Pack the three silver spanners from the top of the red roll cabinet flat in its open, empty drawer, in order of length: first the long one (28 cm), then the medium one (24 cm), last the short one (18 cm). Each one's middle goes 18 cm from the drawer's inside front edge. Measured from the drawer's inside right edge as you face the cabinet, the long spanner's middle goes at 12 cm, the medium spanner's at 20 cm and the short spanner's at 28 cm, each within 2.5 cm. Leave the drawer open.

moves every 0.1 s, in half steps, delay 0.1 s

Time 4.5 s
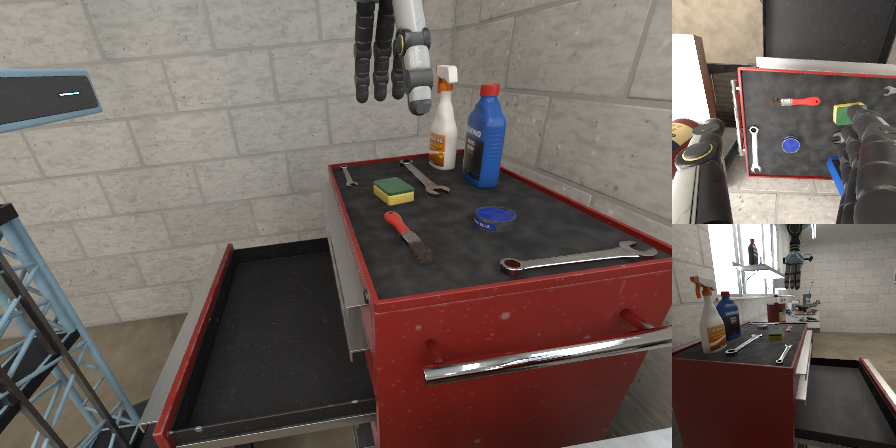C527 R520510366499600501489499599152t500408676i530590678m500590678r470590678e434366343

hold
Ri500503499r500503499
Ri500513494r500513494
Ri500520490r500520490
Ri500528482r500528482
Ri500522485r500522485
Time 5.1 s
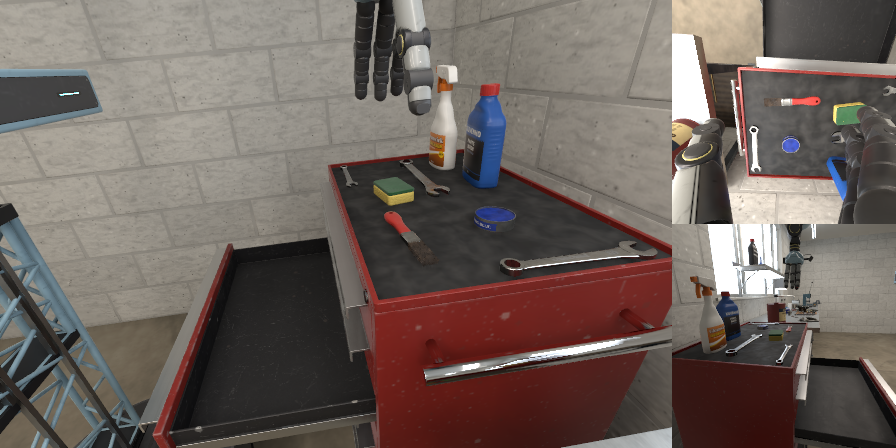C527 R520510366499600501489499599152t500408676i530605672m500590678r470605672e434366343

Ri500515489r500515489
Ri500508494r500508494
hold
hold
R504506511500494500500t500504500m500497500
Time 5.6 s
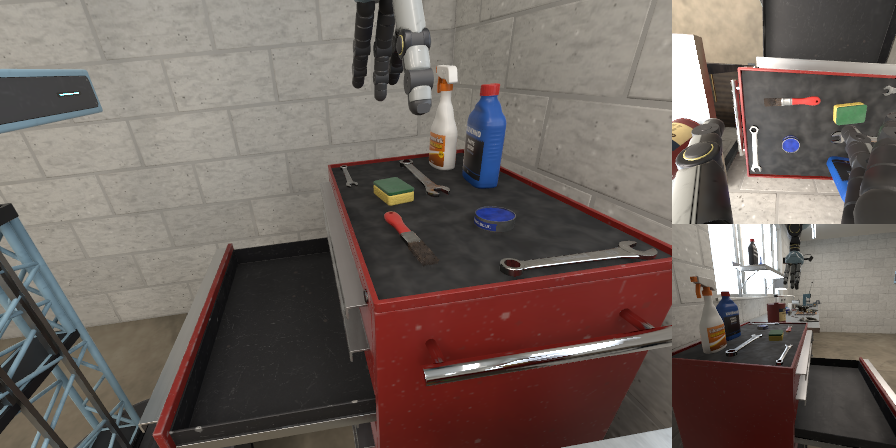C527 R520510366499600501489499599152t500407676i530624658m500590678r470624658e434366343

R509516532500484500500t500507500m500493500
R516528551500474500500t500510500m500490500
R522536564500468500500t500511500m500489500
R522538568500466500500t500510499m500490499
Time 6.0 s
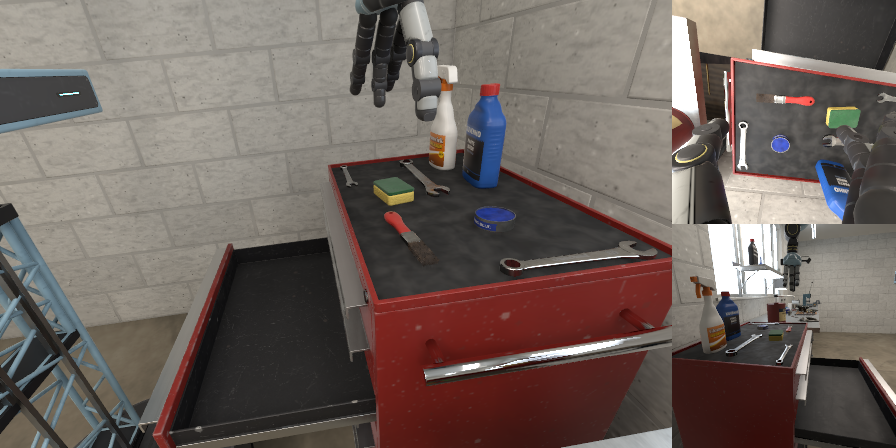C527 R523515375499600501473499596139t500417676i530624658m500580679r470624658e440370345

R523538570500464500500t500508499m500490499
R522538568499464498500t500507499m500489499
R524538567499466498500t500506500m500489500
R523536570500466500500t500507500m500489500
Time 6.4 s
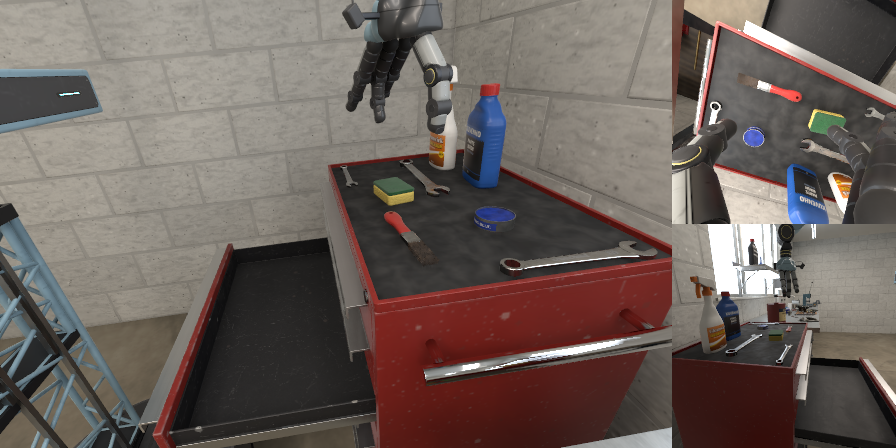C527 R528523389499600500450500587117t500426676i530624658m500566678r470624658e448378350

R523536570502466499500t500507500m500489500
R522538568502464499500t500508500m500488500
R521538567501464497500t500509500m500488500
R523536570499464498500t500509500m500488498
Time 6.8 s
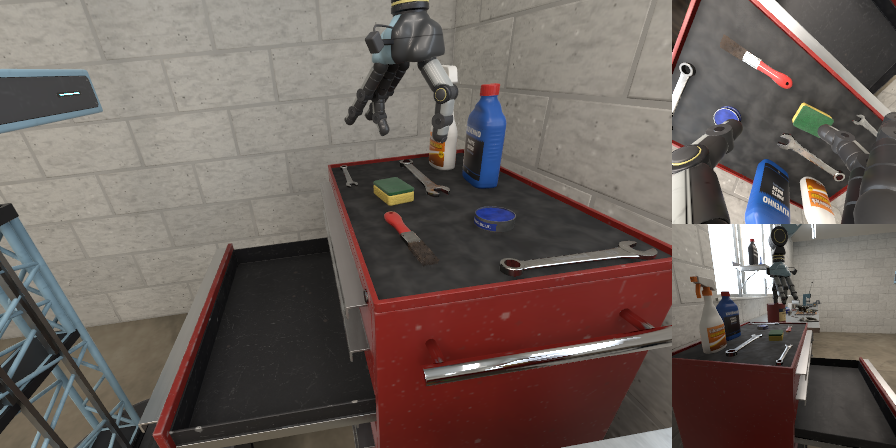C527 R532529401499600500432499573099t500433676i530624658m500555678r470624658e455385353

R523538570499466498500t500509500m500488492
R523538570500466500500t500509500m500488487
R524538567502466499500t500509500m500489485
R522536568502464499500t500509500m500490490
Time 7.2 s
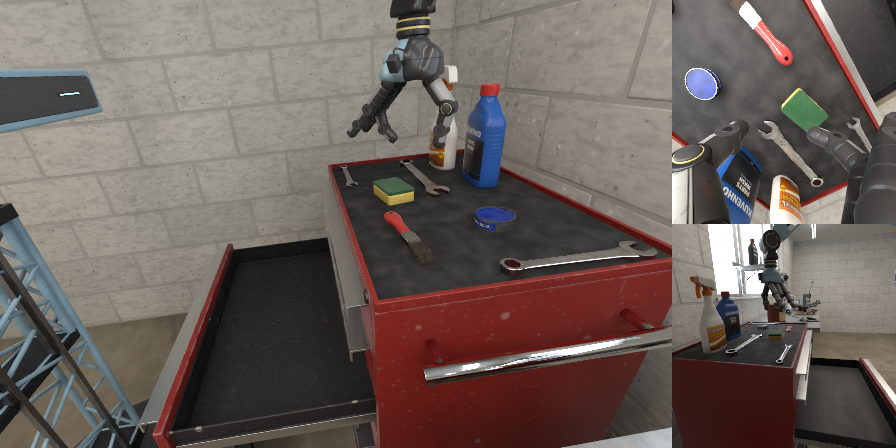C527 R536537415499600500416499554073t500442676i530624658m500539668r470624658e462395360

R522536568501464497500t500510497m500495495
R523536570501466497500t500511492m500497498
R522538568499466498500t500512487m500497499
R522538568500466500500t500511484m500496499
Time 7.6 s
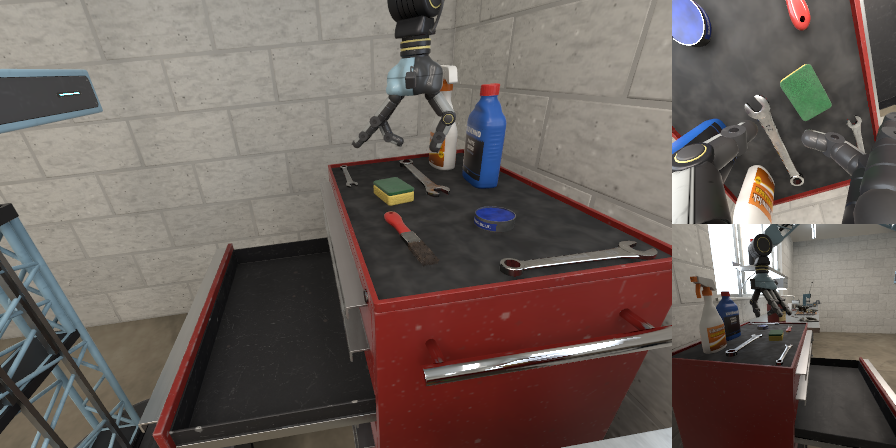C527 R541545429500600500405500532053t500455672i530624658m500532660r470624658e468406367

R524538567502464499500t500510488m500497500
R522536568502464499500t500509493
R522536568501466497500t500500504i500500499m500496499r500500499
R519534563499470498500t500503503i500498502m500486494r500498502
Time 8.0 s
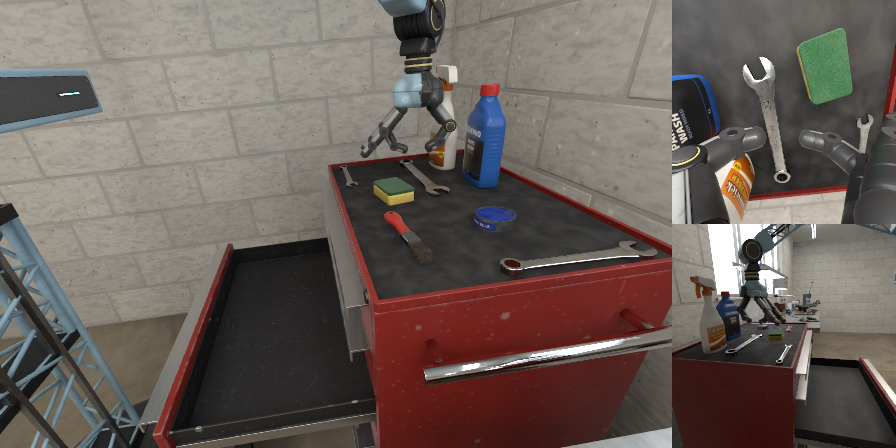C527 R546553445499600500400499504037t500468658i530623658m500528660r470623658e474423378

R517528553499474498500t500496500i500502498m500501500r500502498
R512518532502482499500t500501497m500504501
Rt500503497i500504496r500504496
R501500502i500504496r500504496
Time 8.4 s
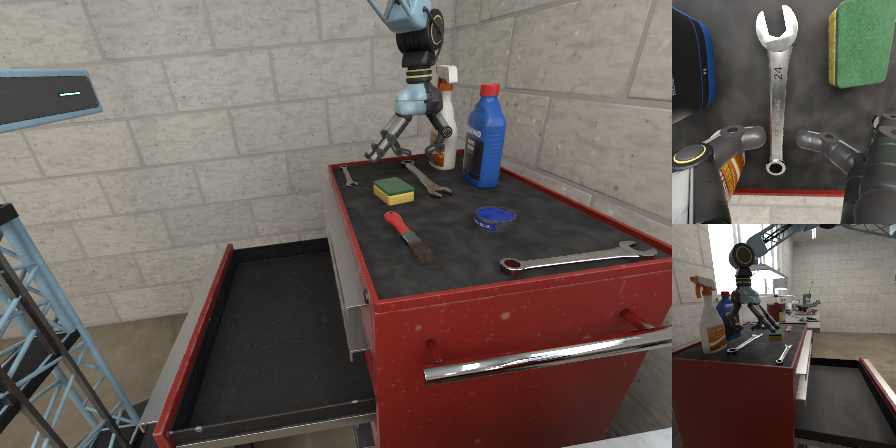C527 R548558453499600500400499490037t500467658i530622660m500527659r470622660e476431383

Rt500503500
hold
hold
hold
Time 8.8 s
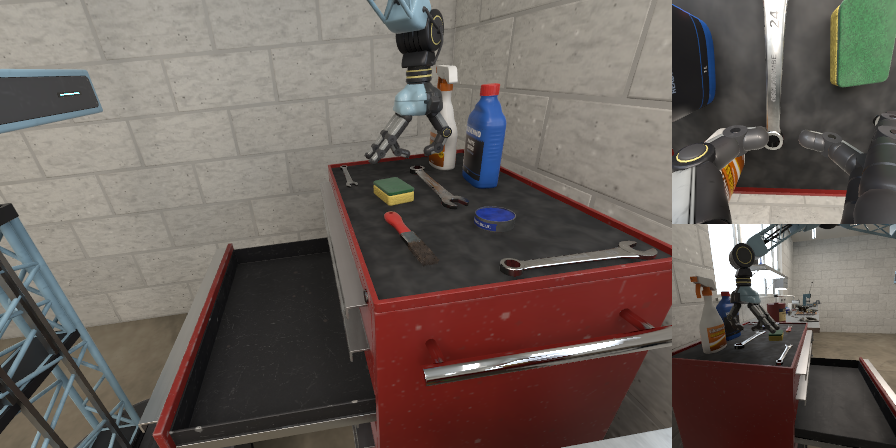C527 R548558453500600500400500491035t500470658i530621660m500528660r470621660e476430383

R499500498
R504508500
R516524500
R522536501
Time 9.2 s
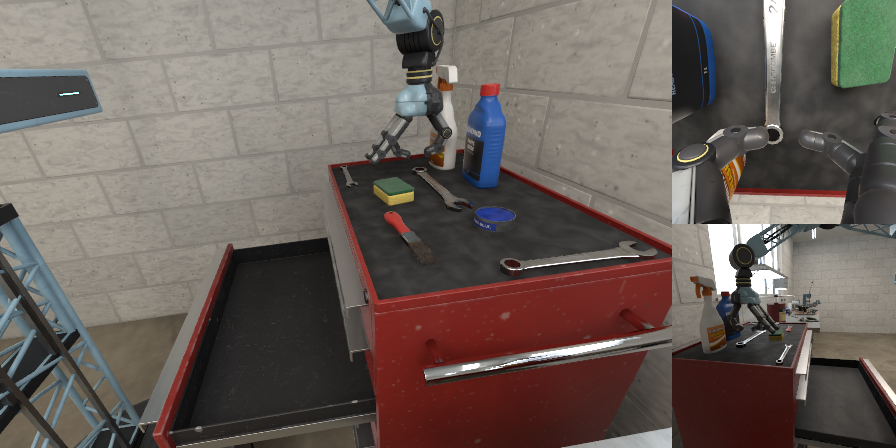C527 R549558453500600500400500491035t500470658i530621660m500528660r470621660e476431383

R522542501500498500500
R517536501
R510532501499500498500
R504528500
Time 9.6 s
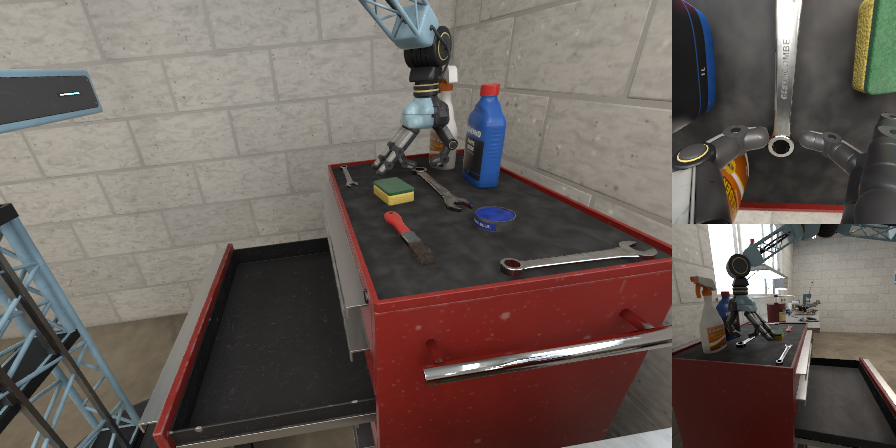C527 R553566453499600500400499490035t500470658i530621660m500528660r470621660e477440385

R501526502
R500520500
hold
hold
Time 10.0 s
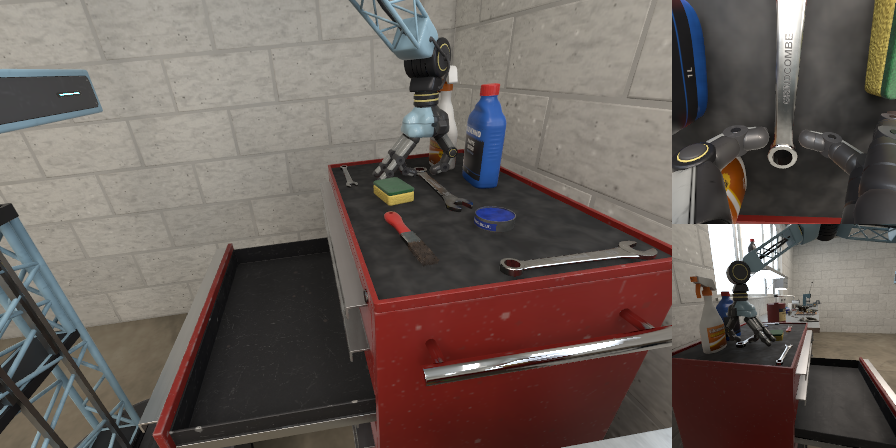C527 R553571453500600500400500490035t500470658i530621660m500528660r470621660e478444387

hold
hold
Rt500503500i500503497m500497501r500503497
Rt500505500m500496501
Rm500495500
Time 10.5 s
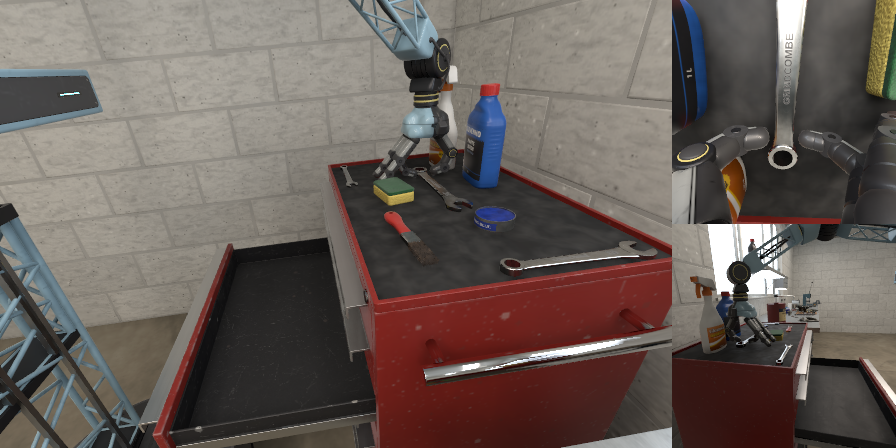C527 R553571453500600500400500490033t500471658i530621660m500527660r470621660e478444387

Rt500504500m500495500
Rt500503500m500495500
Rt500503500m500495500
Rt500503500m500495500
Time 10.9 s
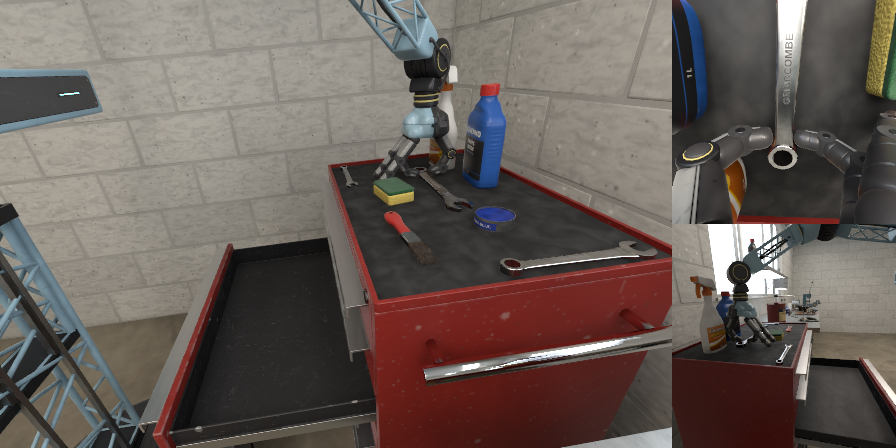C527 R553571453500600500400500490023t500475658i530620661m500522660r470620661e478444387

Rt500504500m500495500
Rt500504499m500495500
Rt500504499m500500499
Rt500503498m500494497
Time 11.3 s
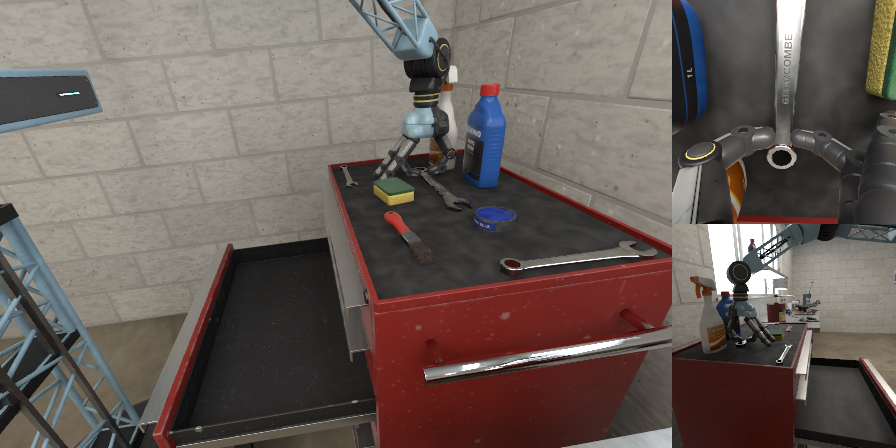C527 R553571453500600500400500490017t500478659i530620661m500518661r470620661e478444387

Rt500509494i500501499m500484490r500501499
Rt500515490i500497502m500474483r500497502
Rt500517489i500494505m500471481r500494505
R492500502500498500500t500518489i500493505r500493505
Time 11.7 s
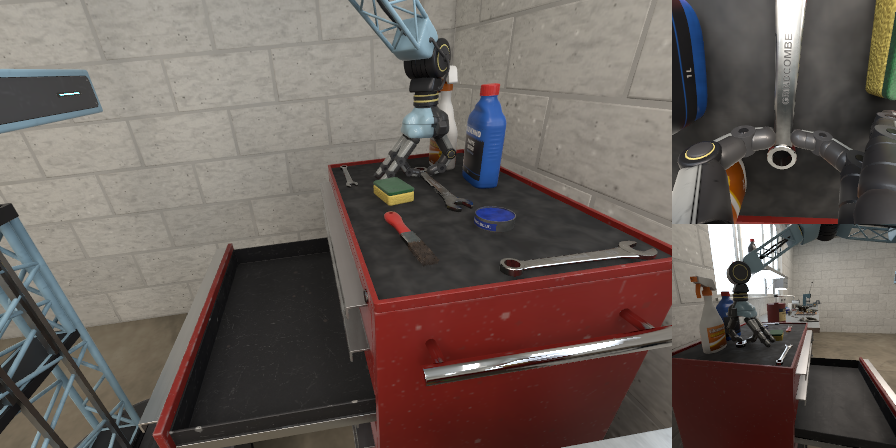C527 R553571453500600500400500490017t500478658i530616664m500518660r470616664e478444387

R478498506500494500500i500495503m500470481r500495504
R466498513500492500500i500495503r500495503
R461500516500492500500i500493504r500494504
R464500521500492500500i500492505
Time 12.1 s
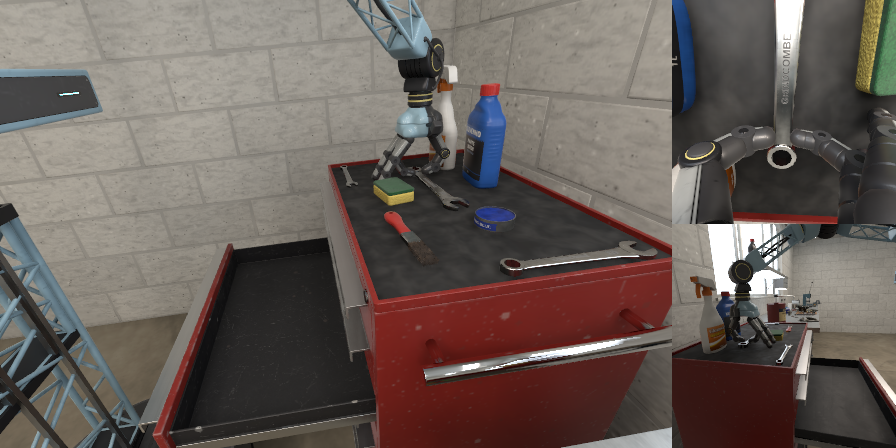C527 R549571455499600500401499486016t500478659i530610668m500517661r470610669e477441387

R467500527501494497500i500492505r500494504
R471502534501496497500i500492504
R473502541
R479504547r500498501
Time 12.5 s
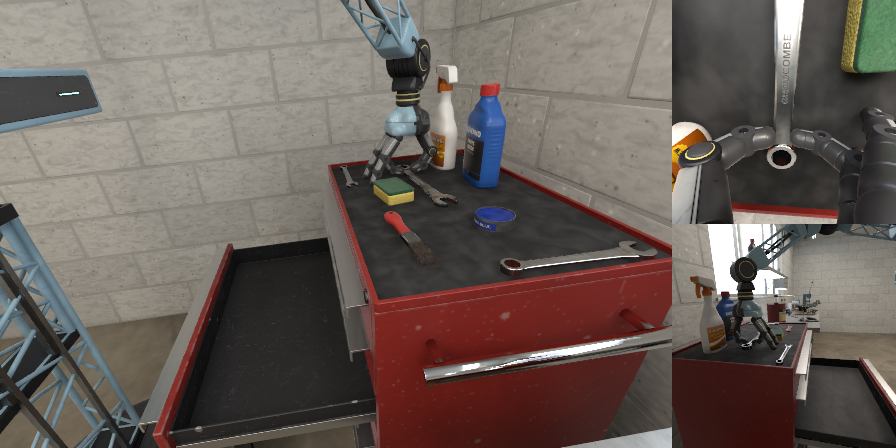C527 R542570461499600499402498481016t500478659i530603673m500517661r470606672e476438390

R484504551i500493503r500499500
R487504549
R489504548i500493503r500497502
R492506545502500496500i500494503r500495503
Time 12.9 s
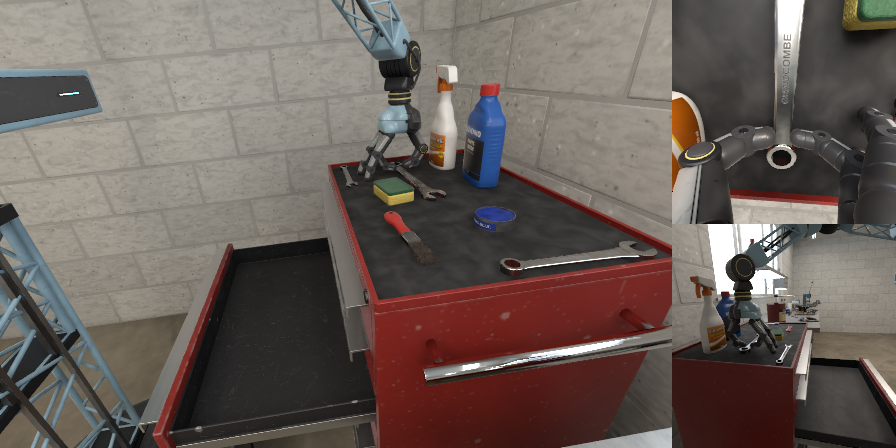C527 R539570469498600499402498481016t500478659i530600673m500517661r470605671e475440395

R495506538
R497506527t500510494i500497502m500484491r500499500
R499506514t500499500i500501500m500499500r500501499
Ri500499500m500501500
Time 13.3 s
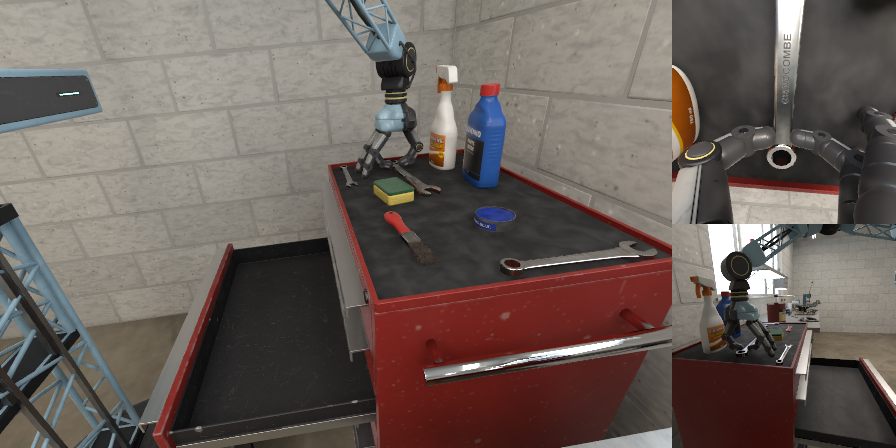C527 R538570475498600499402498480016t500478659i530601673m500517661r470604672e474442400

Ri500499500
Rt500498500m500502500
R501506502t500498500m500502500
Rt500495500i500500501m500505500r500501500
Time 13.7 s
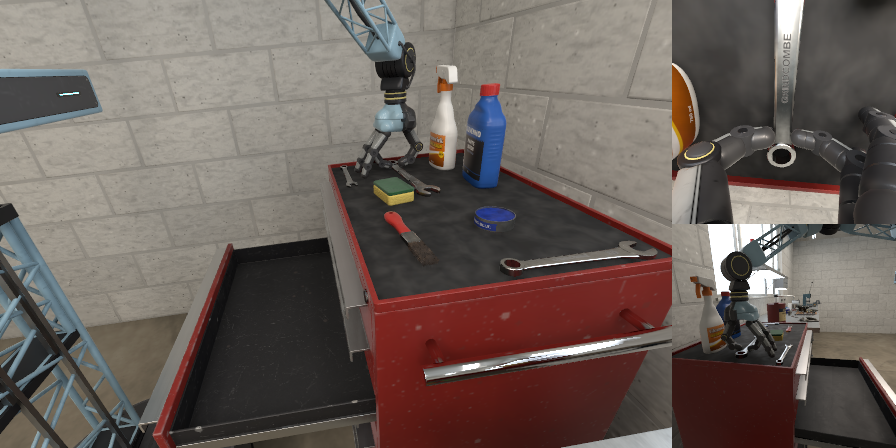C527 R538570476498600500402498480018t500477659i530602672m500518661r470605671e474442400

Rt500493499i500510494m500508499r500507496
Rt500493499i500519488m500509499r500514490
Rt500496499i500516489r500514489
Ri500516487r500512490
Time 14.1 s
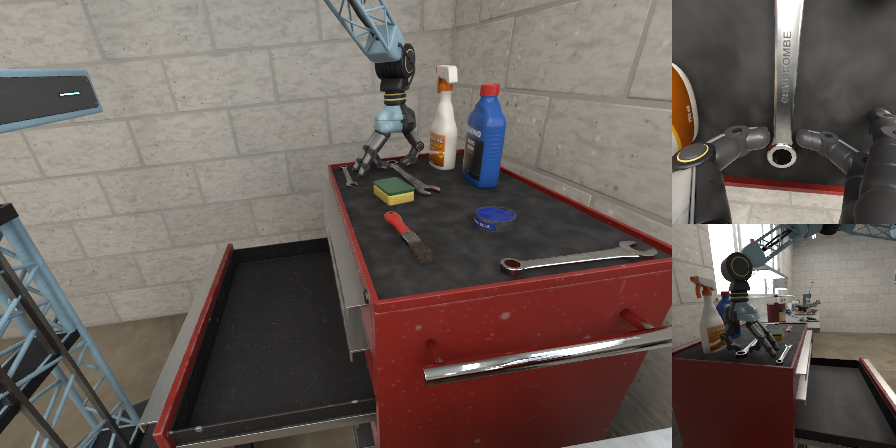C527 R538571476499600500402499481034t500470658i530618663m500527660r470617664e473442400

Ri500507494r500509492
Rr500505496
Rr500502498
R500498500
hold
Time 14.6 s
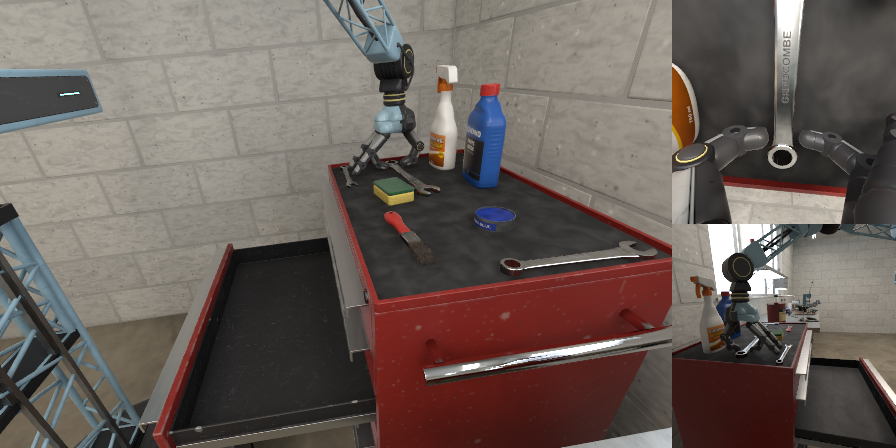C527 R538571476500600500402500481036t500469658i530625657m500529660r470625656e473442400

hold
R500500500
hold
R503498486
R507494465e509490472
R514494441e512484453
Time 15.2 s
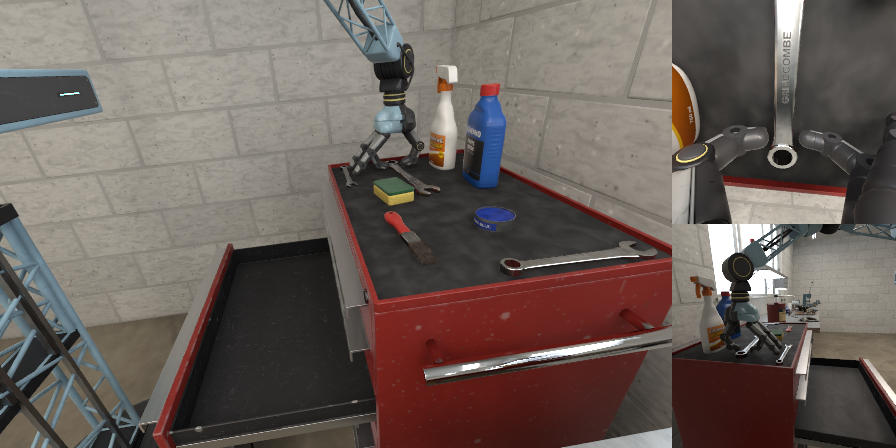C527 R538571475500600500402500481036t500469658i530625657m500529660r470624657e474441400

R517496427500498500500e512482446
R515500428
R511502440
R509504453
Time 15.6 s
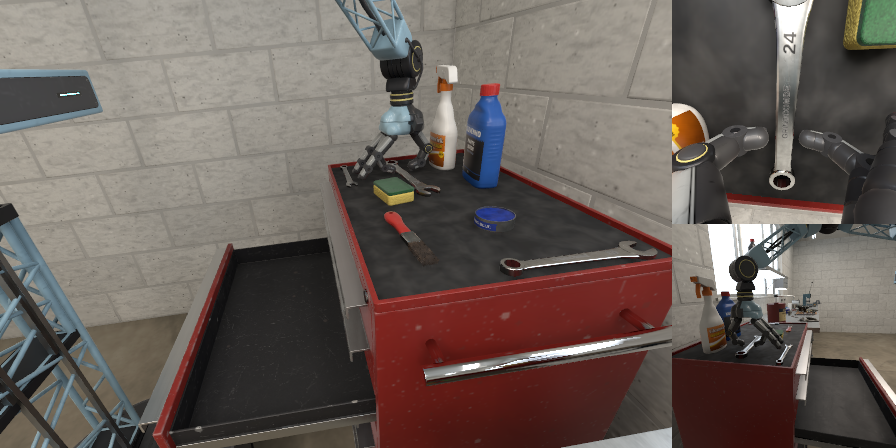C527 R541570461500600500402500480036t500469658i530625657m500529660r470624657e476437388

R509504460500498500500
R506504471
hold
hold
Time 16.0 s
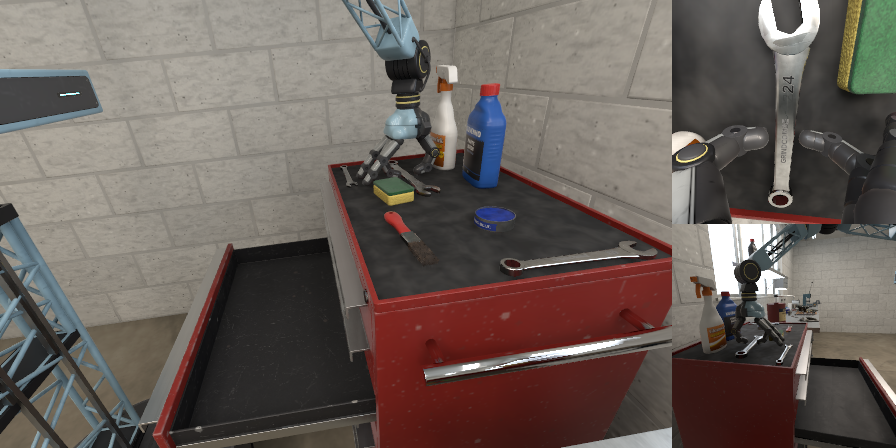C527 R543571454500600500402500479036t500469658i530625657m500529660r470624657e477436384

hold
hold
R501502497
R500504500t500502500m500498500
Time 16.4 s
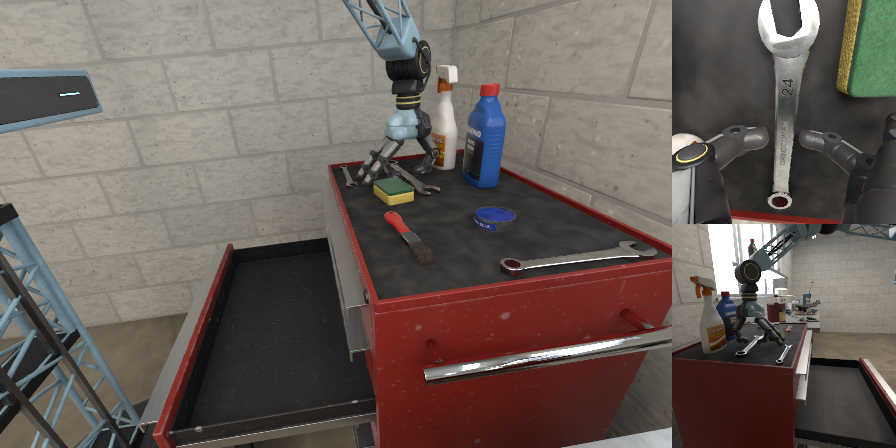C527 R543571454500600500402500479036t500469658i530625657m500529660r470624657e477436384

R500504500t500505500m500495500
Rm500495500
Rt500504500m500495500
Rt500503500m500495500
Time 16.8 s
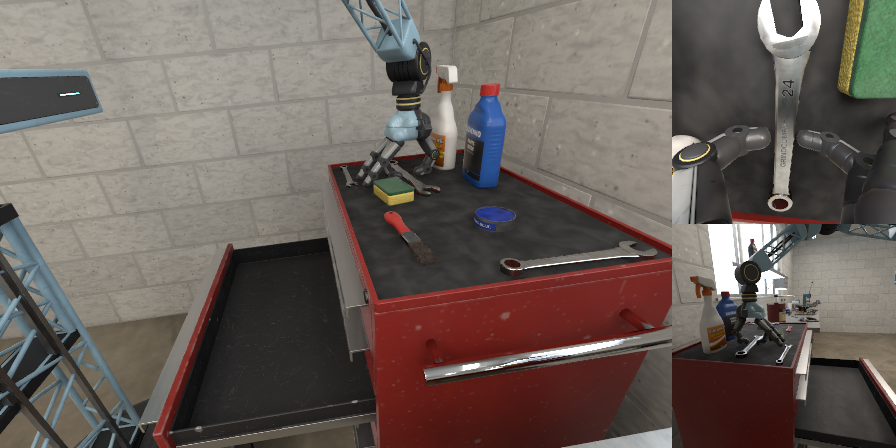C527 R543572454500600500402500479029t500473658i530625657m500525660r470624657e477437384

Rm500495500
Rt500503500m500495500
Rt500503500m500500499
Rt500504500m500501500
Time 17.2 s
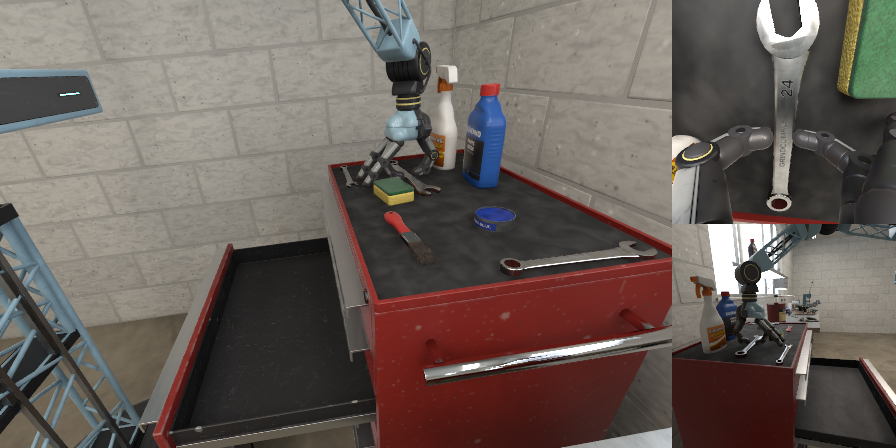C527 R543572454500600500402500479021t500476658i530625657m500520660r470624657e477437384

Rt500499500m500499500
Rt500502498i500498502m500493498r500498502
R500498500i500496504r500496504
R500496500i500494505
R500492500t500502499i500496503r500495504
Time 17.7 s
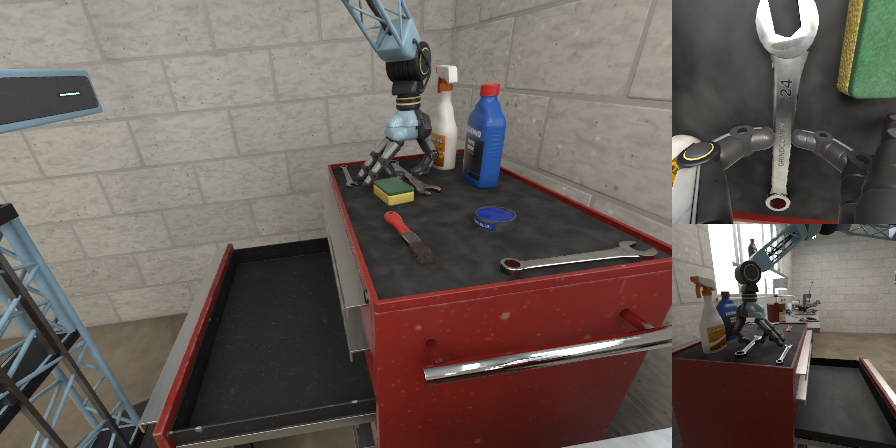C527 R543572454500600500402500479018t500477657i530623658m500518660r470623658e477437384

R500488500t500504499m500495498
R500478500i500497502m500494497r500497503
R499470498t500505498i500496503m500493497r500497503
R499460498t500504498m500494498r500496503
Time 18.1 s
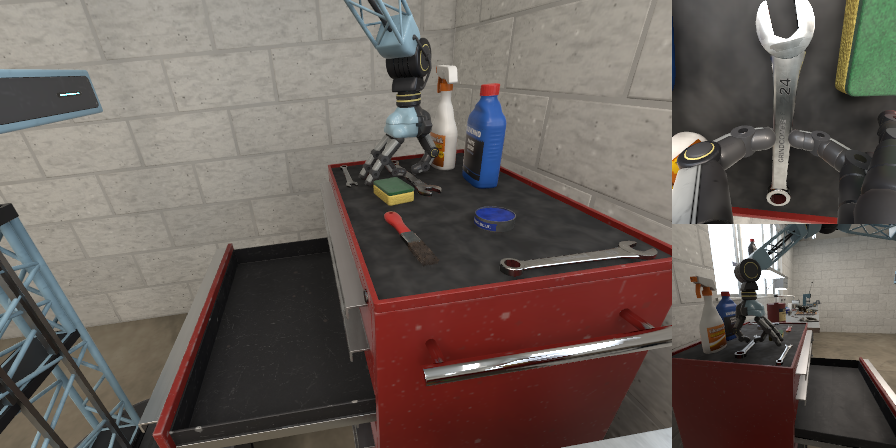C527 R543569454500600500402500479010t500479657i530618662m500513658r470619662e476434383

R499458498t500500501i500507494m500502503r500506494
R500470500t500502502i500509493m500500503r500508493
Rt500503502m500499503
Rt500505501m500496501
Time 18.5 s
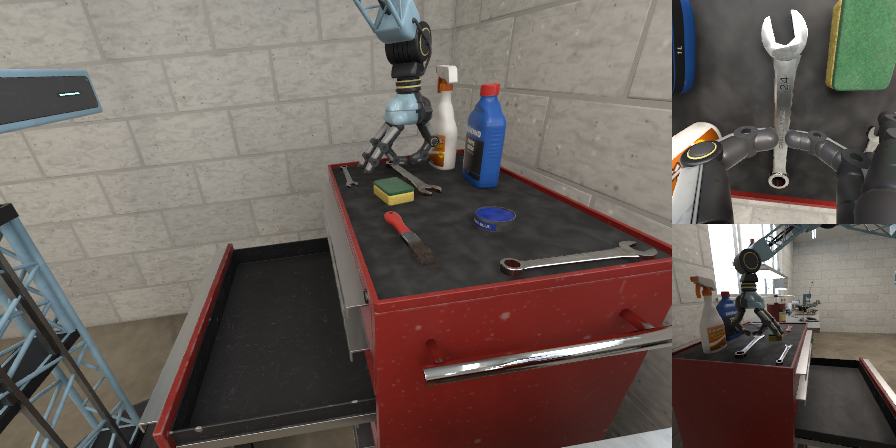C527 R543562454500600500402500479007t500481657i530621660m500512659r470621660e475430382

R500500500t500506500m500495500
Rt500505500
R500500500t500498500m500506500
R500504500t500493500m500510500
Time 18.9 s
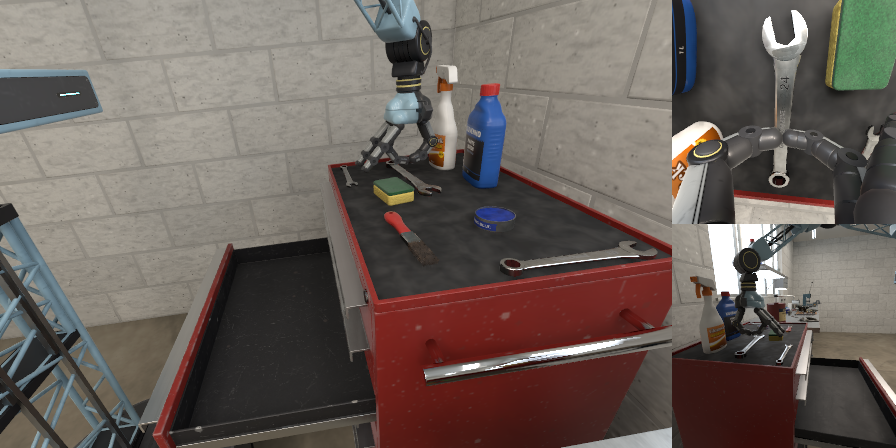C527 R543562454500600500402500479000t500487658i530625657m500508660r470625657e476430383

R500508500500498500500t500489501m500513500
R500510500t500488500m500513500
R500512500t500488501m500512500
R500514500
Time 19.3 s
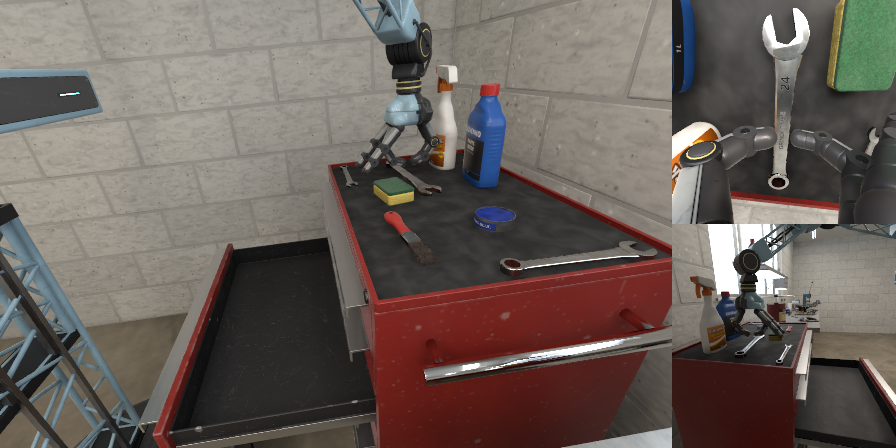C527 R543564454500600500402500478022t500476659i530625657m500522660r470625657e476431383

R499516498t500495500
R499516498
R502516499t500499499
R503514501
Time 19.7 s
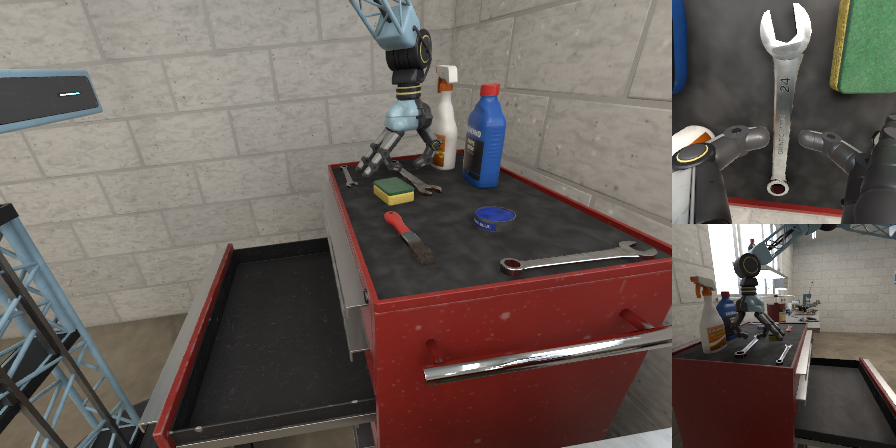C527 R543566454500600500402500478034t500470658i530625657m500528660r470625657e476433383

R500514500
R500514500
R500514500
R500512500
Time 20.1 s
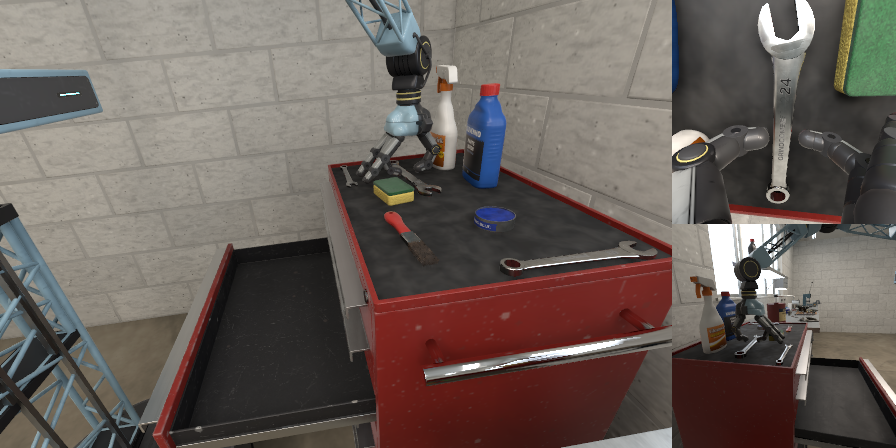C527 R543570454500600500402500478035t500470658i530625657m500528660r470625657e477436384

R500508500
hold
hold
hold
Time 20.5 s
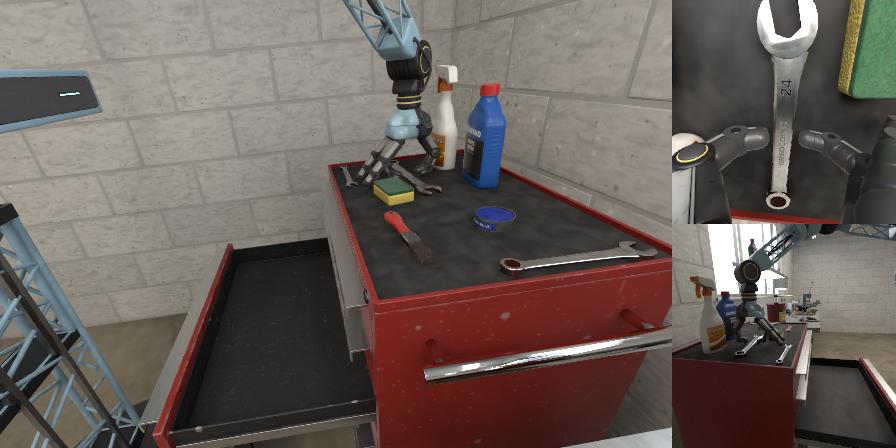C527 R543571454500600500402500479035t500470658i530625657m500528660r470625657e477436384

R499500498t500503500m500497500
Rt500505500m500495500
Rt500505500m500495500
Rt500504500m500495500
Rt500503500m500495500
Rm500495500
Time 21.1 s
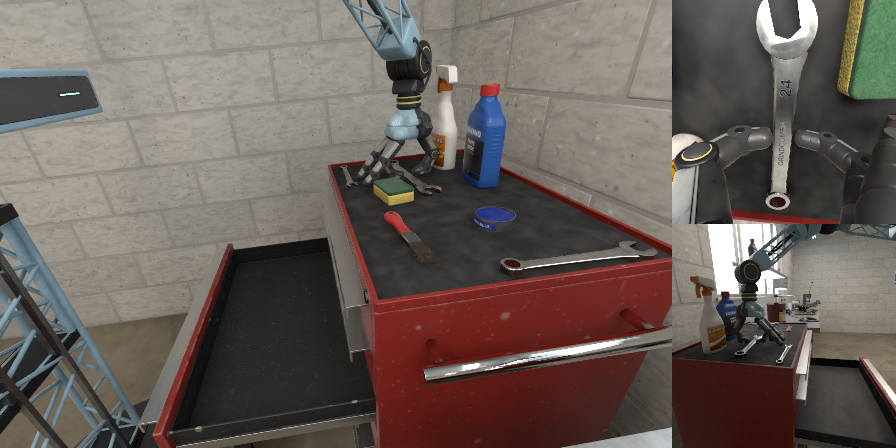C527 R543571454500600500402500479025t500474658i530625657m500523660r470625657e477436384

Rt500503500m500495500
Rt500503500m500495500
Rt500504500m500495500
Rt500501499m500497499
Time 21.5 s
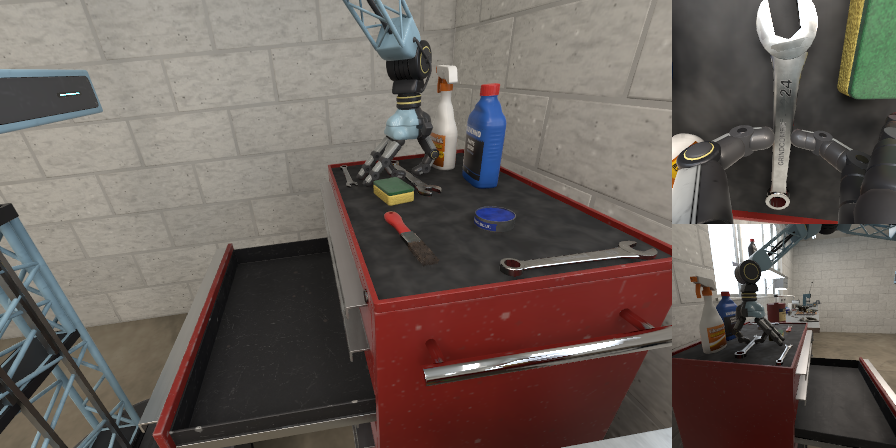C527 R543571454500600500402500479018t500477658i530625657m500518660r470625657e477436384

Rt500508495i500497503m500487492r500495504
Rt500514491i500493506m500477485r500493506
Rt500518489i500491508m500472481r500493506
R500498500i500492507r500492506
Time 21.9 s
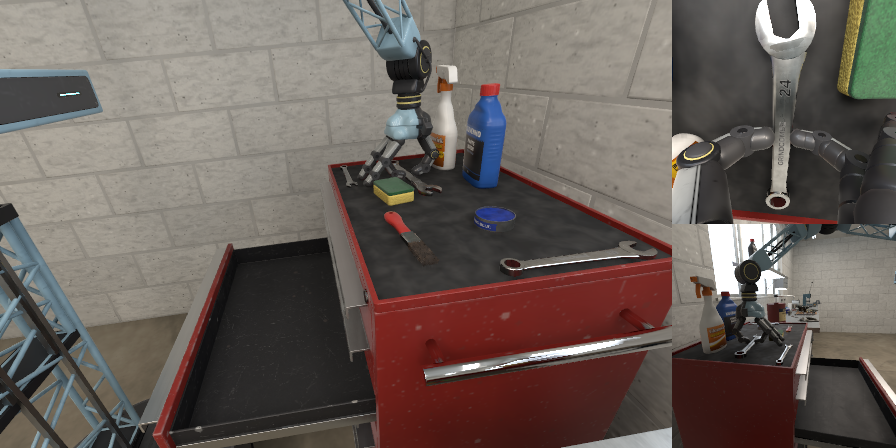C527 R543571454500600500402500479017t500477658i530623659m500517661r470621660e477436384

R500496500t500519489i500492506m500471481r500492506
Ri500492506r500492506
R500494500i500494504r500492505
R500492500r500492505
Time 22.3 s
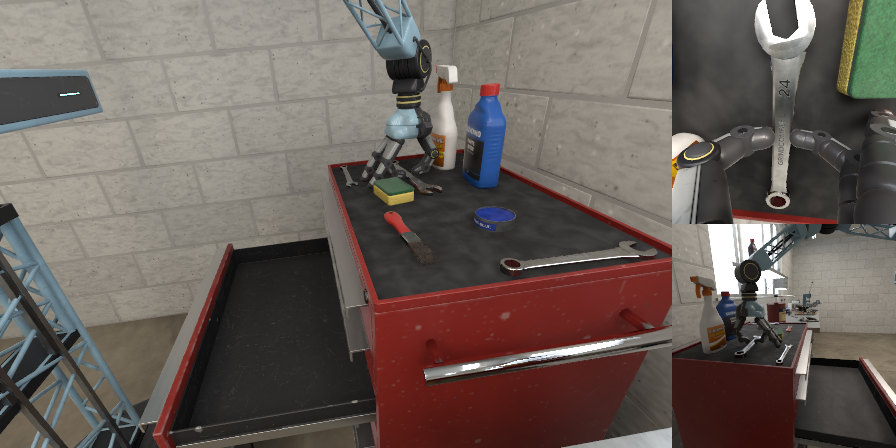C527 R543571454500600500402500479017t500477659i530612667m500517661r470613666e477436384

R500490500i500497502r500492505
R500488500t500520487r500492505
R500484500r500492504
R500476500
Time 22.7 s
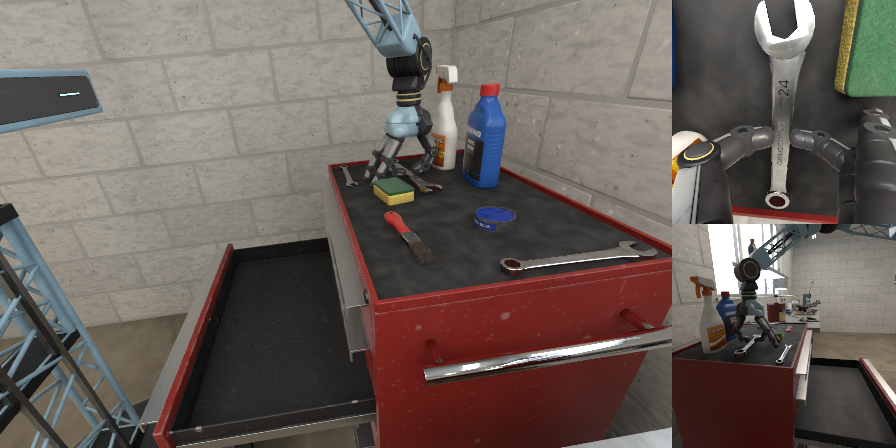C527 R543569454500600500402500479016t500477659i530606672m500516660r470604672e477435384

R500468500
R500460500r500496502
R499464498
R499478498
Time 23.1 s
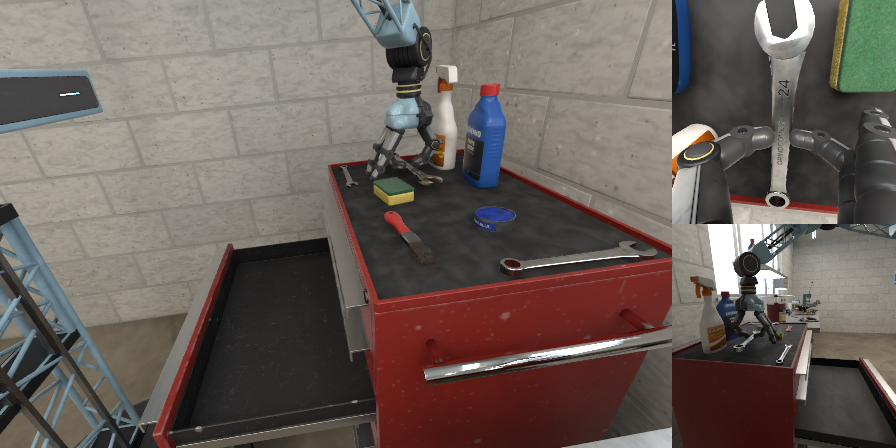C527 R543564454500600500402500479016t500477659i530606672m500516660r470598675e476431383

hold
hold
hold
R487488487498506501500
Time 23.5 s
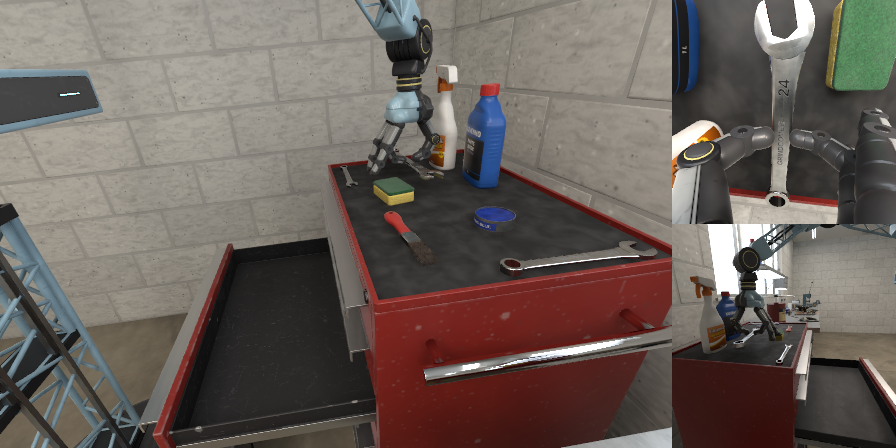C527 R543561454500600500402500479016t500477659i530606672m500516660r470595676e475429382

R471480471498512501500
R454472450501520502500
R440472438501526502500
R431478427499528503500
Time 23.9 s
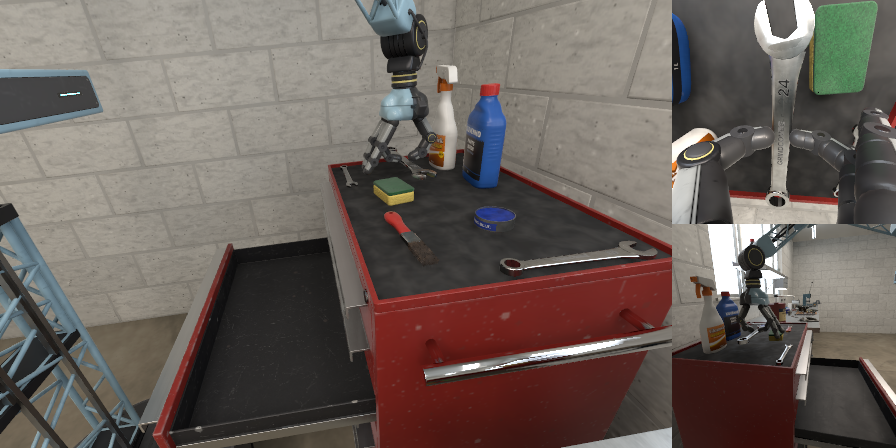C527 R537558447500600500401500489016t500477659i530606672m500516660r470595676e473418376

R424488424500530504500
R422498420500530504500
R421502421500530504500
R421502421500530504500
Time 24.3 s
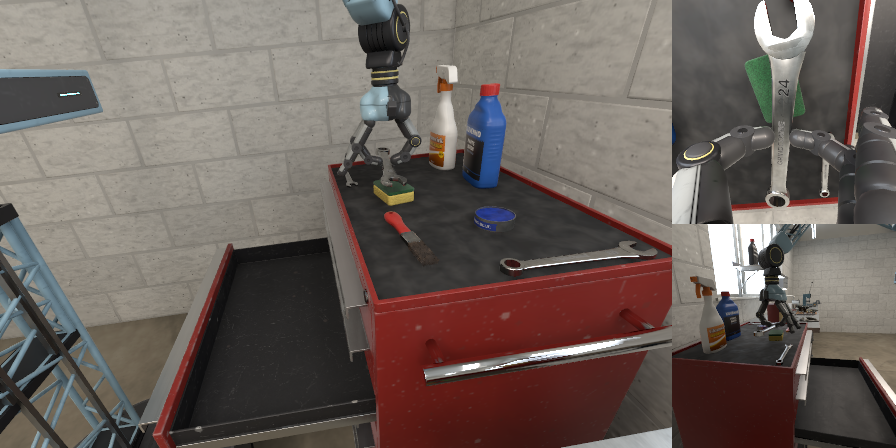C527 R521556431498600501400498510016t500477659i530606672m500516660r470595676e467404368

R422502423500530504500
R422504420500530504500
R422504423500530504500
R422504423500532504500m500472482
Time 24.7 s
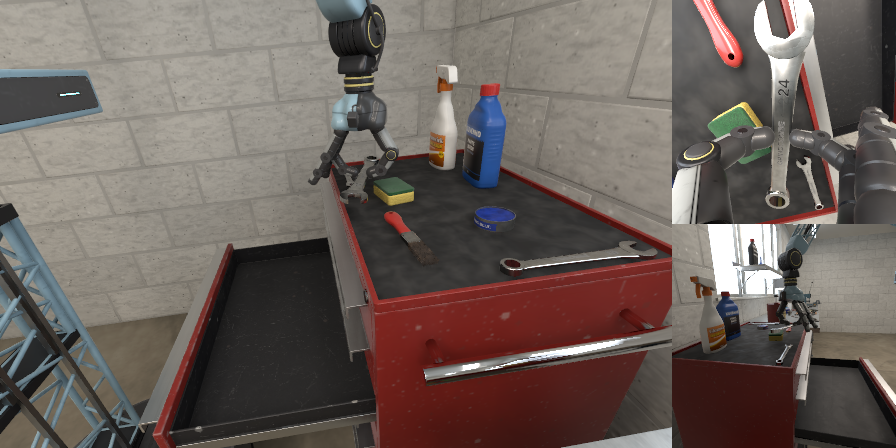C527 R505557416496600502405496531016t500477659i530606672m500516660r470595676e461393362

R420502424500530504500
R421504421502530503500
R422504423502530503500
R422504423502530503500
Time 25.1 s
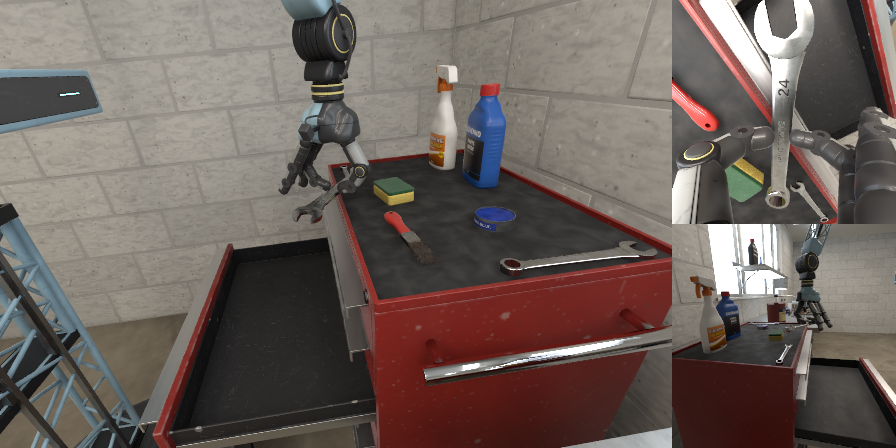C527 R491558402495600504413494549016t500477659i530606672m500516661r470595676e456387358

R423504422500530504500
R422506423500530504500
R422510423501530502500
R423520425501530502500
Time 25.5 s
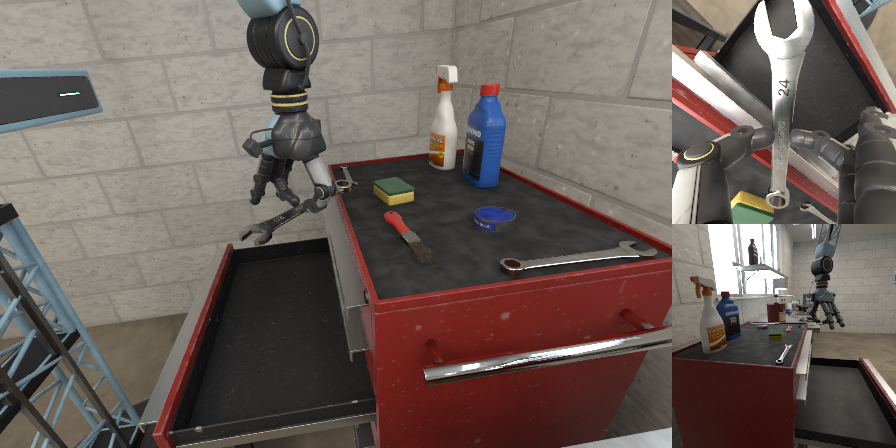C527 R474559384495600506427492568016t500477659i530606672m500516661r470595676e450380352

R427532427502530503500
R432550433502530503500
R441566440502530503500
R451580452501530502500
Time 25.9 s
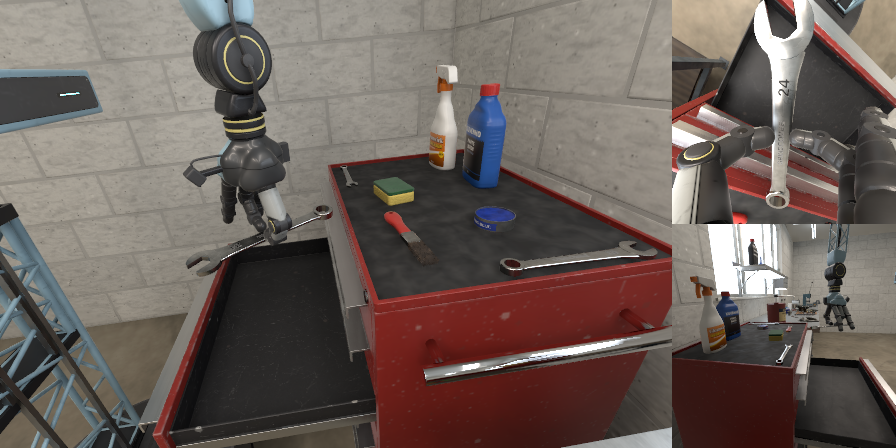C527 R461566371495599509442490581016t500477659i530606672m500516661r470595676e452382350

R461590462501530502500
R473598474501530502500
R484604484501530502500
R493606492500530500500
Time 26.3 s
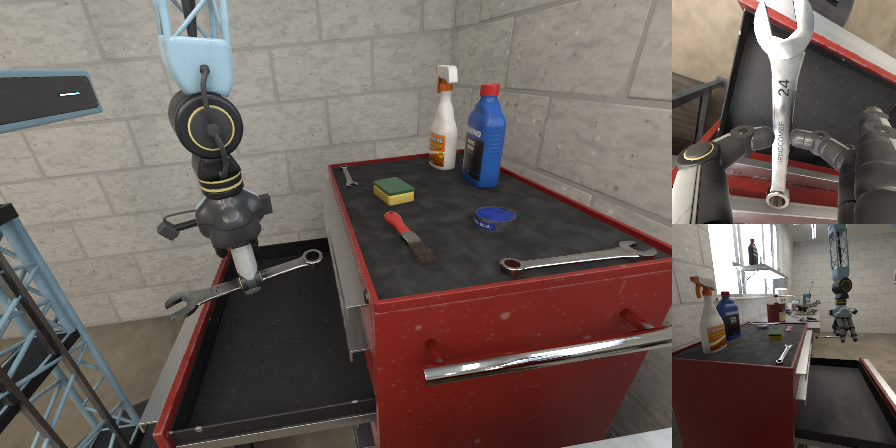C527 R452587363496599512463488592016t500477659i530606672m500516661r470595676e468405352

R498606497502530499500e551618493
R502604499502530499500
R503604498503528501500
R513596502502518499500
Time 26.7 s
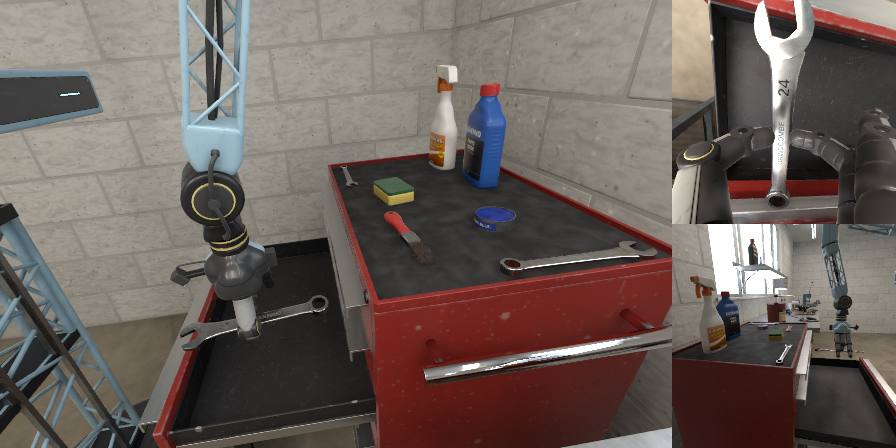C527 R451606362498599513482487597016t500477659i530606672m500516661r470595676e476424351

R524588505
R531582505500500500500t500521486m500473483
R533578504
R524574502
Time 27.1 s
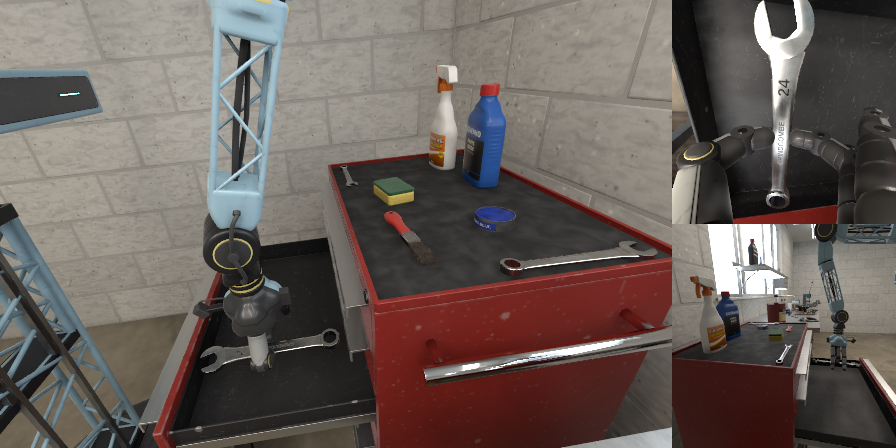C527 R456628363499599514489486598016t500477659i530606672m500517661r470595676e481447349

R514568501
R504554500m500471481
R502540499
R500528500
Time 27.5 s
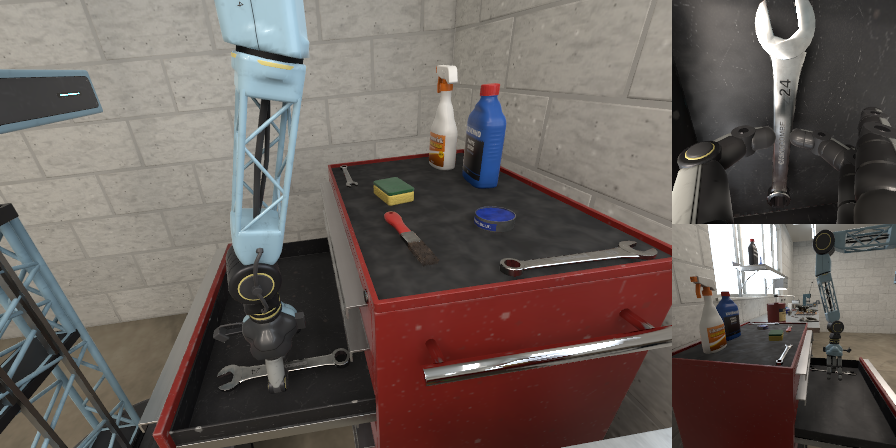C527 R459641363499599514489486598016t500478659i530606672m500517662r470595676e482459349

R500522500
R500514500
R500512500t500513492i500502499m500476485
Rt500505498i500501500m500491496
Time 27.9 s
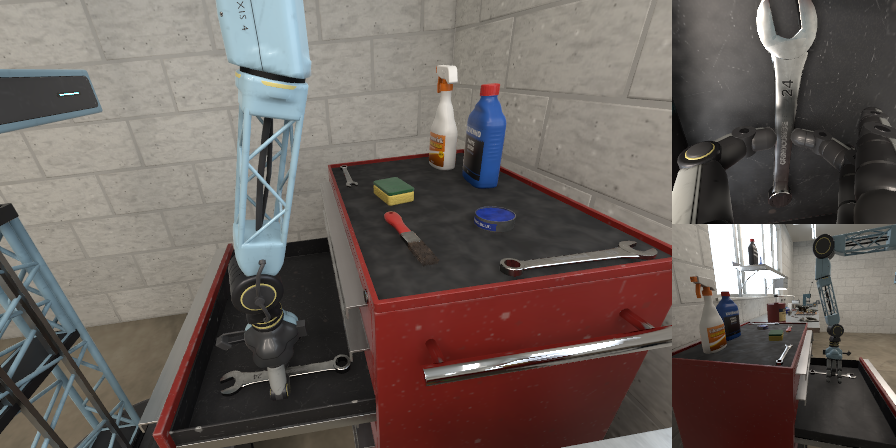C527 R459644363499599514489486598016t500479657i530606672m500519663r470595676e482461349

Rt500499501m500499501
Rt500499501m500500501
Rt500498500
Rt500498500m500502502
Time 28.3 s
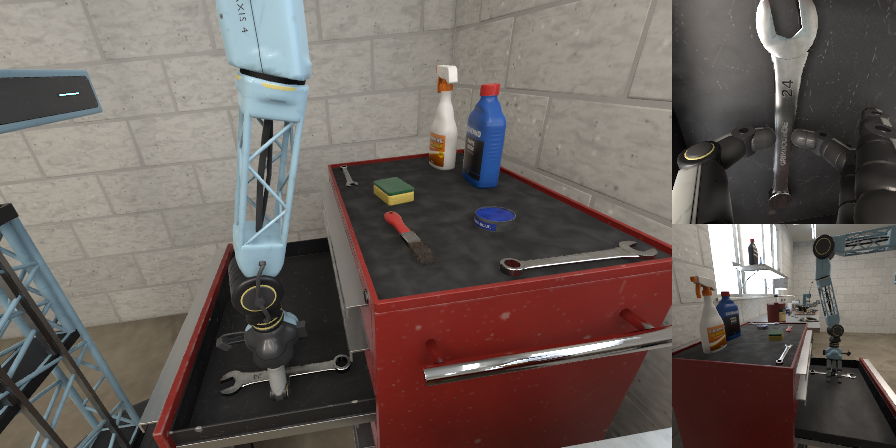C527 R459645363499599514489485598017t500478657i530605672m500519661r470595676e482462349

Rt500496500m500504502
Rt500492501i500507496m500509501r500510495
Rt500488501i500507495m500511498
Rt500487502i500514490m500507498r500525484
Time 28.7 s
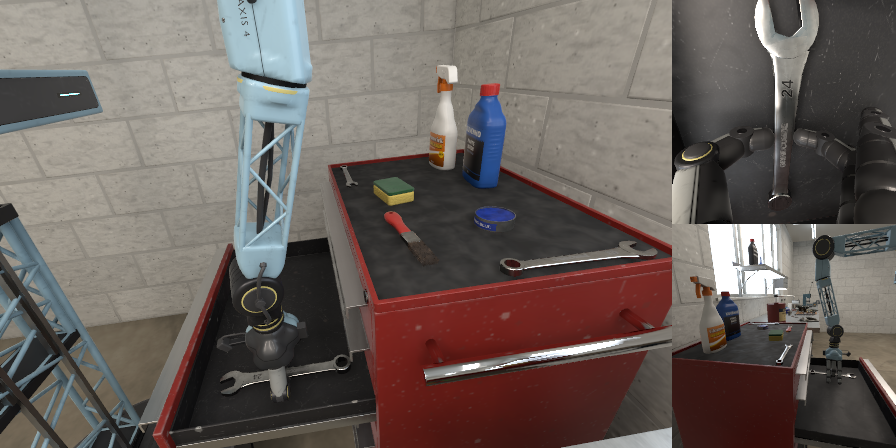C527 R459645363499599514489486598023t500476656i530606672m500523663r470596676e482462349

Rt500488503i500514489m500502498r500520486
Rt500490503m500498499r500515489
Ri500507494r500508493
Rr500505496
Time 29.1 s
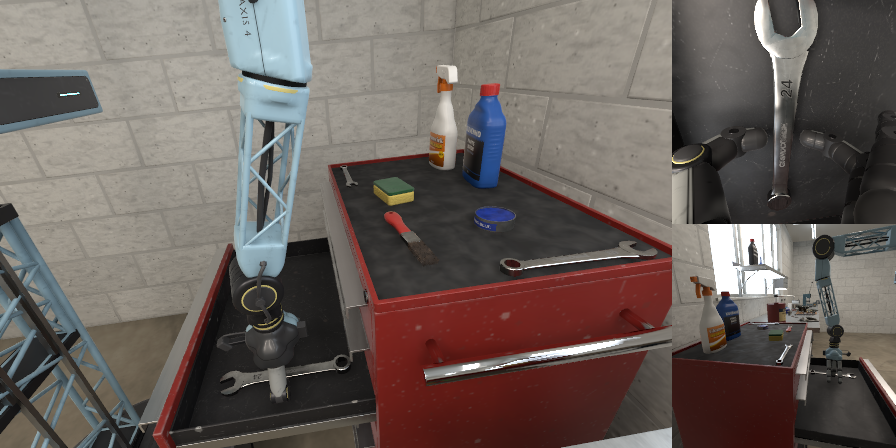C527 R459645363499599514489486598038t500468656i530621661m500529661r470620661e482462350

Rt500494504
R499504498502500499500i500501499
Rt500495504i500501499
Rt500496504
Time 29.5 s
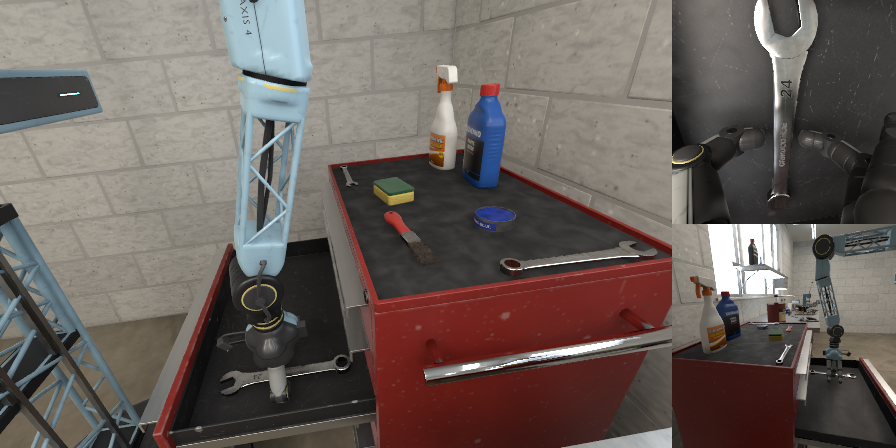C527 R459645363499599514489486598038t500466656i530624658m500528661r470625657e482462351

R499502498t500496505
R499486498t500496505
R499464498t500493504m500503499
R502442499t500492504m500506500e496440481
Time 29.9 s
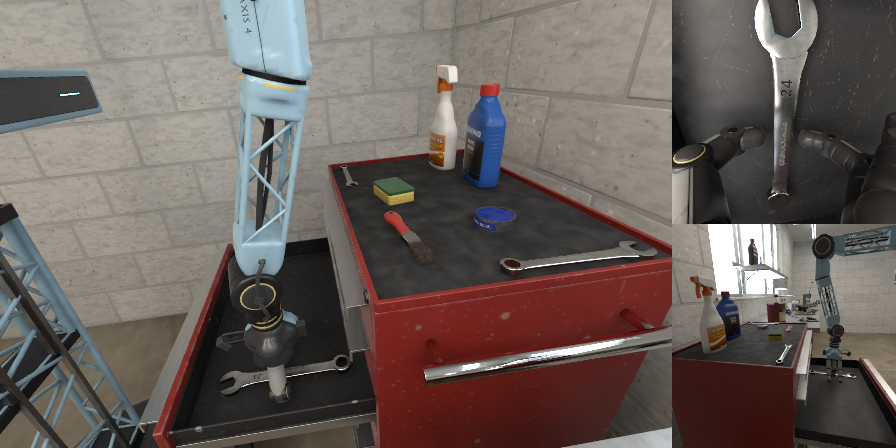C527 R459643363500599514489486598041t500464660i530625657m500528661r470625657e482459351

R503426498t500493506m500510505e493422481
R513410495500504500500t500493510m500511510e488406479
R520398490498506501500t500493512m500512514
R529392485498506501500t500494509m500509513
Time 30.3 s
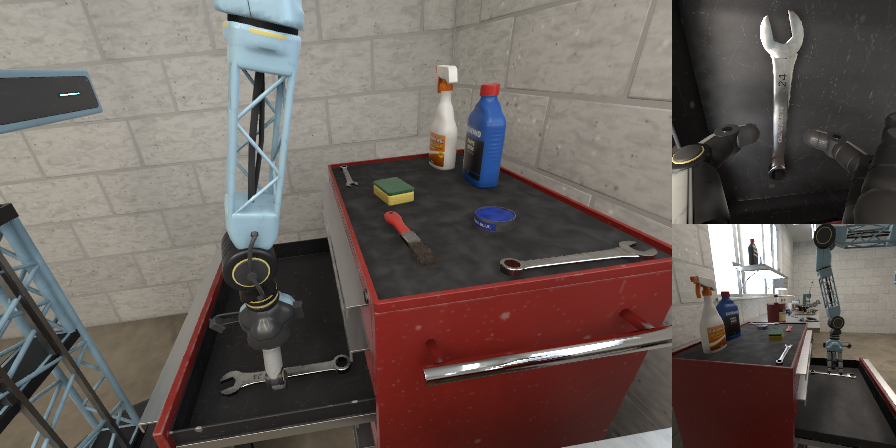C527 R460630363500599514490486599057t500456666i530625657m500537665r470625657e481447348

R532394483500506500500t500497505
R534394482501508502500t500500502
R535394484499508503500t500502500m500500501
R539394484498508501500
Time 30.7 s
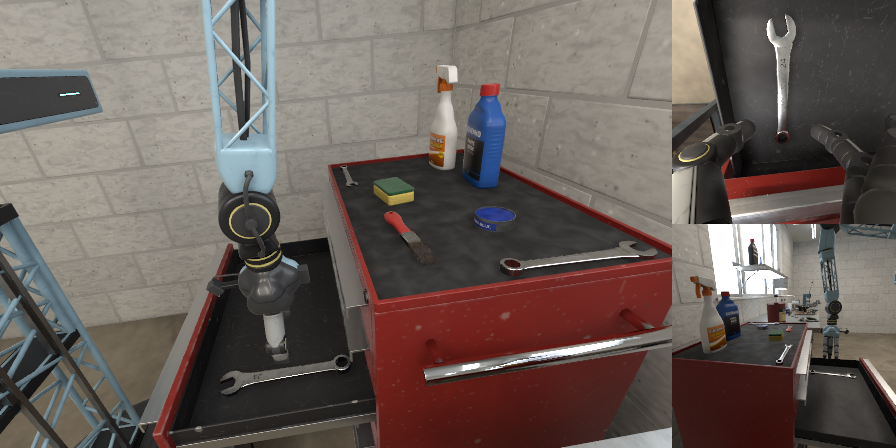C527 R466608360501599514495487599073t500450676i530625657m500547678r470625657e475423343

R540396485498506501500t500501500
R546400484498506501500
R555404486500506500500
R566410489500508500500
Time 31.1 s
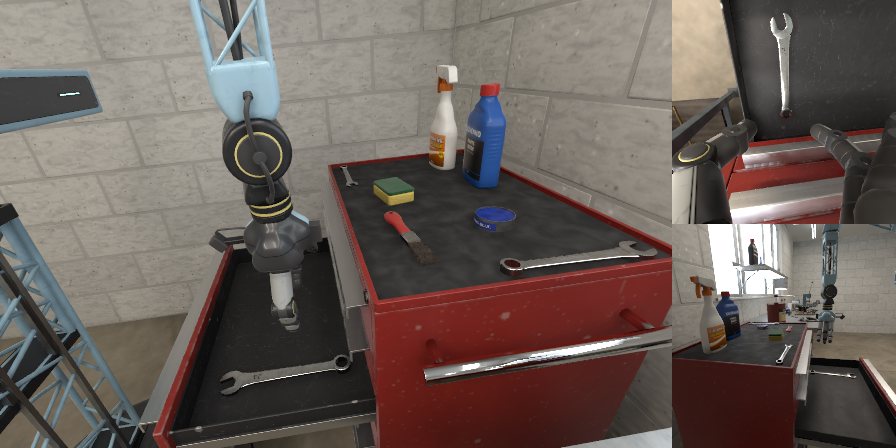C527 R475587357501599512500488599072t500451676i530625657m500546678r470625657e464402337

R573414489499508503500
R580422490499506503500
R586430493500506500500e470468485
R592438494500508500500e483480494
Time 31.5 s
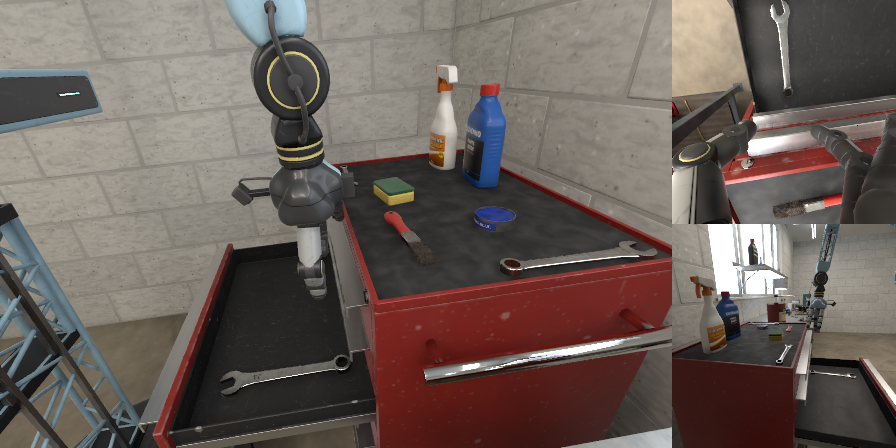C527 R489569354501599511504489599072t500451676i530625657m500546678r470625657e454390330

R597444498500508500500e492490498
R601452498498506501500e502502499
R605458500500506500500
R608462501499508498500
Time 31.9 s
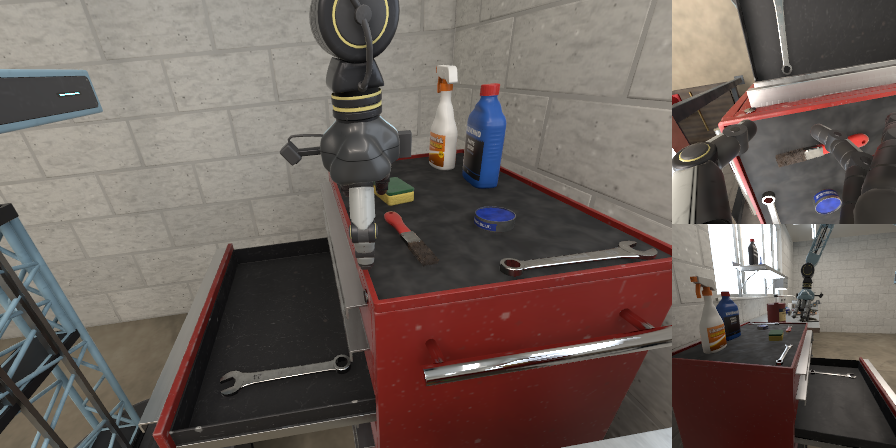C527 R509557354501599511509489599072t500451676i530625657m500546678r470625657e452387330

R607466499499508498500
R608472501497506499500
R609478500498506501500
R613488498500508500500
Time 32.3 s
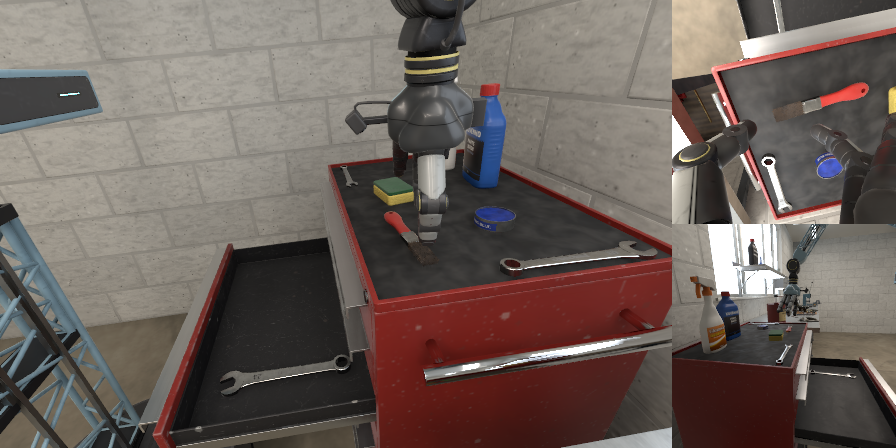C527 R533550354501600510515490598072t500451676i530625657m500546678r470625657e458395332

R612496496499508498500
R612504496499506498500
R611510499499506498500
R607516499499506498500
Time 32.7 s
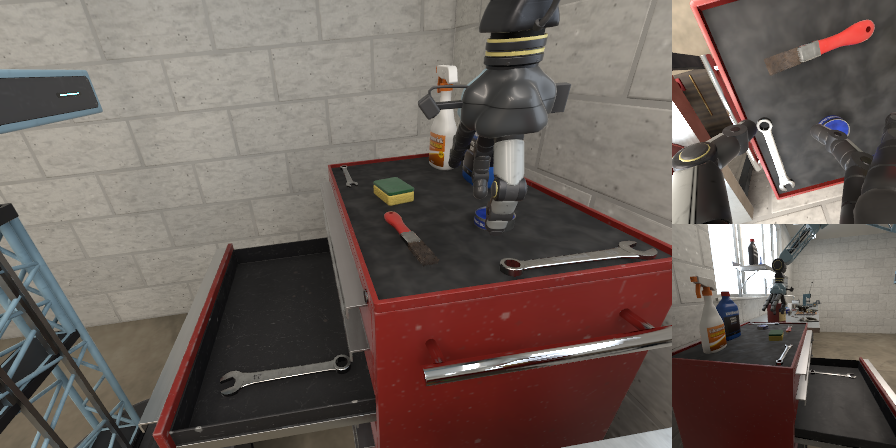C527 R556549353501600510520490598072t500451676i530625657m500546678r470625657e467409334

R600520496498506497500
R580516497498506497500
R557512498
R530506499499502498500
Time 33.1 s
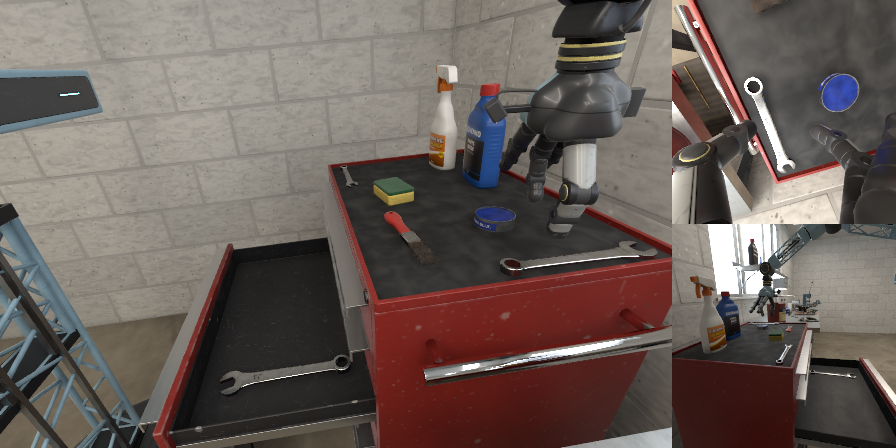C527 R574552353501600509523491597072t500451676i530625657m500546678r470625657e474423337

R510502501
hold
hold
R499522498505500497500
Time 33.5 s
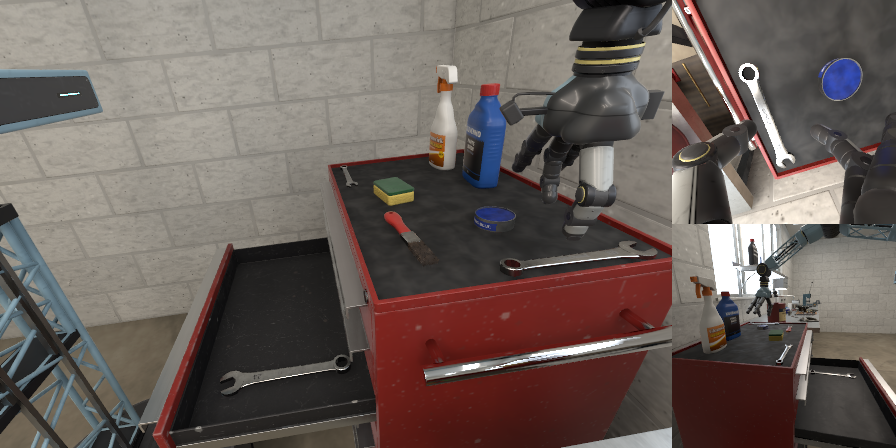C527 R578553353502600509524491597072t500451676i530625657m500546678r470625657e475427339

R500544500510498497500
R499554498511498498500
R501544502508498498500
R497538499
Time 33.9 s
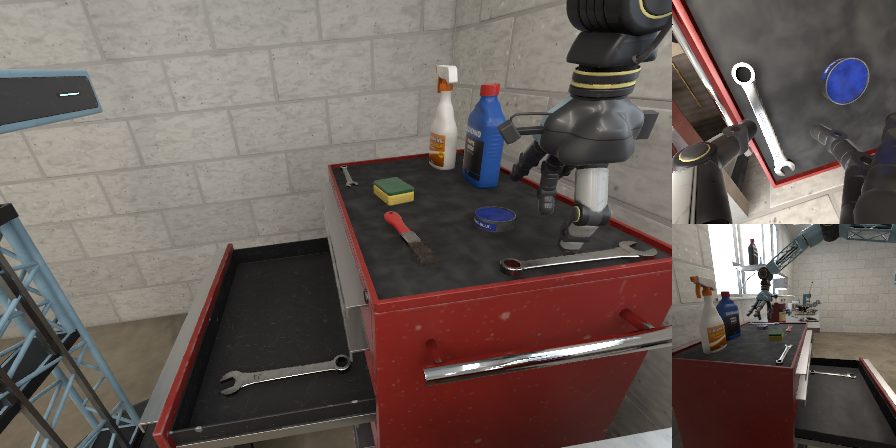C527 R578560353503599513523486596072t500451676i530625657m500546678r470625657e476431335

R497534502
R498524513
R498512524
R495508535
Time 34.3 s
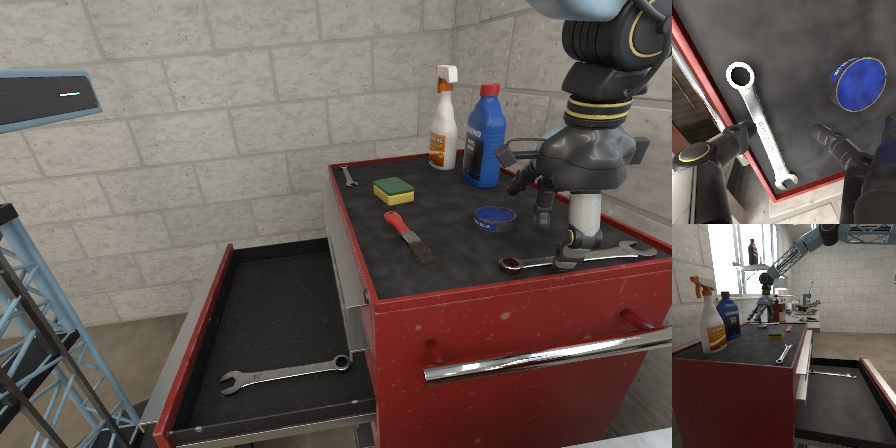C527 R577566354504599515523485596072t500451676i530625657m500546678r470625657e477435335

R496508537t500501500
R496508537t500502500
R497506539
R499504538t500503500
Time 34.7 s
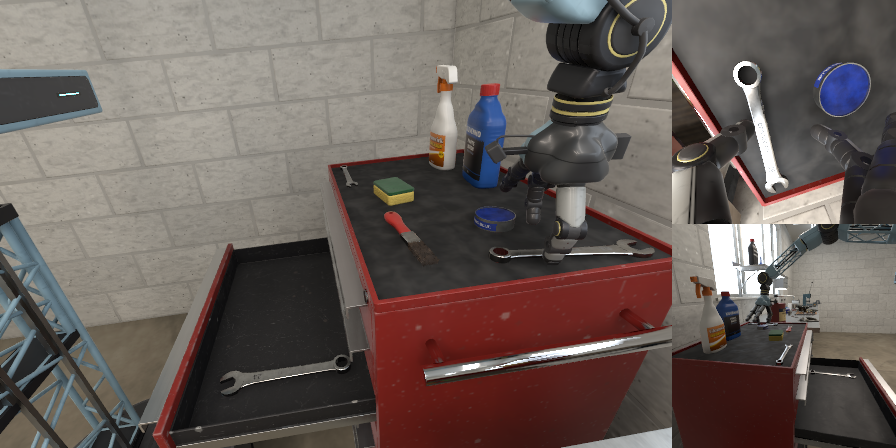C527 R577566360504599514523486596074t500449676i530625657m500546678r470625657e477434339

R501500532t500501500m500498497
R500486516m500495492
R503472498t500499500m500492487
R510466473492498502500m500490485
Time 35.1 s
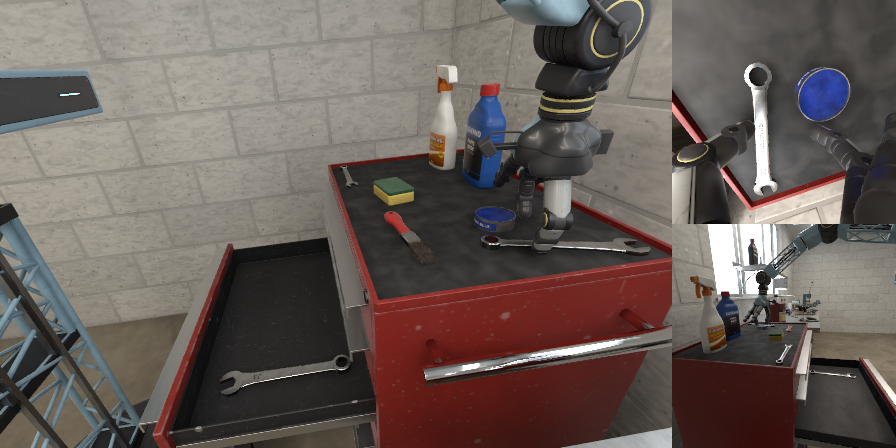C527 R577565366504599514523485596069t500450676i530625657m500542673r470625657e477432341

R516474460482496506500m500490489
R521482464478496506500m500490494
R517486469481496504500t500504500m500499500
R509490480t500515498i500496504m500491496r500497502
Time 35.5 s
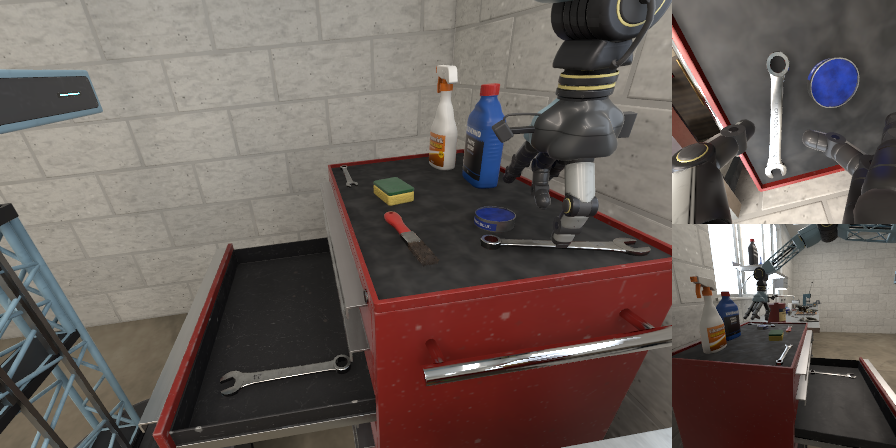C527 R580560359501600504521496598058t500449676i530625657m500530660r470625657e478435346

R504494491496500500500t500502499i500500499m500498500r500500499
Rt500496501i500500499m500496500r500501499
Rt500489501i500502498
R500500500t500489501
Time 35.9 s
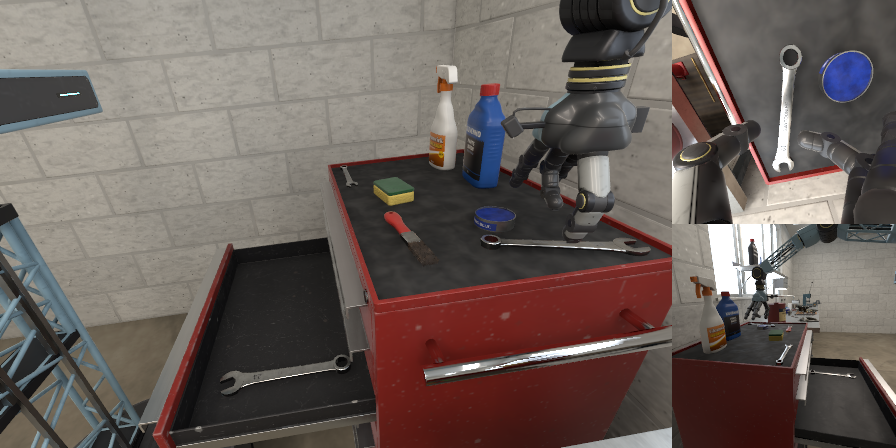C527 R581559357500600501520500598050t500453675i530623657m500527660r470624657e479435347

Rt500490500
Rt500490500
Rt500491500
Rt500493502i500497503m500490496r500497503
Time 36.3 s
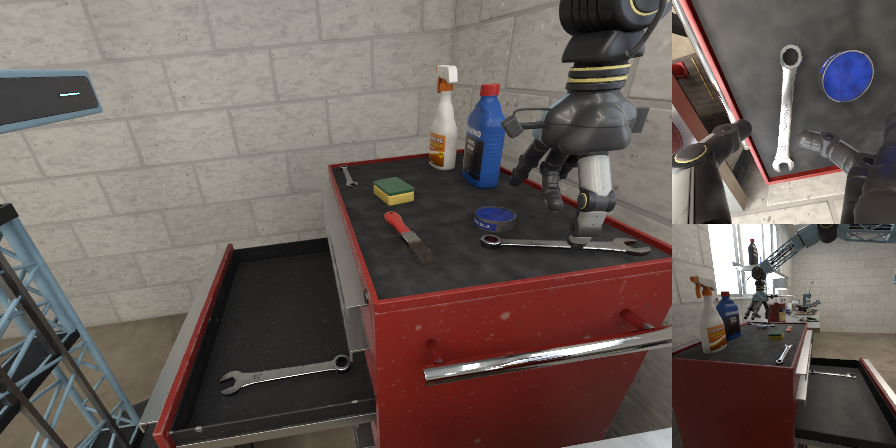C527 R581559357500600500520500598059t500444676i530625657m500526660r470625657e479435347

Rt500508502i500493506m500480490r500494506
Rt500523500i500493506m500473484r500493506
Rt500525498i500492506m500480489r500492506
Rt500521497i500492506m500491496r500492506
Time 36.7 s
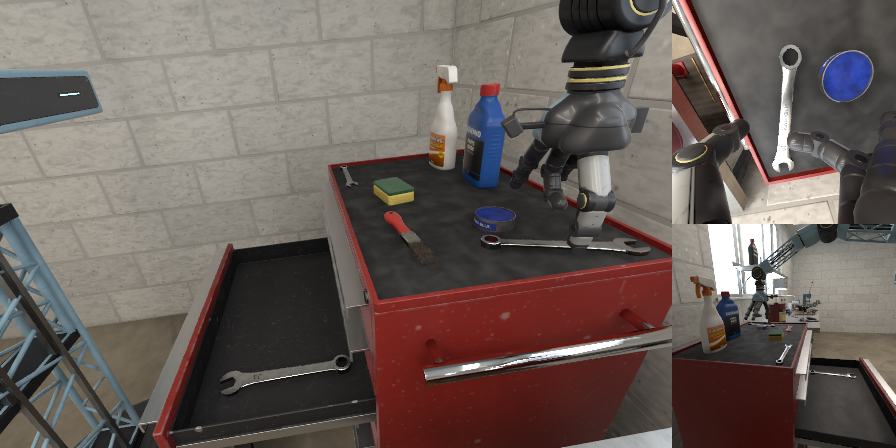C527 R581559357500600500520500598040t500445678i530620661m500509652r470620661e479435347

Rt500513497i500492506m500500503r500492506
Ri500492505r500492505
Rt500501497i500512491m500509512r500511491
Rt500516487m500512511r500513490
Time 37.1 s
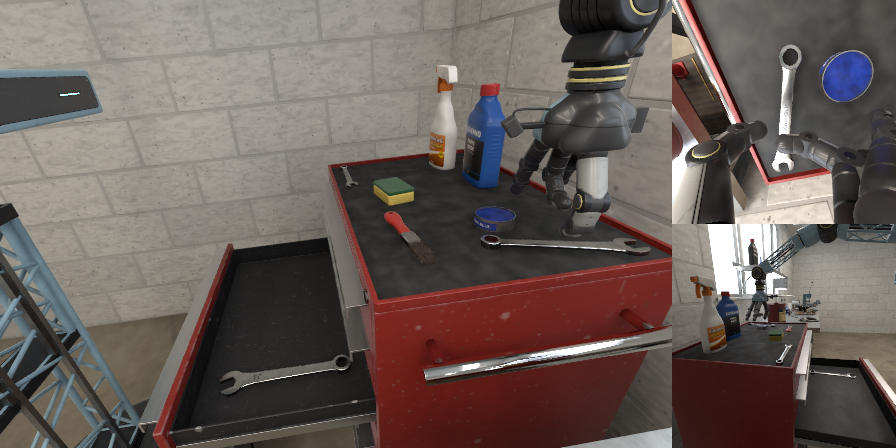C527 R581559357500600500520500598011t500466674i530611668m500501649r470611668e479435347

Rt500512487m500514508r500514489
Rt500506489m500513503
Rt500498492i500503497m500513501
Rt500494496m500511501r500502498
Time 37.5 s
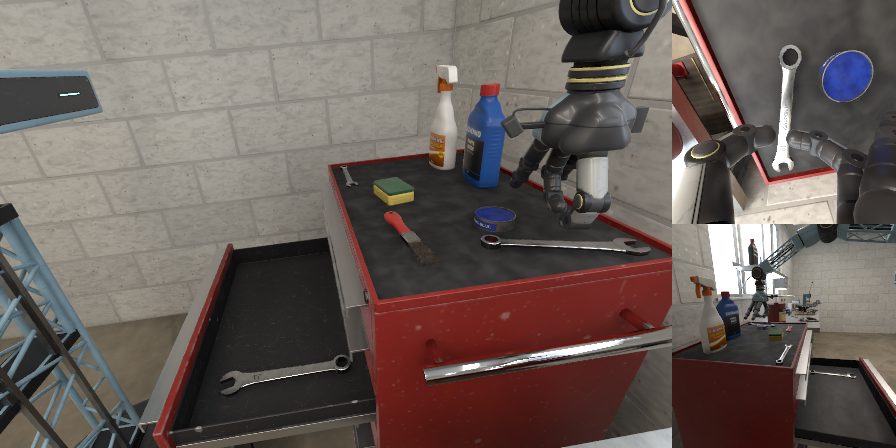C527 R581559357500600500520500598015t500478661i530622659m500516660r470623659e479435347

hold
Ri500504497m500504500
hold
R500502500i500502498
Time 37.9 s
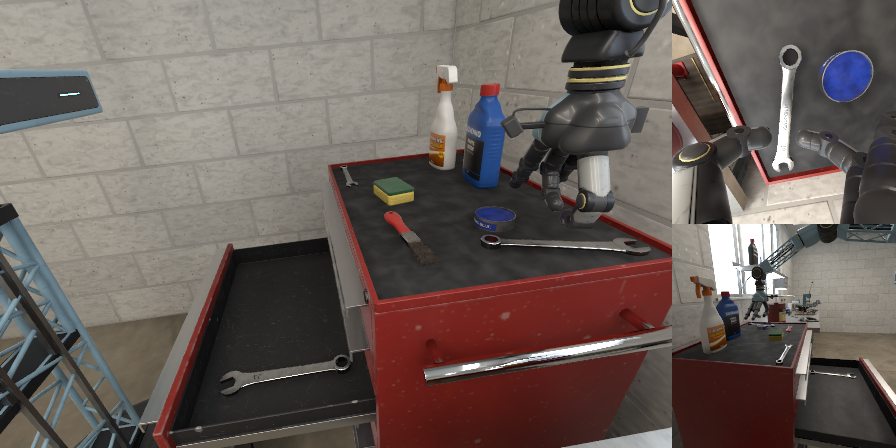C527 R581559357500600500520500598029t500473658i530623659m500525660r470622659e479435347

R507518500
R514532501
R517542501
R514538503
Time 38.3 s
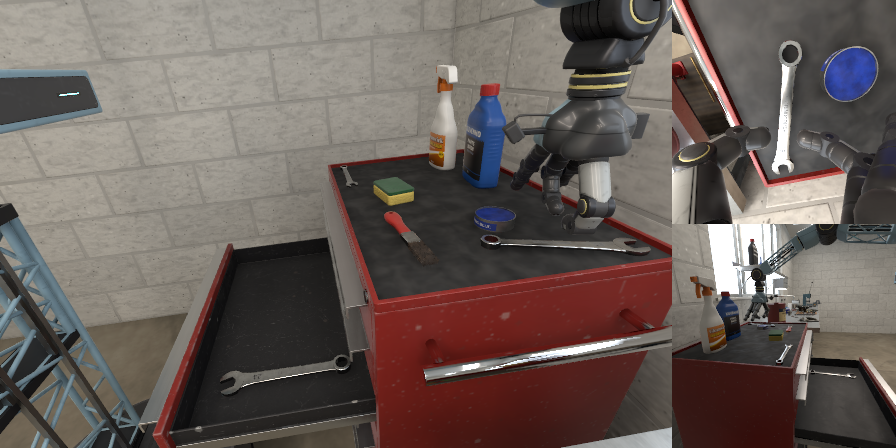C527 R582562357500600500520500598030t500472658i530625657m500526660r470622659e480439348

R508532502499502498500
R504528500
R502528499
R500524500
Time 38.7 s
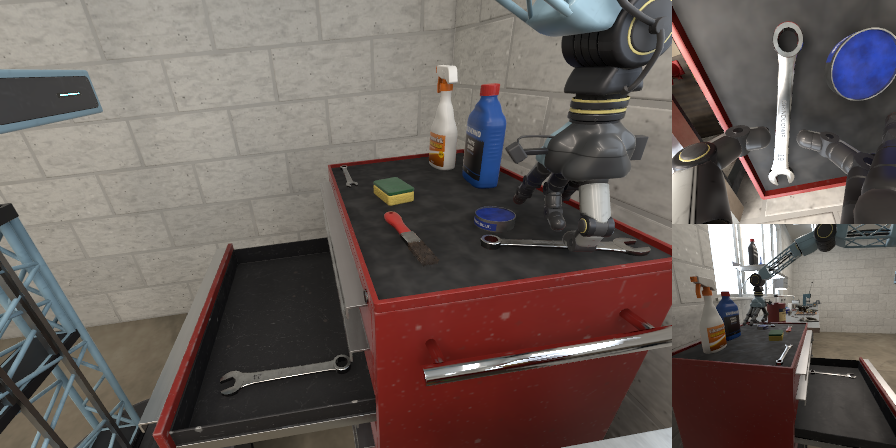C527 R584570357500600500521500598030t500472658i530625657m500526660r470622659e481448349

hold
R500504500
hold
hold
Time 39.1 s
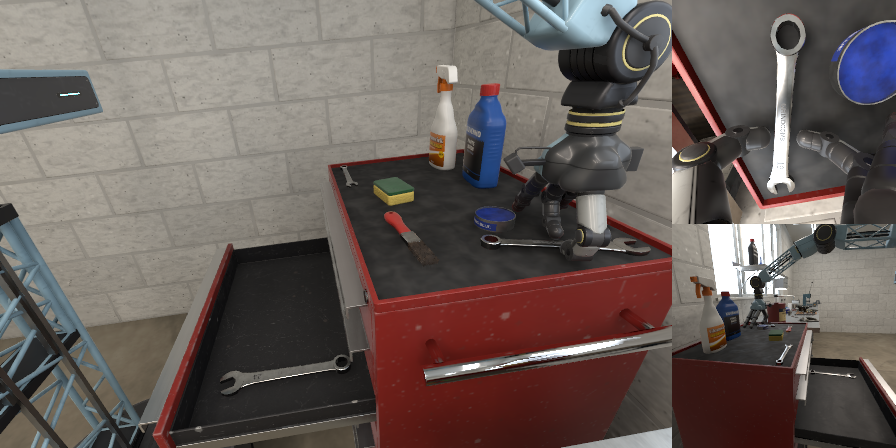C527 R584572357500600500521500598030t500472658i530625657m500526660r470622659e481449349

Rt500503500m500498500
Rt500506500m500495500
hold
Rm500495500
Rt500503500m500495500
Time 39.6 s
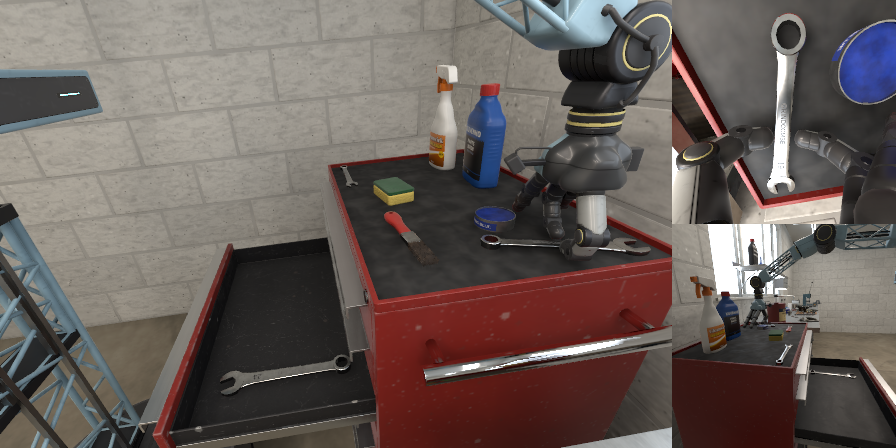C527 R584572357500600500521500598023t500476658i530625657m500522660r470622659e481449349

Rm500495500
Rt500503499m500495500r500502498
Rt500504499m500495500
Rt500499499m500495500
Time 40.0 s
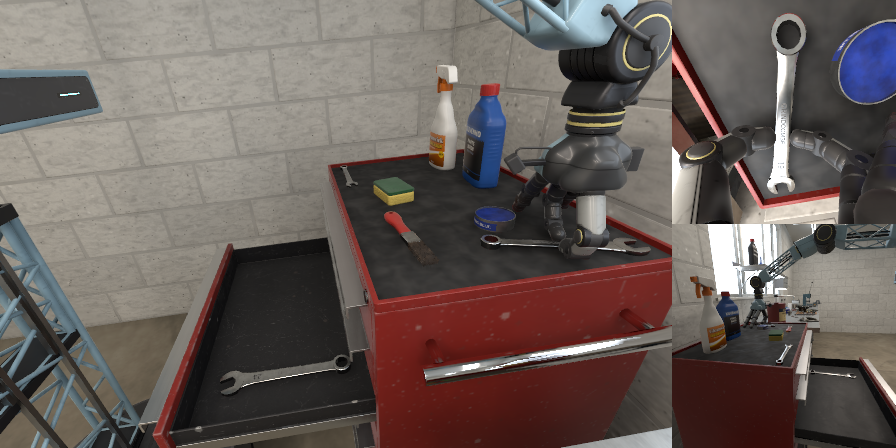C527 R584572357500600500521500598015t500479658i530625657m500517660r470622659e481449349

Rt500501499i500499501m500496498
Rt500502498i500496503m500495497r500501499
Rt500505498i500494505m500495497r500499500
R500498500i500494505
R500496500i500495504
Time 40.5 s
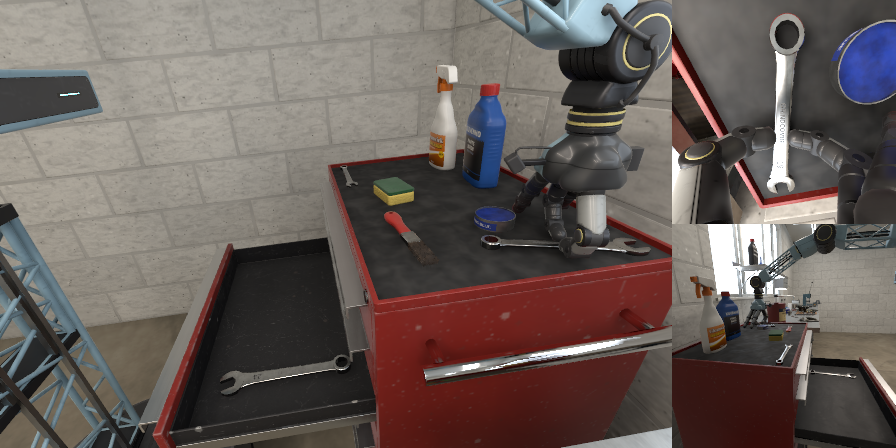C527 R584572357500600500521500598012t500479658i530621660m500515660r470620661e481449349

R500492500i500495504m500494497r500502498
R499490498t500505498i500495503m500493497r500502498
R499484498t500506497i500495503m500492496r500502498
R498478501
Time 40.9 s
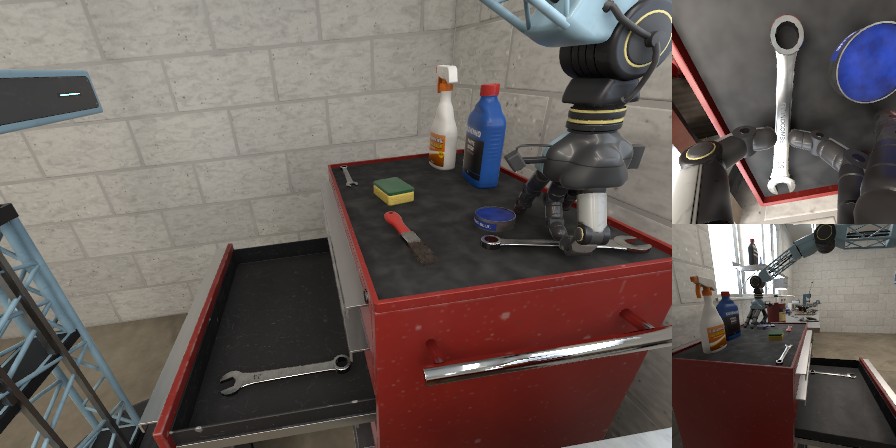C527 R584571357500600500521500598012t500479658i530614665m500515660r470614666e481448349

R498470501t500507497i500497502m500490495r500503498
R500460500i500497503m500489494
R500458500
R500472500t500509495i500496503m500487493r500501499
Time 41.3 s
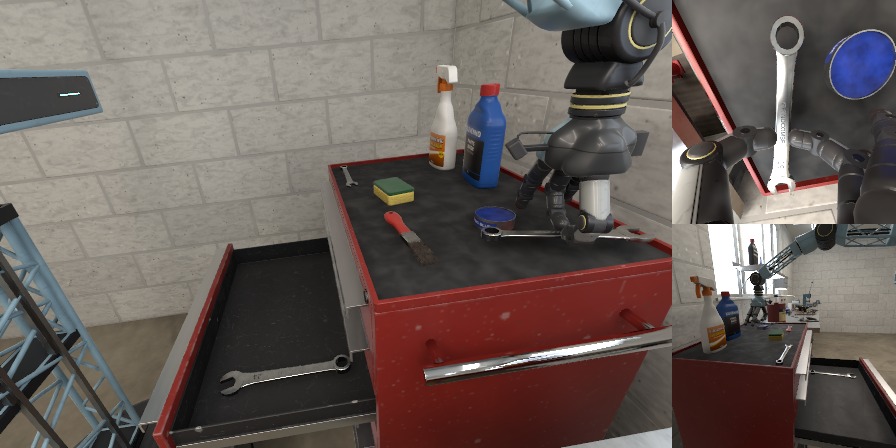C527 R584565357501600500521500598012t500480659i530611668m500515661r470615665e480442349

hold
Rm500486492r500498501
Rt500510495i500497501m500485492r500496502
R494498501t500511494i500496502m500484491r500494504
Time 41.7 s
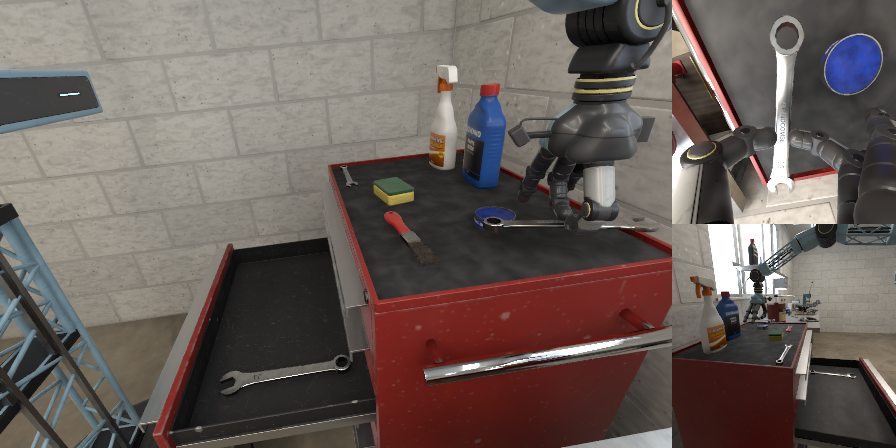C527 R584563357500600500521500598012t500480659i530607670m500515660r470614666e480442349

R475498505500498500500i500496502r500493505
R452498510500496500500t500512493i500496502m500483490r500492505
R427496513503496501500i500496502m500482490
R412496517503496501500i500496502m500482489
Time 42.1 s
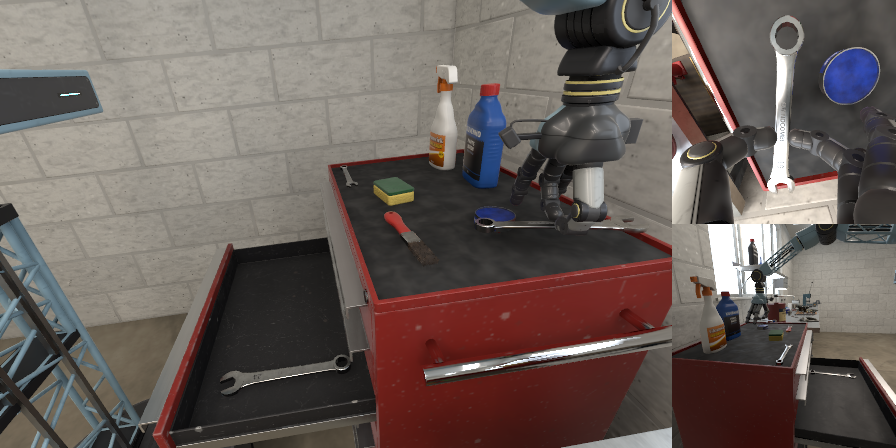C527 R580563358500600500520500598012t500480659i530603672m500515661r470607670e479436348

R399496518503494501500t500513492i500496502m500481488r500496502
R391498521503494501500i500496502m500480488r500495502
R388496523503494501500
R386496524504494502500t500514492i500497502r500495502
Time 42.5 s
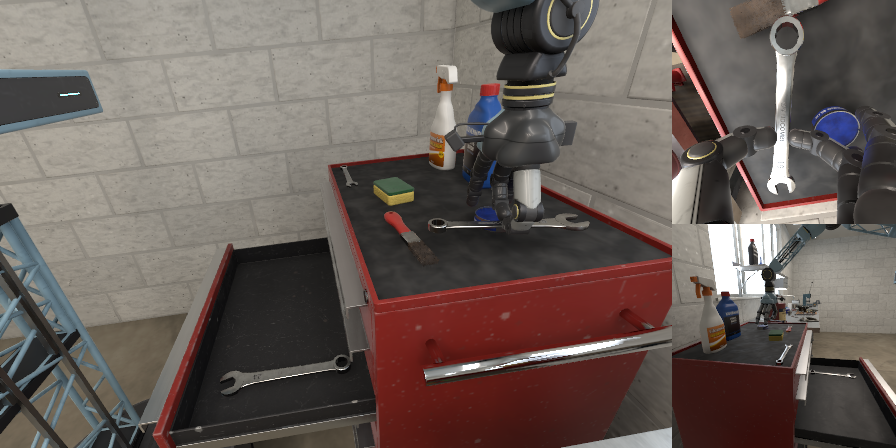C527 R557562362501600502516498599012t500480659i530598675m500515661r470600674e471413345

R388498523504494502500i500497501r500496502
R388498523504494502500
R388498523503494501500
R388498523503494501500
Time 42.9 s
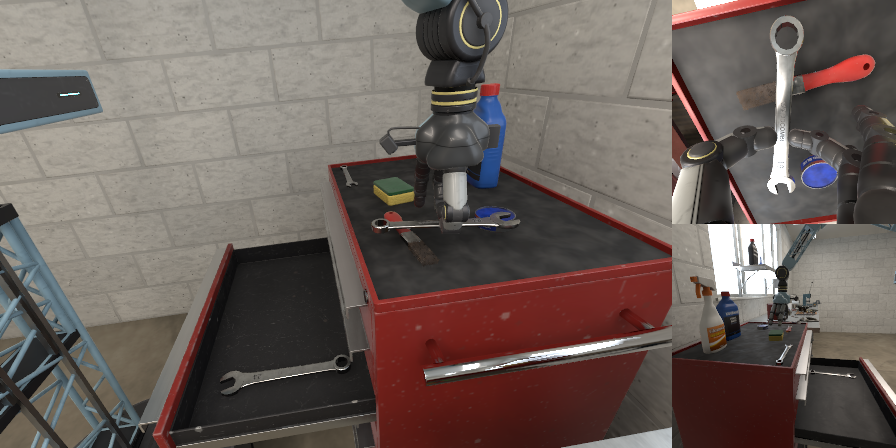C527 R537562366501600504512496599011t500480659i530595676m500515661r470596676e465402345

R388498523504494502500
R388498523504494502500
R388498523504494502500
R386498524503494501500
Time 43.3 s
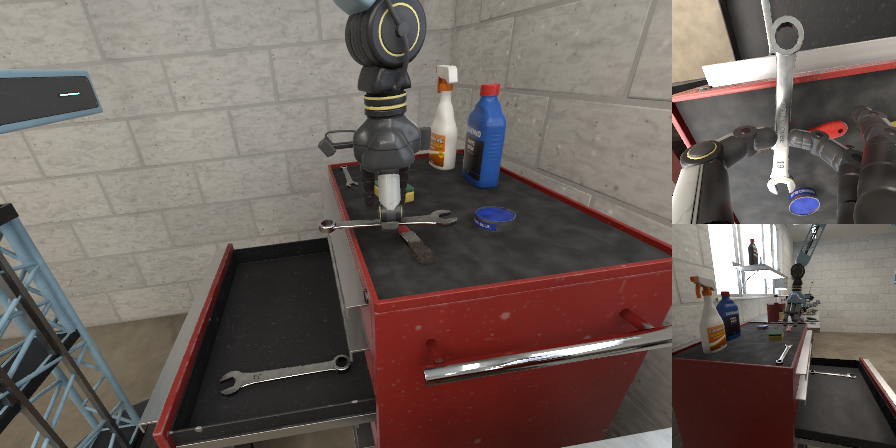C527 R511562371501600506507494600011t500480659i530595676m500515661r470595676e457389347

R388498523501494502500
R387500521502494503500
R389504522504494502500
R388512523504492502500
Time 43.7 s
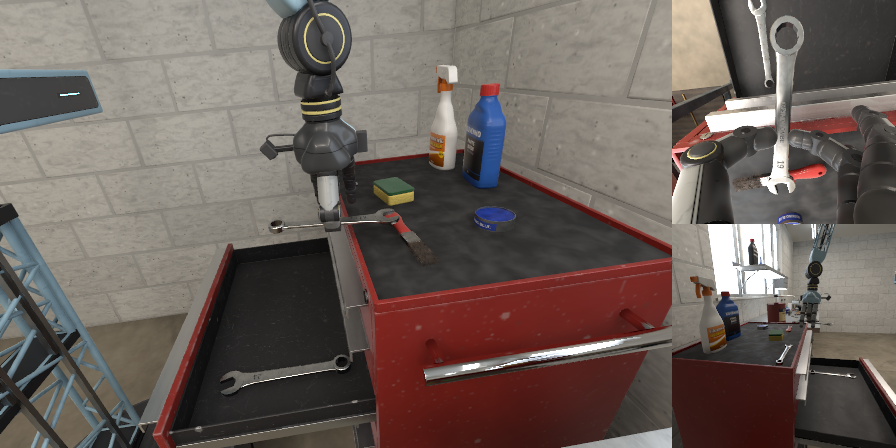C527 R491561375500600507504493600011t500480659i530595676m500515661r470595676e453384351

R392524522503492501500
R397540522503494501500
R409562519504494502500
R423578515504494502500
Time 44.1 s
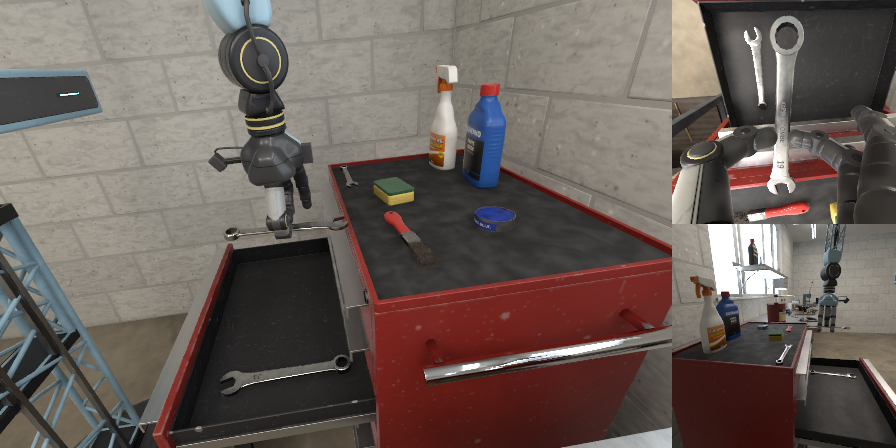C527 R469566380500600510499490600011t500480659i530595676m500515661r470595676e453383358

R443594510501494502500
R461602509501494502500
R478610506503494501500
R491612501503494501500
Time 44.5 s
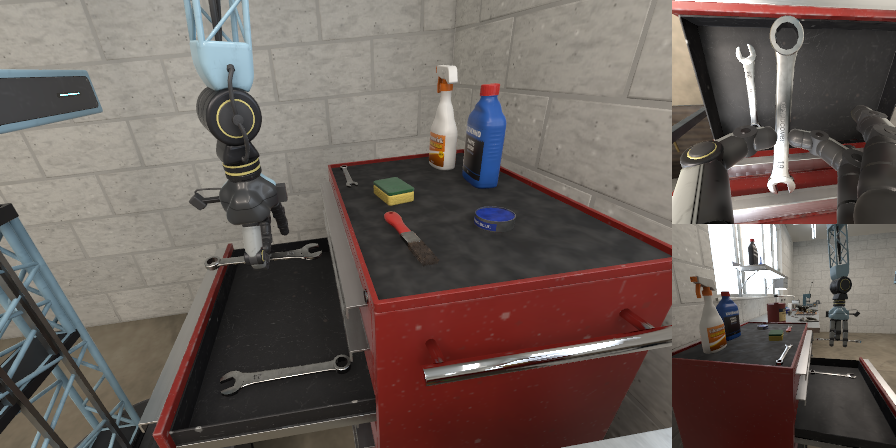C527 R456584382498599511495488599011t500480659i530595676m500515661r470595676e464400369

R496612498503494501500e553620510
R500610500502494499500e544622504
R504606500502496499500e536612506
R509602499502498499500e528606509
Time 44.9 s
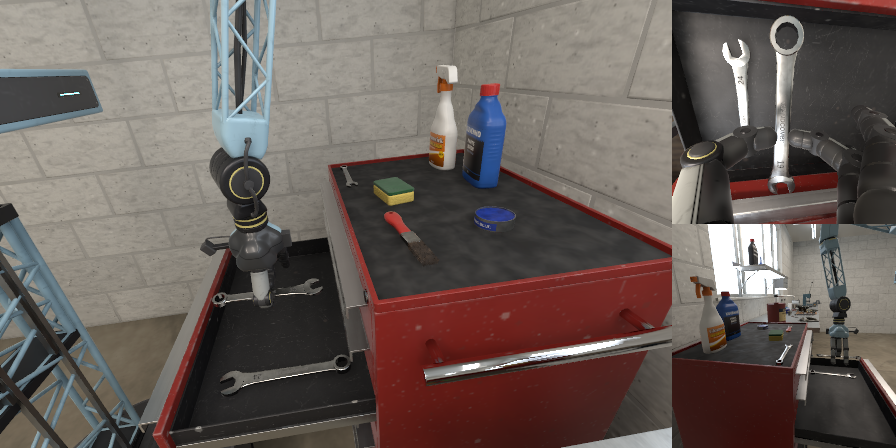C527 R455608383497599513491486599011t500480659i530595676m500515661r470595676e475424372

R515596502e522598506
R520592502e516592504
R519584500e512584500
R512576500e508576502
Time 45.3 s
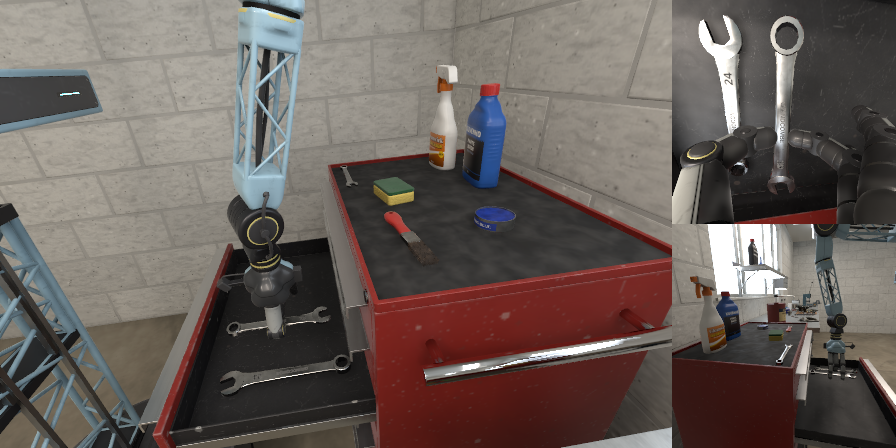C527 R458631383497599514490486598011t500480659i530595676m500515661r470595676e481450372

R504562500e505564504
R503546501e502546508
R500534500e501536502
R500526500
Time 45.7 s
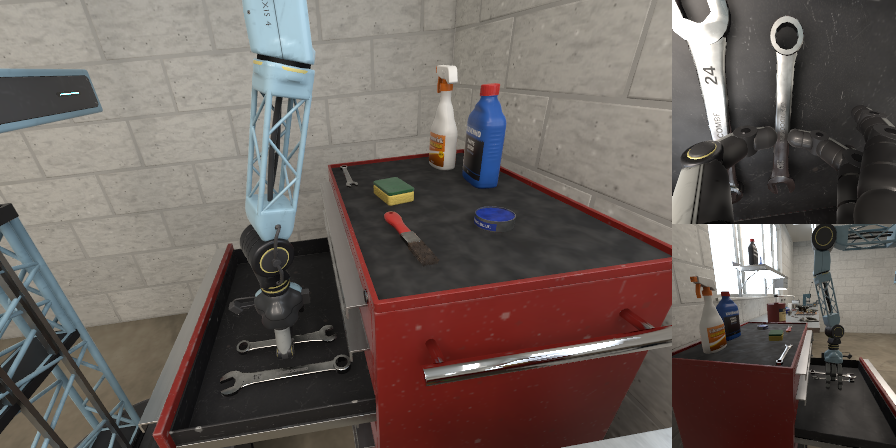C527 R459642383497599514490486598011t500480659i530595676m500515661r470595676e482459373

R497516499
Rt500510495m500482490
Rt500504498m500493497
Rt500499500m500500501
hold
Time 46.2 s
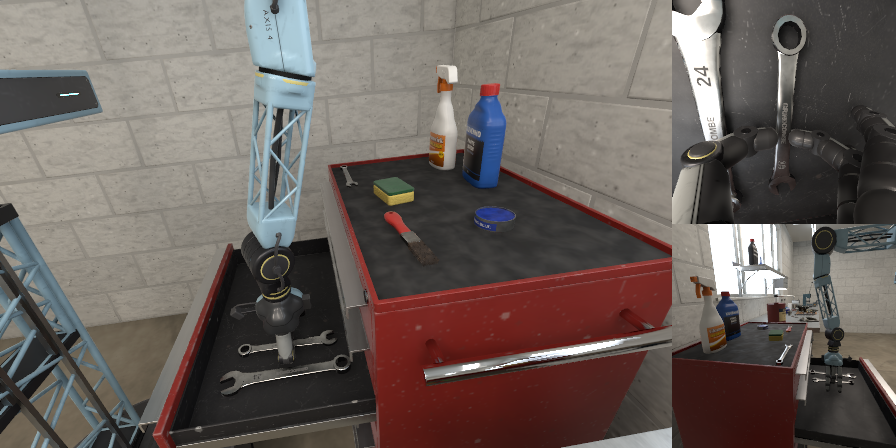C527 R459645383498599514490486598012t500481657i530595676m500516661r470595676e482462372

R498508501t500498501m500501501
Rt500498501
Rt500496501i500502499m500504501r500502499
Rt500492501i500510495m500509500r500507497
Rt500488502i500514493m500511500r500515491
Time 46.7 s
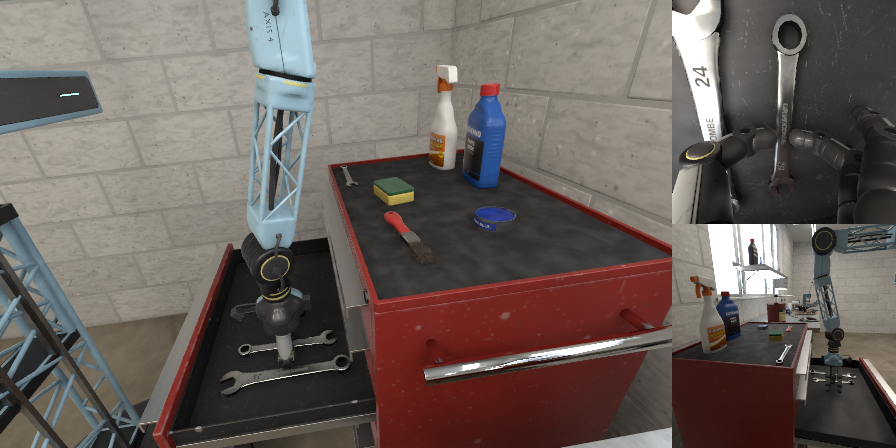C527 R459645383498599514490486598015t500480656i530595675m500518661r470596676e482462373

Rt500487503i500518490m500507499r500521487
Rt500487503i500519488m500502499r500517489
Rt500489504i500515489m500499499r500513491
Rt500490504i500510492r500509493
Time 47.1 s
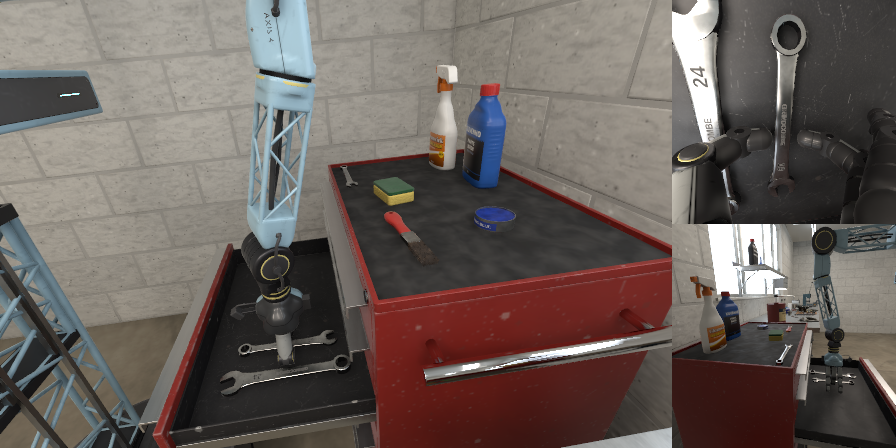C527 R459645383498599514490486598030t500473655i530614666m500526661r470615665e482462374

Rt500492505i500504496m500499500
Rt500492505i500503497r500504496
Rt500493505r500502498
Rt500493506i500503497
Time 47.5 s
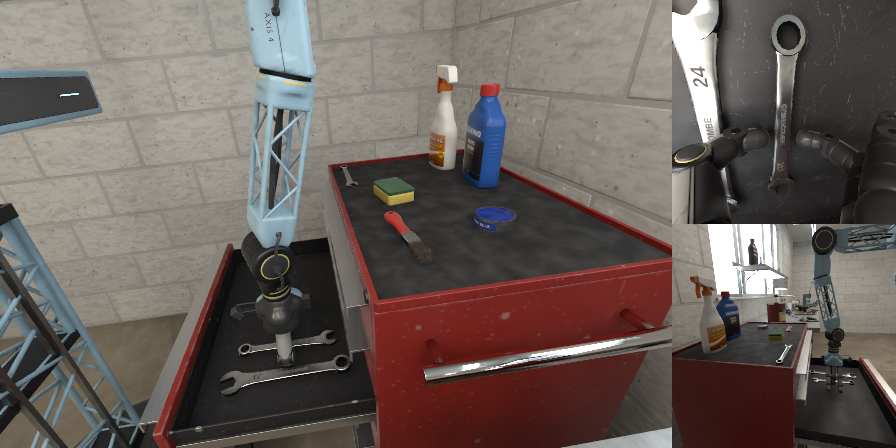C527 R459645384498599513490486599031t500470656i530620661m500525660r470623658e482462374

R500502496t500494506i500503497r500501499
R500488496i500506495
R501468497t500497504m500498500
R500444500503498501500t500505499
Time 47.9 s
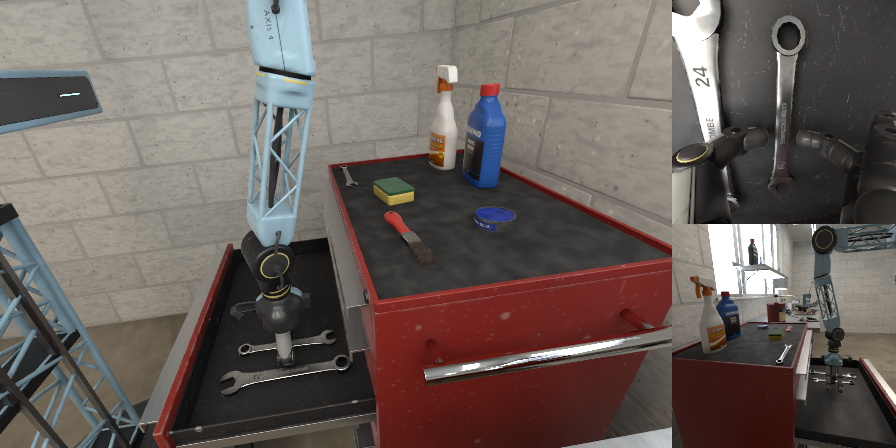C527 R459644383498599513490487599033t500468659i530618663m500525660r470624657e482461375

R501426506500496500500t500507496i500503497m500496498r500499501
R501412521500484500500t500505497m500499500r500501500
R503404540500472500500i500501499m500499500
R506402553498464501500t500504498i500497502m500494498r500497503
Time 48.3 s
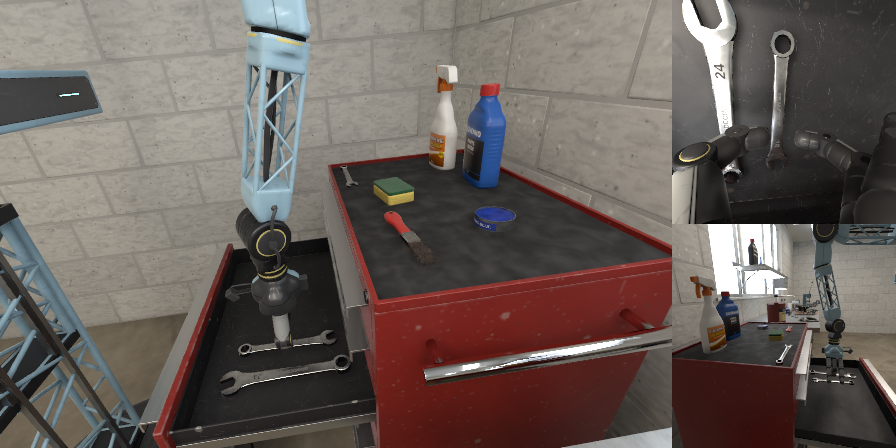C527 R459631385497599514485486598027t500472658i530624658m500522659r470624657e480447375

R507404559498462501500t500507497i500493506m500488495r500493506
R507406563497460499500t500502500i500501499m500502501r500500499
R506406561499460498500r500502498
R506406564500462500500
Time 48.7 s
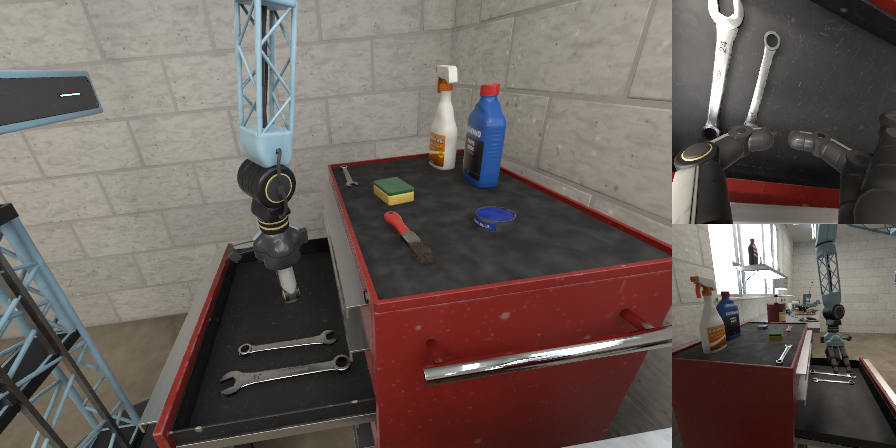C527 R460611396494599512460487591015t500476656i530620661m500515657r470620661e474426385

R506406561498462501500
R512408563498462501500m500501500
R514410566498462501500
R520416569500464500500
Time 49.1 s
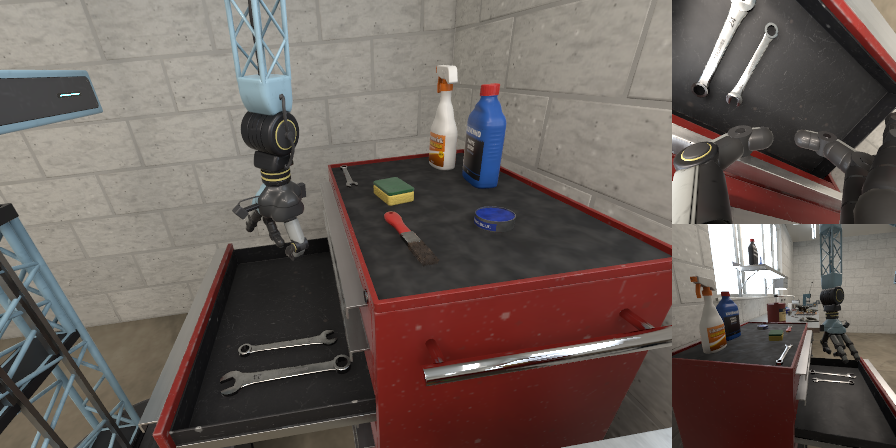C527 R462589410492599509434488574025t500475658i530625657m500523660r470624657e463403387

R530422573500464500500e477452477
R537430578500462500500e487468478
R542436582500462500500e494482478
R549446583500462500500e503498482
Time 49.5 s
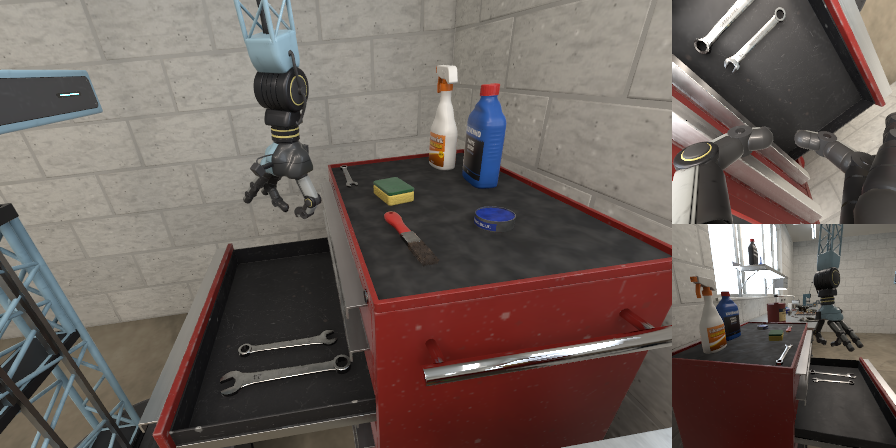C527 R467575424491599506418489557025t500475658i530625657m500523660r470624657e460396384

R556454583499462498500e510512489
R563464586499462498500e517524497
R566472587500462500500e520536507
R570478586500462500500e523544514
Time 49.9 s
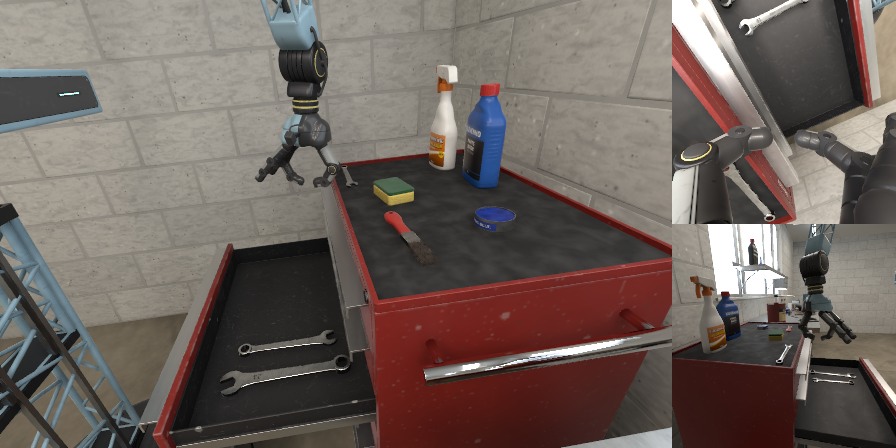C527 R478565441490599503406490532025t500475658i530625657m500523660r470624657e461398382

R572480585501464497500
R570482582501464497500
R565484578501466497500
R554488563501472497500
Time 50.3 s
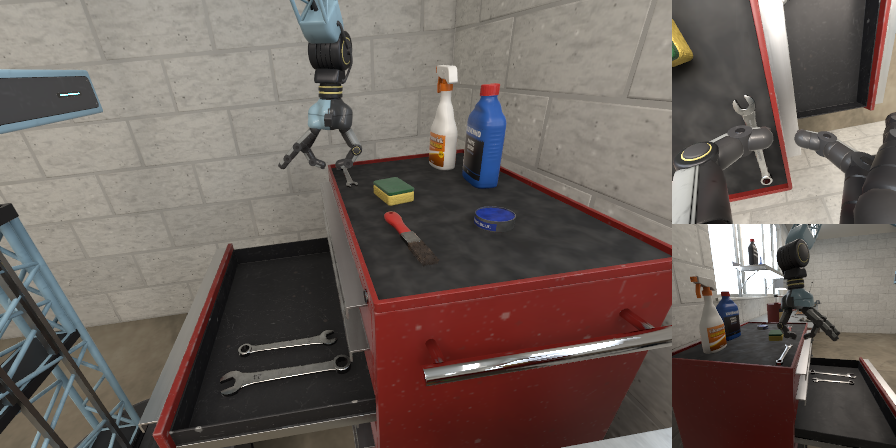C527 R492561458490599500401490506025t500475658i530625657m500523660r470624657e466407385

R539490546501480497500
R522494524502490499500
hold
hold
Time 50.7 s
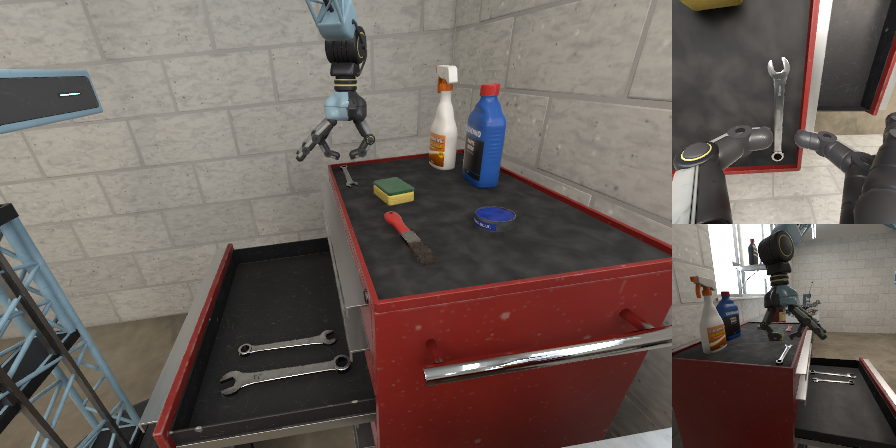C527 R501559468490599499401490490025t500475658i530625657m500523660r470624657e468414390

hold
R500516500499498498500
R503534498
R502542496500498500500
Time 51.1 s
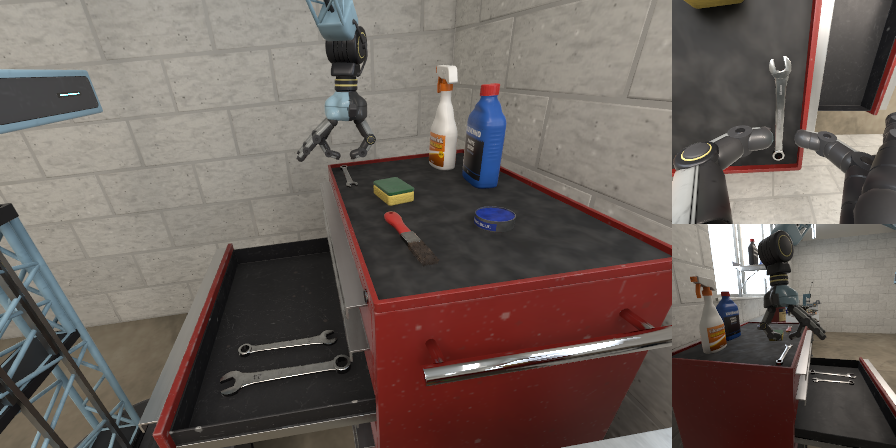C527 R501561468491600499401491490025t500475658i530625657m500523660r470624657e469417391

R502538496
R501532497
R500528500
R500526500
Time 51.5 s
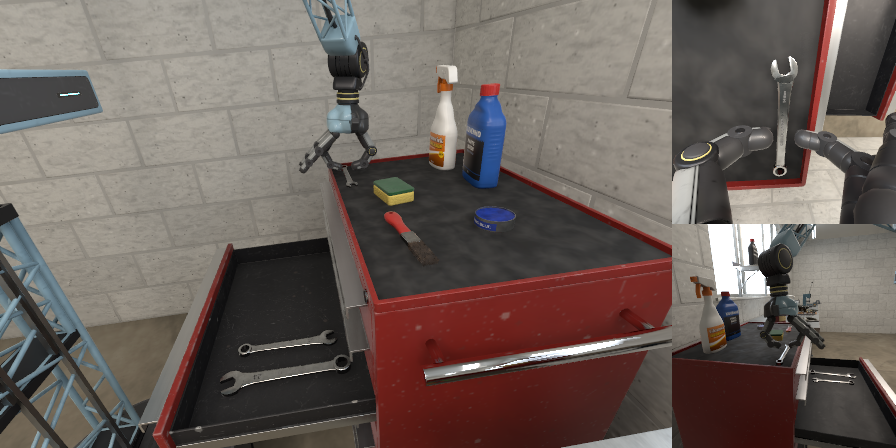C527 R502568468490600499401490489025t500475658i530625657m500523660r470624657e470420391

R500524500
R500514500
hold
hold
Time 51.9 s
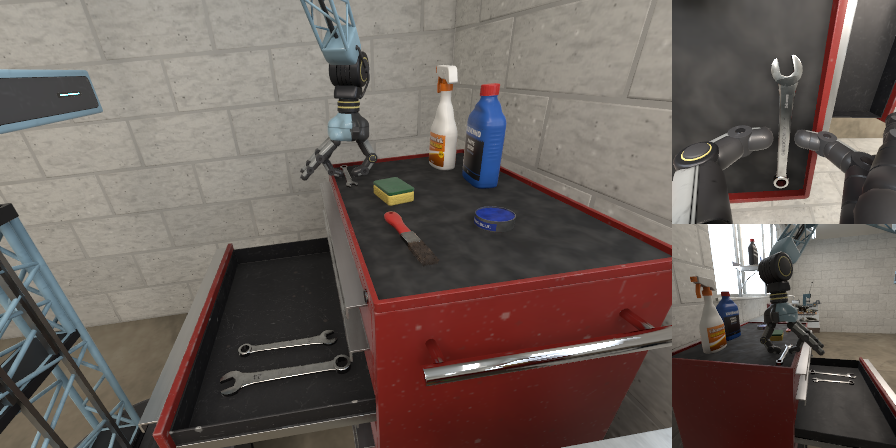C527 R502572468491600499401491489025t500475657i530625657m500523660r470624657e471423393

Rt500503500m500497500
Rt500505500m500495500
hold
Rt500504501m500495500
Rm500495500
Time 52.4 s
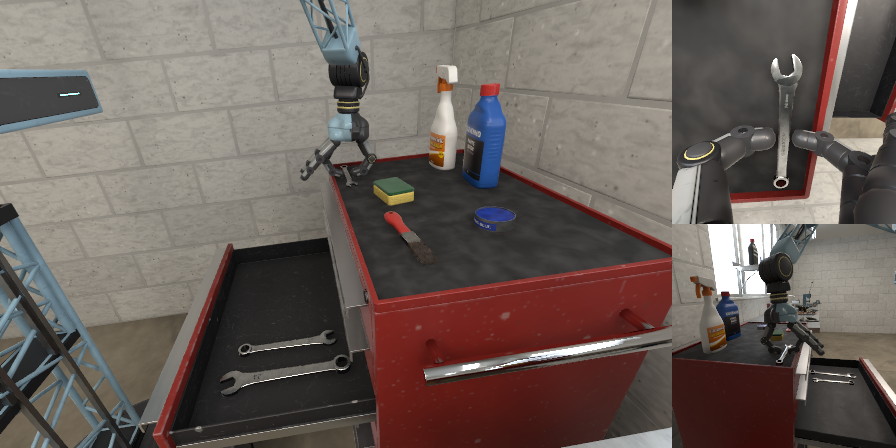C527 R502572468491600499401491489017t500478657i530625657m500519660r470624657e471423393

Rt500502501m500495500
Rt500503500m500495500
Rt500504500m500495500
Rt500504500m500499500
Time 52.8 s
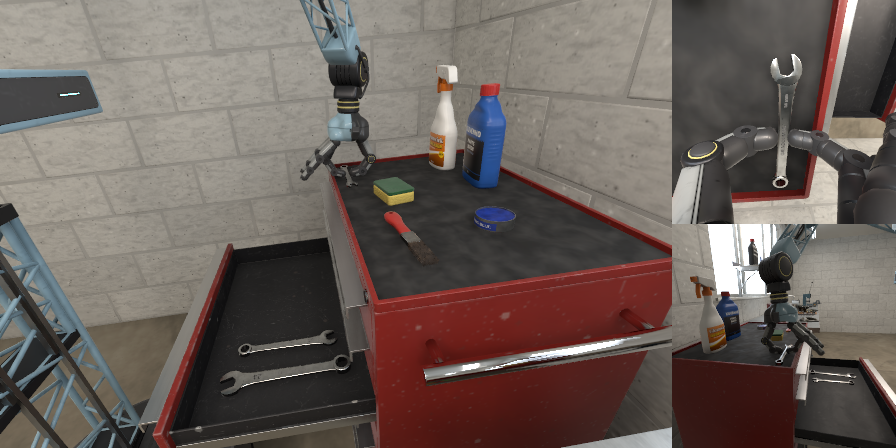C527 R502572468491600499401491489009t500481658i530625657m500514660r470624657e471423393

Rt500500499m500499499
Rt500502498i500497503m500495497r500497503
Ri500493506r500493506
Rm500494498r500493506
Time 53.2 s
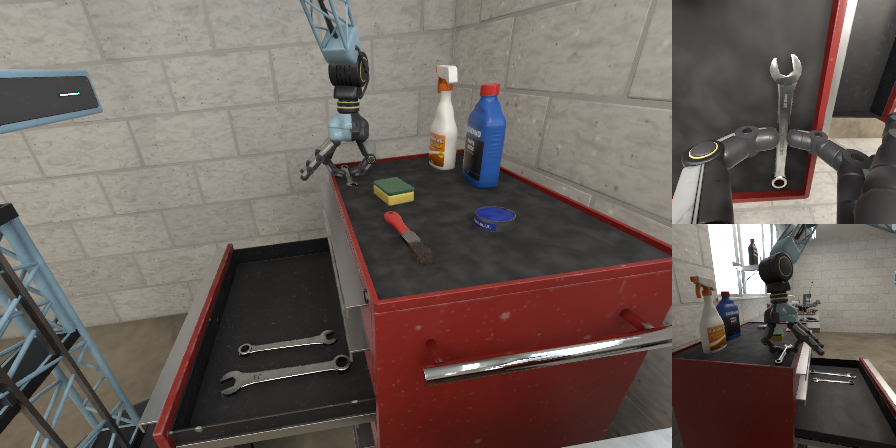C527 R502572468491600499401491489007t500482657i530623659m500513660r470622659e471423393

R500498500i500494505r500494505
R500496500i500494504r500494504
R500494500i500494504
R500494500t500503499i500494504m500494497r500495504
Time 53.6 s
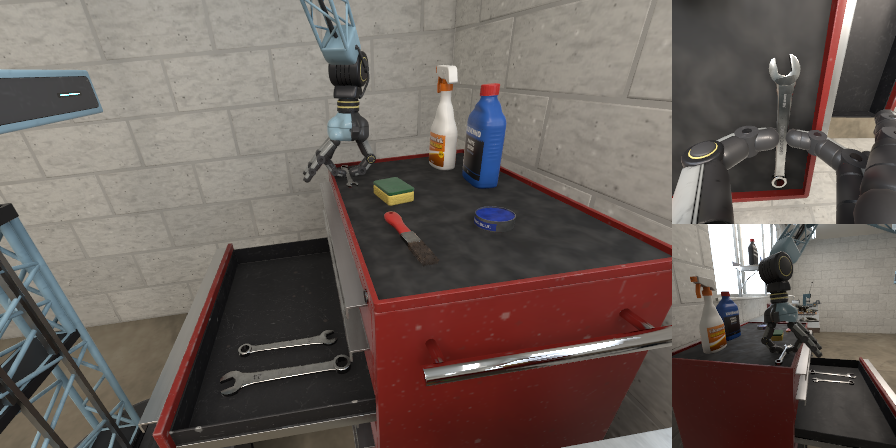C527 R502572468491600499401490489007t500482657i530615665m500512660r470615665e471423393

R500492500t500504499i500492505m500492496r500492505
R500492500t500505498i500492505r500492505
R501488497t500506498i500492505m500491495r500495503
R499482498t500506497i500492504m500490494r500494504
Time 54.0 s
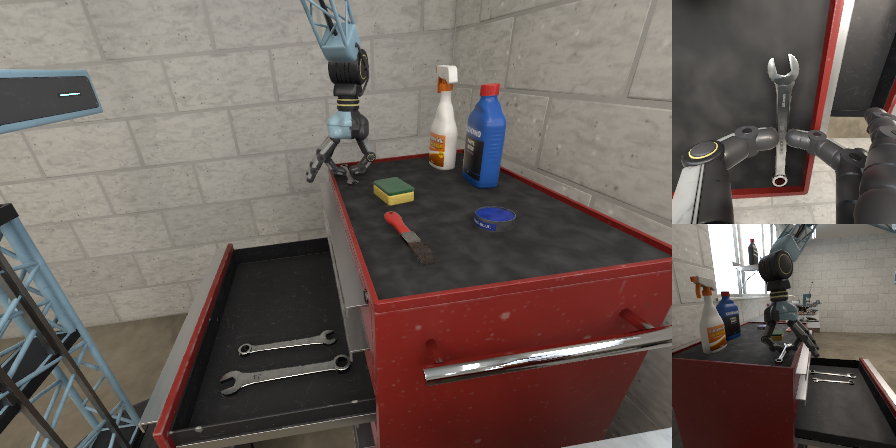C527 R502570468491600499401491489006t500482658i530607670m500512661r470607670e471422392

R500474500t500506497i500492504r500492504
R500468500i500493504r500493504
R499462498
R499466498i500496502r500495502
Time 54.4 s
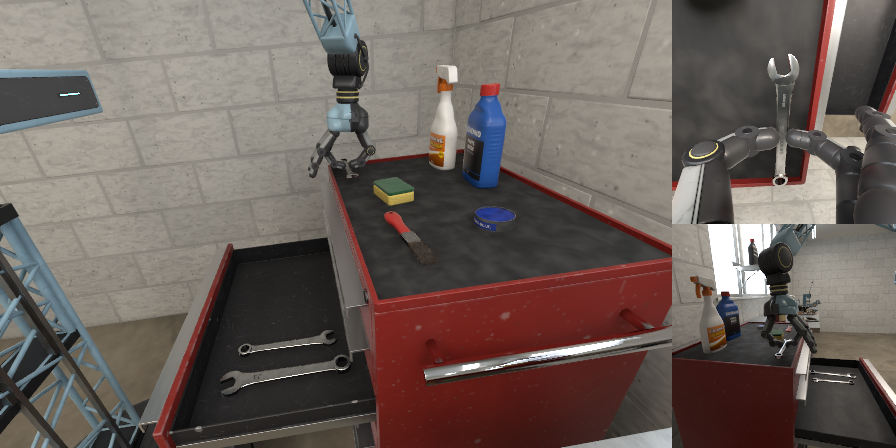C527 R502564468491600499401491489006t500482658i530598675m500512661r470600674e469418391

hold
hold
hold
hold
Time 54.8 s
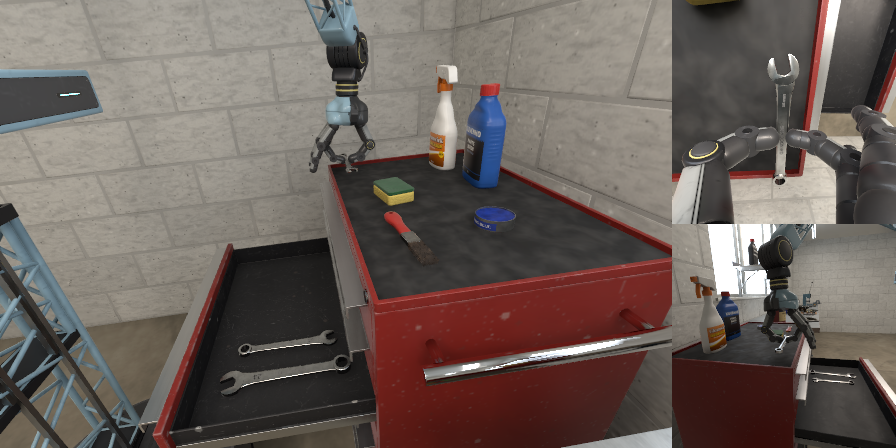C527 R502562468491600499401491489006t500482658i530595676m500512661r470595676e469416390

R488500484500506500500
R476502468500516500500
R462504448501526502500
R452504435501532502500
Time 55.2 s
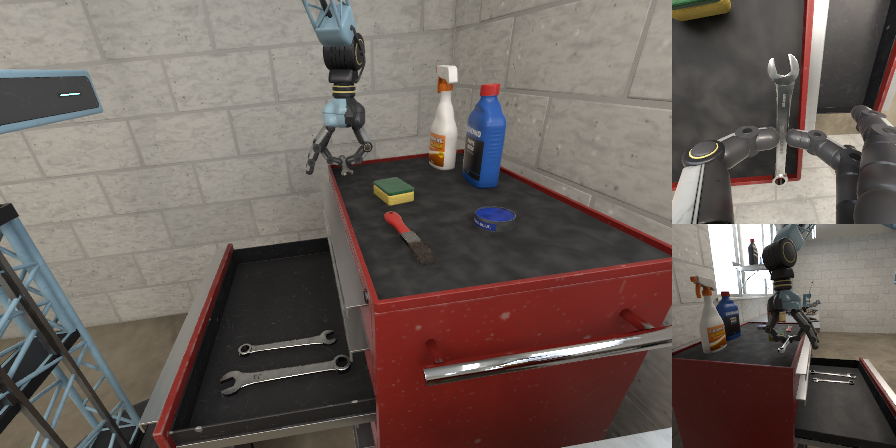C527 R499562464491600500401491497006t500482658i530595676m500512661r470595676e468414389

R443508427501536502500
R441508424501538502500
R440508422501538502500
R441508421501538502500
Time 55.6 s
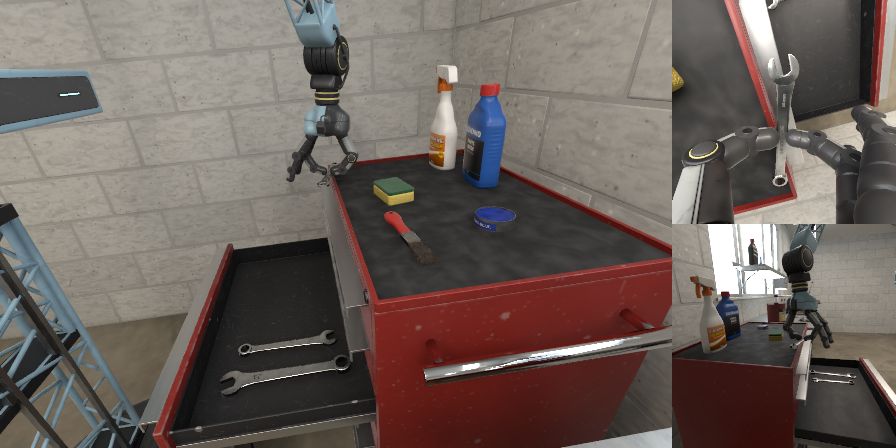C527 R487564449490599503403490522006t500482658i530595676m500512661r470595676e465404383

R440508422501538502500
R440508422501538502500
R440510422501538502500
R440512422501538502500
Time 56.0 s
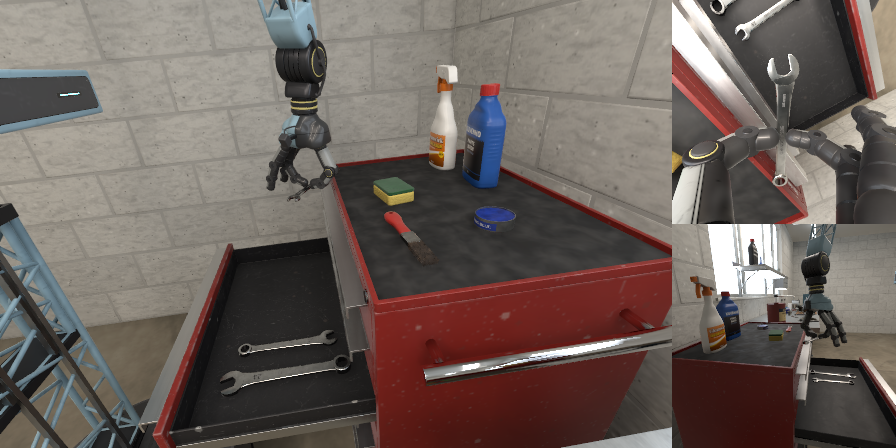C527 R474566431492599507414489551006t500482658i530595676m500512661r470595676e458393379

R441518424501538502500
R443526427501538502500
R445538431501538502500
R449548435501538502500
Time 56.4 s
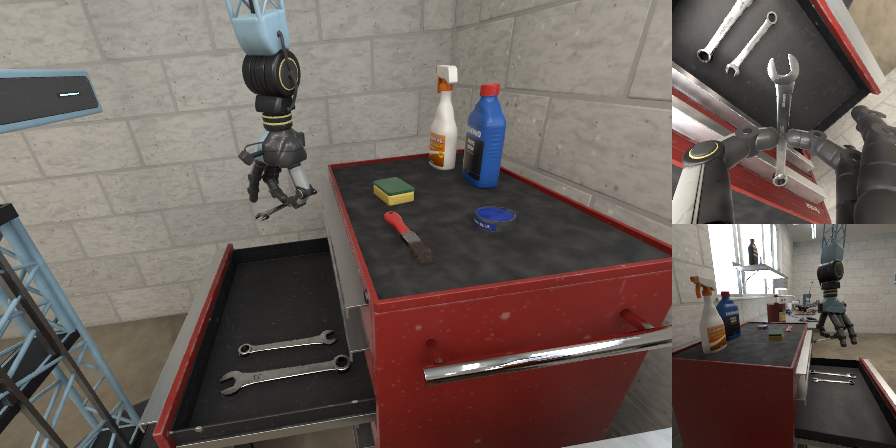C527 R463570418493599510429488569006t500482658i530595676m500512661r470595676e456390380

R454560442501538502500
R460572449501536502500
R469582460500538500500
R478588471502538499500
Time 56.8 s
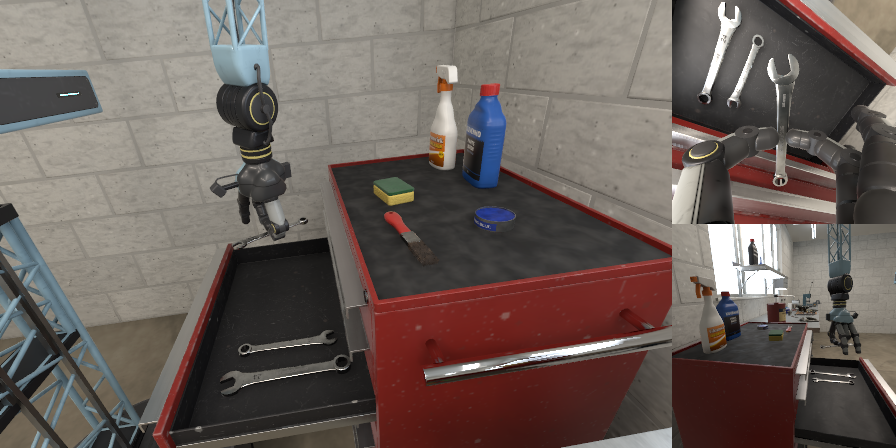C527 R454586405496599513454486588006t500482658i530595676m500512661r470595676e461401389

R484592481502538499500
R490594487502538499500
R497596495502538499500e537606522
R497596499502536499500e534606515
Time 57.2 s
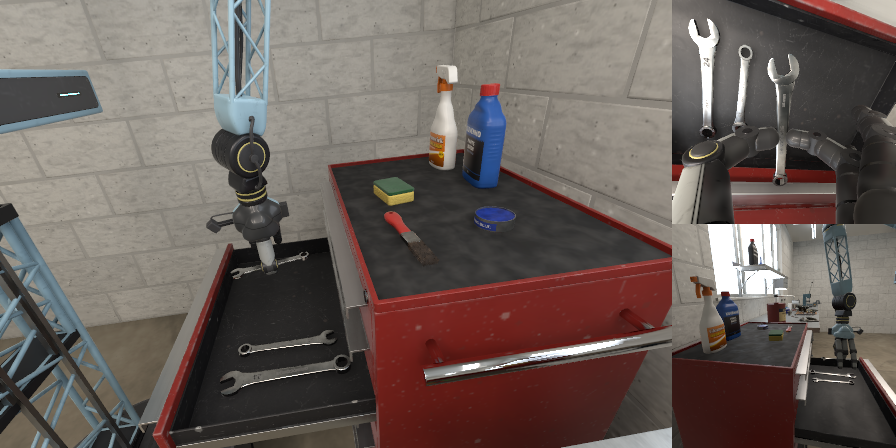C527 R452603403499599515476485596006t500482658i530595676m500512661r470595676e468416394

R504596500500524500500e529602510
R507594500499510498500e524598509
R513590502e517596509
R513586502e513590506
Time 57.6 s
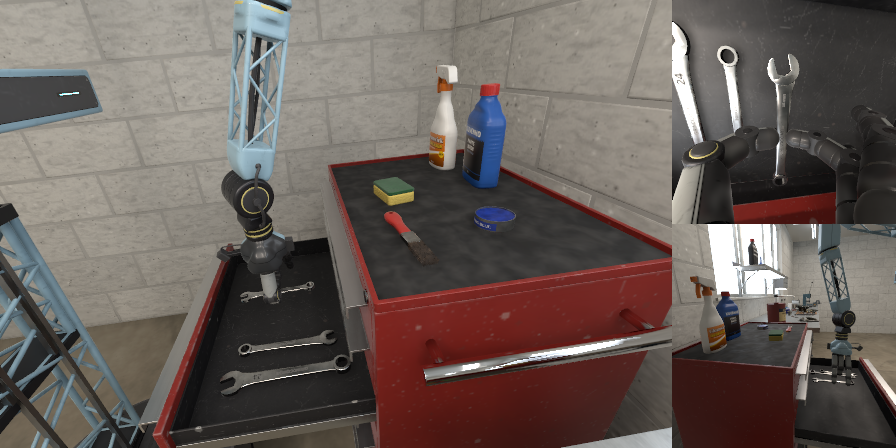C527 R453622403501599514490486598006t500482658i530595676m500512661r470595676e474437396

R513580502e509584504
R507572500e507576503
R503558501e504562502
R500544500e503544501
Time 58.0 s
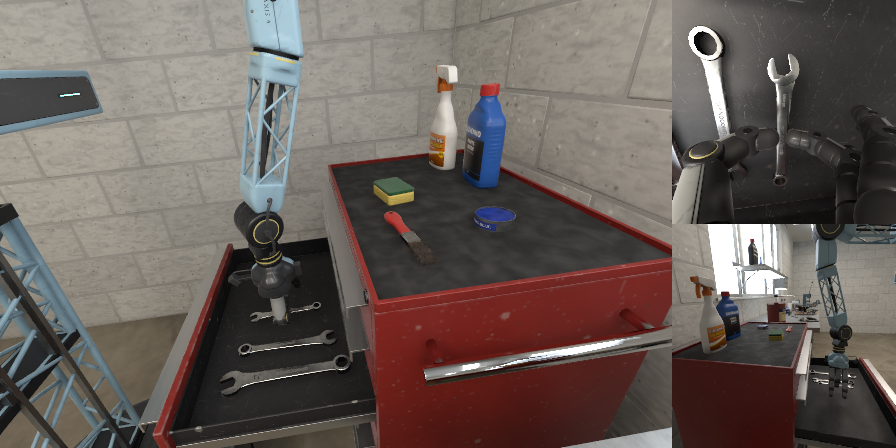C527 R455639403502599514490486598006t500482658i530595676m500512661r470595676e476454397

R500532500e501532502
R500524500e502524503
R500514500e499514505
Rt500504498m500491495e499506503
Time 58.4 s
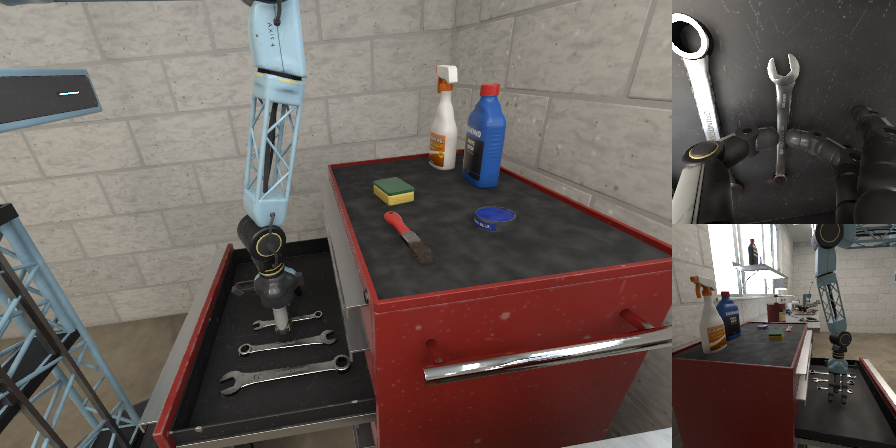C527 R455645403502599515490486598006t500483657i530595676m500512661r470595676e477462397

Rt500501500m500497499
Rt500499500m500499500
Rm500501500
Rt500498501
R500502500500500500500t500498501m500502500
Rt500495501m500504500
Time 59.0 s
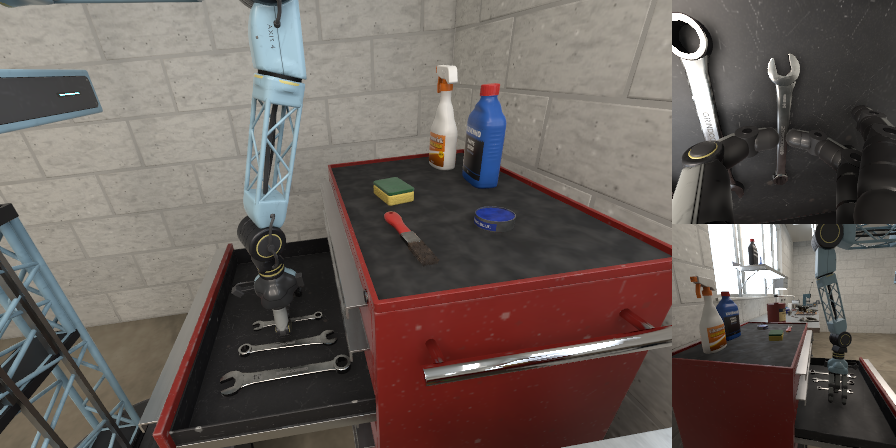C527 R455645403502599515490485598007t500482657i530595676m500513660r470595676e477463396

Rt500491501i500509496m500509500r500510495
Rt500488501i500513493r500519489
Rt500488502i500525484r500520488
Rt500490502i500517489r500519487
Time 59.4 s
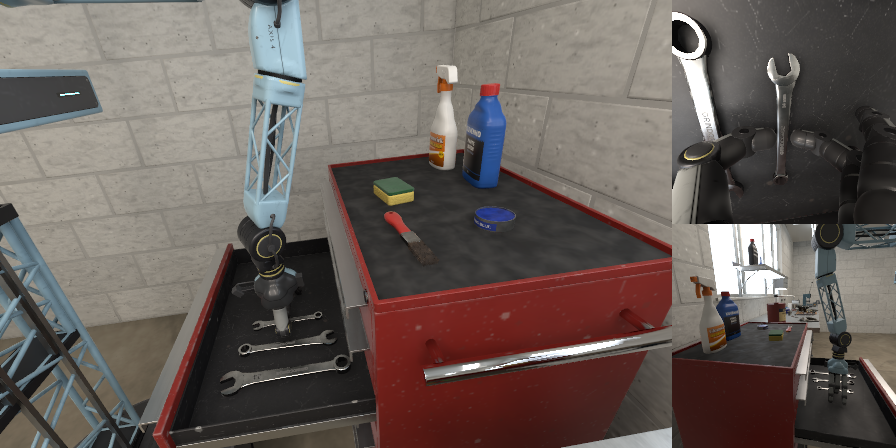C527 R455645403502599515490485598019t500478656i530602673m500520660r470603672e477463397

Rt500492502i500515489r500513491
Rt500494503i500508494r500509493
hold
hold
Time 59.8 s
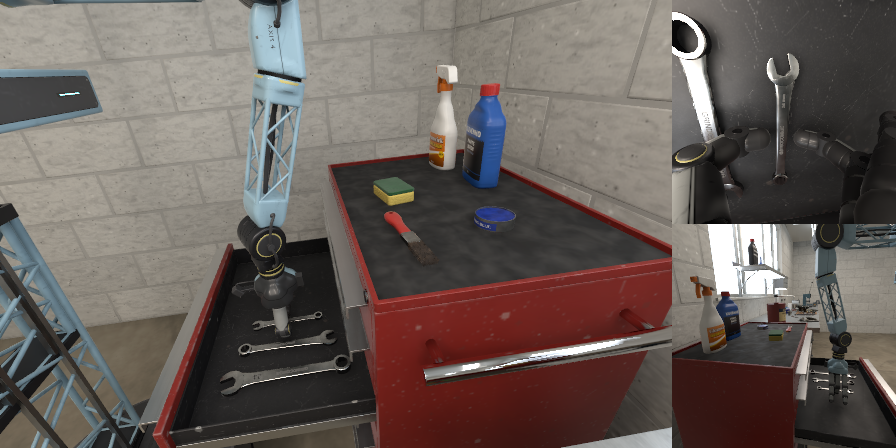C527 R455645403502599514490486598027t500472656i530622660m500522661r470623659e476462397

R501484497t500497504i500501499r500501499
R501466497t500494504m500503500
R499448498t500494501m500507499
R495438499t500494499m500510499
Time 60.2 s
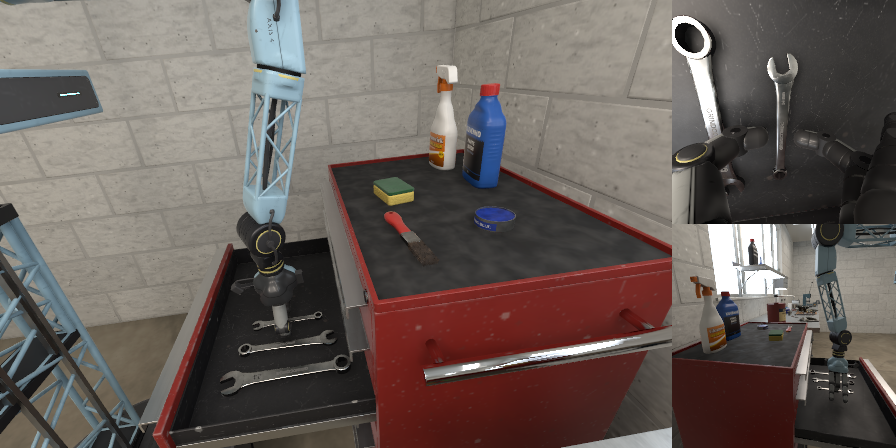C527 R455641403502599515490486598032t500468660i530624658m500523661r470624657e476457397

R488424500t500493502m500511501
R480412498t500492508m500512507
R467406496t500491513m500510511
R462408495t500491514m500508513
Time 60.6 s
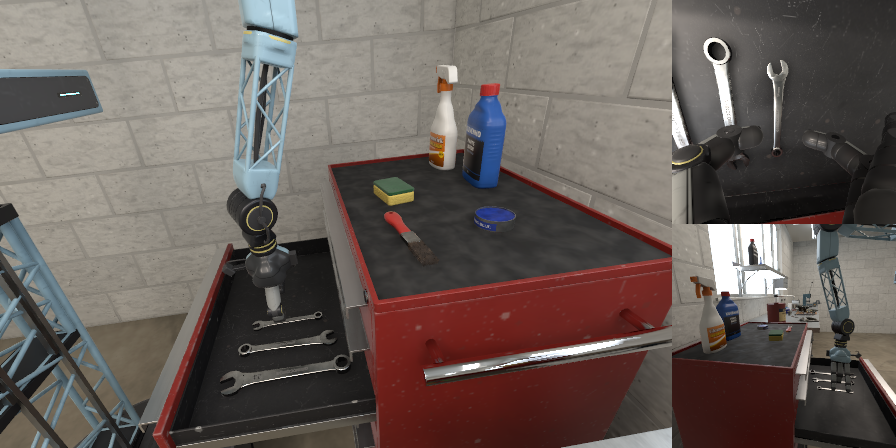C527 R452625403502599515490485598054t500459664i530624657m500537664r470624657e474440398

R459412494m500507510
R463420496t500498503m500504506
R468436498t500498501
R478456499t500501499
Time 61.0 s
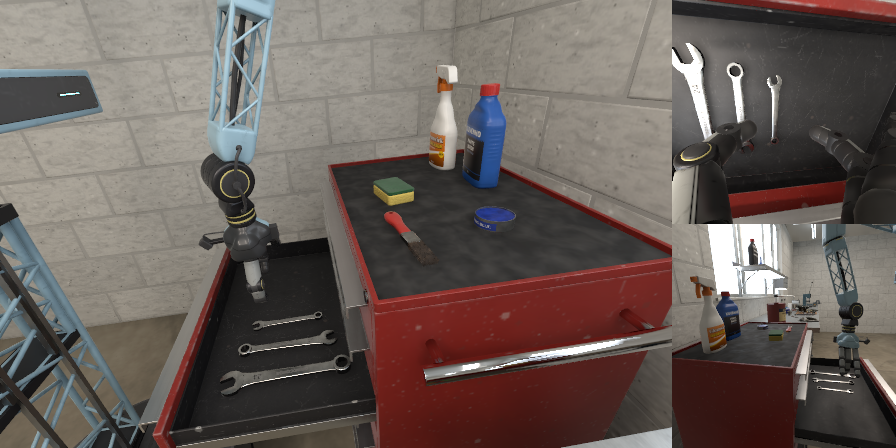C527 R445609402502599515490485598070t500452675i530624657m500545676r470624657e470427399

R487478498t500502499
Rt500502499
R500500500t500501499
hold
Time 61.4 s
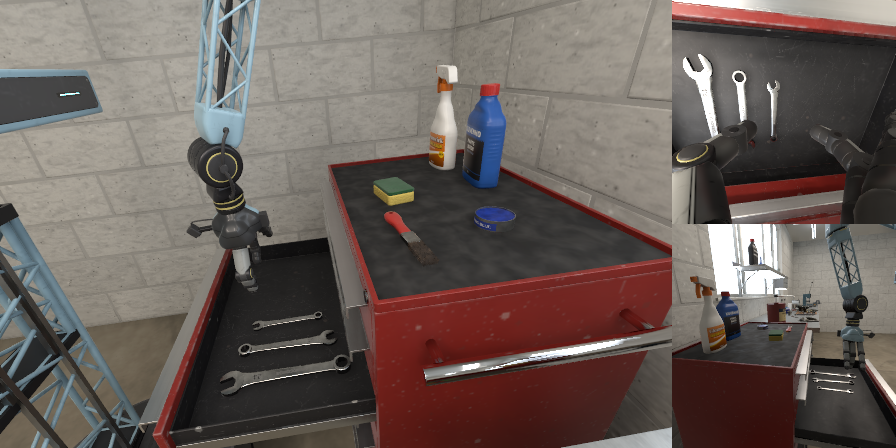C527 R442603401502599515490486598070t500452675i530624657m500545676r470624657e468422399

hold
hold
hold
hold
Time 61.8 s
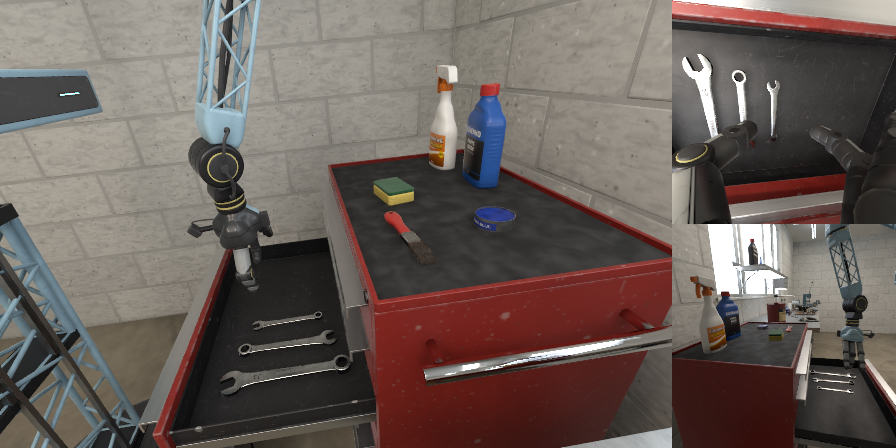C527 R442603402502599515490486598069t500453674i530624657m500545676r470624657e468421399

hold
hold
hold
hold
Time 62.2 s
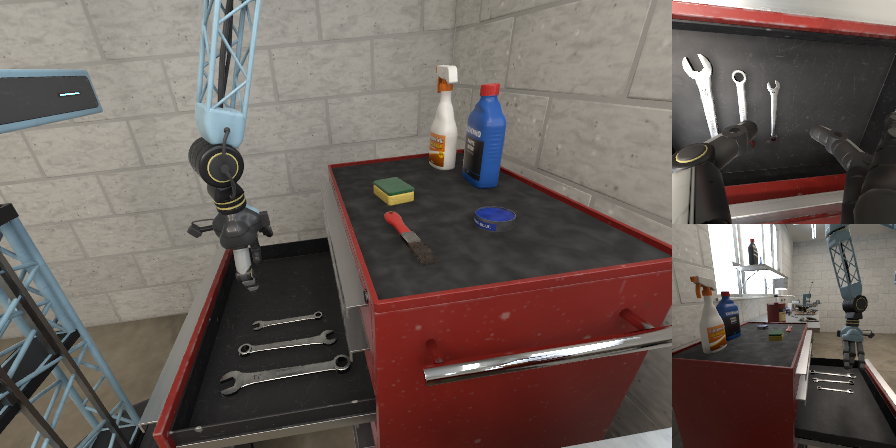C527 R442603402502599515490486598069t500453674i530624657m500545676r470624657e468422399

hold
hold
hold
hold
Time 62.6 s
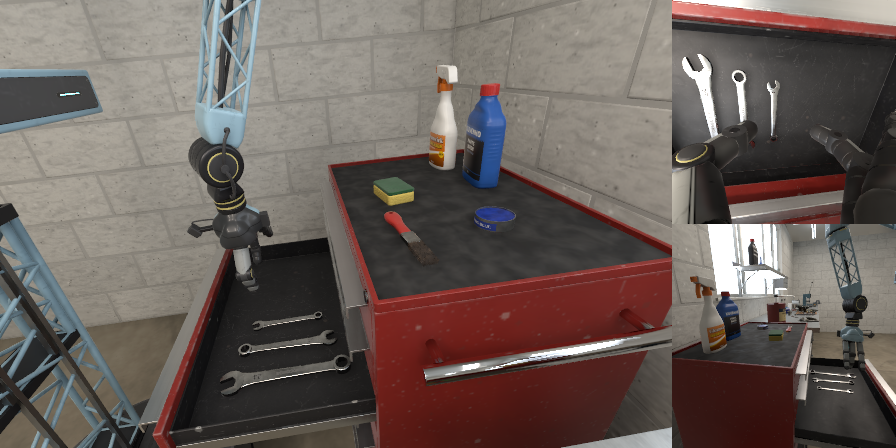C527 R442603402502599515490486598069t500453674i530624657m500545676r470624657e468422399

done
